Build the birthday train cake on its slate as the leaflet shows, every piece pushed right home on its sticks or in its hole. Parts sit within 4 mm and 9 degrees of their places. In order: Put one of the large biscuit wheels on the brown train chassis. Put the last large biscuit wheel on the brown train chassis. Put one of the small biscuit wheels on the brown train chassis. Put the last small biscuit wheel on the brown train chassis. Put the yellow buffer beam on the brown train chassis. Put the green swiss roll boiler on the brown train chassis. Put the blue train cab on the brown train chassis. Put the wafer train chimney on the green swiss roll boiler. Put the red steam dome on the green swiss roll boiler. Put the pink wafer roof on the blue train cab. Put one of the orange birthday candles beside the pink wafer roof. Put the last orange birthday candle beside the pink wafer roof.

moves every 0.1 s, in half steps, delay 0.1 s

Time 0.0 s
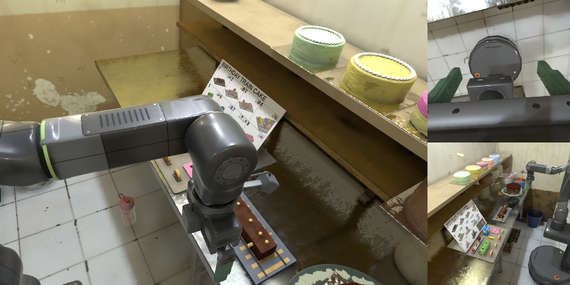C541 R506622314500600500538500408110e416554297

hold
B502504500
B506514500
B511528500
R499500507 B515540499
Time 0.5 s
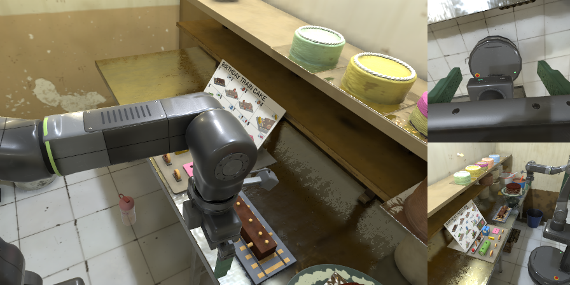C541 R506622318500600500538500408110e416554299

B518548499
B521553500
B521554500
B520551499
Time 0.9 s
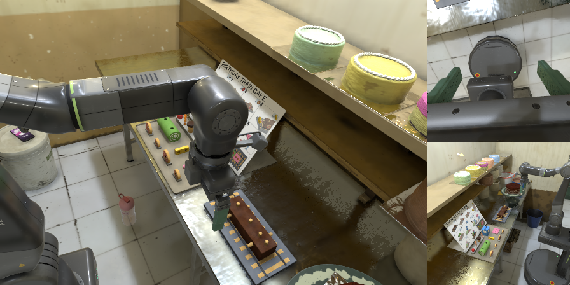C541 R506622342500600500538500408110e415554321

B518545499
B514535500
B509523500
hold
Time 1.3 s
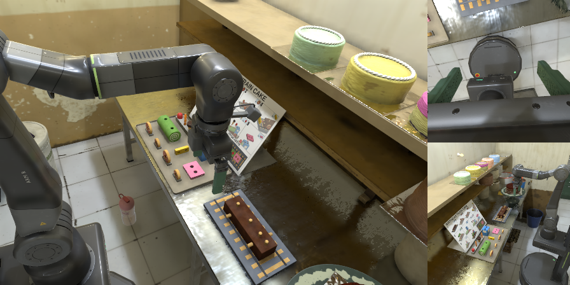C541 R506622362500600500538500408110e415554342

hold
hold
hold
hold
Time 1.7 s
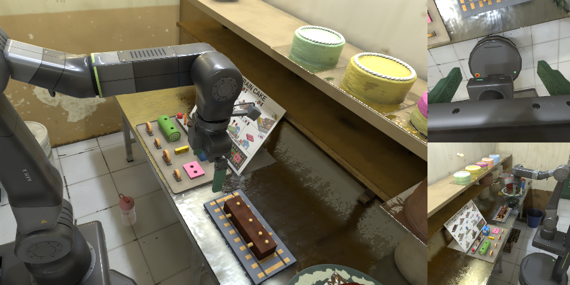C541 R506622361500600500538500408110e415554345

hold
hold
R493506515
R484516535500498500461
R474526556
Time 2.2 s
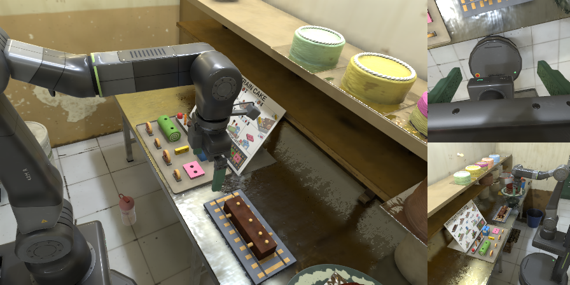C541 R505623363500600500538500408110e415554345

R468534570500496500500
R465538582
R464542586503496500500
R464544586503496500500
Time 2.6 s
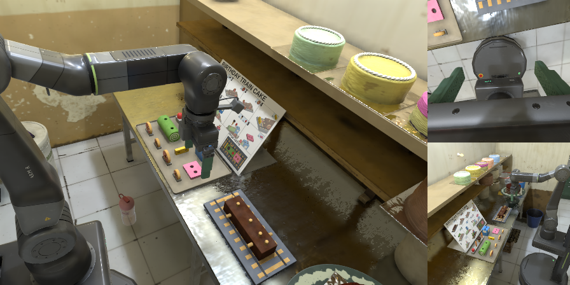C541 R499630378500600499540499408092e414554345

R464544586500496500500
R462546587500496500500
R462548584501496501500
R464548583503496500500
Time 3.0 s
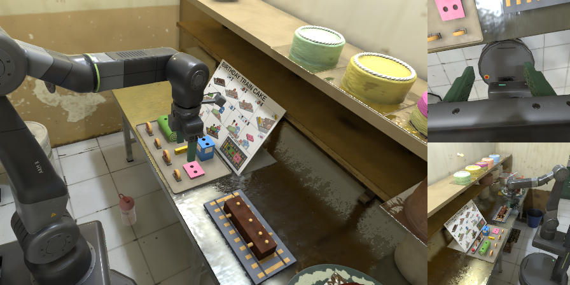C541 R490640397500600499543499410071e417554348

R465550585503496500500
R464552583501496501500
R465552582501496501500
R465554582503496500500
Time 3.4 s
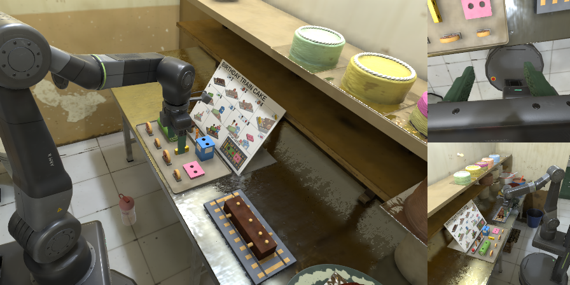C541 R482651416500600499546499411071e422555357

R467558580503496500500
R468564576
R471566570500496500500
R475568561
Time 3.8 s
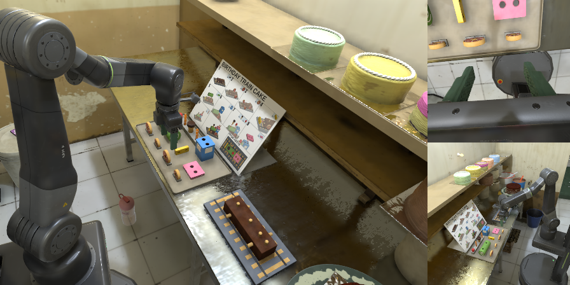C541 R475664433500600499548500412071e426558371

R480568548503496500500
R487556530
R494542514
R499522504
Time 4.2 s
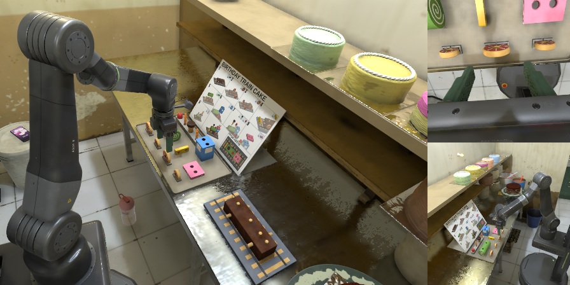C541 R470679444500600499551499414071e429563384

hold
hold
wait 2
R499498496
R500498494
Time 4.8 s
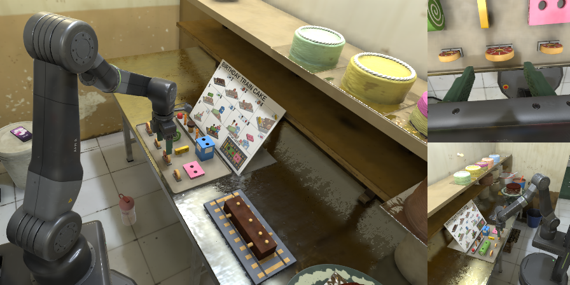C541 R470681445500600500551500414071e429564386

hold
hold
hold
R501516499500502500489
R501534499
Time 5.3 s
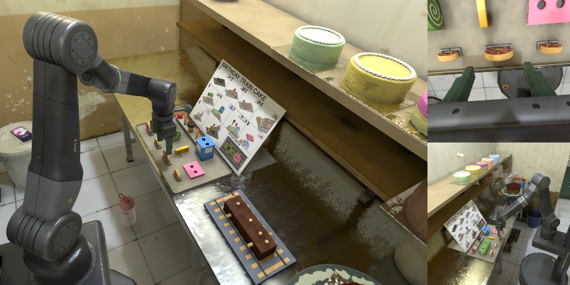C541 R470681444500600500551500414071e429564386

R501550499
R500554497
R500546497
R500530497
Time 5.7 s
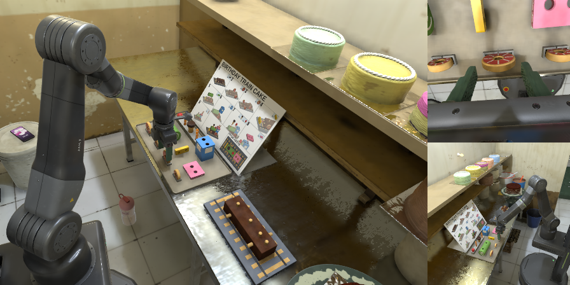C541 R470692445500600500550500413060e432567392

R500514497
R500504497
hold
R499498499500500500488
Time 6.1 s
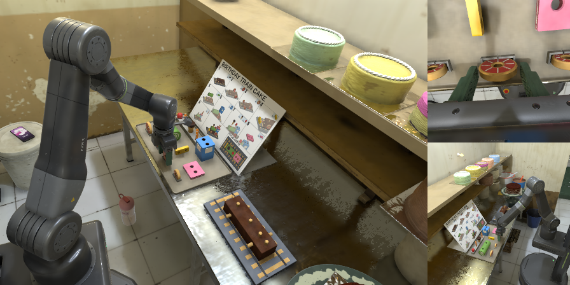C541 R470696444500600500550500413060e433569394

hold
hold
hold
hold
hold
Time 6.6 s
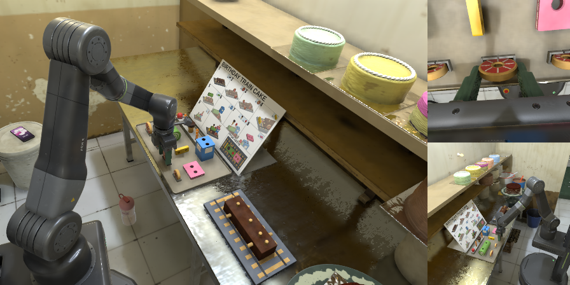C541 R470696445500600500550500413051e433569395

hold
R500500497500500500496
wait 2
R500478497
R500456497
R500442497
R501436496
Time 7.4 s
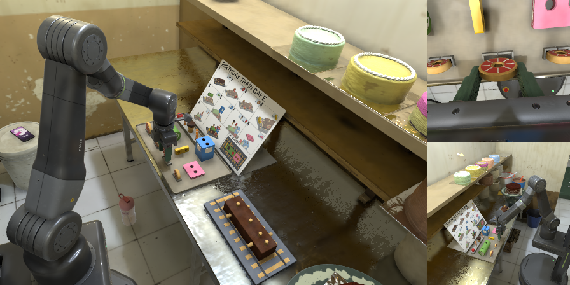C541 R470690444500600500550500413051e432567392

R512442480
R526452461
R543464438
R555472421
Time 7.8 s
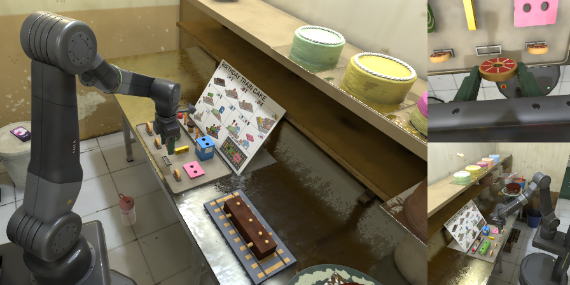C541 R474678439500600500550500413051e430563382

R559478411
R560484410
R562490412
R562492412
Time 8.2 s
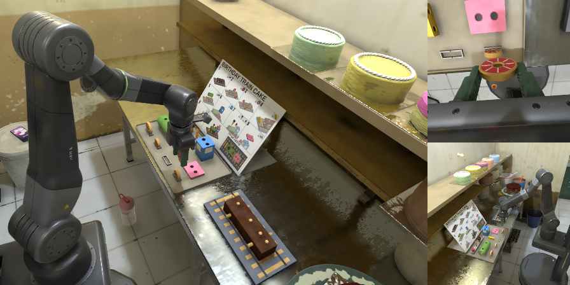C541 R488674420499600500550500413051e432560372

R563494410
R563498410
R563500410
R563502410
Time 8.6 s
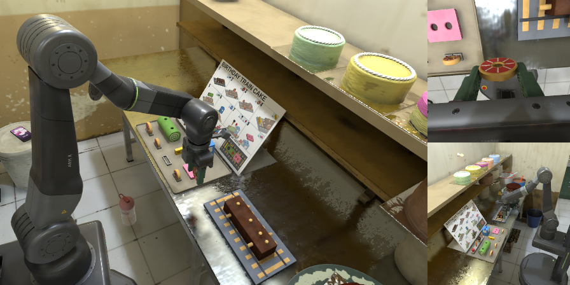C541 R502673401499600500550501413051e436559366

R562504409
R563506410
R562508412
R562512412
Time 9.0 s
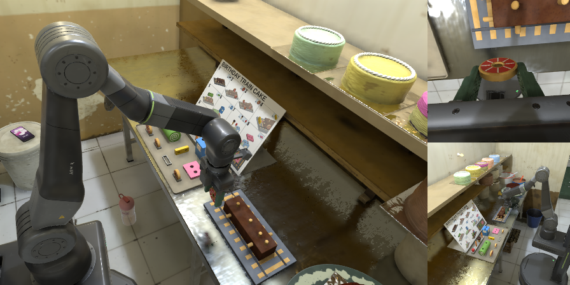C541 R516674381499600500550501413051e443560361

R562514412
R560518413
R559526417
R553534426
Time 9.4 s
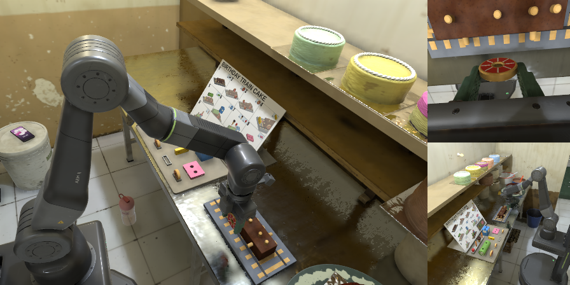C541 R529678362499600500550501413051e454563357

R537540447
R520544469
R507544487
R500540497
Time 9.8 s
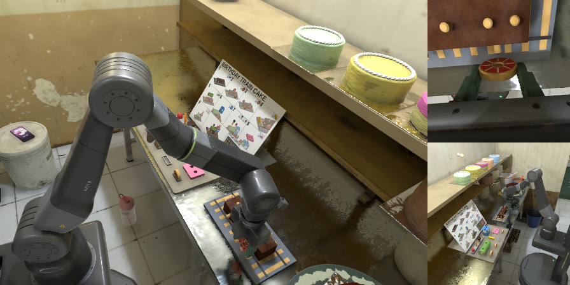C541 R537687352500600500550500413051e465568354

R499524501
hold
hold
hold
R497500500
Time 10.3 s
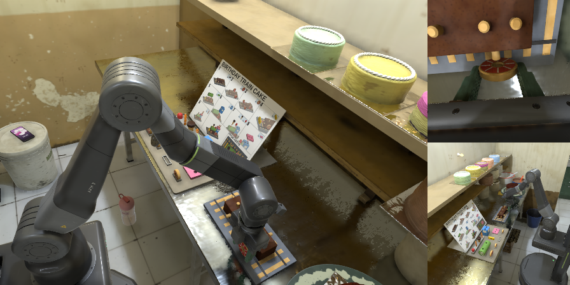C541 R537692352500600500550500413051e468570355

R499500501
R503500503
R508500506
R510500507
R510498507
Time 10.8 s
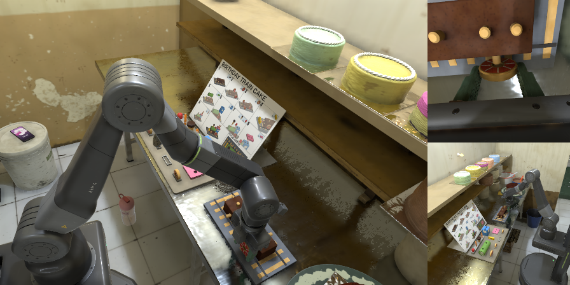C541 R538692353500600500550500413051e469571355

R510498507
R510498507
R510498507
R508498506
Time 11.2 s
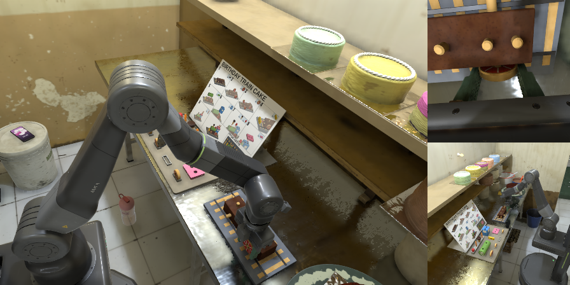C541 R541692354500600500550500413051e471572356

hold
R501500501
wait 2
R501500501501500499512
hold
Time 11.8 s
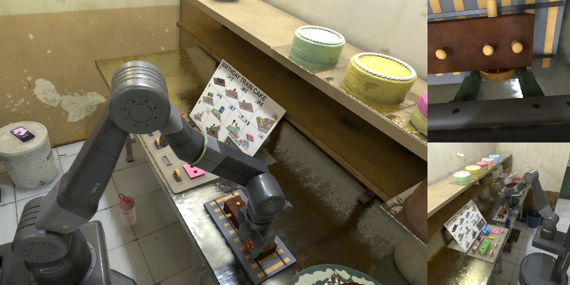C541 R541692355499600500550500413051e472572356

hold
hold
hold
R497498500
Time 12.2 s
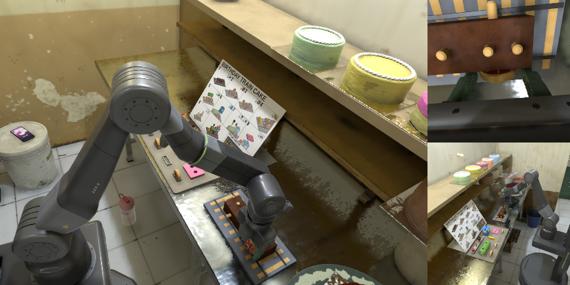C541 R542692355500600500550500413063e472573356

hold
R497498500
hold
hold
hold
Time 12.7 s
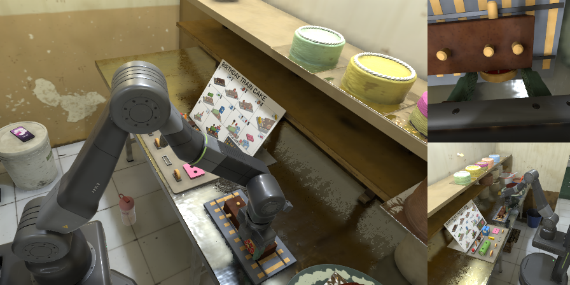C541 R542692355500600500550500413063e472572356

hold
hold
R496498501
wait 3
R497478500
R497458500
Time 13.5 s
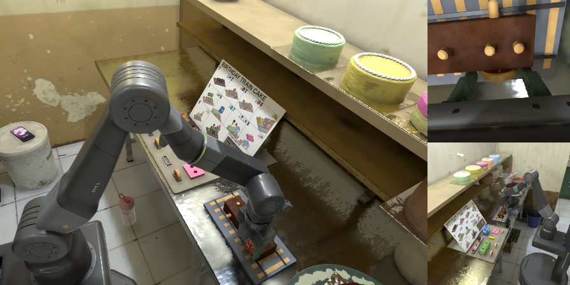C541 R541692355500600500550500413063e471572356

R497444500
R497442503500500500508
R486450520
R471460539
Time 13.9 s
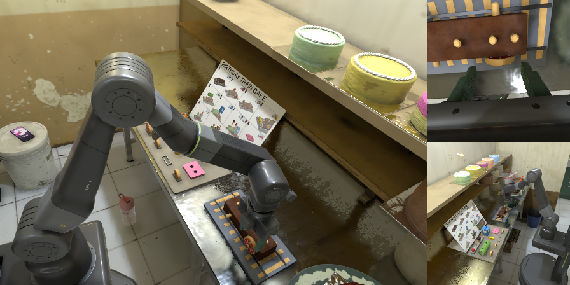C541 R541680356500600500550500413063e466569355

R457468562
R445474579
R438480586
R437484587
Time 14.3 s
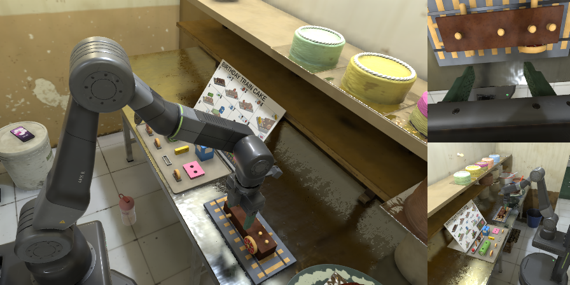C541 R531673370500600500550500413071e456564359

R438488588
R438490588
R438490588
R437492587
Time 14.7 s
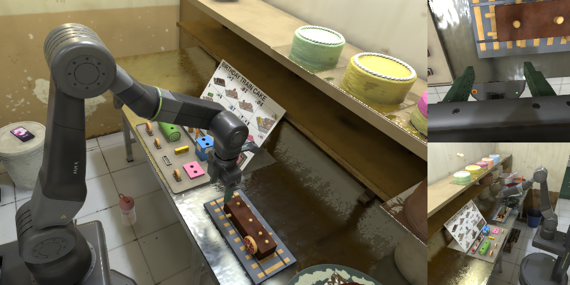C541 R517671390500600500550500413071e446561363

R438494588
R438496588
R438498588
R437498587
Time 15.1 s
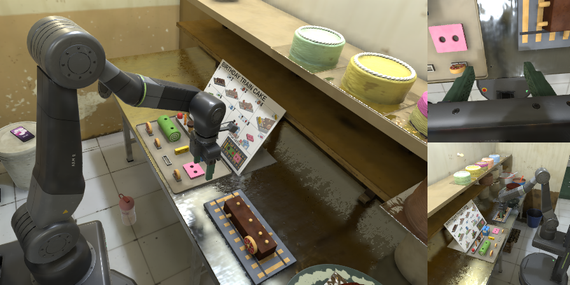C541 R504670410500600500550499413071e439560368

R438500588
R440500587
R440502587
R438502588
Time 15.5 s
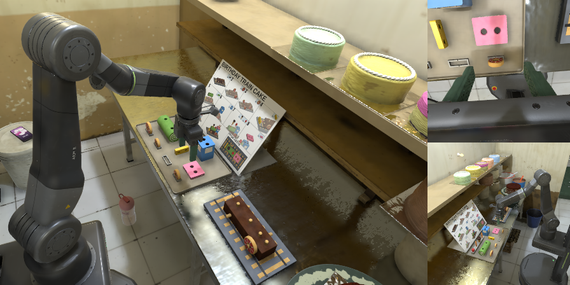C541 R490670429500600500550499413071e434561374

R438504588
R440504587
R440504587
R440506587
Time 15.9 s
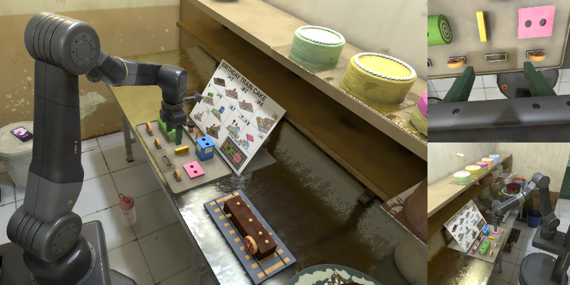C541 R478671447500600500550499413071e431563384

R438510586
R438510586
R440512587
R441516586
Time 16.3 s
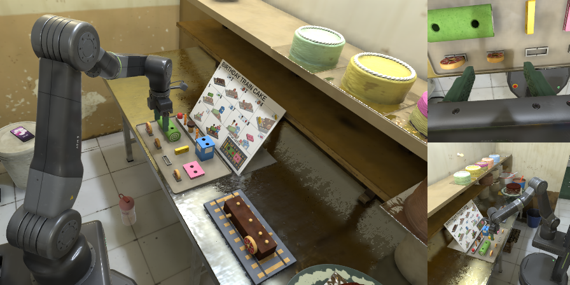C541 R463673469500600500550500413071e427568395

R445522579
R451526567
R466528548
R480526528
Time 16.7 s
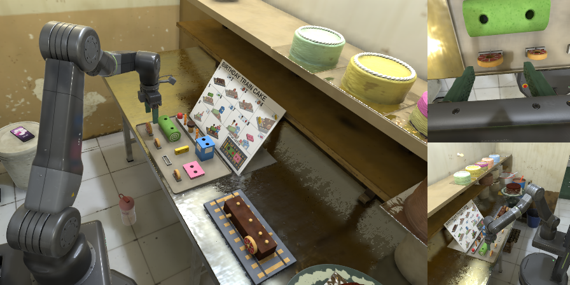C541 R451679485500600500550500413071e423575407

R491514511
R496502501
hold
hold
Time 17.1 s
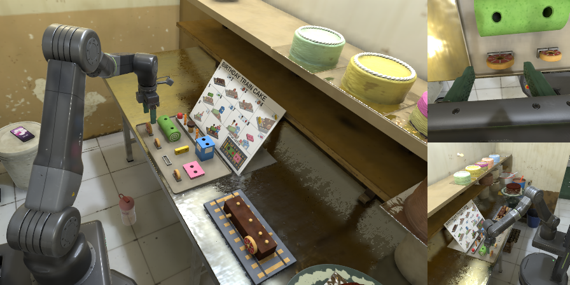C541 R449682488500600500550500413071e422578411

hold
hold
R503498497
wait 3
R500516497500500500489
R500536497
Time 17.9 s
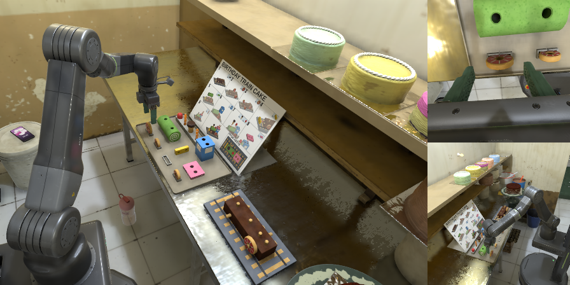C541 R450682488500600500550500413071e422578411

R500550497
R499552499
R500544497
R500530497
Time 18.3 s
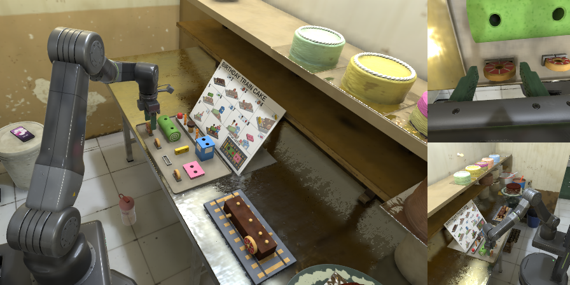C541 R450692488500600500550500413060e423582415

R500514497
hold
hold
R499498499500500500488
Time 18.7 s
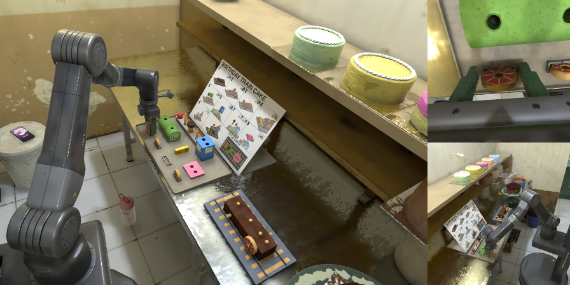C541 R450696488500600500550500413060e423583417

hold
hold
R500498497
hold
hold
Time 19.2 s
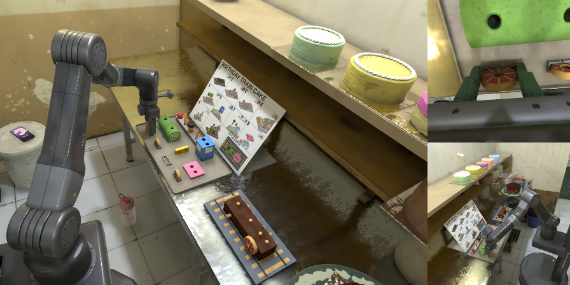C541 R450696488500600500550500413051e423583417

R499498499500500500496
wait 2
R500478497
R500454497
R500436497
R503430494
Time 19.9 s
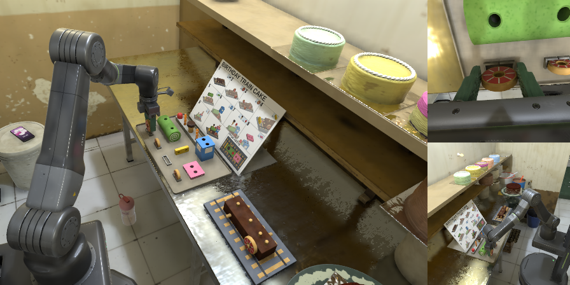C541 R450691488500600500550500413051e423581415

R520434478
R537442458
R554454438
R567464426
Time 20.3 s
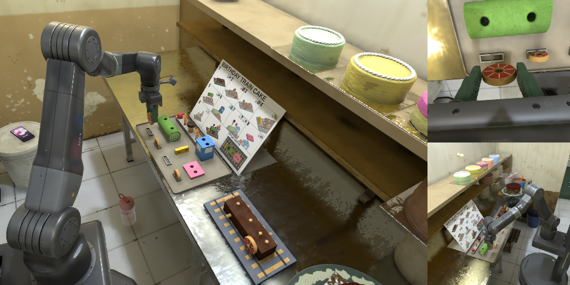C541 R454677483500600500550500413051e424575407

R574472422
R574478422
R573482420
R573484420
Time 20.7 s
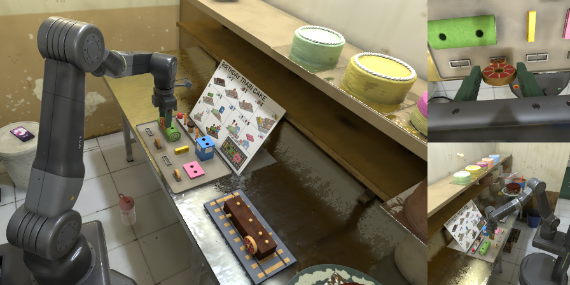C541 R470671467500600500550500413051e430569395

R574488419
R574492419
R574492419
R574494419
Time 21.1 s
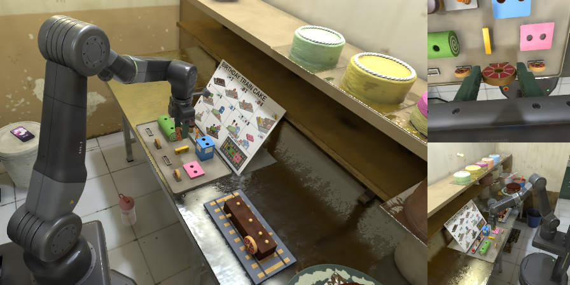C541 R486669449500600500550500413051e435565386

R574494419
R574496419
R574500419
R574502419
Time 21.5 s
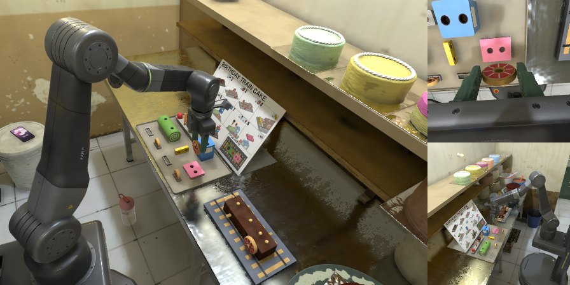C541 R503668432500600500550500413051e441564380

R574502419
R574502419
R573504420
R573506420
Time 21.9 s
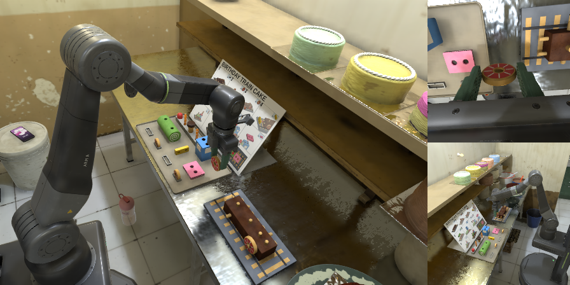C541 R520669414499600500550500413051e449565375

R573508420
R574510422
R573514420
R573514420
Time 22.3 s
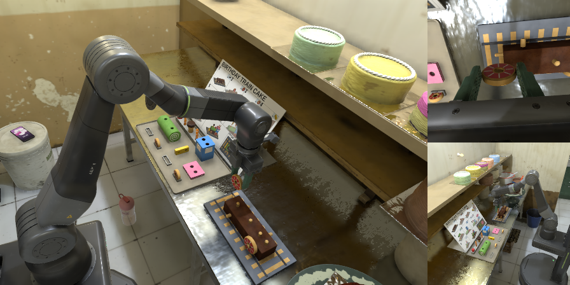C541 R537671397499600500550500413051e460569371

R572518422
R570524423
R569532424
R564540431
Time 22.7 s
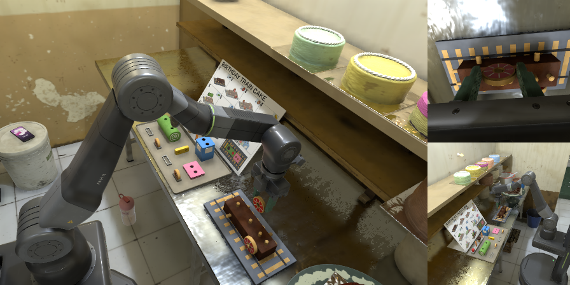C541 R553675380499600500550500413051e472575366

R546550450
R524554471
R510550487
R501542496
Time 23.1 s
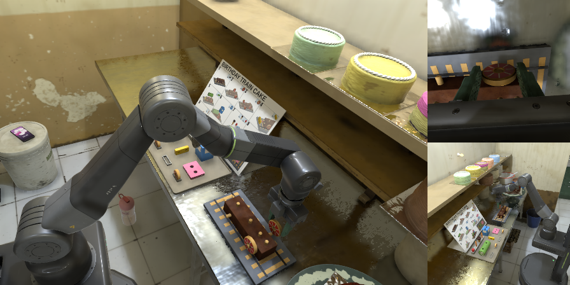C541 R564686368499600500550500413051e483582363

R497524500
hold
hold
hold
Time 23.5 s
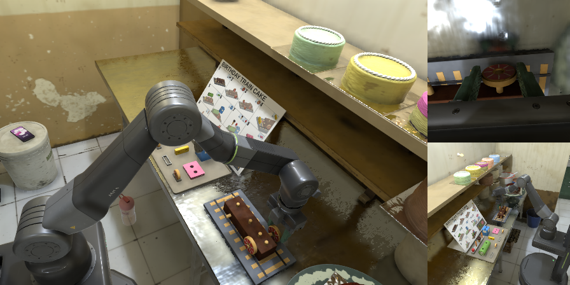C541 R565691368500600500550500413051e485585363

R499490501
R499478501
R496474501
R497482500
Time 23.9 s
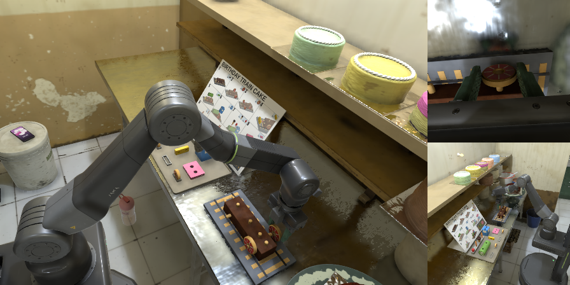C541 R565690368500600500550500413051e485584363

R499500501
R499516501
R497514500
hold
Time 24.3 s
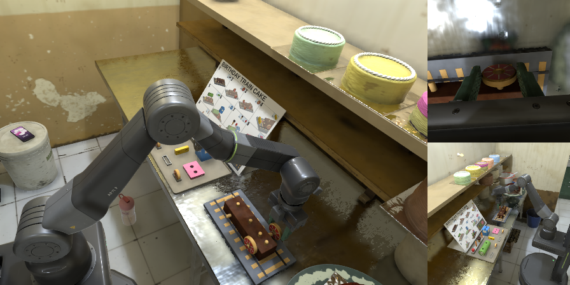C541 R565689368500600500550500413051e485584363

hold
hold
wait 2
R497498503
hold
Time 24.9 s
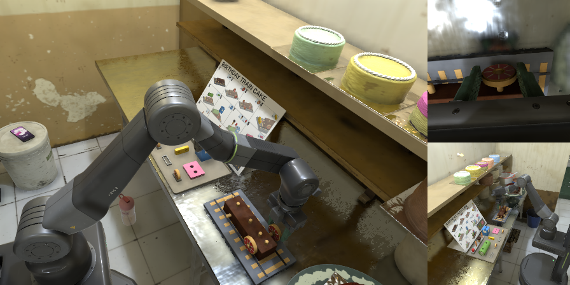C541 R564690368500600500550500413051e485584363

hold
hold
R492500497
R489498494
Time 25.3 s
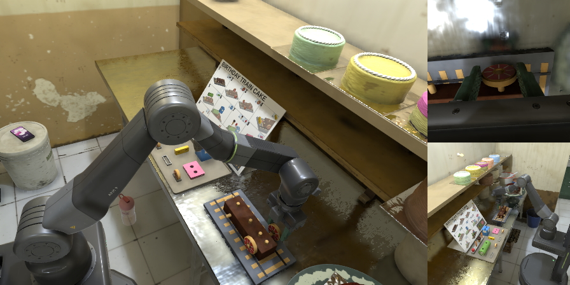C541 R564690368500600500550500413051e485584363

R487498493
R485498493
R485498493
R483498491500502500500
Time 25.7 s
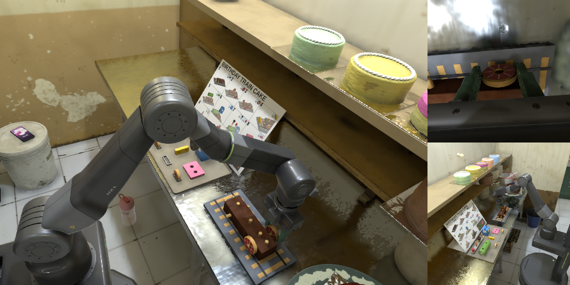C541 R562690367500600500550500413051e483582363

R486498494
R489498494
R492500497
hold
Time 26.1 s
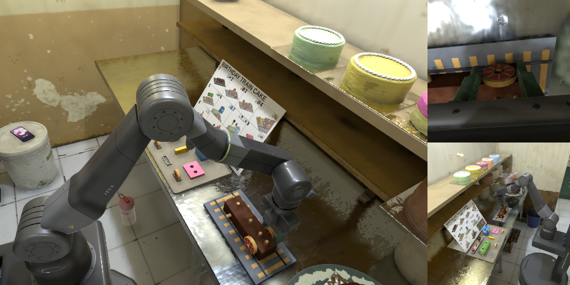C541 R559690365501600500549500413051e481581362

hold
R496500499501500501512
hold
hold
hold
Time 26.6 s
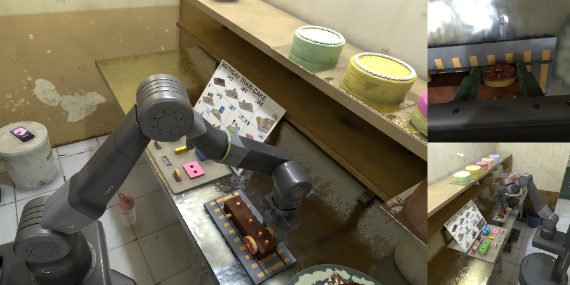C541 R559690365500600501550500413061e481580361

hold
hold
R497498500
hold
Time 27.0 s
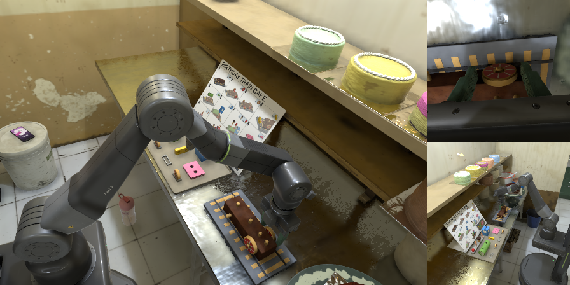C541 R559690365500600501549501413063e481581361

R497488500
R497470500
R497450500
R499440501
R489442508500500500495
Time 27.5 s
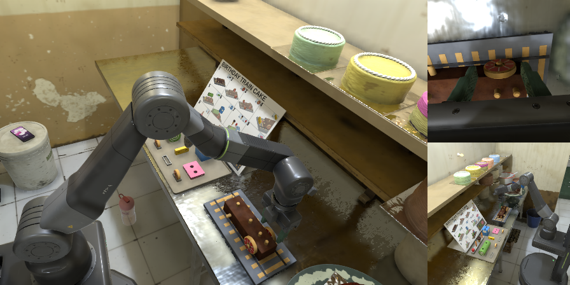C541 R559684365500600501549501413063e479578361

R470450521
R450460538
R430470552
R420480561
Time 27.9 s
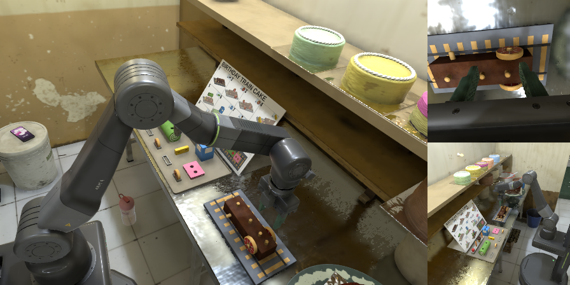C541 R555674368500600501549500413058e470572361

R416488563
R416494563
R416496563
R416500563500500500500
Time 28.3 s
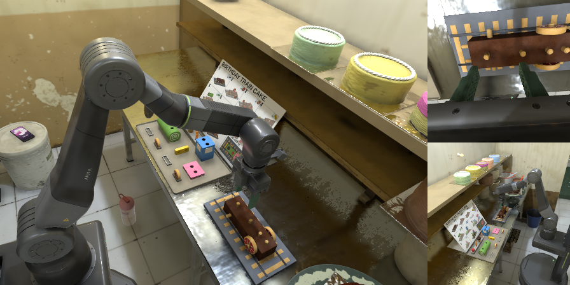C541 R535670383500600500549500413058e457566364

R416504563
R416506563
R416508563
R417510561
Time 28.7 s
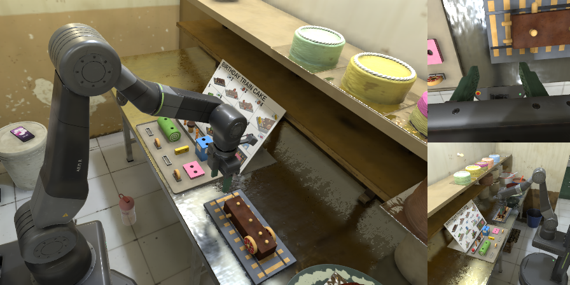C541 R517671397501600500549500413058e445562367

R417514561
R417518561
R419522560
R424528557
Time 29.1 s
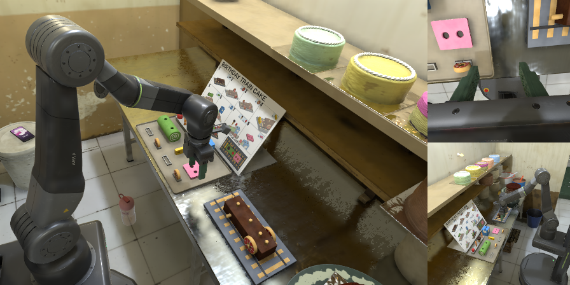C541 R498675411501600500549499413058e437560370

R430534552
R446536539
R467534524
R484526510
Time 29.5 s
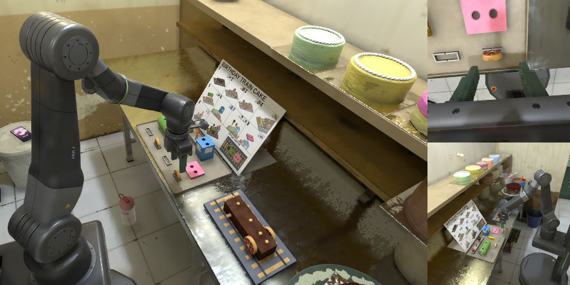C541 R484682423501600500549499413058e433561376

R496512501
hold
hold
hold
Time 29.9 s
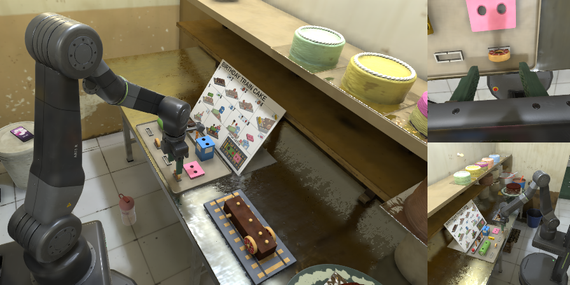C541 R482685424500600500549500413058e434562378

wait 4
R500514497500500500489
R500530497
R500542497
R500544497
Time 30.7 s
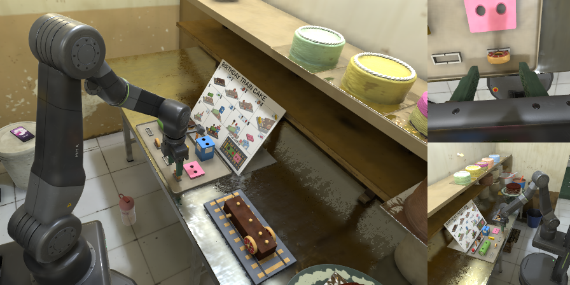C541 R482689424500600500549500413058e435563380

R500536500
R500526500
R499514499
hold
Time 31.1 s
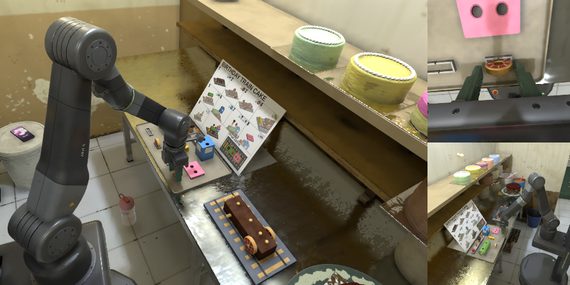C541 R482697424500600500549500413047e439566385

hold
R500498497500500500487
hold
hold
hold
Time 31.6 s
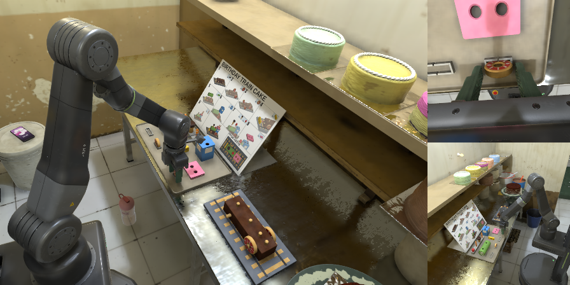C541 R482697424500600500549500413047e439566386

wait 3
R499498499500500500496
hold
hold
R500480497
R500460497
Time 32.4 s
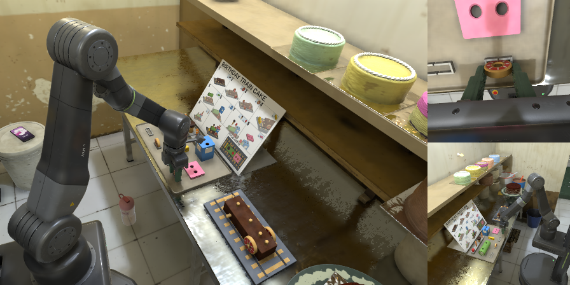C541 R482697424500600500549500413037e439566386

R499446499
R500442497
R507448487
R519458476
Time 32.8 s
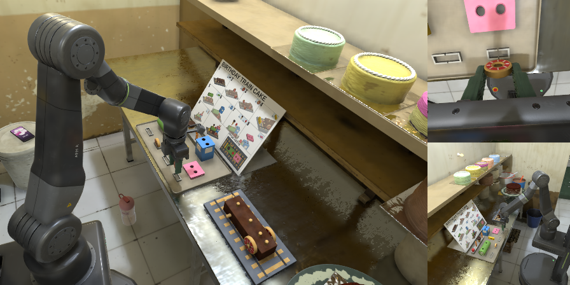C541 R482685424500600500549500413037e435562379

R536466457
R550470440
R559476428
R563484424
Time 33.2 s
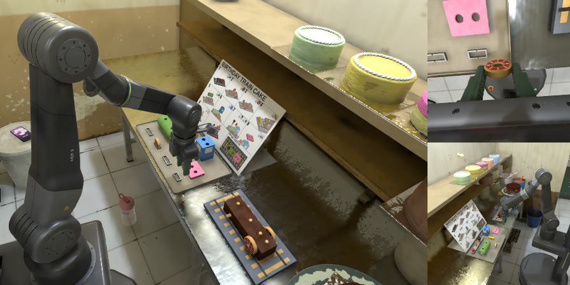C541 R491678413500600500549500413037e434560371

R566490421
R564494420
R564502420
R564510423
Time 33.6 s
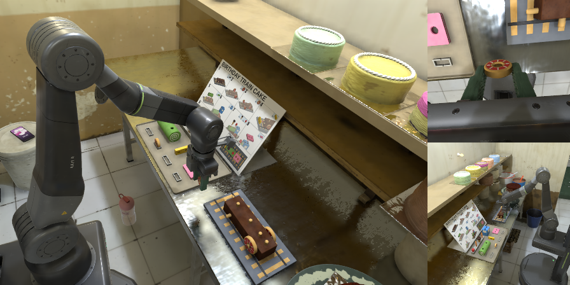C541 R506676396500600500549501413037e439560366

R563524424
R560536430
R544550445
R529560464
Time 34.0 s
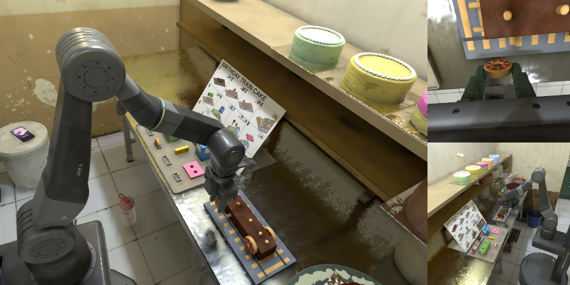C541 R519683380500600500549501413037e450562364

R514556480
R504542493
R499522499
hold
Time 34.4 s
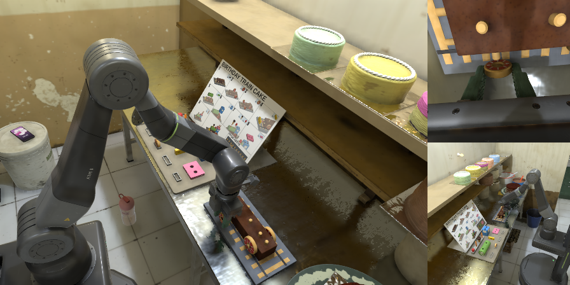C541 R522693377500600500549500413037e459567365

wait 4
R497498500
hold
hold
hold
R503498503
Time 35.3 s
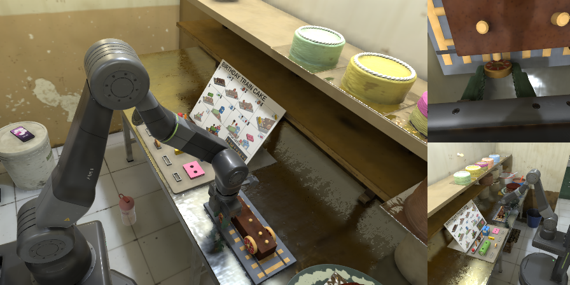C541 R522694377500600500549500413037e460567366

R508498506
R510500507
R510500507
R513498507
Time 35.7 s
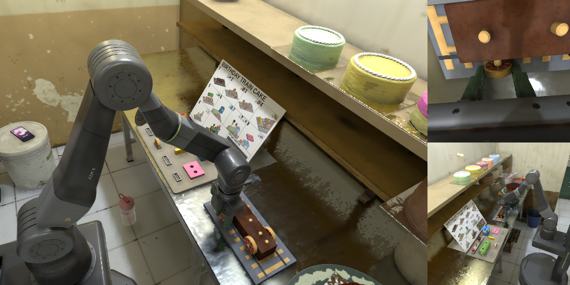C541 R524694378500600500549500413037e461568366

R514498509
R513500507
R508498506
hold
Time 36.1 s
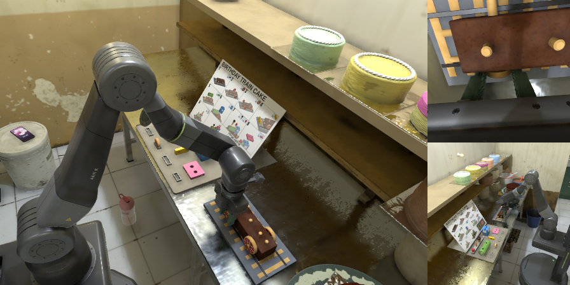C541 R527694380500600500549500413037e462569367

R501498501
hold
hold
R501498501501500499512
hold
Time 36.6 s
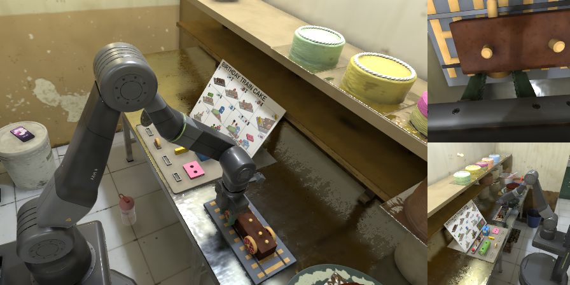C541 R527694380500600500549500413037e463569368

hold
hold
hold
hold
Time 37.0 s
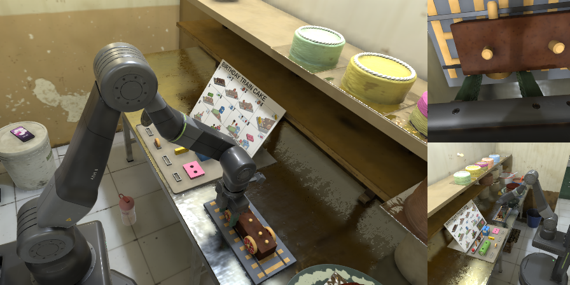C541 R527694380500600500549500413049e463569368

hold
hold
R499480499
R499460499
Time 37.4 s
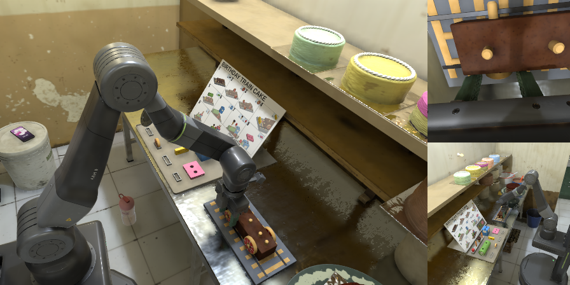C541 R527693380500600500550500413049e463569368

R497444500
R496440504500500500508
R484446518
R470456535
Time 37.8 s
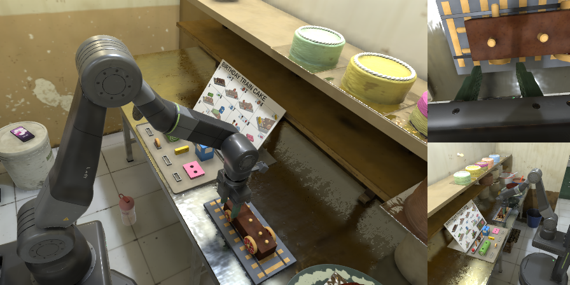C541 R527681381500600500549500413049e457566365

R456466558
R443472573
R437480581
R437486581
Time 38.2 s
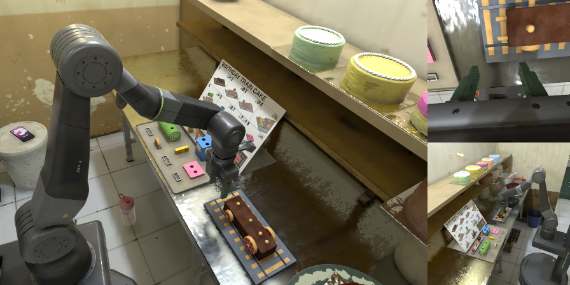C541 R516674395501600500549500413057e447562366

R437490581
R436494583
R436496583
R437498581
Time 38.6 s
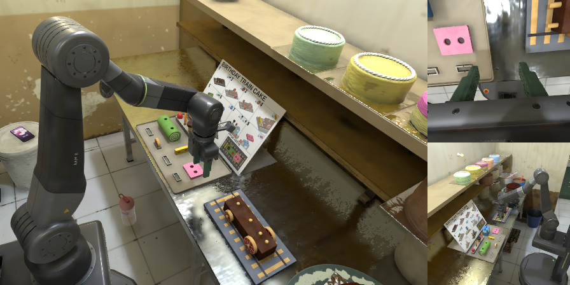C541 R502673413501600500549499413057e440561370

R437500581
R437502581
R437506581
R438508583
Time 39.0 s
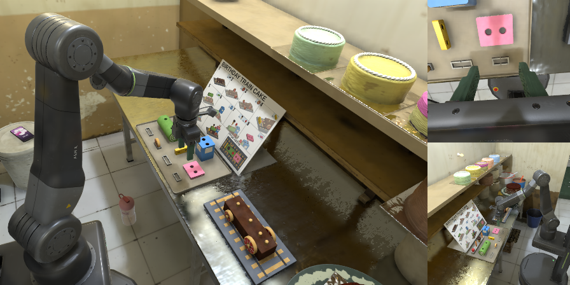C541 R488673431501600500549499413057e435561377

R438510583
R437512581
R438516580
R440520579
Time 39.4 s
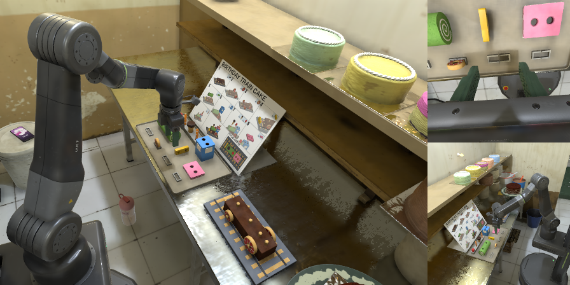C541 R475676450501600500549499413057e431564386

R444526572
R451530562
R467532541
R483528522
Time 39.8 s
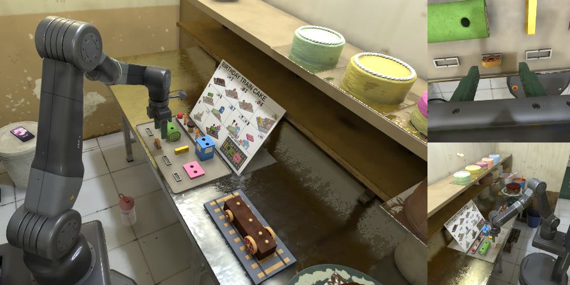C541 R463682465501600500549499413057e428569397

R491516508
hold
hold
hold
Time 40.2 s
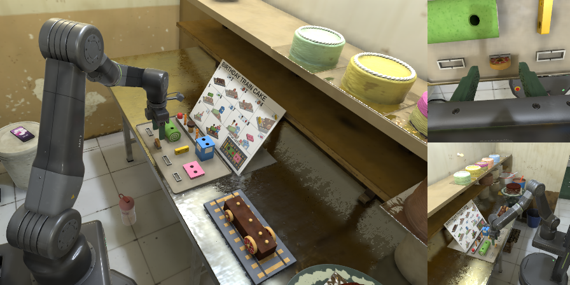C541 R461685467500600500549500413057e427571401

hold
hold
R501498496
hold
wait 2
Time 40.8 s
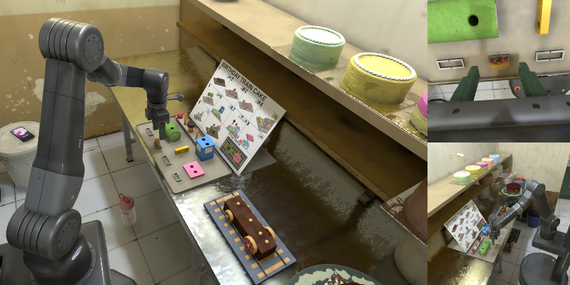C541 R462685467500600500549500413057e427571400

R500514497500500500489
R500530497
R500542500
R499544499
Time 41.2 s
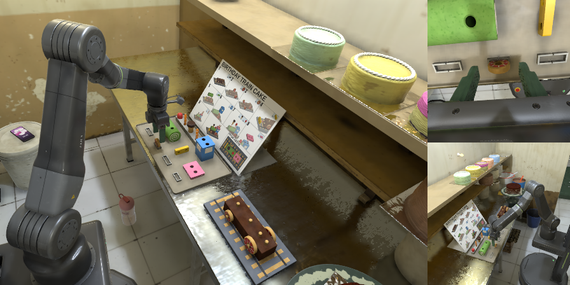C541 R462690467500600500549500413057e428572402

R499536499
R500526497
R500514497
hold
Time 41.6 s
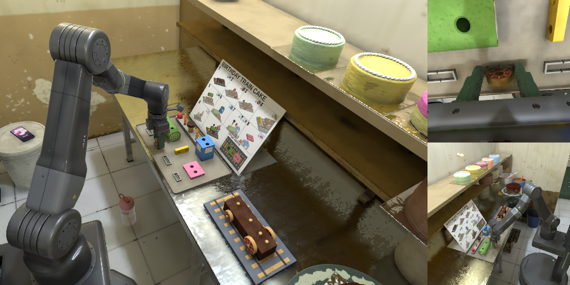C541 R462697467500600500549500413046e429576407

hold
R500498497500500500488
hold
hold
hold
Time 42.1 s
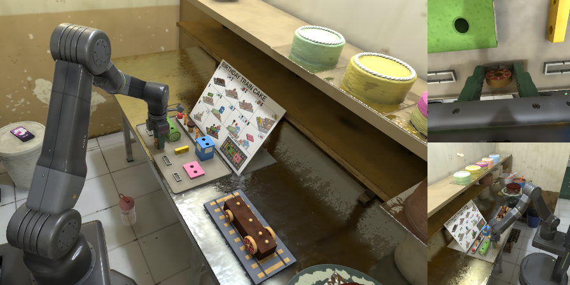C541 R462698467500600500549500413037e429576407

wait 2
R499478499500500500496
R499456499
R499440499
R503436494
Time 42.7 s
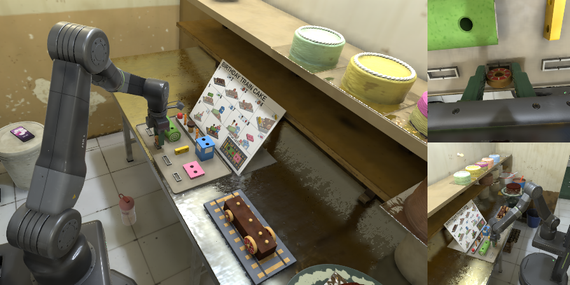C541 R462693467500600500549500413037e428574404

R517440483
R534448469
R554456452
R570462440
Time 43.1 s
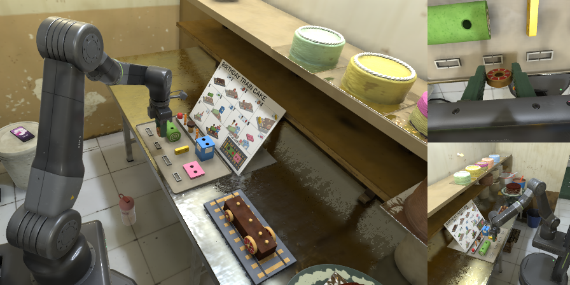C541 R466680464500600500549500413037e428569397

R577470433
R580474430
R580480430
R581484429
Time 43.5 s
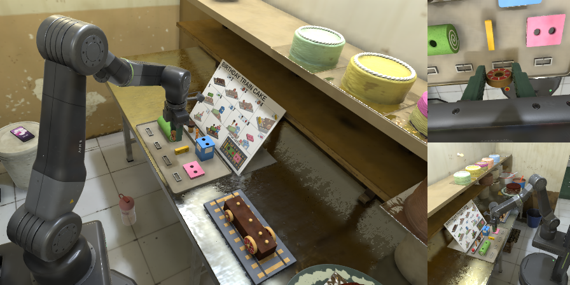C541 R482673450500600500549500413037e434566388

R581488429
R581488429
R581492429
R581494429
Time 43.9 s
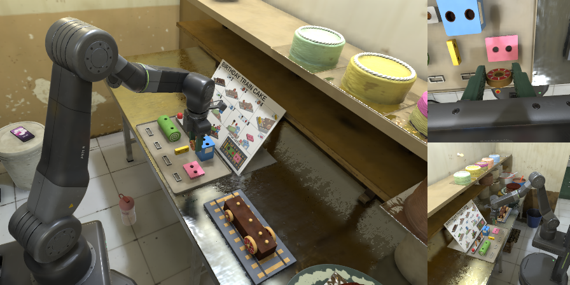C541 R500671435500600500549500413037e441565382

R580498430
R580502430
R581508429
R581510429
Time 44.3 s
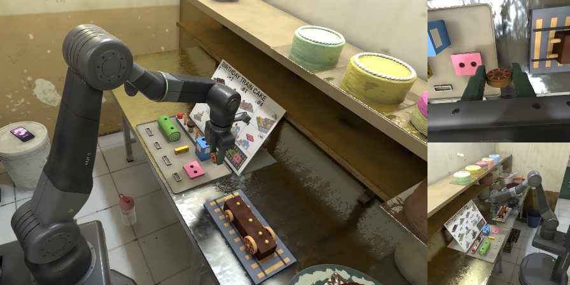C541 R519670420500600500549500413037e450566378

R580516430
R577524433
R574536436
R570546440
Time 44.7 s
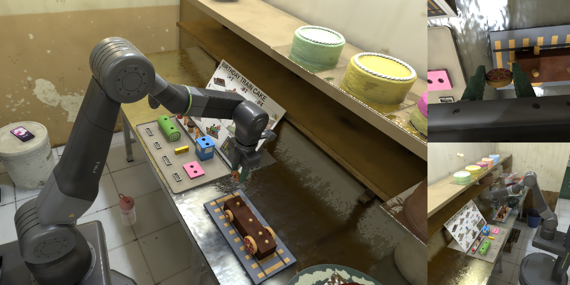C541 R537674404500600500549500413037e461571375

R556560451
R537568466
R519560482
R504544493
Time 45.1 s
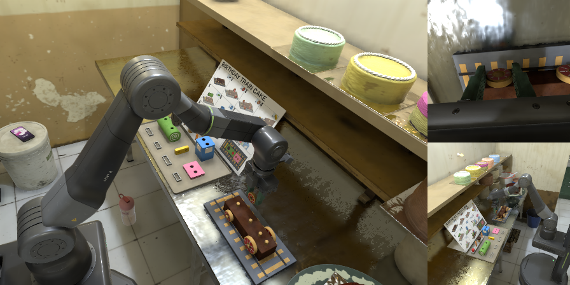C541 R550687394500600500549500413037e474579374

R499522499
hold
hold
hold
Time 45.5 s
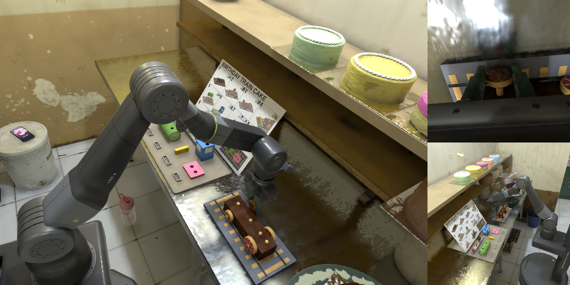C541 R550694393500600500549500413037e477581375

hold
hold
R496498501
hold
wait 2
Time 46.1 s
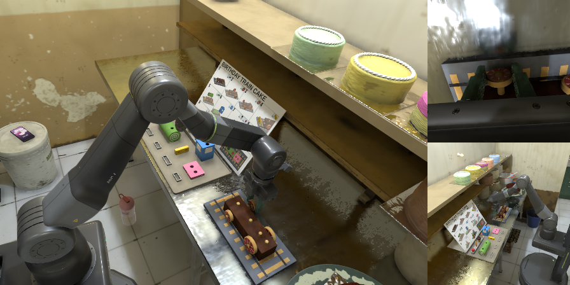C541 R550694393500600500549500413037e477581375

R494500497
R489500494
R486498491
R486498491
R486498491
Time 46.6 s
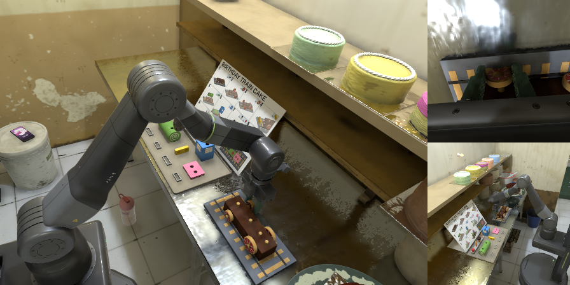C541 R548694392500600500549500413037e476580375

R486498491
R487498493
R489498494
R492498497
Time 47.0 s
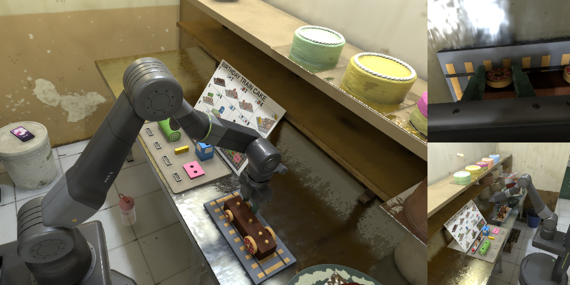C541 R546694391500600500549500413037e474578374

R496498499
hold
hold
R496500499500500500512
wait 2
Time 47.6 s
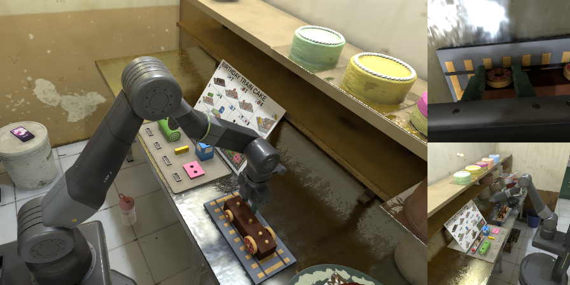C541 R545694390501600500549500413037e473578373

hold
hold
R499498499
hold
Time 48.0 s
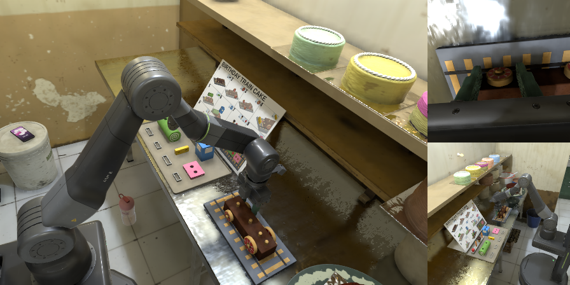C541 R545694390500600500549500413049e473578373

hold
hold
hold
hold
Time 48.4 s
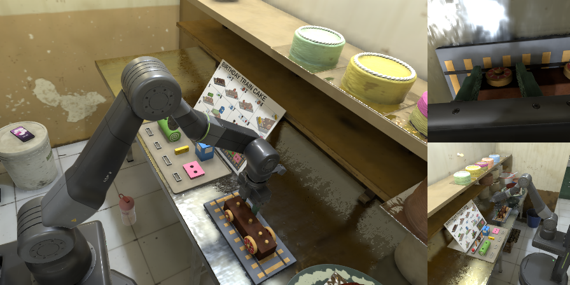C541 R545694390500600500549500413049e473578373

hold
R499478499
R497454500
R499440501500502500500
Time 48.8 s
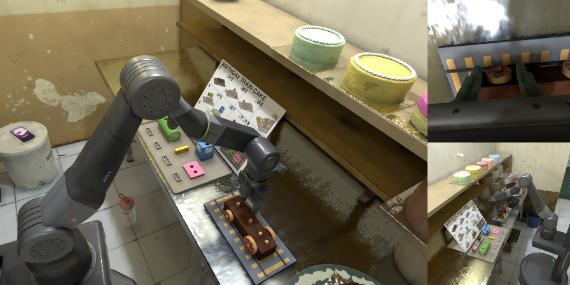C541 R545691390500600500549500413049e473577373

R494436506500506500529
R480442520500518500500
R464452538501532501500
R456462552501536501500
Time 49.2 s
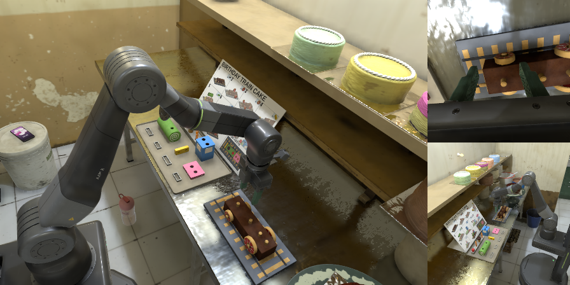C541 R542678393500600500540500409070e466572371

R450472557500538500500
R446480559500538500500
R446484559500538500500
R447486560500538500500
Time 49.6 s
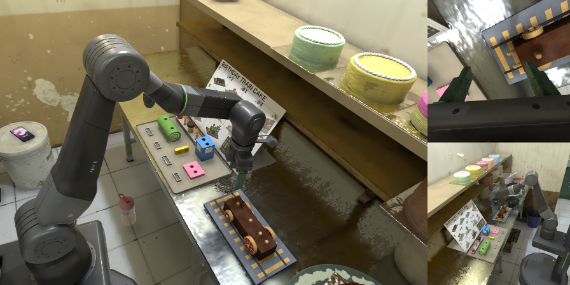C541 R531672406500600500512500401078e457568374

R447488560501536501500
R447492560501536501500
R447494560500538500500
R444496560500538500500
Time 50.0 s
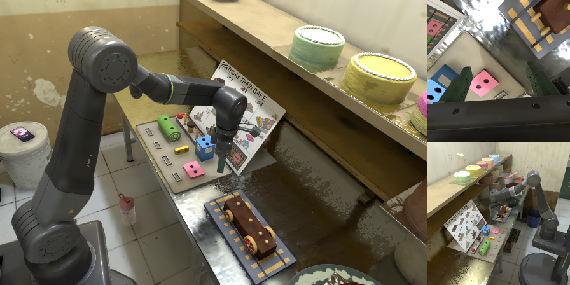C541 R520670420500600500484500401078e451567377

R444498560501538501500
R447500560501538501500
R447502560500538500500
R446506559500538500500
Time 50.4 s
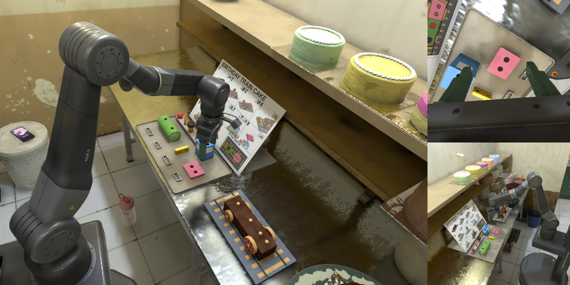C541 R508670434500600500456500410078e445566382

R446508559503538500500
R447512560503538500500
R448516559500536500500
R449522556500536500500
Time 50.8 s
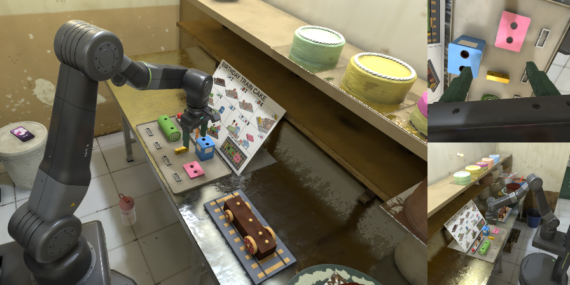C541 R496673447500600500432500427078e441568388

R450528555501536501500
R457542548501532501500
R466552536500526500500
R480552520501514499500
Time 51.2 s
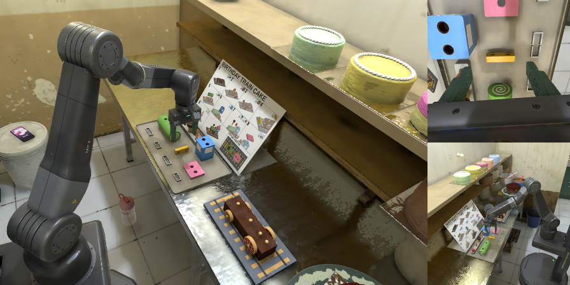C541 R486681459500600499415499447078e438571396

R491542506503504500500
R499522499
R500506497
R500498497500500500500
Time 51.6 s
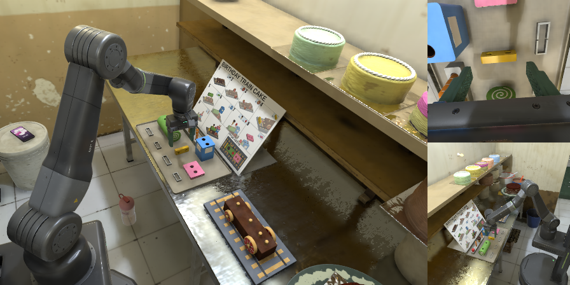C541 R484689461500600500413500450078e439575401

hold
R499498499
hold
hold
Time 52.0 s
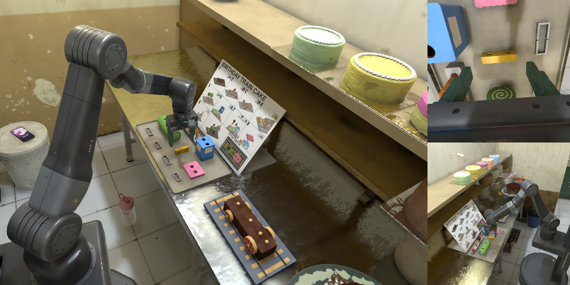C541 R484689461500600500413500450078e439575401

hold
hold
hold
hold
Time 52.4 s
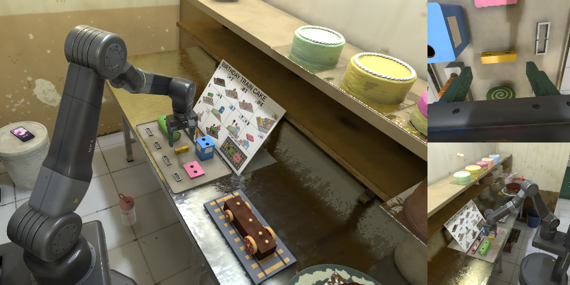C541 R484689461500600500413500450078e439575401

hold
hold
hold
hold
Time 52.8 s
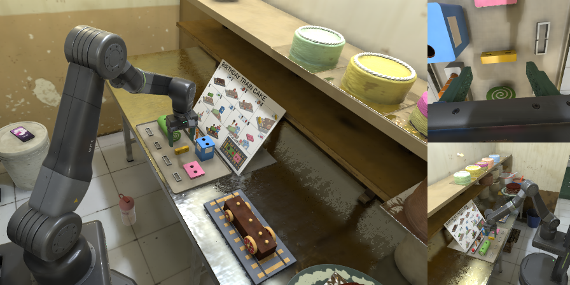C541 R484689461500600500413500450078e439575401

hold
hold
hold
hold
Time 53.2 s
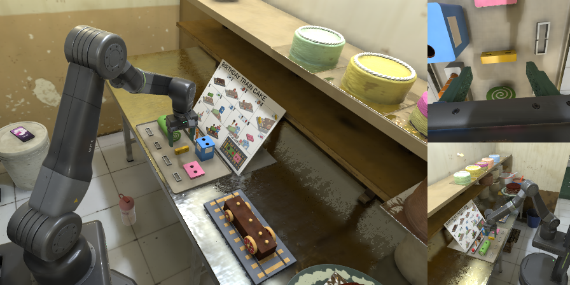C541 R484689461500600500413500450078e439575401

hold
R500512497500500500497
R499526499
R499536499
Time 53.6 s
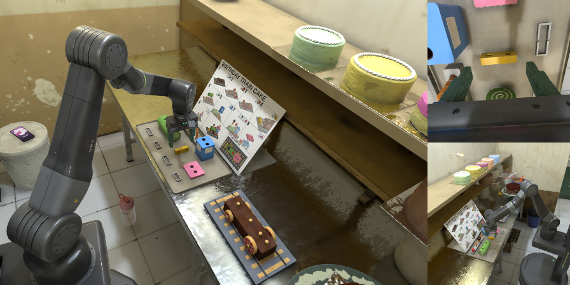C541 R484691461500600500413500450078e439575402

R499538499
R500532497
R500524497501500499497
R499512496
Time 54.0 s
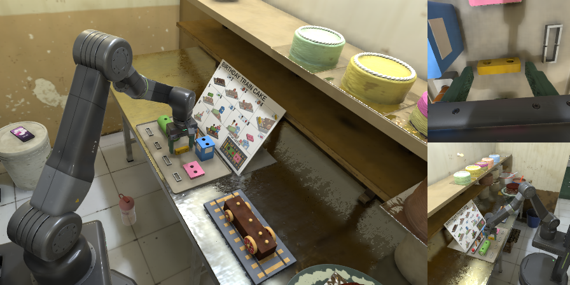C541 R484698461500600500413500450072e441578406

R497502497500500500497
hold
R499498499500500500497
hold
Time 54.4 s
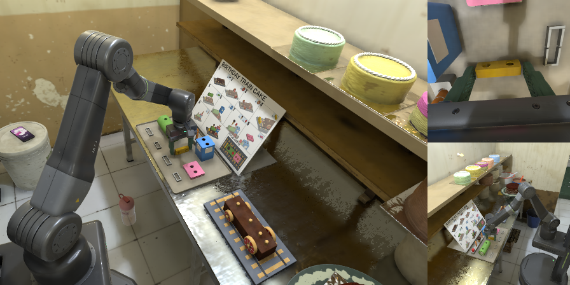C541 R484700461500600500413500450066e441579406

R500498497500500500497
hold
R500498497500500500497
R499498499
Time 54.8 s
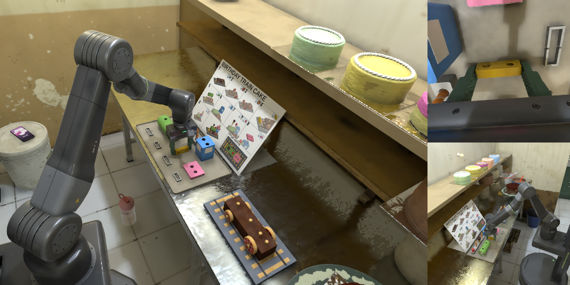C541 R484700461500600500413500450063e441579406

R499498499500500500497
hold
R500498497500500500497
hold
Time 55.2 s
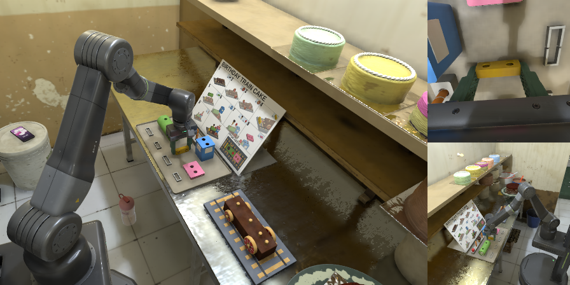C541 R484700461500600500413500450057e441579407

hold
R499498499
hold
hold
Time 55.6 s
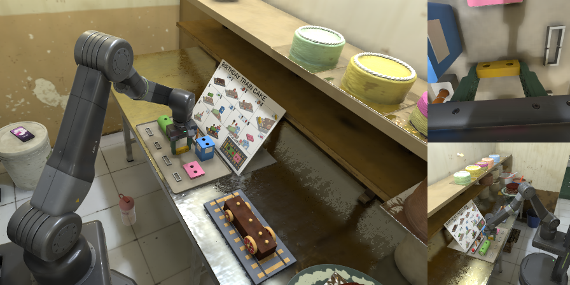C541 R484700461500600499413500450056e441579407

hold
hold
hold
R499498496
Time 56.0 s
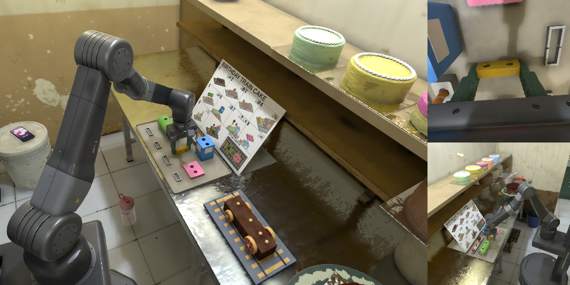C541 R484700461500600499413500450056e441579407

hold
hold
hold
hold
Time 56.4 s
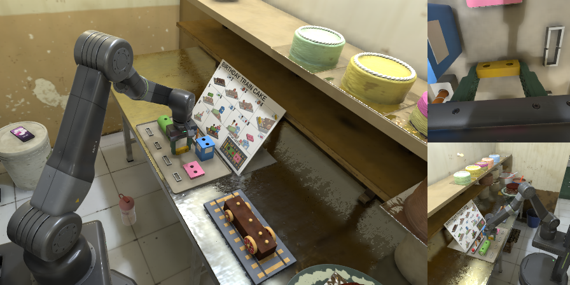C541 R484700460500600499413500450056e441579406

hold
hold
R500478497
R500454497
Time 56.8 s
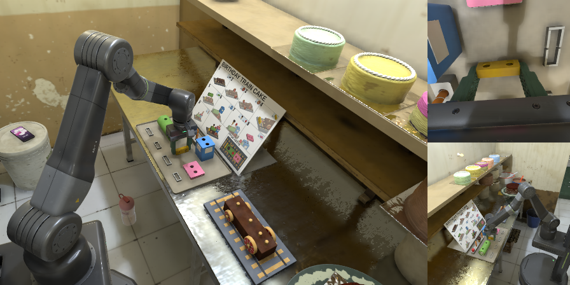C541 R484699460500600499413499450056e441579406

R500430497
R501414493
R513410479
R527418459
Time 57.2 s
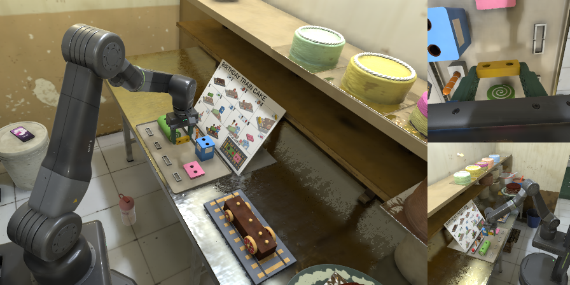C541 R485683460500600500413500450056e439573400

R542438437
R553460423
R559480414
R560494413
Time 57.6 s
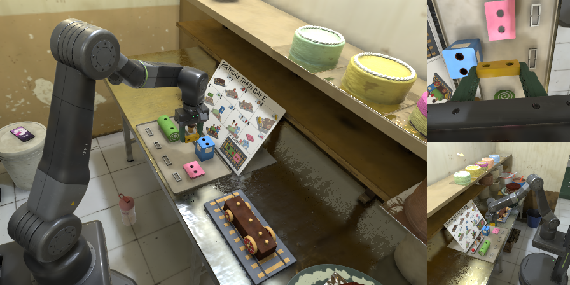C541 R495671446500600500413500450056e439567388

R560508413500500500500
R559516414
R557524413
R557530416
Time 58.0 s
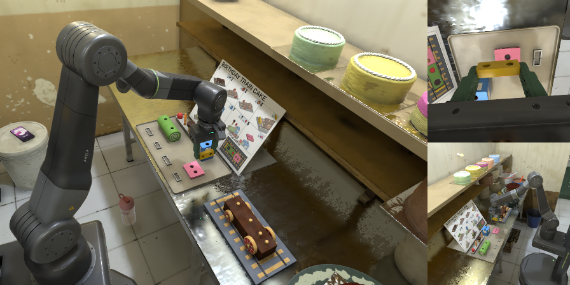C541 R509674427499600500413500450056e445566381

R555538419
R553544423
R549550430
R540554441
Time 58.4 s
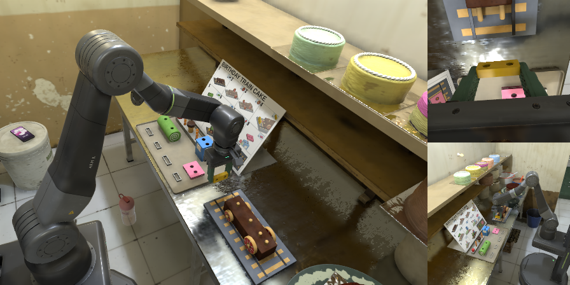C541 R521683409499600500413500450056e454568377

R524548462
R512536480
R503520492
hold
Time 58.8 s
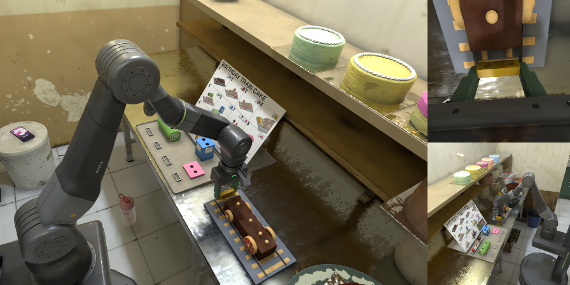C541 R526693402499600500413500450056e462572377

hold
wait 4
R499498501
hold
hold
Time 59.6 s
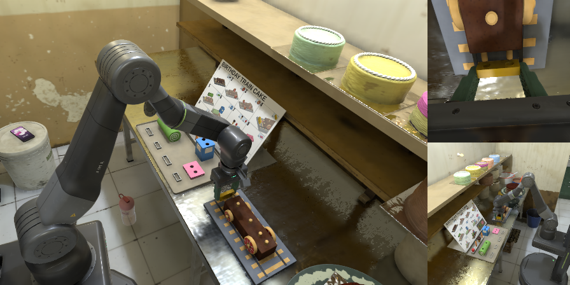C541 R526693402500600500413500450056e462572378

hold
R500500494
R504500490
R506500486
R507500485
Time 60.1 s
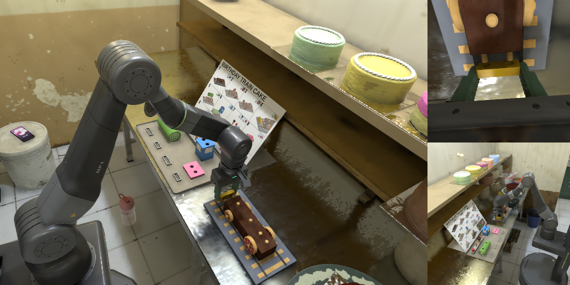C541 R527693402500600500413500450056e462572378

R507498485
R509498483
R509500483
R504500487
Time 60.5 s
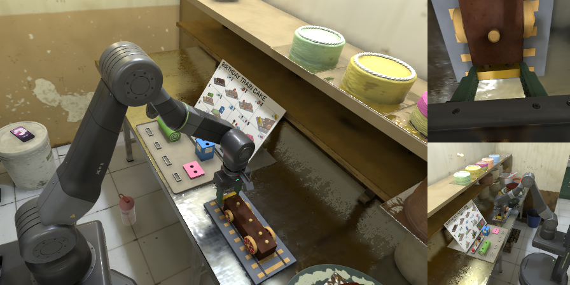C541 R528693398499600500413500450056e464572376

hold
R500498497501500499497
R500498497501500499508
hold
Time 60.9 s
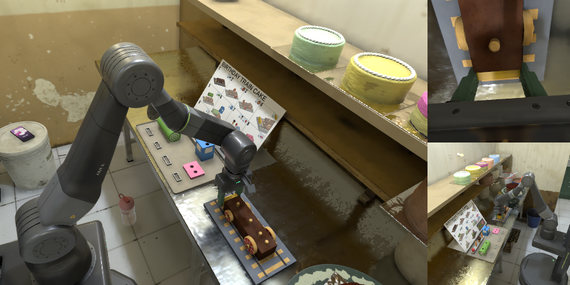C541 R529693397500600500413500450056e464572375

hold
hold
hold
hold
R497500500500500500514
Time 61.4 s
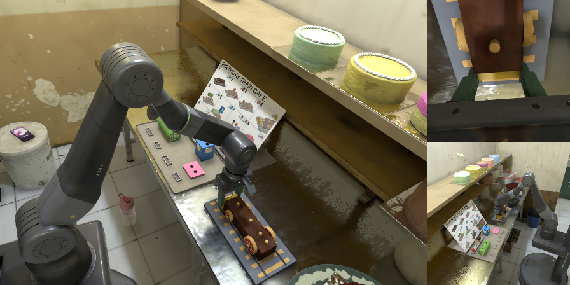C541 R529693397500600500413500450056e464572375

hold
hold
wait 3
R494482508
R484464521500500500505
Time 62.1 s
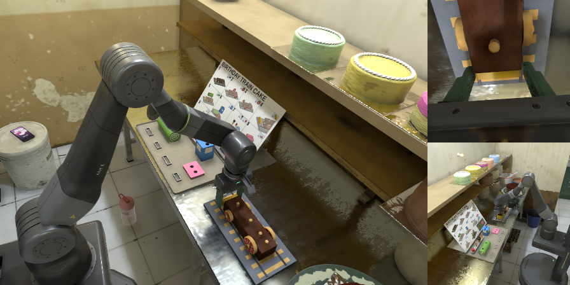C541 R529693397500600500413500450070e464572375

R468456545
R455458566
R447464577
R443468584
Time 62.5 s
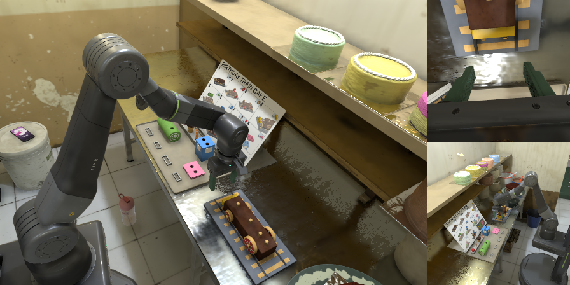C541 R522684408500600500413500450075e457569377

R441472589
R441476589
R440480587
R438482588
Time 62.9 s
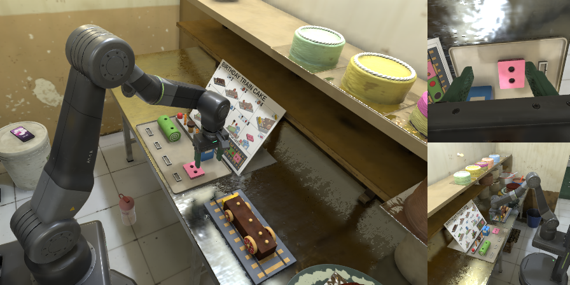C541 R509679428500600500413500450075e448567382

R438484588
R440486590
R441490589
R441492589
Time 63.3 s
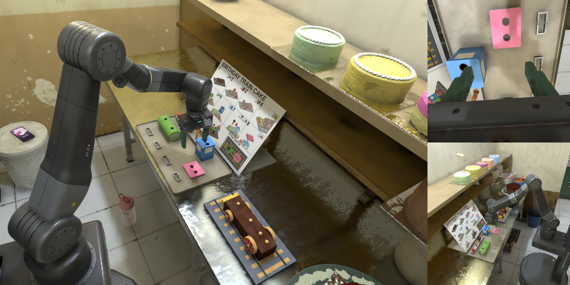C541 R495676448500600500413500450075e442568389

R438494588
R438496588
R438500588
R441504589
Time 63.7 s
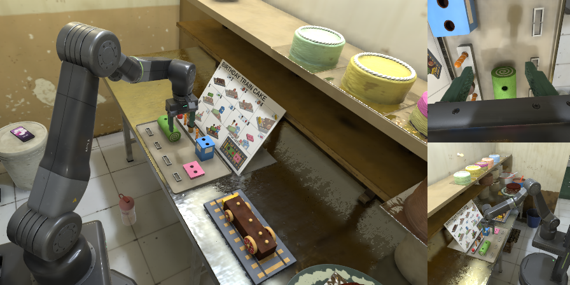C541 R482675468500600500413500450075e437572399

R445512581
R451520573
R464524549
R479526527
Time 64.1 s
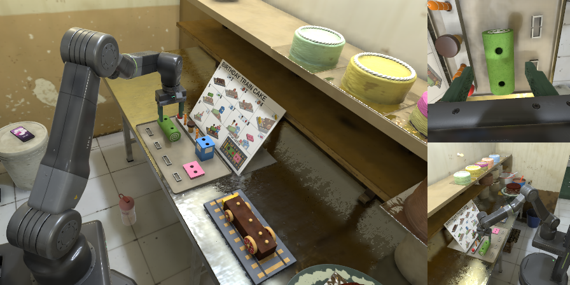C541 R470679486500600500413500450075e432579410

R491516511
hold
R500498497
hold
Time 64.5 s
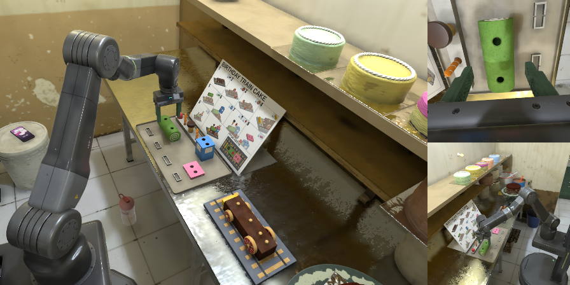C541 R469682489500600500413500450075e432582414

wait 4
R500498497
hold
hold
hold
R499518496500500500497
R499540496500500500496
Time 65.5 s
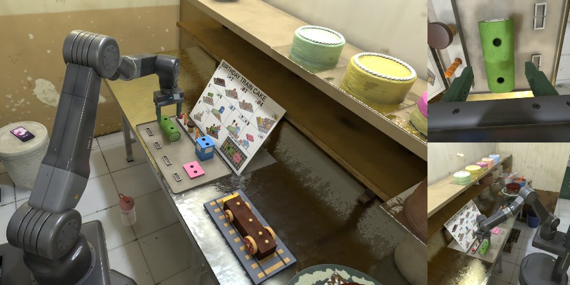C541 R469682488500600500413500450075e432582414

R499556499
R500562500
R500554497500500500497
R500538497
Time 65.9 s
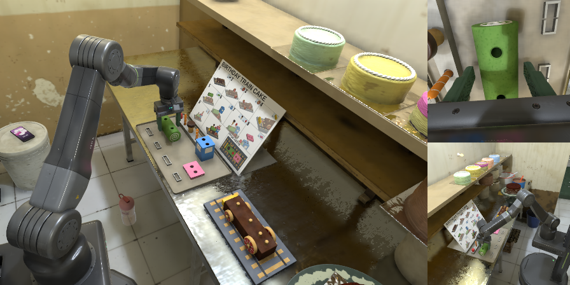C541 R469695488500600500413500450068e433586418

R499516499501500499497
hold
hold
R500498497500500500497
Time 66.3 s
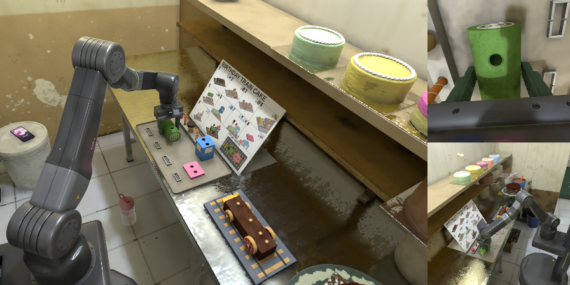C541 R469699488500600500413500450065e433588420

hold
R500498497500500500497
hold
R499498499500500500497
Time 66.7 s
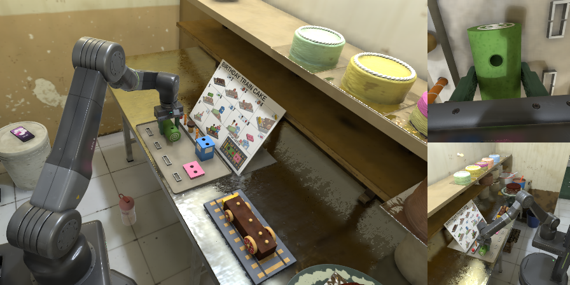C541 R469699488500600500413500450059e433588420

hold
R499498499500500500497
hold
hold
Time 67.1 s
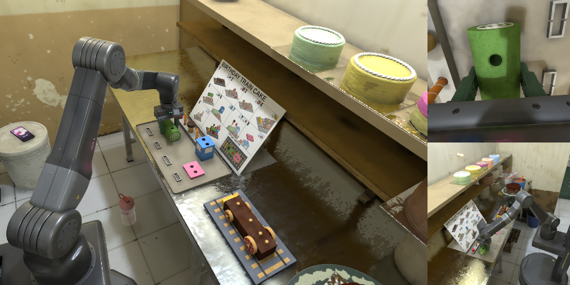C541 R469699488500600500413500450054e433588420

R500498497500500500497
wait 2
R499476499
R497454497500500500497
R499434496
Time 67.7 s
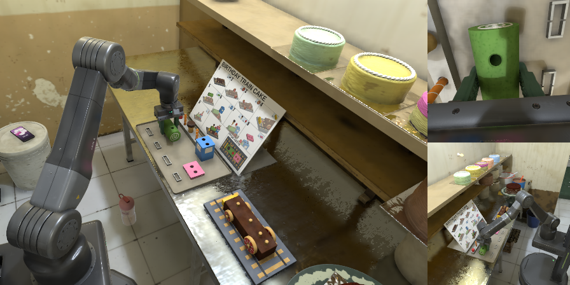C541 R469697488500600500413500450052e433588419

R503424492
R517426472
R532434449
R543448427
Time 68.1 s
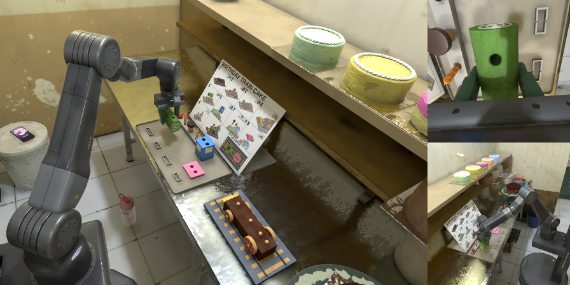C541 R471682486500600500413500450050e432581412

R553458414500500500497
R556468409500500500508
R558474407
R558480407
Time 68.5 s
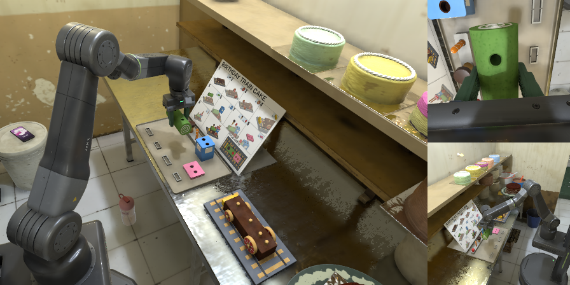C541 R482673468500600500413500450050e436572399

R558484407500500500508
R556486406
R558488404
R559490406
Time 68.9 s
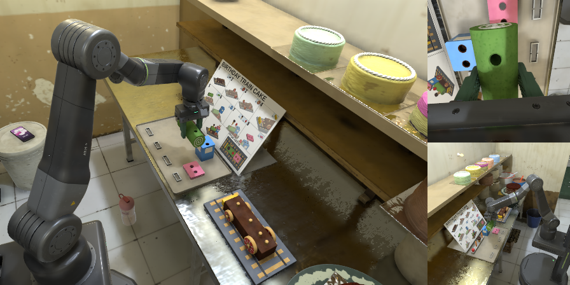C541 R495670448499600500413500450050e439567388

R559494406
R558496404
R558496404
R559498406
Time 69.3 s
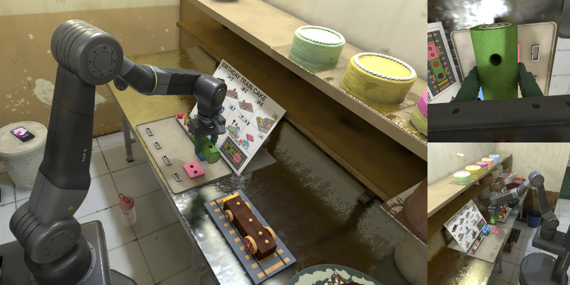C541 R508669428499600501413500450049e444565379

R559502406
R559504406
R556506406
R558510407
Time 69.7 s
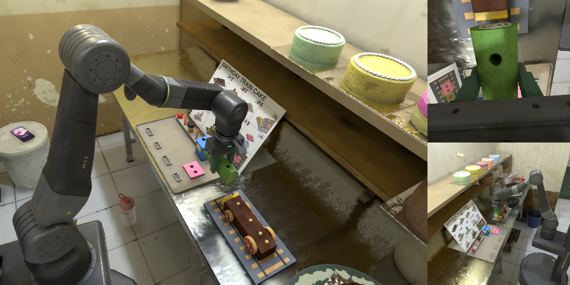C541 R522669407499600501413500450049e449564372

R556514409
R553520414
R546526424
R532530447
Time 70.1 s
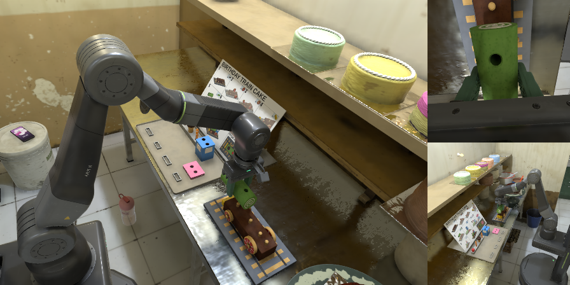C541 R534673387499600501413500450049e458566366

R517528469
R507516487
hold
hold
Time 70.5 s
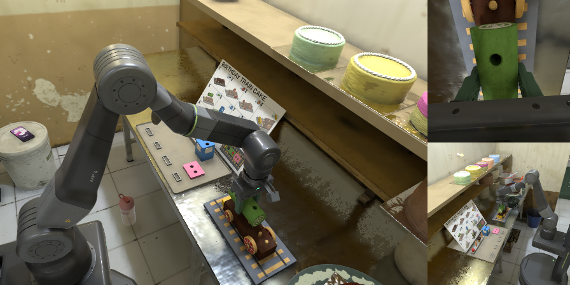C541 R539679379500600500413500450049e463569365

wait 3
R499498501
hold
R497498500
hold
hold
R497504500
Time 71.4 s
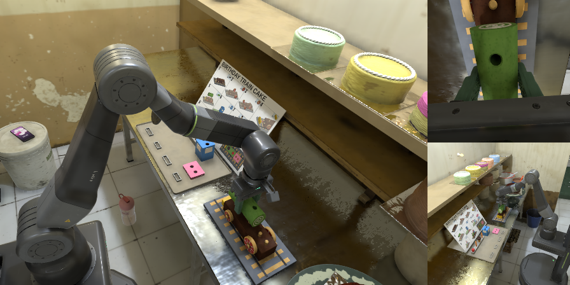C541 R539679379500600500413500450049e463569365

R499510501
R499512501
R499512499
R499512499
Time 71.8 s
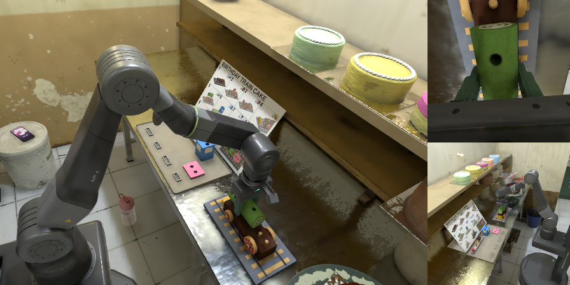C541 R539681380500600500413500450049e464570365

R499512499
R497512500
R497510500
hold
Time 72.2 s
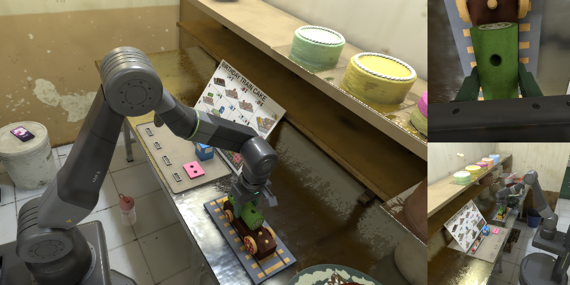C541 R539684380500600500413500450049e466571366

R499502499
hold
hold
R499502499500502500518
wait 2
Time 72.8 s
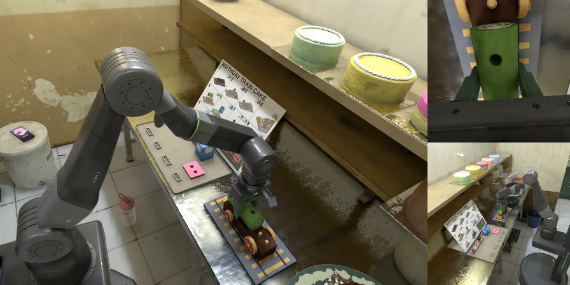C541 R539684380500600500413500451049e466571366

hold
hold
hold
hold
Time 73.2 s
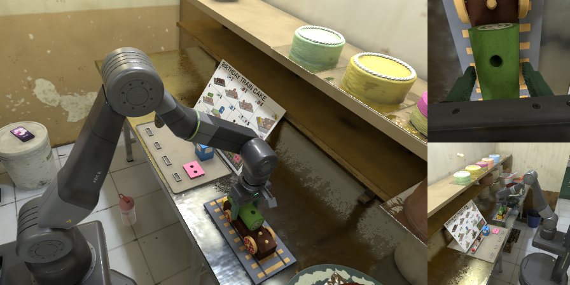C541 R539685379500600500413500451067e466571366

hold
R499478501
R497454503
R491436514
R486428531500500500509
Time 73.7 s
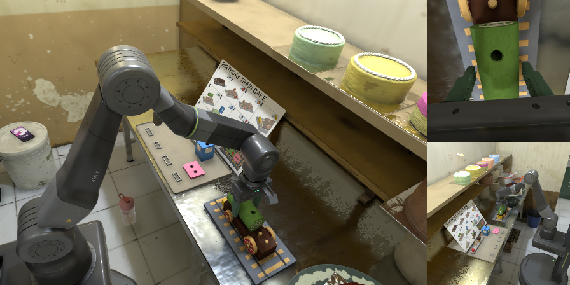C541 R539680380500600500413500451067e464569365

R477432556
R467444580
R462458593
R459470596
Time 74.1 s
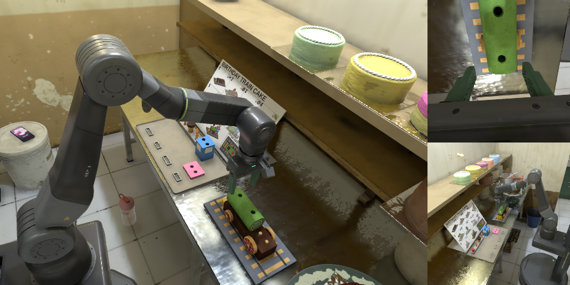C541 R534666392500600500413500451068e455566367

R458480597
R458486600
R457492601
R458498600
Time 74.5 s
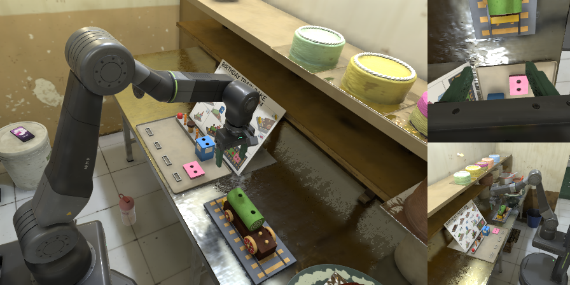C541 R526661414500600500413500451076e450565374

R458504600
R458510597
R458520597
R461528594
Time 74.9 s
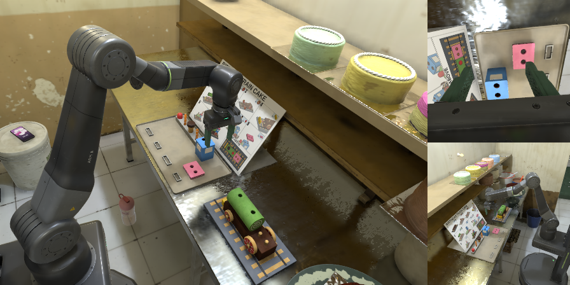C541 R516662436500600500413500451076e448568384

R464540583
R471548568
R481548541
R491540517
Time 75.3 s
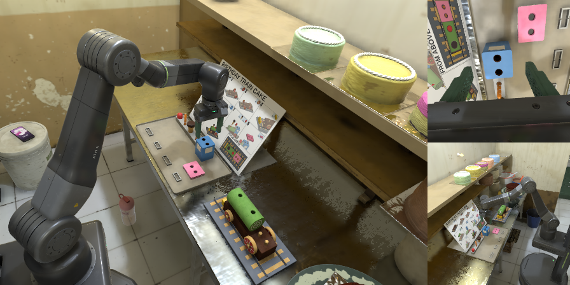C541 R509671455500600499413499451076e448574396

R497520503
R499506499
hold
R499498499
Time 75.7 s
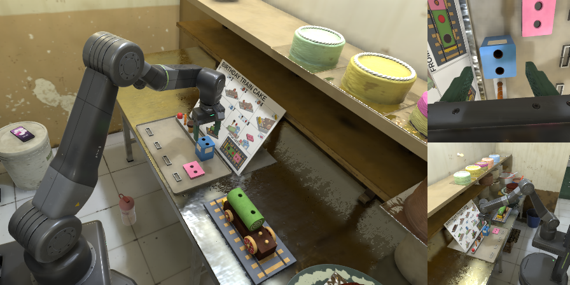C541 R508677457500600500413500451076e449576399

hold
hold
R499498496
hold
hold
R500498497
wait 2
R500518497500498500497
R500538497
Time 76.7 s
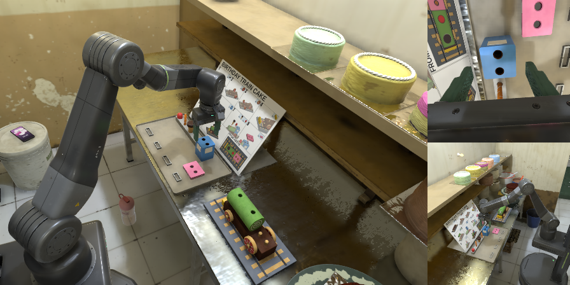C541 R508677457500600500413500451076e449576398

R499554499
R499558499
R497550497
R499534496501500499497
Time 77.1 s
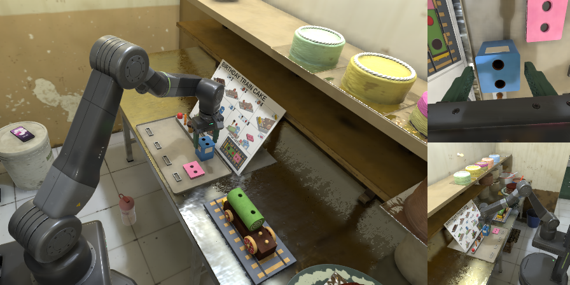C541 R508688457500600500413500450073e452580402

R500516497
R499502499500500500497
hold
R499498499500500500497
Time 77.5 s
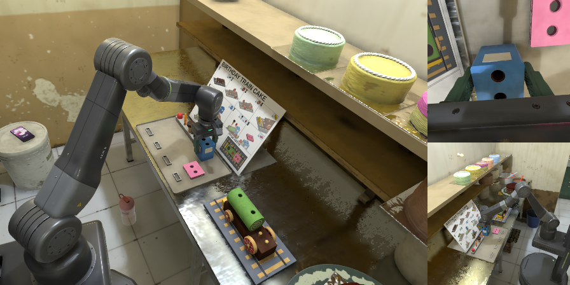C541 R508693457500600500413500450067e453582404

R500498497
R500498497501500499497
hold
R499498499500500500497
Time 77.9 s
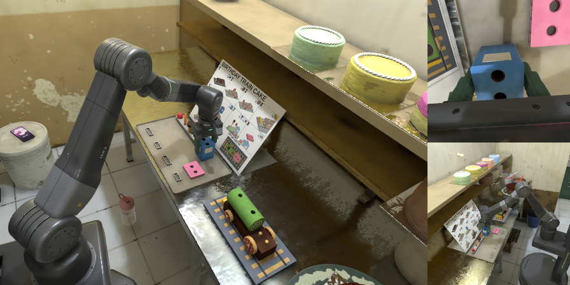C541 R508693457500600500413500450061e453582404

hold
R499498499500500500497
hold
R500498497500500500497
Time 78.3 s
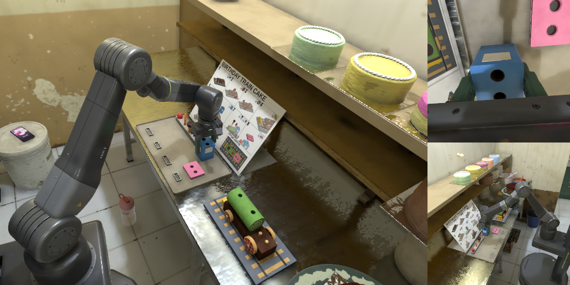C541 R508693457500600500413500450056e453582404

hold
R499498496500500500497
hold
R499498499
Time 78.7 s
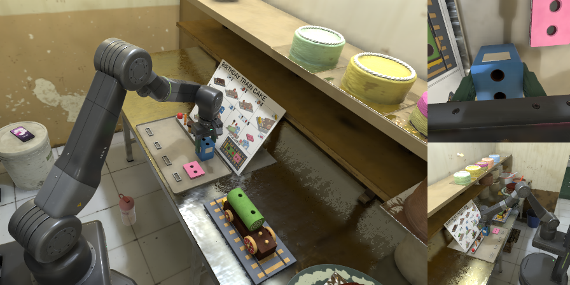C541 R508693457500600500413500450055e453582404

hold
hold
R499478499
R499456499500500500497
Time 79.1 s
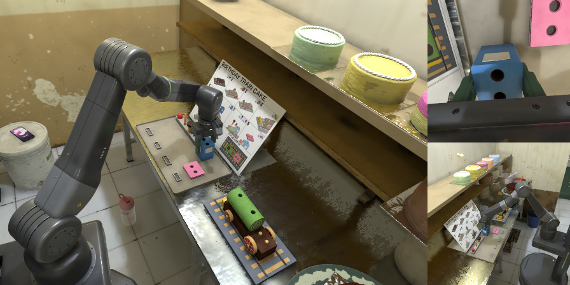C541 R508692457500600500413500450054e453582404

R500438497
R501434493
R507434479
R516440459
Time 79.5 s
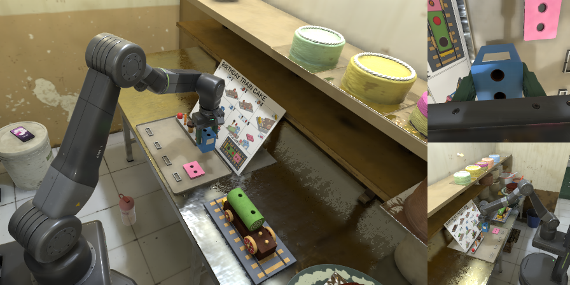C541 R508679456500600500413500450054e450578400

R526442435
R533446420
R536452411
R538458407500500500507
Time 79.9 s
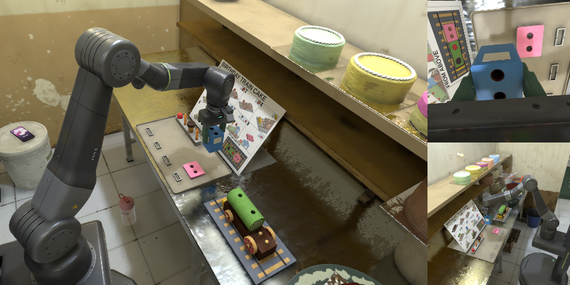C541 R514667442500600500413500450055e449571390

R539460406
R539464406
R539468406
R539470403
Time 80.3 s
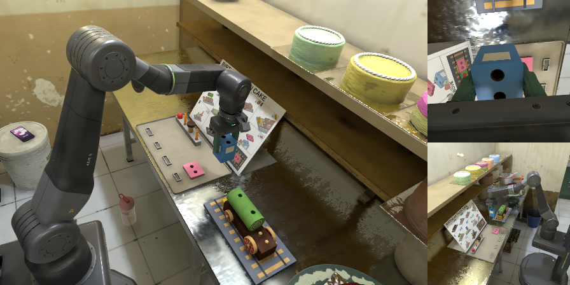C541 R523659422500600500413500450055e450567378

R539472403
R541478404
R541482404499500499507
R541484401499500499507
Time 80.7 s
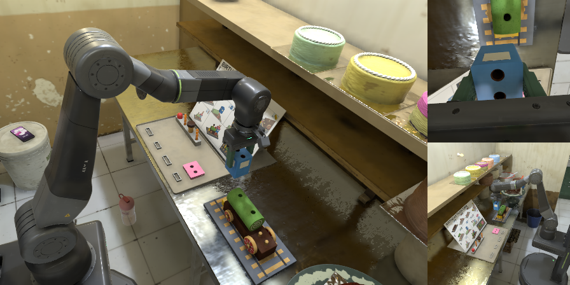C541 R533654401500600500413500450054e451564369

R541486401
R541492401
R541502401
R541512404
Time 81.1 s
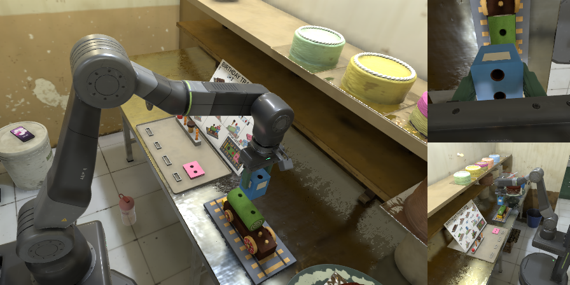C541 R542652379500600500413500450055e455564362

R538526410
R532542421
R522560445
R510570470
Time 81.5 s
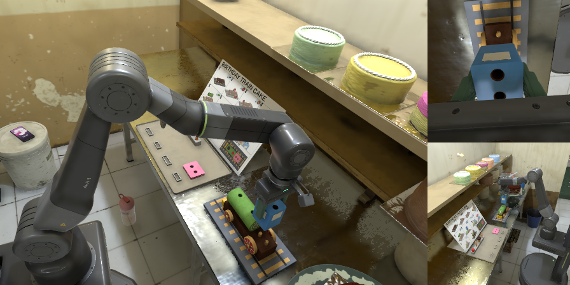C541 R551660360500600500413500450055e463567356

R503560489
R499544499500500500507
R497522500500500500507
hold
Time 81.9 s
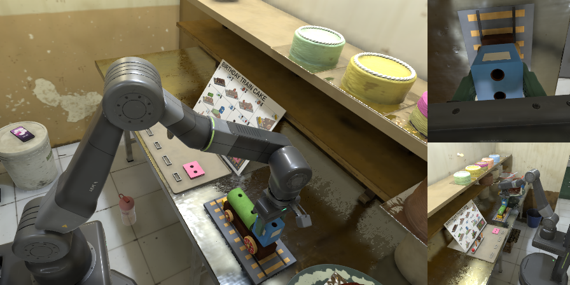C541 R552673358500600500413500450055e469571356

hold
hold
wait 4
R497498503
hold
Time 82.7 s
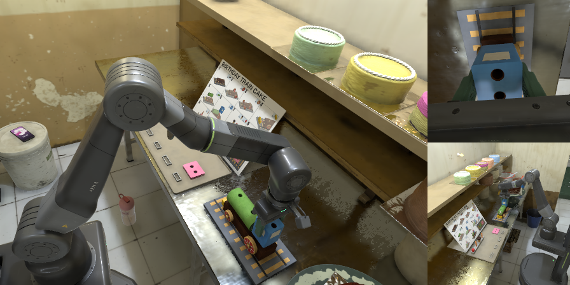C541 R552673358500600500413500450054e469571356

hold
hold
R497502500
R497508500
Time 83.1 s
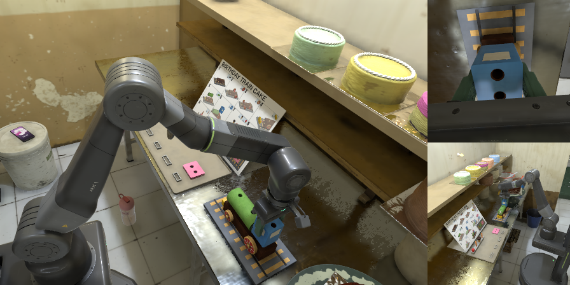C541 R551673358500600500413500450055e469571356

R499510501
R499512501
R497512500
R497512500
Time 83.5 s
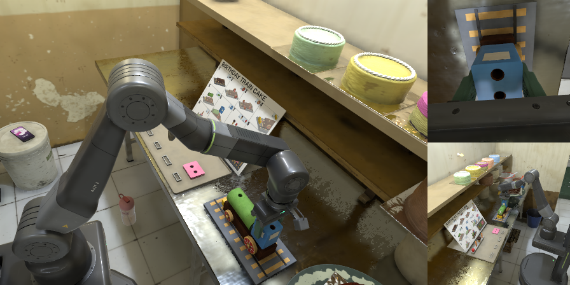C541 R551676358500600500413500450054e470572357

R499512499
R499510499
R497506500
R497500500500502500507
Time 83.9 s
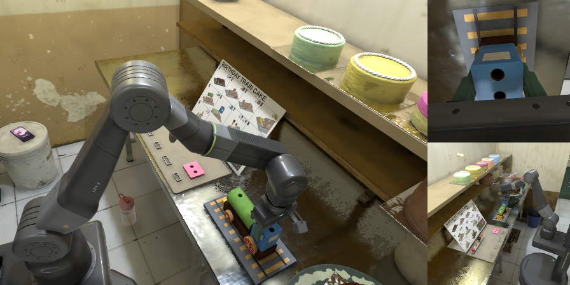C541 R551678358500600500413500450055e471572357

hold
hold
hold
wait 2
R499502501500500500512
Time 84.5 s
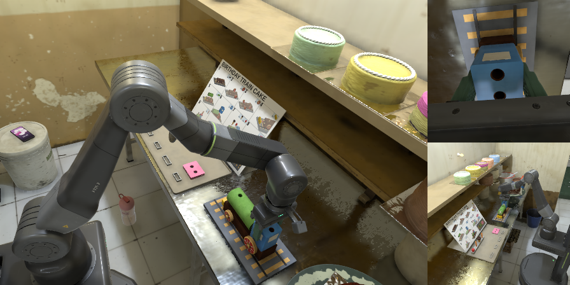C541 R551678358500600500413500451056e471572357

hold
hold
hold
hold
hold
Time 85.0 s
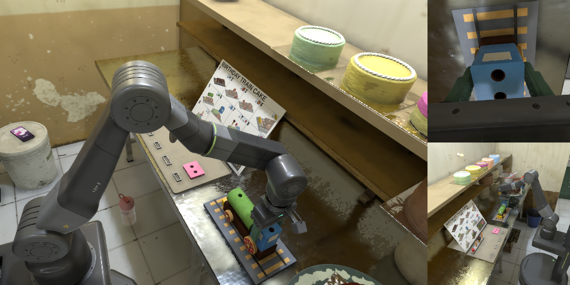C541 R551679358500600500413500451068e472573357

R497478500
R497454500
R497434500
R499424501
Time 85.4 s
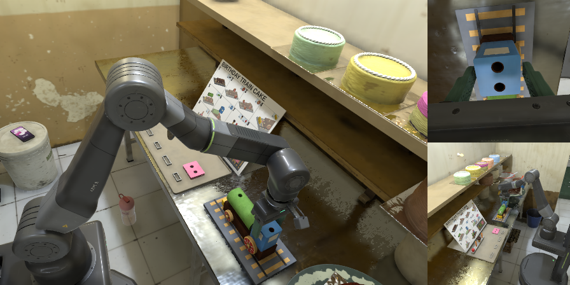C541 R551672358500600500413500451068e470571357

R496432504
R493446513500500500487
R481462538
R470470566
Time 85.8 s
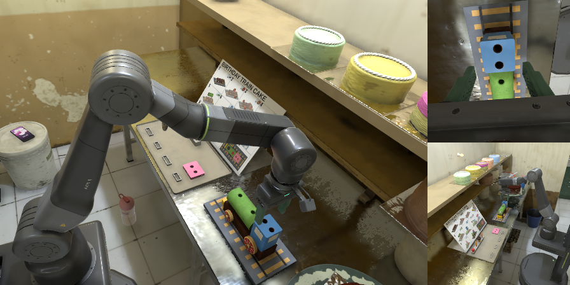C541 R550659361500600500413500451068e464568356

R460480584
R455488594
R452496597
R452500597
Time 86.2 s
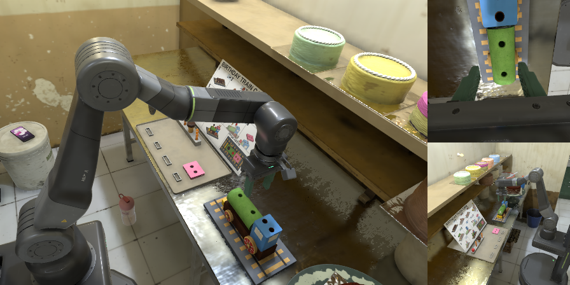C541 R542655380500600499413500451055e457565361

R455500597
R454502599
R452506597
R452508597
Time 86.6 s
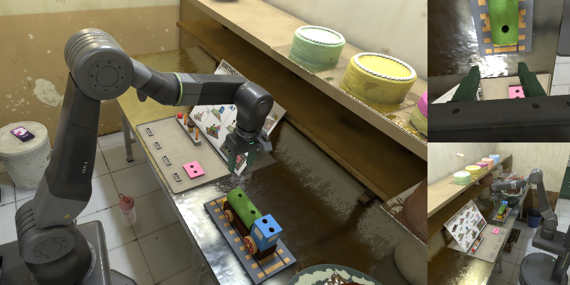C541 R532656402500600499413500451055e452564368

R455508597
R455508597
R454510596
R454512596
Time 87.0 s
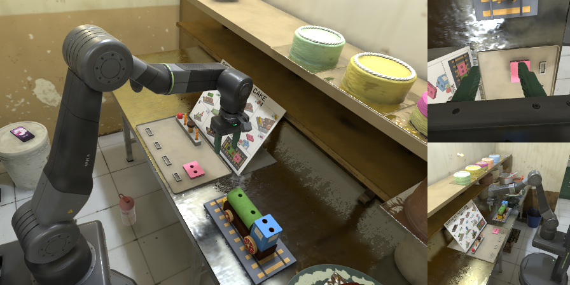C541 R522658423500600499413500451055e449566376

R454514596
R454516596
R455516594
R455516594
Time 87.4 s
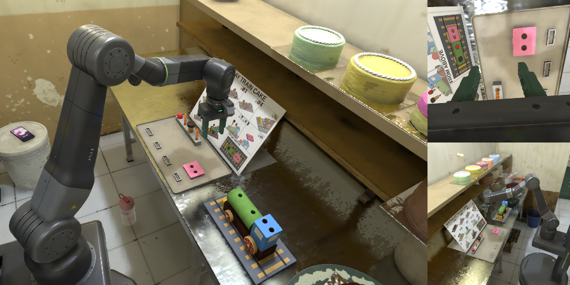C541 R512662445500600499413500451055e447569387

R455518594
R454522593
R455524591
R457526590
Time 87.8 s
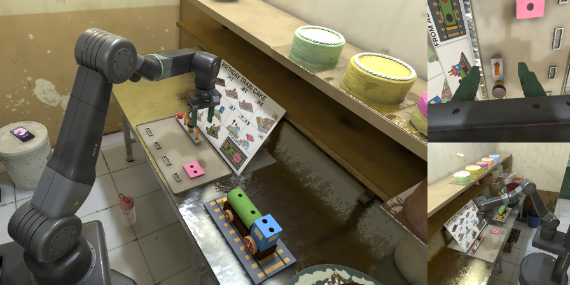C541 R502667466500600499413500451055e445575399

R460532584
R464536575
R474534551
R484530527
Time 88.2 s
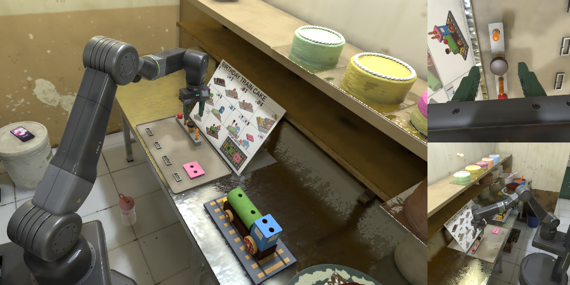C541 R493674485500600499413500451055e444584412

R494516508
R499504501
hold
hold
hold
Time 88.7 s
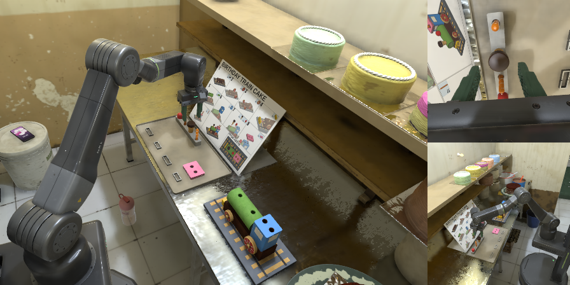C541 R492678487500600500413500451055e443587415

hold
R500496494
hold
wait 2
R499512499500500500489
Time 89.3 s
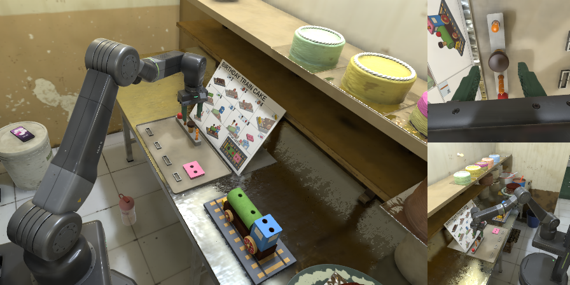C541 R492677487500600500413500451055e443586414

R499526499
R500534497
R500536497
R500532497
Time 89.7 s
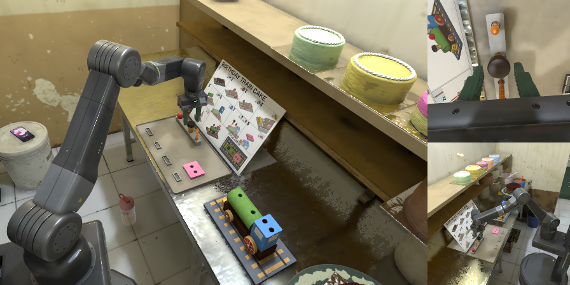C541 R492684487500600499413500451044e444588416

R499522499
R497510497
hold
R500498497
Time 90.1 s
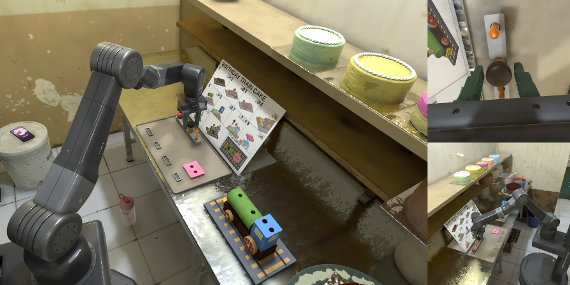C541 R492688487500600500413500451044e445590417

R500498497501498499489
hold
R499498499500500500500
hold
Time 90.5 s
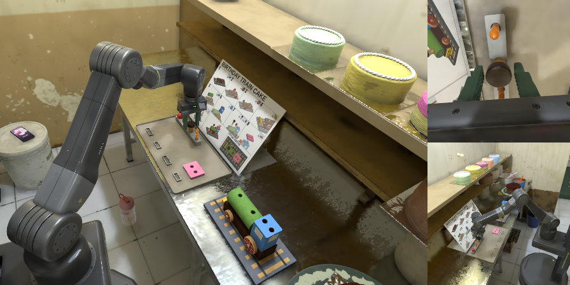C541 R492688486501600500413500450044e444590417

hold
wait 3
R499478499
R500456497
R500432494
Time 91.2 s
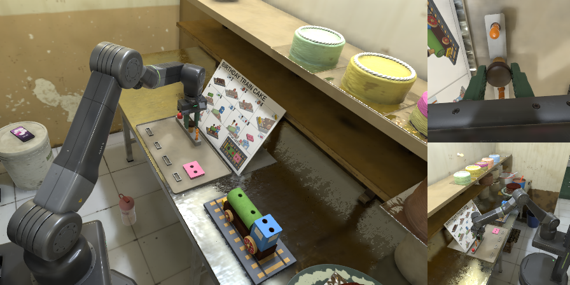C541 R492687487500600500413500450034e444589417

R502416490
R509410472
R519416451
R528428431
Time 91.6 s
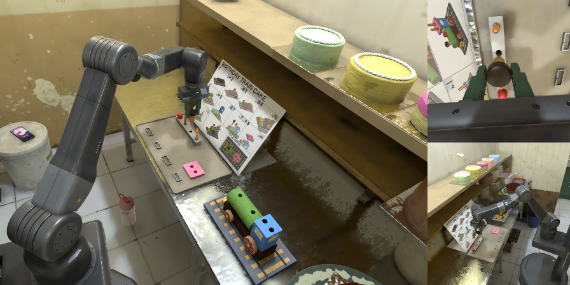C541 R493670484500600500413500450034e443583411

R532442418
R536454411
R536462408
R538470407
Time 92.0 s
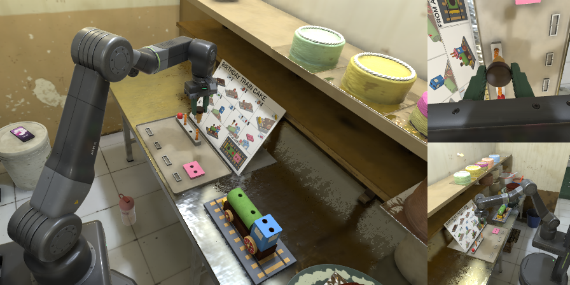C541 R501657467500600500413500450034e443574398

R538474404
R539478403
R539482403
R539488403
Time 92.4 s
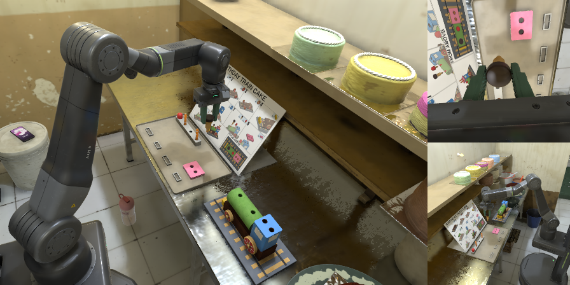C541 R509651447500600500413500450034e444568386

R539490400
R539492400
R539496403
R539502403
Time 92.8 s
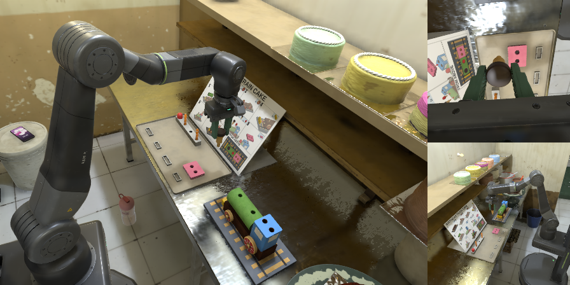C541 R519649425500600500413500450034e445564375

R539504403
R539508403
R538512404
R533520411
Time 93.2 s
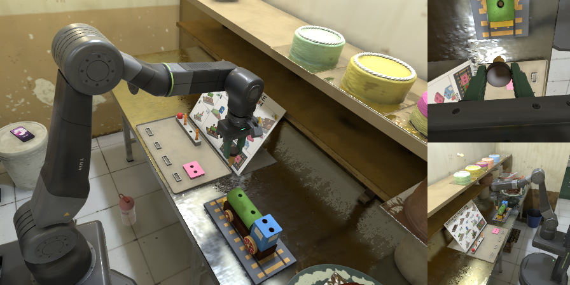C541 R528651404500600500413500450034e447563368

R529526424
R520532449
R510530470
R503516489
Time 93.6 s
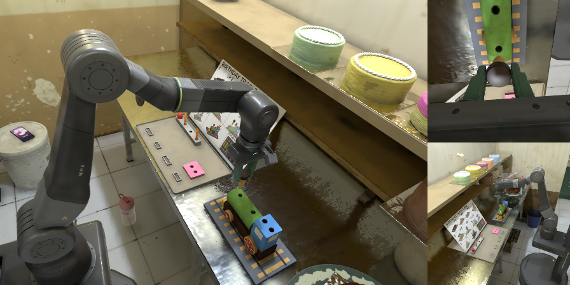C541 R535657388500600500413500450034e452563364

R499504496
hold
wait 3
R497498500
hold
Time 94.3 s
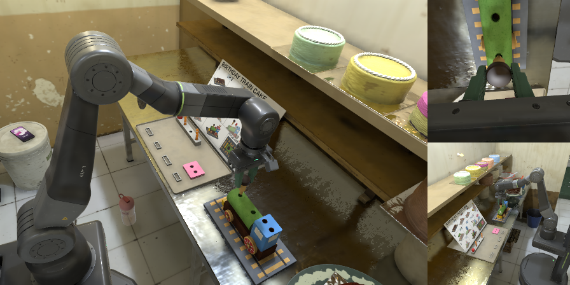C541 R535659387500600500413500450034e453564364

R497498500
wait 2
R497504500
R499512501
R499518501
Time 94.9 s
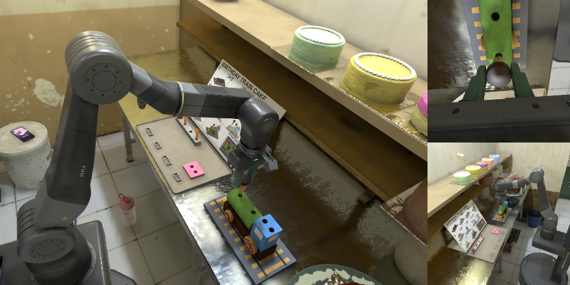C541 R535660387500600500413500450034e453564364

R499520499
R499520499
R499520499
R496518499
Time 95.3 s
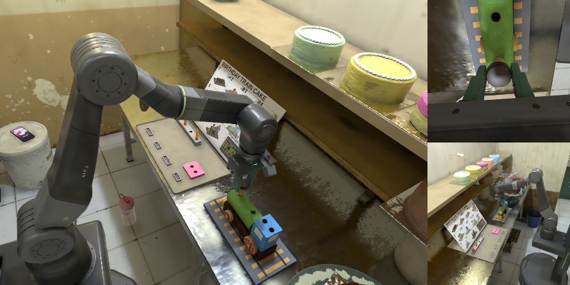C541 R535664387500600500413500450034e455565365

R497512500
R499506499
hold
R499500499
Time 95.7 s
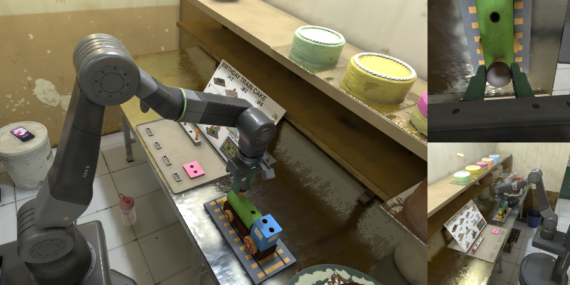C541 R535667387500600500413500450034e456565365

hold
R499500499500500500513
hold
hold
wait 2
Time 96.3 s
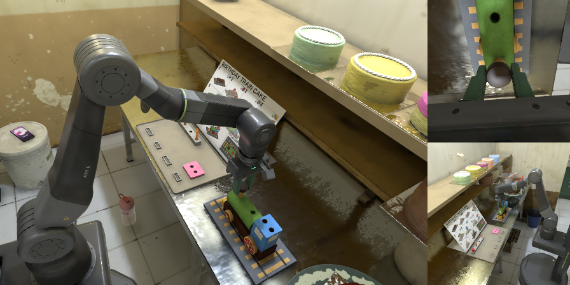C541 R535667387500600500413500450044e456565365

R497498500
hold
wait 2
R499482501
R496466507
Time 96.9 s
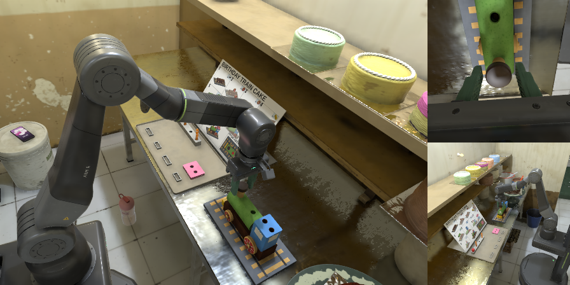C541 R535667387500600500413500450047e456565365

R486462525
R475470549
R465480573
R458488589
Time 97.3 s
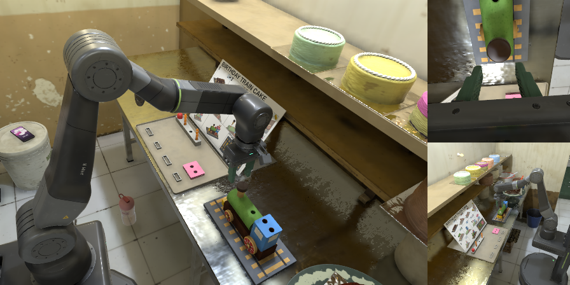C541 R532660395500600500413500450047e452564366

R454494596
R454498596
R454502596
R455506597
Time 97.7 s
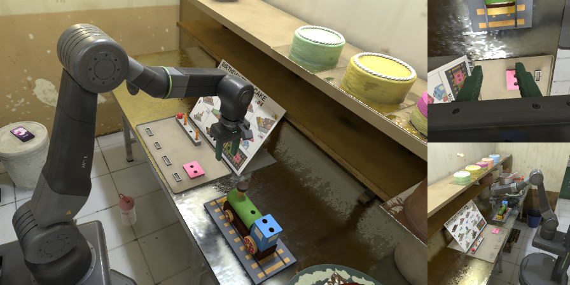C541 R522659416500600499413500450047e448564373

R455508597
R455508594
R455510594
R455512594
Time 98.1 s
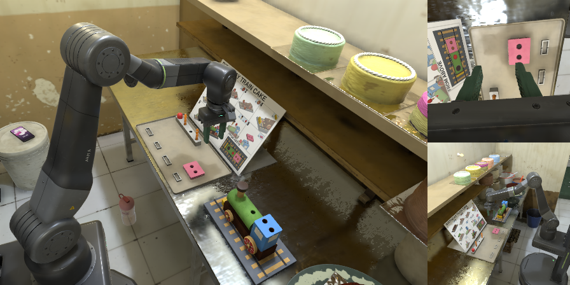C541 R512661438500600499413500450047e446567382

R455512594
R455514594
R455516594
R455516591
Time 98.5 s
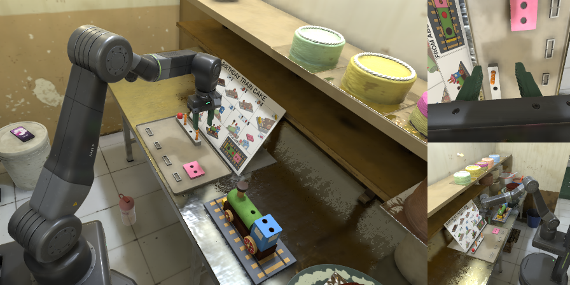C541 R502664459500600499413500450047e444572394

R455518591
R457520593
R457522593
R457522590
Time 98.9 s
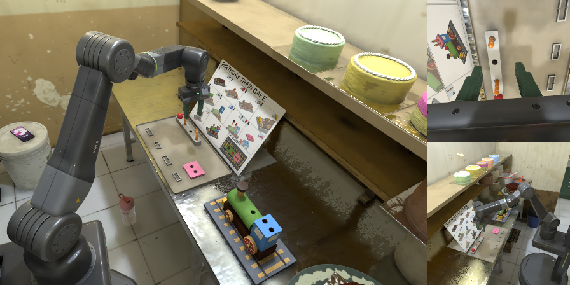C541 R493669481500600499413500450047e442580407

R457526590
R458530589
R461536583
R465538570
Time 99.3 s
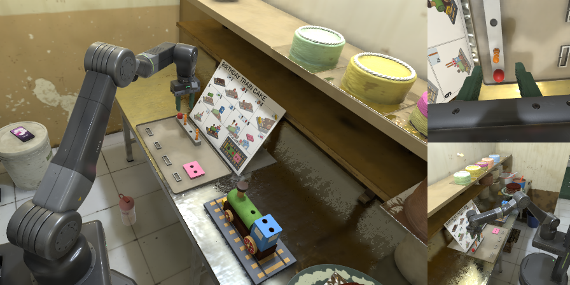C541 R483676501500600499413500450047e440591421

R475536549
R486530525
R494516508
hold
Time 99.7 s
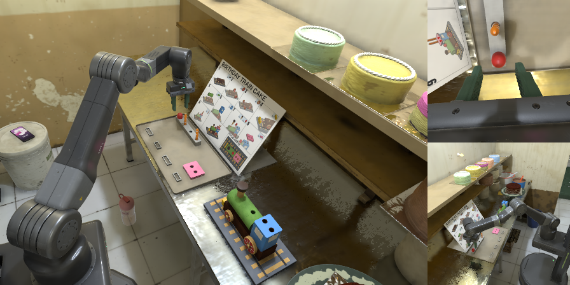C541 R479683510500600499413500450047e438602430

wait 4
R500496497
hold
hold
R500498497
hold
R500506497500500500497
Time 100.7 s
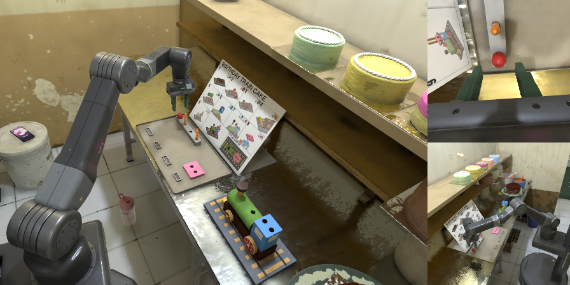C541 R479683511500600500413500450047e438602430

R499518499500500500496
R499530499
R499536499
R499534496501500501497
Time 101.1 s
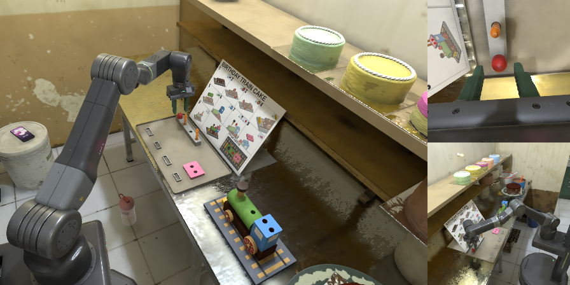C541 R479688511500600500413500450043e438604431

R499528496
R500518497501500499497
hold
hold
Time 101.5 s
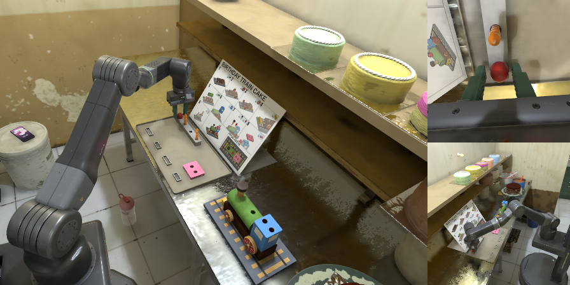C541 R479694511500600500413500450037e439605432

R499496499500500500497
hold
R499498496500500500497
R499498496
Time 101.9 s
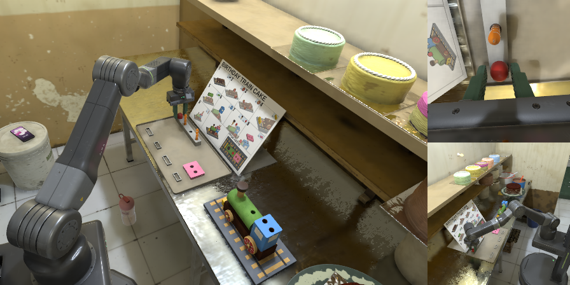C541 R479694511500600500413500450031e439606432

R499498499500500500497
R499498499
R500498497500500500497
hold
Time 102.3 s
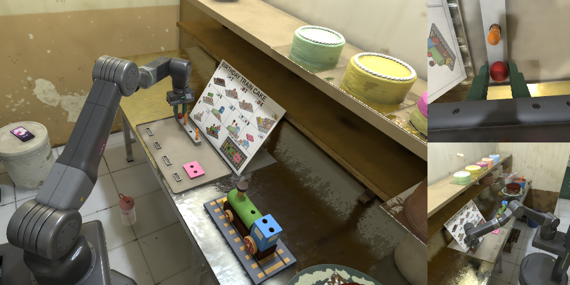C541 R479694511500600500413500450026e439606432

R499498499500500500497
hold
hold
hold
R500476497
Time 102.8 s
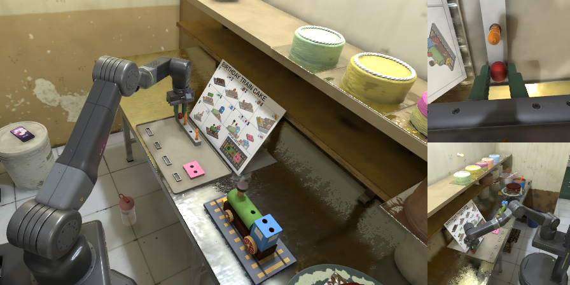C541 R479694511500600500413500450025e439606432

R500452497
R503426492
R504410482
R515404463
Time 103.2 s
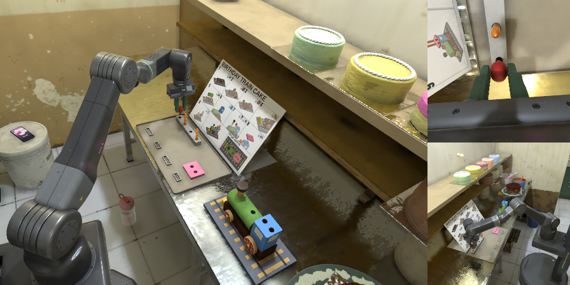C541 R479683510500600500413500450025e438602430

R523408446
R529420432
R533430423
R536438414
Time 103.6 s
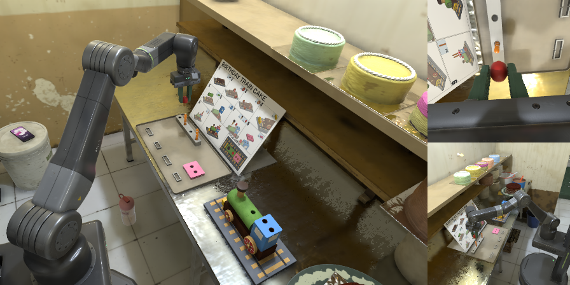C541 R485664498500600500413500450025e439590420

R539442411
R539450408
R542456406
R543460404
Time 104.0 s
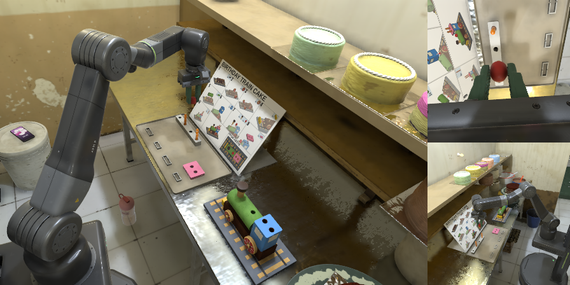C541 R494652478500600500413500450025e441578405

R542464403
R542470403
R543472401
R545476400
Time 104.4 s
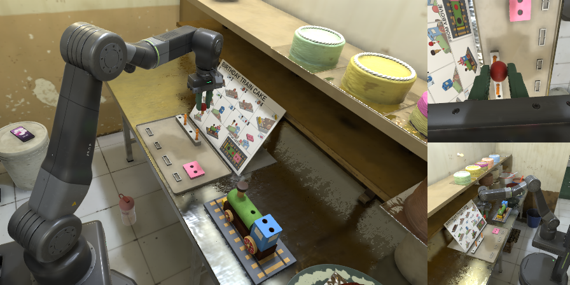C541 R504645457500600500413500450025e442570392

R543480399
R543482399
R543484399
R543488399
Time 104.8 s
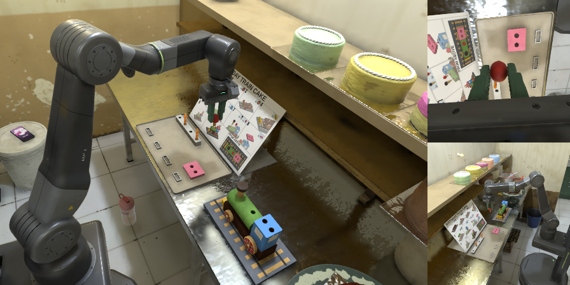C541 R514641435500600500413500450025e443565380

R543494399
R545498400
R545500400
R543506399
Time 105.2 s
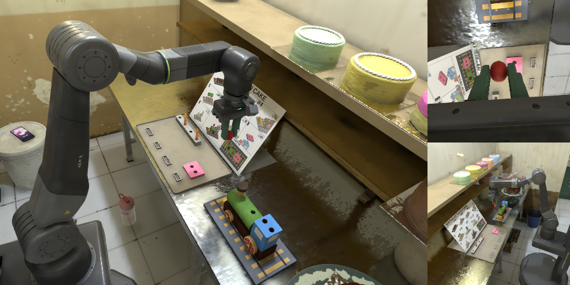C541 R524640413500600500413500450025e444562371

R543512399
R543518401
R543526404
R541540407
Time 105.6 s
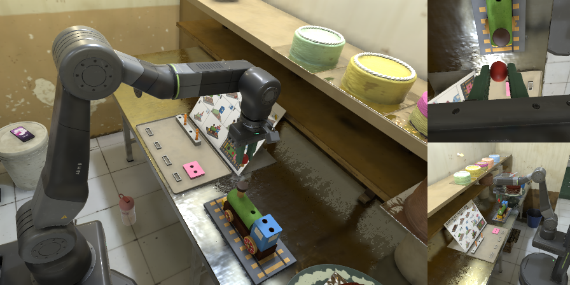C541 R534644392500600500413500450025e448562364

R536552414
R530564431
R520570449
R512562472
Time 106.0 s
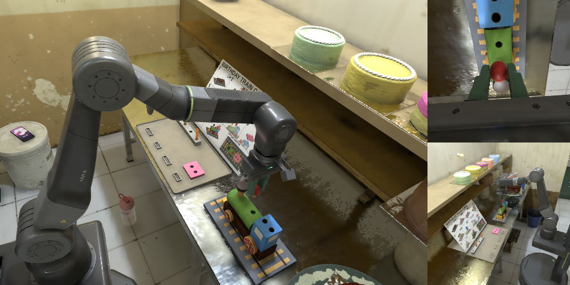C541 R542657375500600500413500450025e456564360

R503544489
R499522496
hold
hold
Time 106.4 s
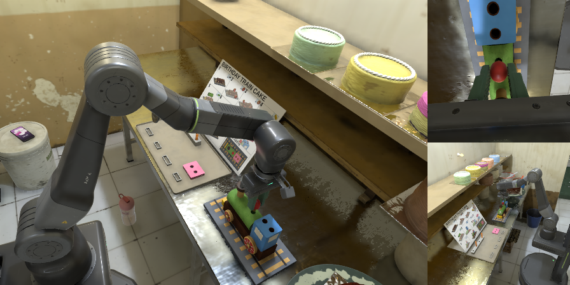C541 R543665372500600500413500450025e460567360

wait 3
R499500501
R497500503
hold
hold
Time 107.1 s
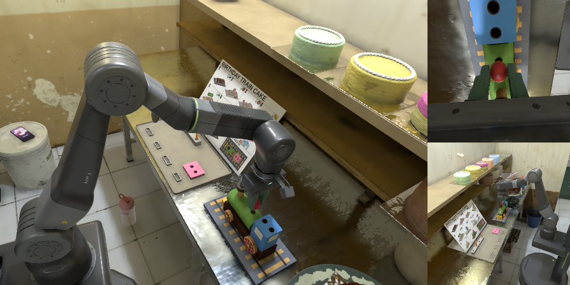C541 R543665372500600500413500450025e460567360

hold
R499504499
R499510499
R499518499
R499522499
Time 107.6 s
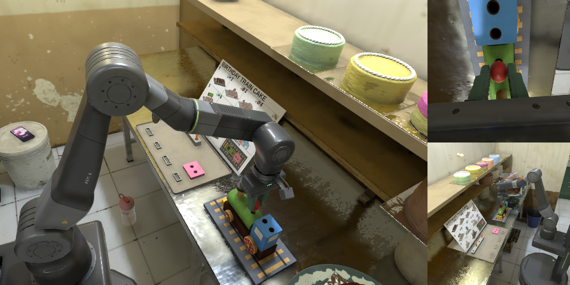C541 R543667372500600500413500450025e461567361

R497522500
R497520500
R499516501
R500512500
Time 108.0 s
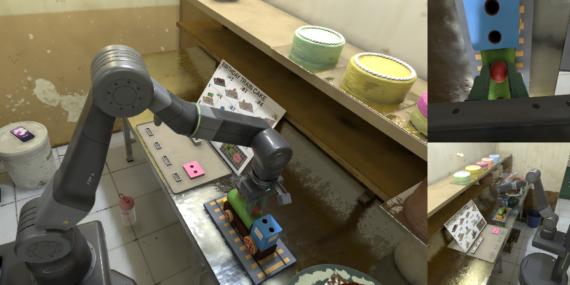C541 R543672372500600500413500450025e463568361

R499506499
hold
hold
R497502500500500500513
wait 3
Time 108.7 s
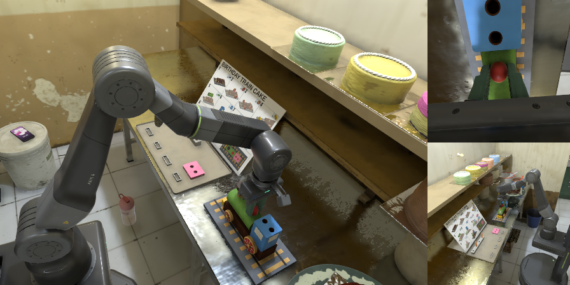C541 R544673372500600500413500450025e464568361

hold
hold
hold
R499498499
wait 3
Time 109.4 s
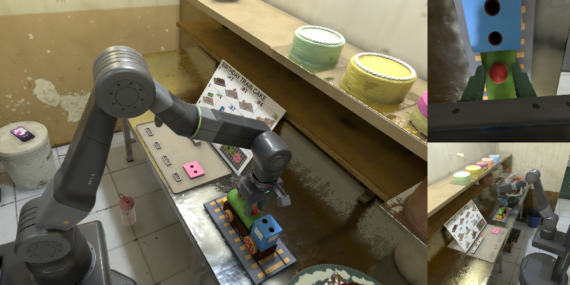C541 R544673372500600500413500450038e464568361

R497478500
R494454506500500500540
R486430517
R476420532
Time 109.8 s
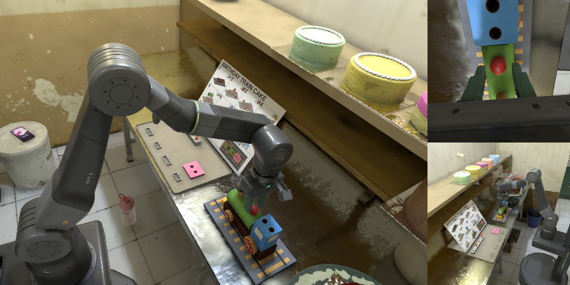C541 R543667373500600500413500450038e461567361

R460430553
R446452573
R437478584
R435498586
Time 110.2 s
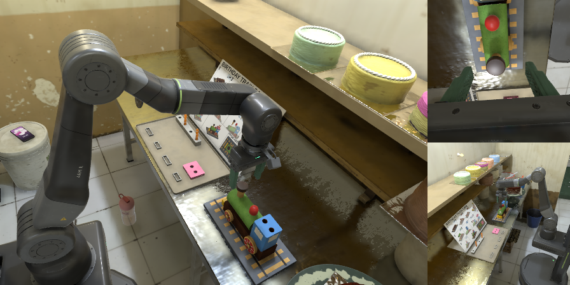C541 R533654386500600500413500450078e451563362

R435518586
R437528584
R438538583
R441546580
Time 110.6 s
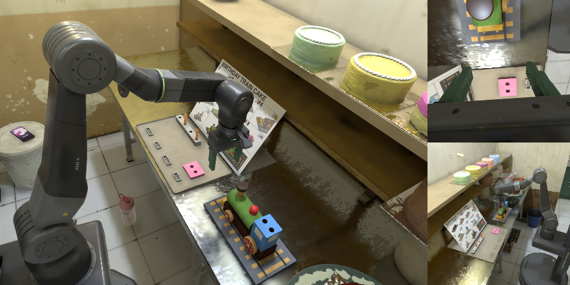C541 R519658405500600499413500450078e444561367

R444552577
R444558574
R447566569
R451570565
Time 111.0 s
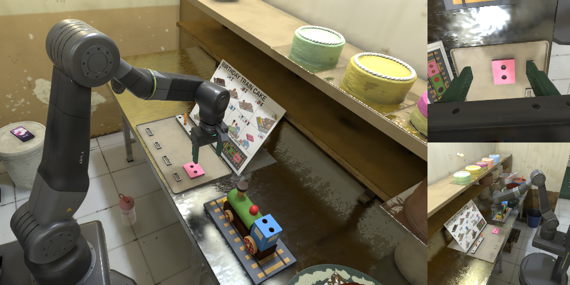C541 R507671423500600499413500450078e443563375

R458574555
R467574544
R480562525
R490546510
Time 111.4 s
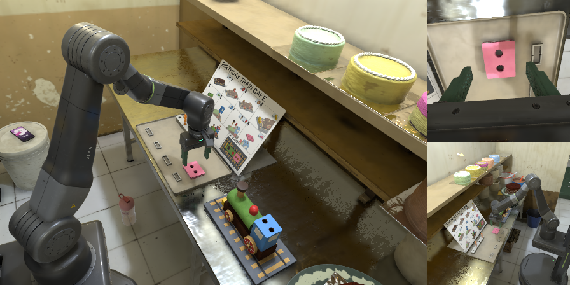C541 R499687434500600499413500450078e445568387

R496522501
hold
R499498499
hold
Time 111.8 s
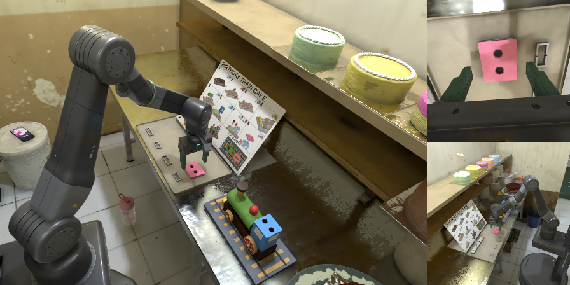C541 R498692435500600500413500450078e446570390

hold
hold
R499498496
hold
hold
R500498497
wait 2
R499518499500500500490
R499534499
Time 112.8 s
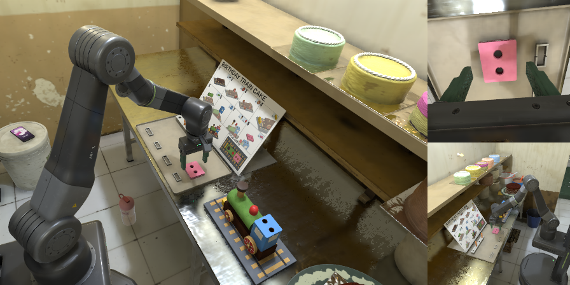C541 R498692435500600500413500450078e446570390

R500538497
R500530497
R499516499
hold
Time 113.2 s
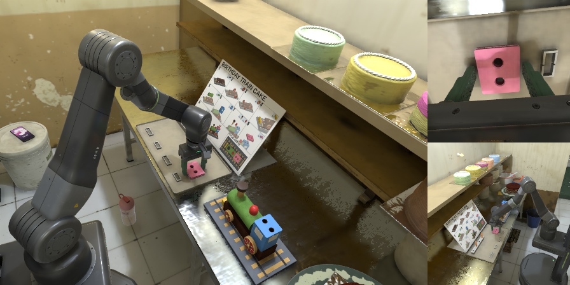C541 R498700434500600500413500450068e449574394

hold
R500498497501500499488
hold
hold
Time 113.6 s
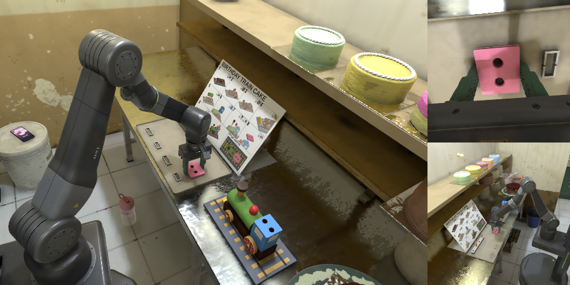C541 R498700435500600500413500450058e449574394

hold
R499480499
R497456497
R500432494
R506416489
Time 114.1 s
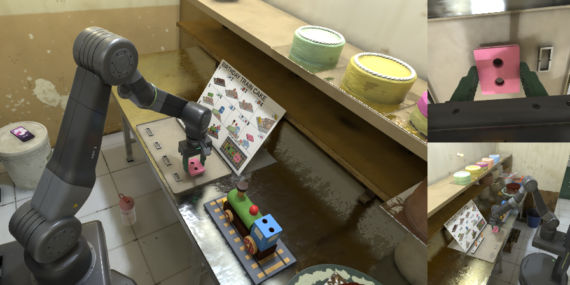C541 R498694434500600500413500450057e447572392

R514408478
R523408463
R533416448
R542428437
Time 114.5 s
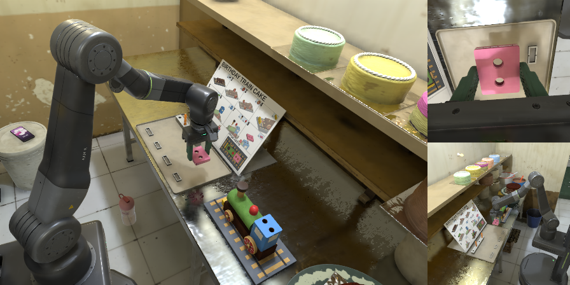C541 R502674429501600500413501450057e442565381

R546438430
R549448424
R553458420
R556466417
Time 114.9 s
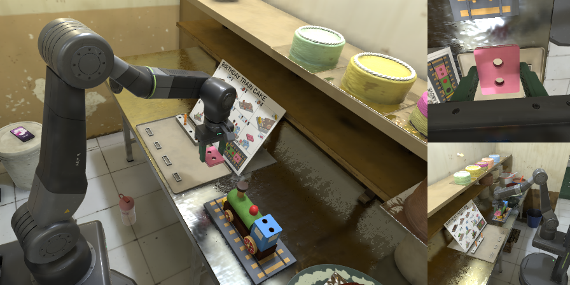C541 R513661413500600501413501450057e442562371

R557474416
R556478414
R556484414
R556490414
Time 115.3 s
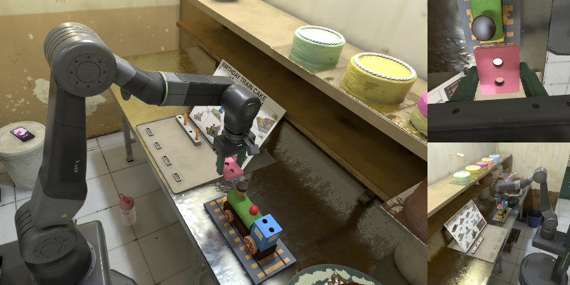C541 R526656395500600501413500450057e445561365

R557496413
R557500413
R556506414
R556512417
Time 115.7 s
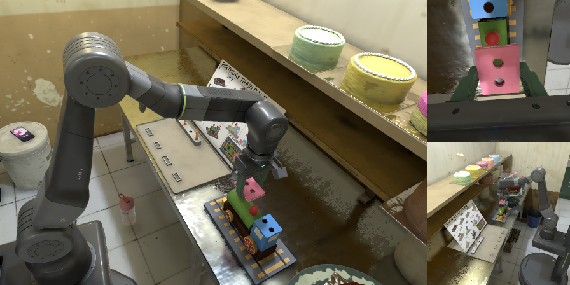C541 R539656376500600501413500450057e453563360

R550522423
R543530433
R530532454
R516530476
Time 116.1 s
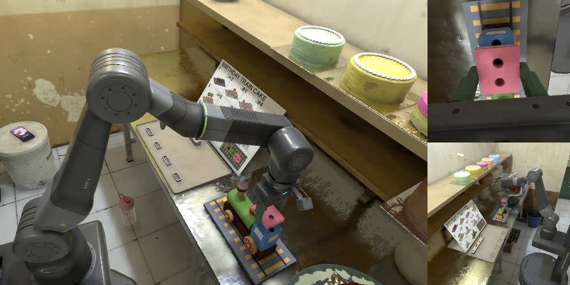C541 R550661360500600501413500450057e463567356

R503516492
R499504499
hold
hold
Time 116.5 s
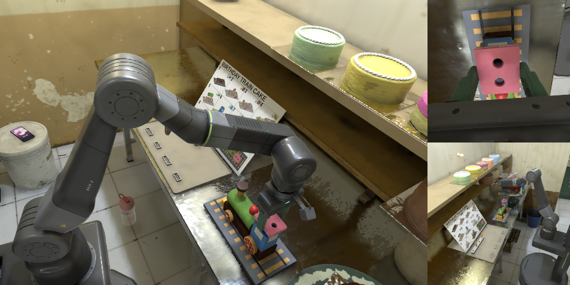C541 R552664358500600500413500450057e466569355

hold
hold
hold
R496498501
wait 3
R499506501
R497510503
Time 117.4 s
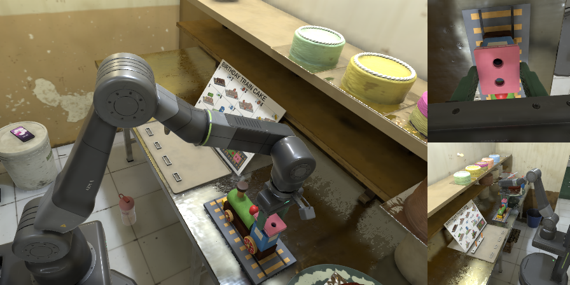C541 R551664358500600500413500450057e466569356

R497510503
R497508500500502500500
R499508499
R500508500500500500500
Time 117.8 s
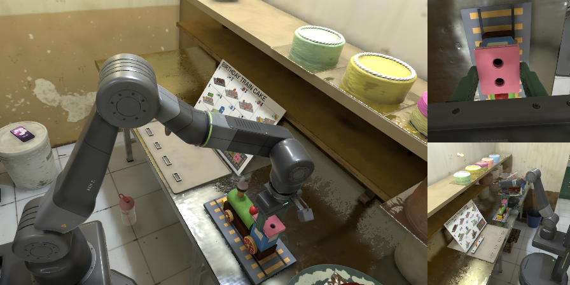C541 R551667358500600500413500451057e467569356

hold
R497500500
hold
hold
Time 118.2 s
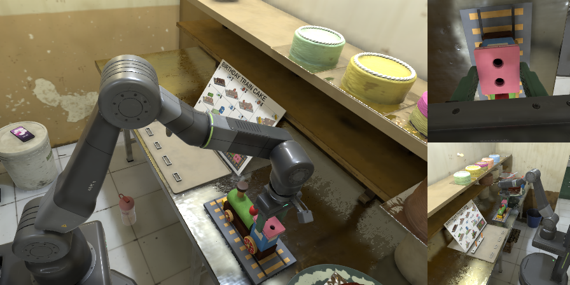C541 R552668358500600500413500451057e468570356

R497500500500500500513
hold
hold
hold
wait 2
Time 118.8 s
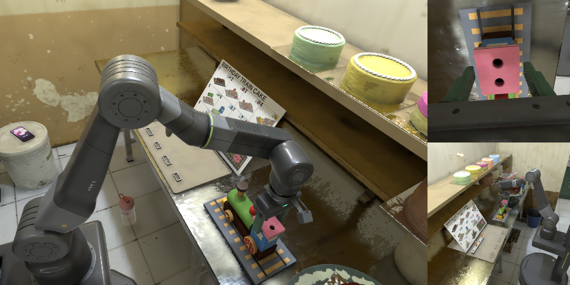C541 R551668358500600500413500451070e468570356

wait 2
R500478500
R499460501
R493454510
R487458524500500500460
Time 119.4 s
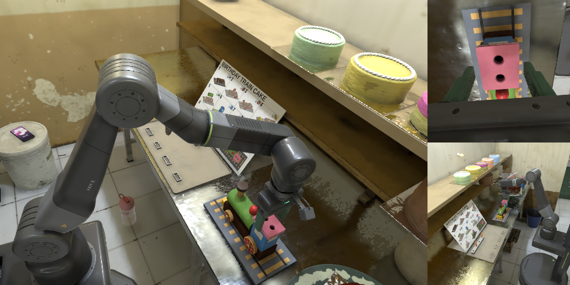C541 R552664358500600500413500451070e466569356

R477466548
R467474572
R460484587
R457490593
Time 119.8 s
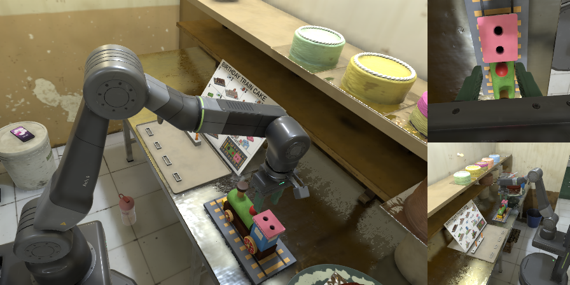C541 R547657368500600500413500451037e460566359

R454494596
R455498597
R457502596
R455504594
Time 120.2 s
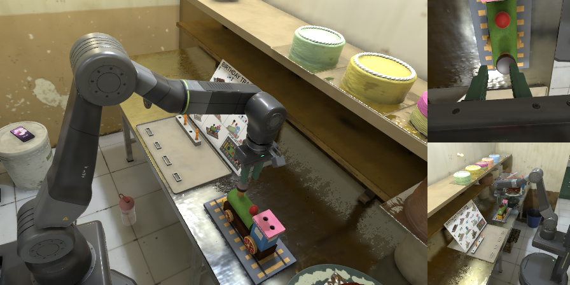C541 R538655390500600500413500451030e454565365

R455504594
R455506594
R457508593
R457510593
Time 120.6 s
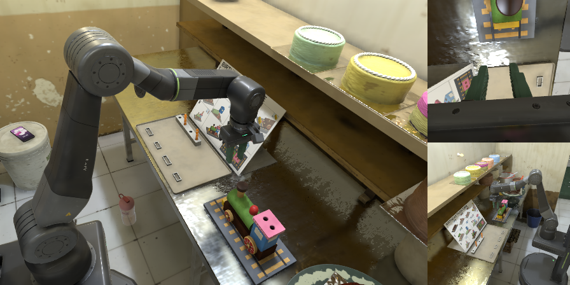C541 R528657411500600500413500451030e450565372

R457512593
R457512593
R457512593
R457516593
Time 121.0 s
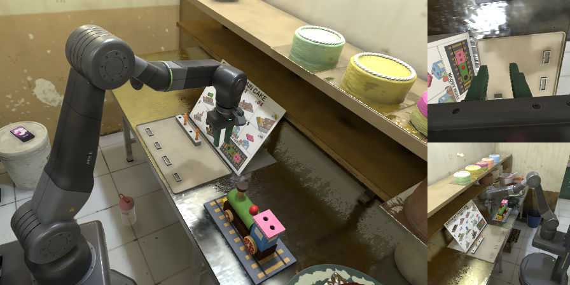C541 R519660432500600500413500451030e448567381

R457518593
R457520593
R457524590
R460526587
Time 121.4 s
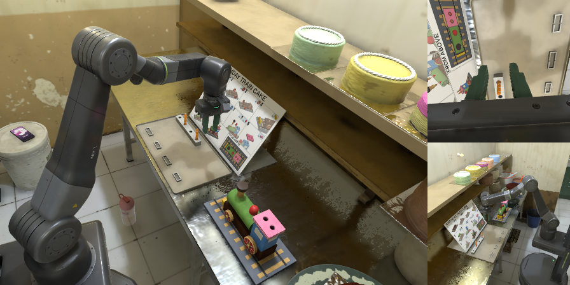C541 R509664453500600500413500451030e447572393

R461530580
R465534570
R477534548
R488530525
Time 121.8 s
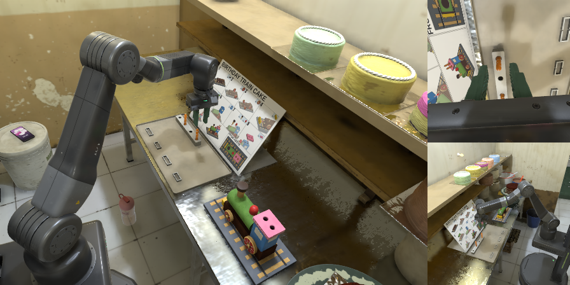C541 R501671471500600500413500451030e446579404

R494516508
R497504500
hold
hold
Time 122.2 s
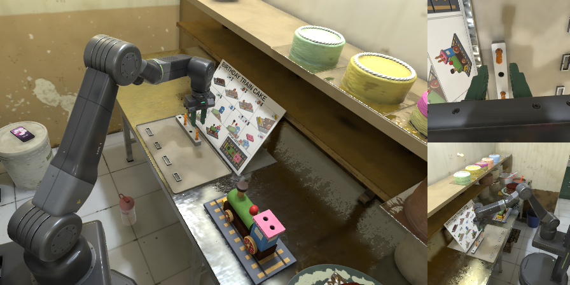C541 R499676475500600500413500451030e446581408

hold
hold
hold
R500498494
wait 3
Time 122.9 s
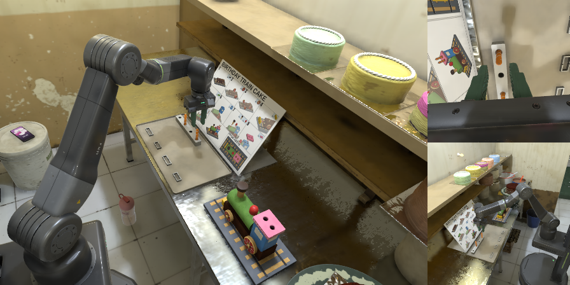C541 R499675475500600500413500451030e446581407

R500514497500500500489
R500530497
R499544499
R499546499
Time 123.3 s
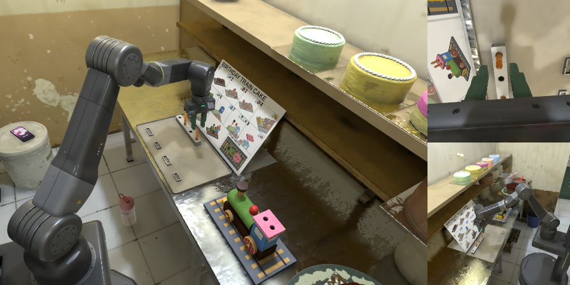C541 R499680475500600500413500451030e446582408

R499540499
R500528497
R500514497
hold
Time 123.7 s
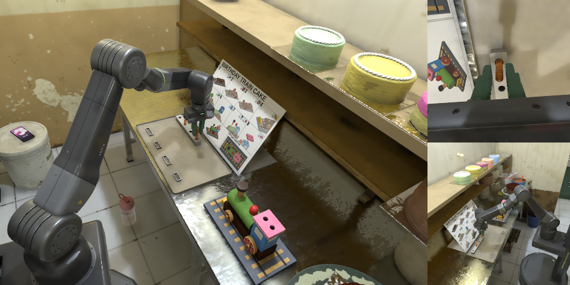C541 R499688475500600500413500451019e448585411

hold
R499498499500500500490
hold
hold
hold
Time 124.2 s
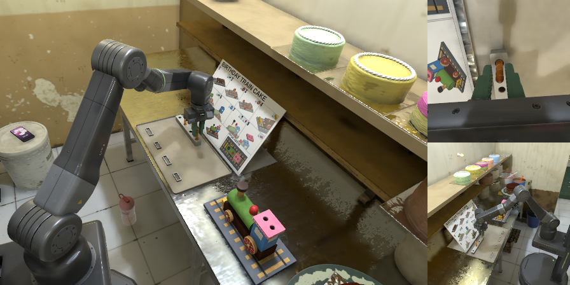C541 R499689475500600500413500451010e448586411

R499496496501500499497
hold
R499498499
hold
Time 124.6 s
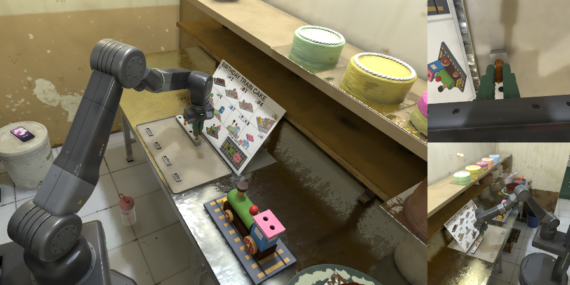C541 R499688475500600500413500451010e448585411

hold
hold
R499478496
R499456496
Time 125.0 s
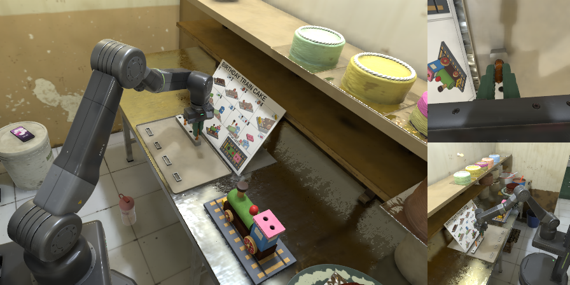C541 R499688475500600500413500451010e448585411

R500438497
R503428492
R512426472
R522430448
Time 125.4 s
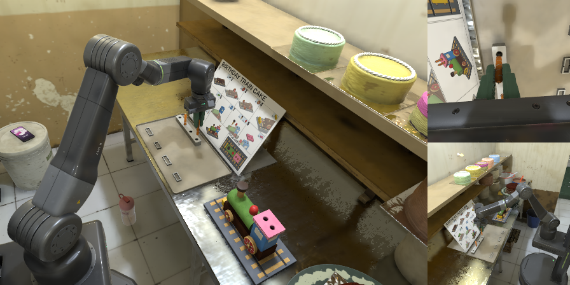C541 R500674473500600500413500451010e446581407

R529438430
R533444417
R536452411
R539458408
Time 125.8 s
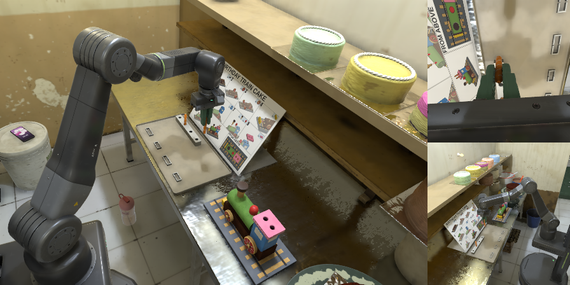C541 R507661458500600501413501451010e446573396

R539462408
R539464406
R539468406
R539470406
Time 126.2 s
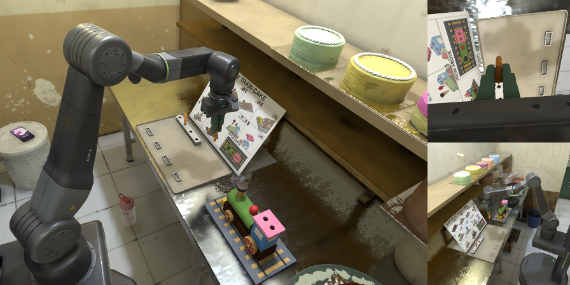C541 R516654437500600501413500451010e446567384

R541472404
R541474404
R541478404
R541478404
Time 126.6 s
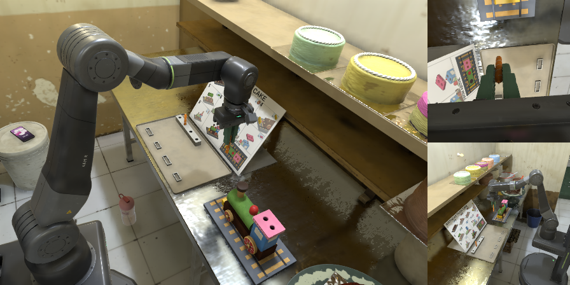C541 R526648417500600501413500451010e447564374

R541480404
R539482403
R541486401
R542488403
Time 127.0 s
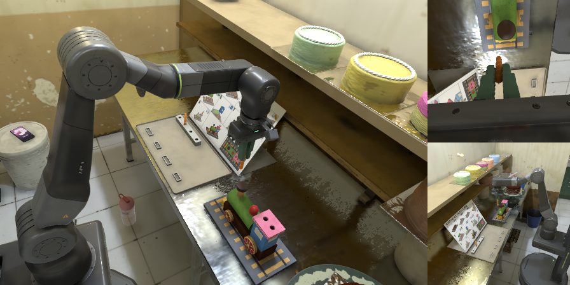C541 R535644396500600501413500451010e450563366

R541492404
R541494404
R541500404
R541508404
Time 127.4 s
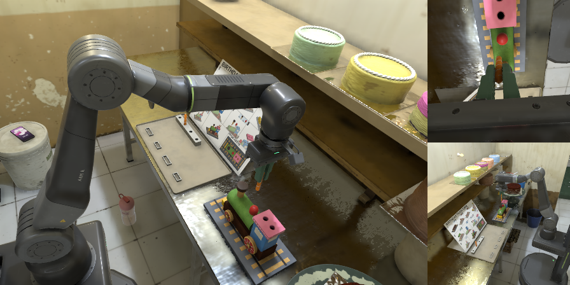C541 R545643374500600501413500451010e455564360

R536518411
R530526425
R519532451
R509532475
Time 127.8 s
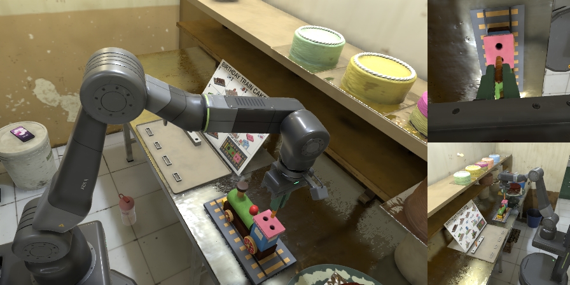C541 R553648357500600501413500451010e462566354

R503520492
hold
hold
hold
hold
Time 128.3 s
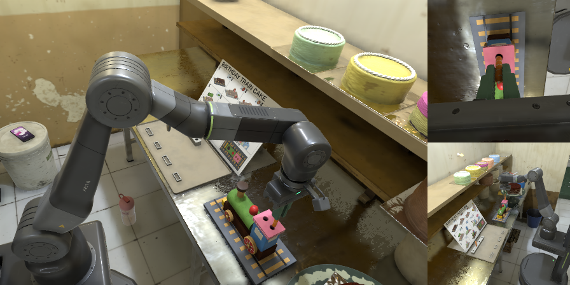C541 R554651355500600500413500451010e464568354

hold
R496498501
R496498504
hold
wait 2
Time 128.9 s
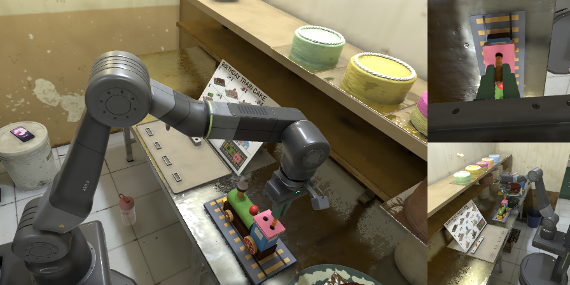C541 R553651355500600500413500451010e464567354

R497506500
R497512500
R499516501
R499518501
R497518500
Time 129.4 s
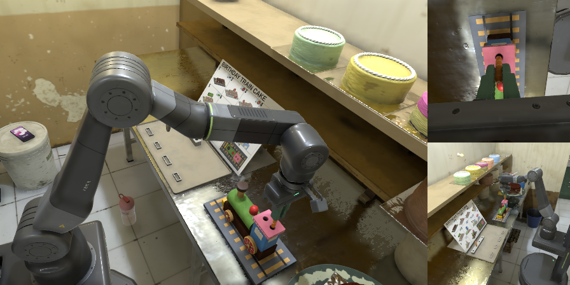C541 R554654355500600500413500451010e465568354

R499518499
R499520499
R497520500
R497516500
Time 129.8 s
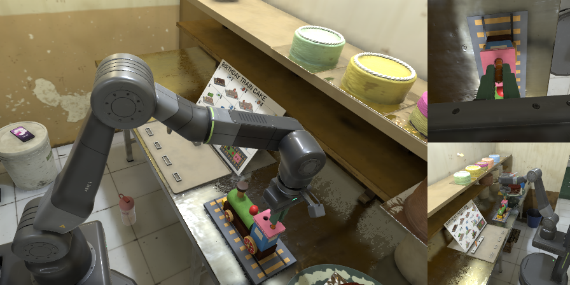C541 R554658355500600500413500451010e466569354

R497512500
hold
hold
hold
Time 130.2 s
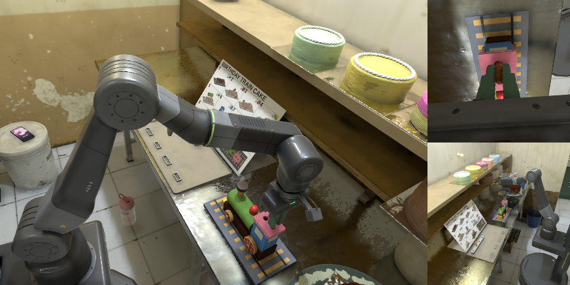C541 R553661355500600500413500451010e467569354

hold
hold
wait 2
R499500501500500500513
hold
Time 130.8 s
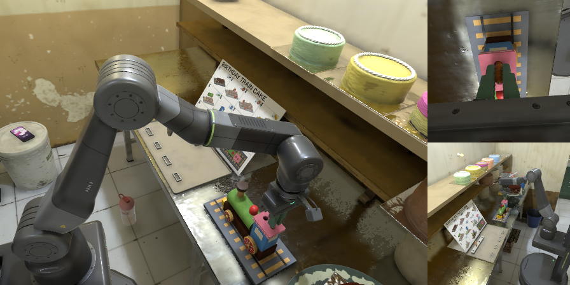C541 R553661355500600500413500451010e467569354

hold
hold
hold
hold
R491486511
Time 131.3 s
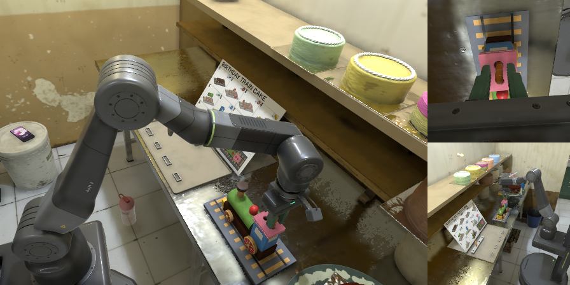C541 R553661355500600500413500451023e467569354

R484472530500500500508
R471470556
R461478577
R455486591
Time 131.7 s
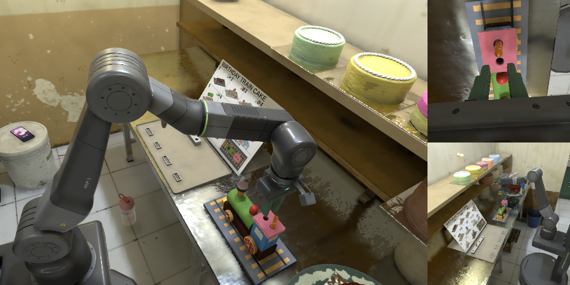C541 R549657364500600500413500451031e463567356

R454492596
R452494597
R451496599
R451498599
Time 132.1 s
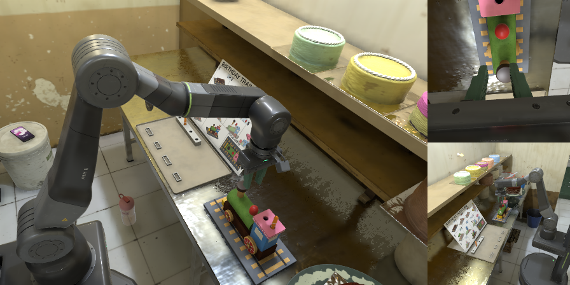C541 R539655385500600500413500451031e456565363

R452500597
R452502597
R452504597
R452506597
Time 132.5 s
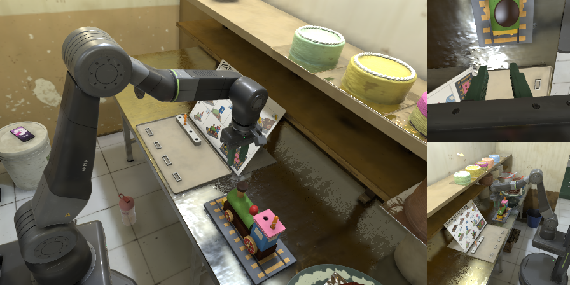C541 R529656407500600500413500451031e450564370

R452506597
R452508597
R452508597
R454508596
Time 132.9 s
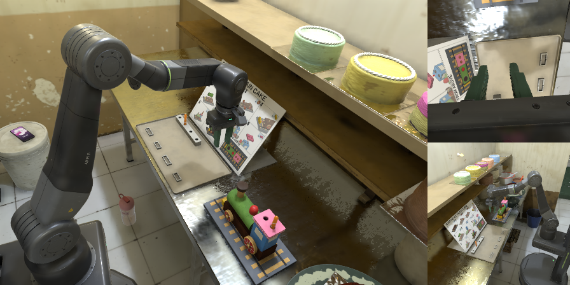C541 R518657429500600500413500451031e448566378

R452510594
R452512594
R454512596
R454514596
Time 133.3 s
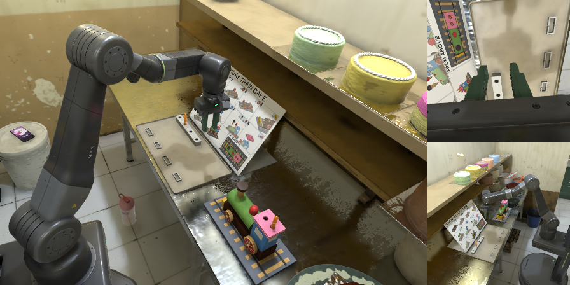C541 R508660451500600500413500451031e446569389

R454516596
R452516594
R454518593
R454520593
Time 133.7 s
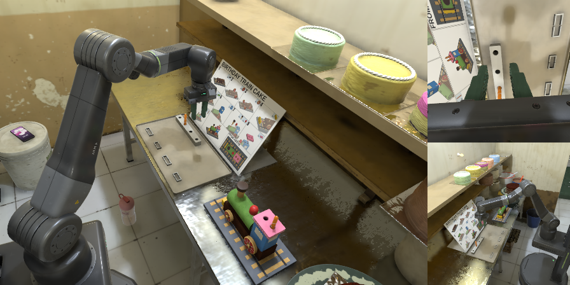C541 R498664473500600500413500451031e444576401

R455524591
R458528586
R464532575
R473532552
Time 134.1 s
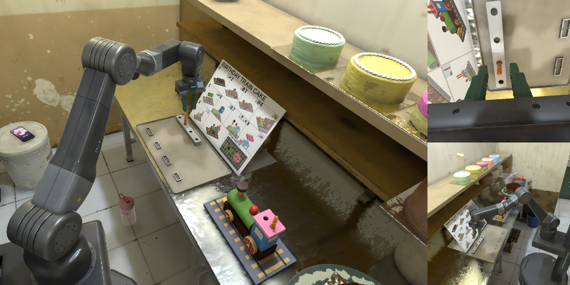C541 R488670493500600500413500451031e441586415

R484528530
R493516513
hold
hold
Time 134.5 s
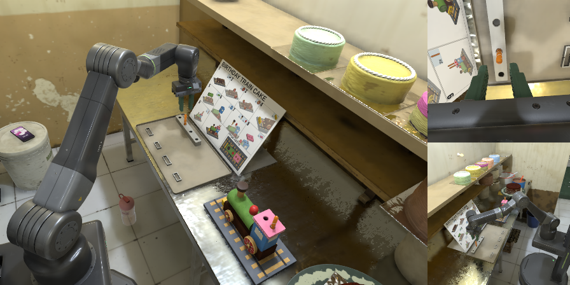C541 R485675499500600500413500451031e440592421

hold
hold
R499498496
R500498494
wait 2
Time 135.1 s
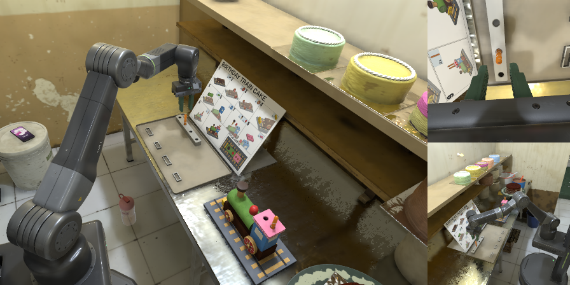C541 R486675499500600500413500451031e440592421

hold
R499514496500500500489
R499532496
R500544497
R500546497500498500500
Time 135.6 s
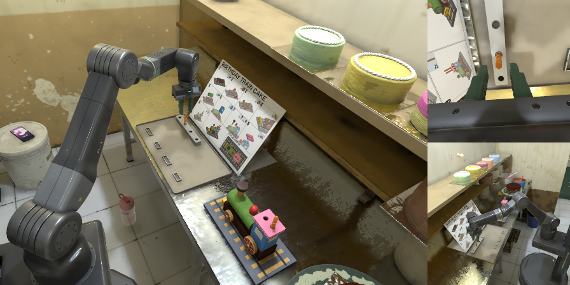C541 R486680498500600500413500451028e441593422

R500538497
R499528499
R499514499
hold
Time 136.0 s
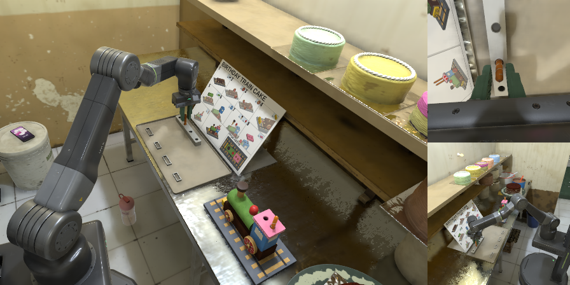C541 R486689499500600500413500450020e442596424

hold
R500496497500500500489
hold
hold
hold
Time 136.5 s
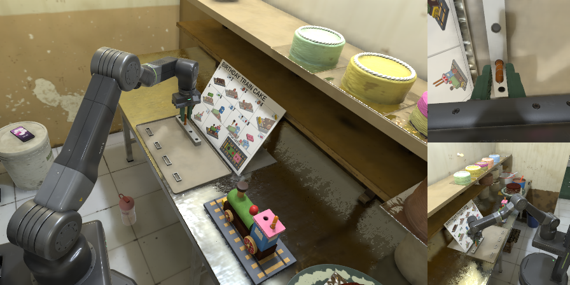C541 R486689498500600500413500450018e442596424

hold
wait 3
R497478497
R497458497
R500444497
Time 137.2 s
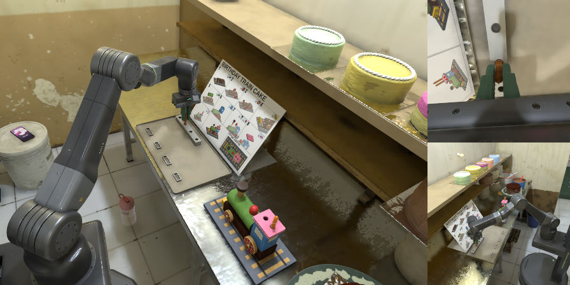C541 R486687499500600500413500450010e441595424

R501442496
R507444479
R516450459
R528452437
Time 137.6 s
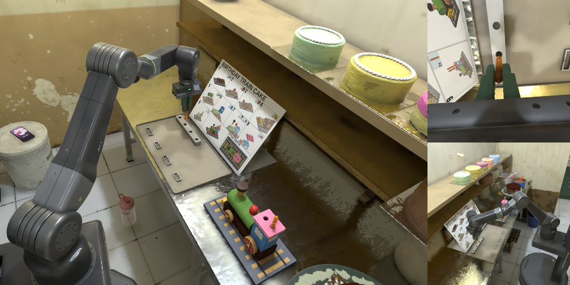C541 R486675497500600500413500450010e441591420

R535454421
R538458413
R538462410
R541464407
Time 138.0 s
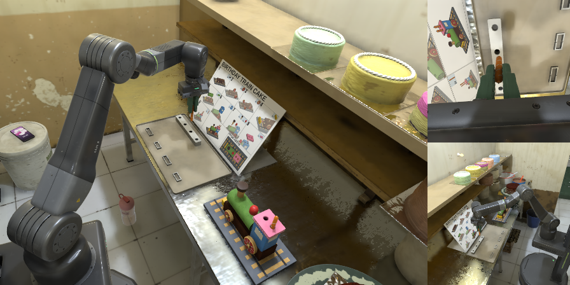C541 R494665481500600500413500450010e442581408

R541466407
R541468407
R542470406
R542472406
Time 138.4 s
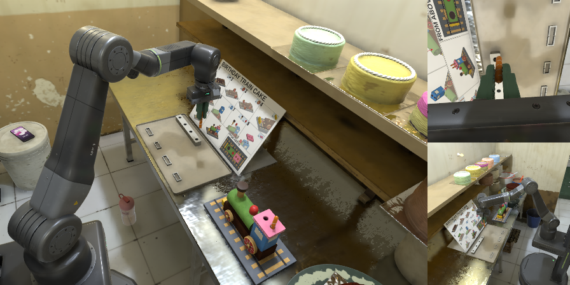C541 R503658461500600500413500450010e444572395

R542474406
R542474406
R541476404
R541478404
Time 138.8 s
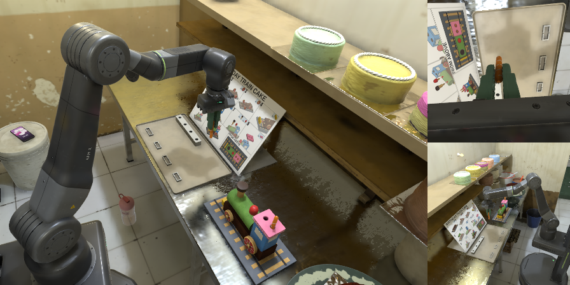C541 R513653441500600500413500450010e445567383

R542478406
R542478406
R541480404
R541484404
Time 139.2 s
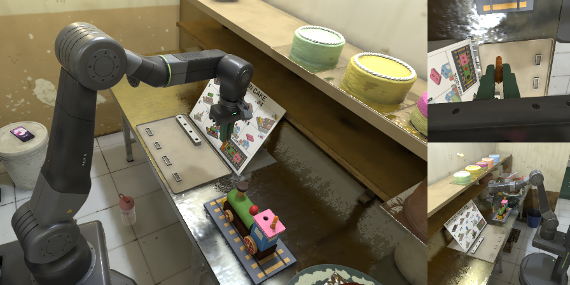C541 R522648420500600500413500450010e446564374

R542484406
R542486406
R541488404
R542490403
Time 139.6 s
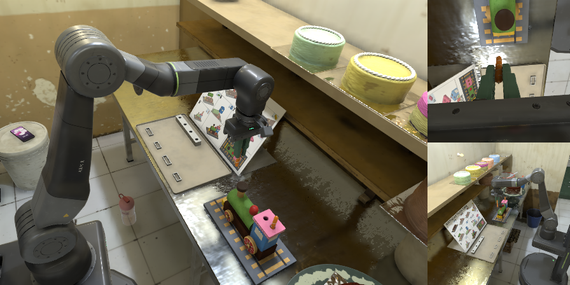C541 R532645399500600500413500450010e449563366

R543492404
R542498406
R541504407
R538514413
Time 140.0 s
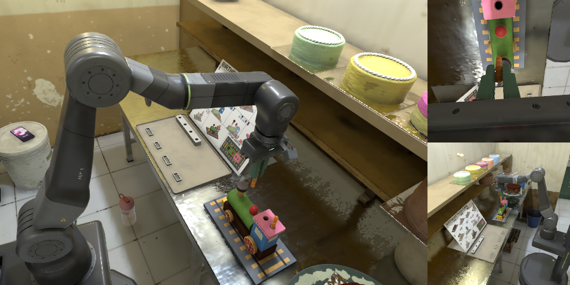C541 R542644378499600500413500450010e454564360

R532524424
R520530449
R510530473
R502518490
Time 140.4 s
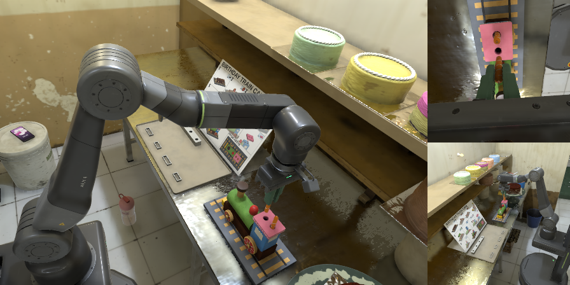C541 R549649362499600500413500450010e460566356

hold
hold
R499498501
hold
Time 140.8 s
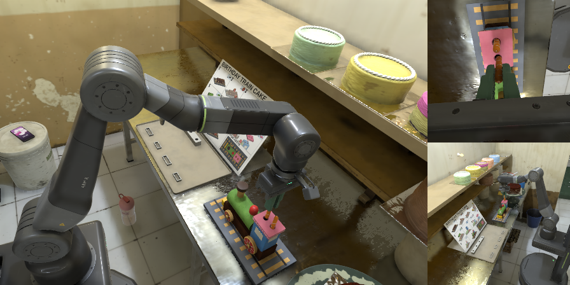C541 R550651361500600500413500450010e461566356

hold
hold
R497498503
hold
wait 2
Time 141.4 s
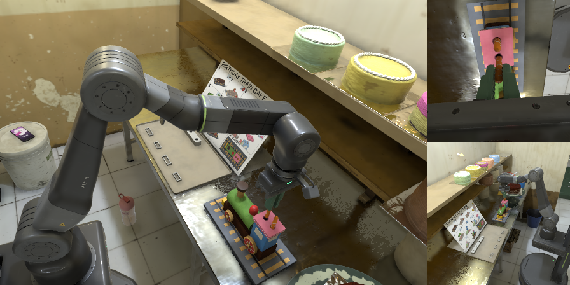C541 R550651361500600500413500450010e461566356

R497504500
R499512501
R499516501
R497518500
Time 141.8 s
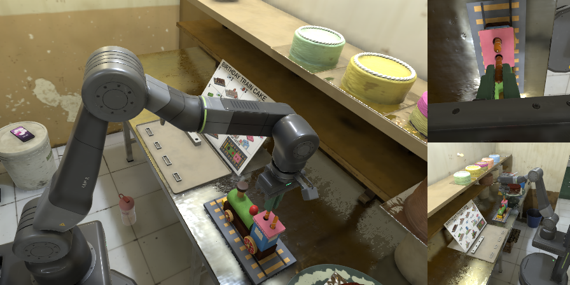C541 R550653362500600500413500450010e462567356

R497520500
R499520499
R499520499
R497520500
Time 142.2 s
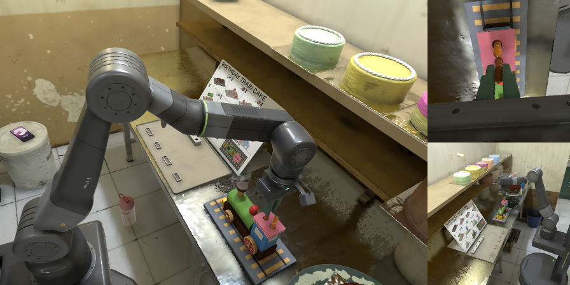C541 R550658361500600500413500450010e463567356

R499516501
R499510501
R499504499
hold
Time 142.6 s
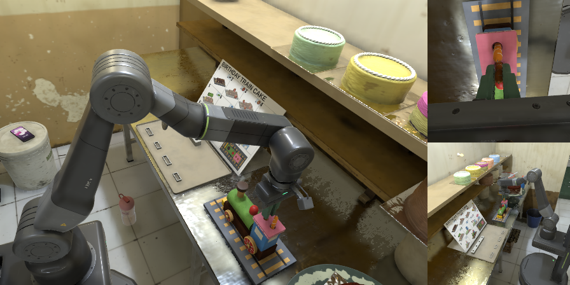C541 R550661362500600500413500450010e464568357

hold
hold
hold
hold
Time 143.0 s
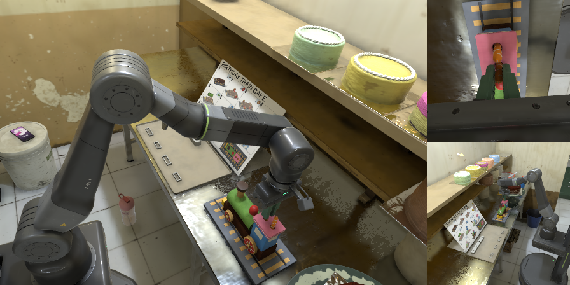C541 R550661361500600500413500450010e464568357

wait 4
R499500501501500499512
hold
hold
hold
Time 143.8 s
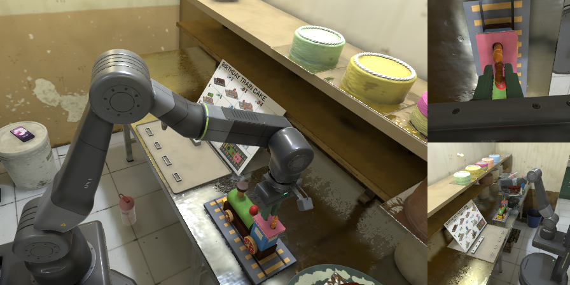C541 R550661362500600500413500450022e464568357

hold
hold
hold
R497480500
R496462499
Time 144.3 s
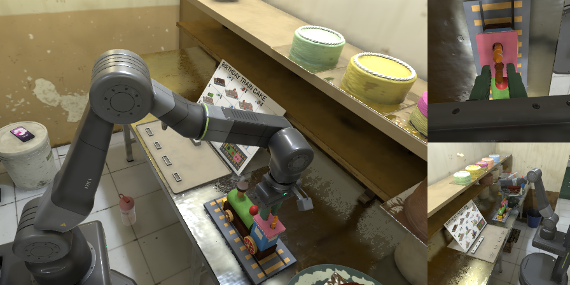C541 R550661362500600500413500450022e464568357

R494446497
R486440494500500500540
R463444483500500500540
R439452473500500500540
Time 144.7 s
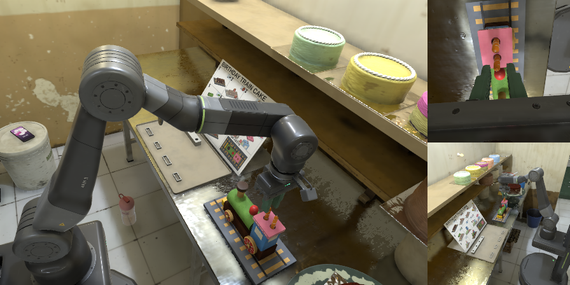C541 R549651361500600500413501450022e460566355

R424466465500502500540
R417480464499502501540
R420488464499500501540
R428492467500500500540
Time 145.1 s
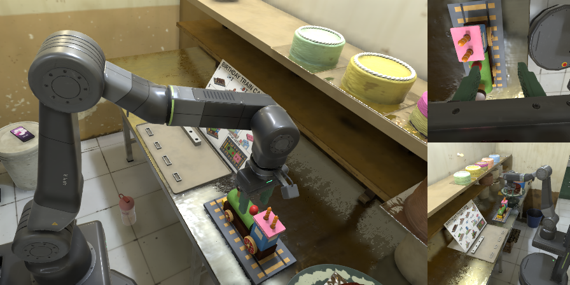C541 R534643354500600500413500451062e444559351

R444496474500500500540
R461498483499500501540
R480500491499500501540
R494500497500500500529
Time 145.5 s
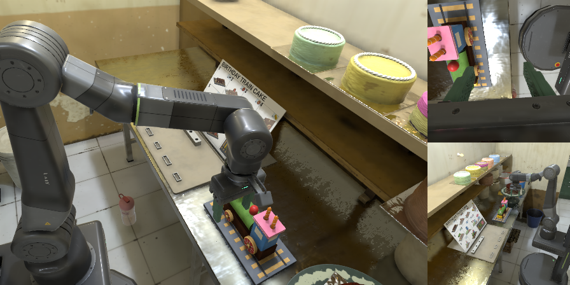C541 R521642348500600500413500451081e433556347

hold
hold
hold
hold
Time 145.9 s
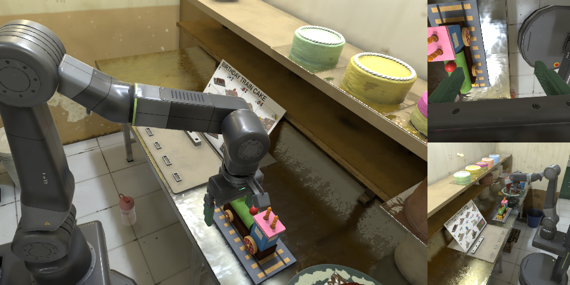C541 R521643347500600500413500451102e432556347

hold
hold
hold
hold
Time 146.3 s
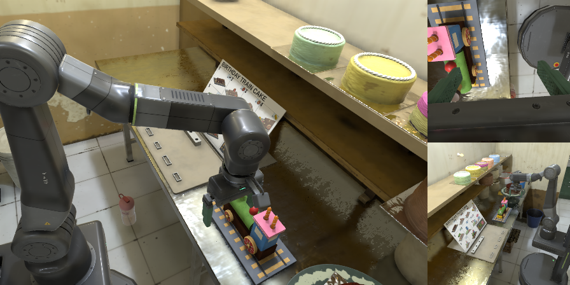C541 R521643347500600500413500451110e432556347

hold
hold
hold
hold
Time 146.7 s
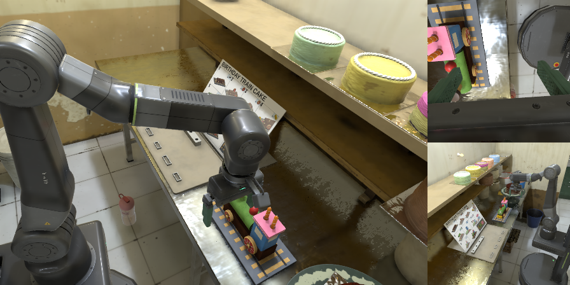C541 R521643347500600500413500451110e432556347

done
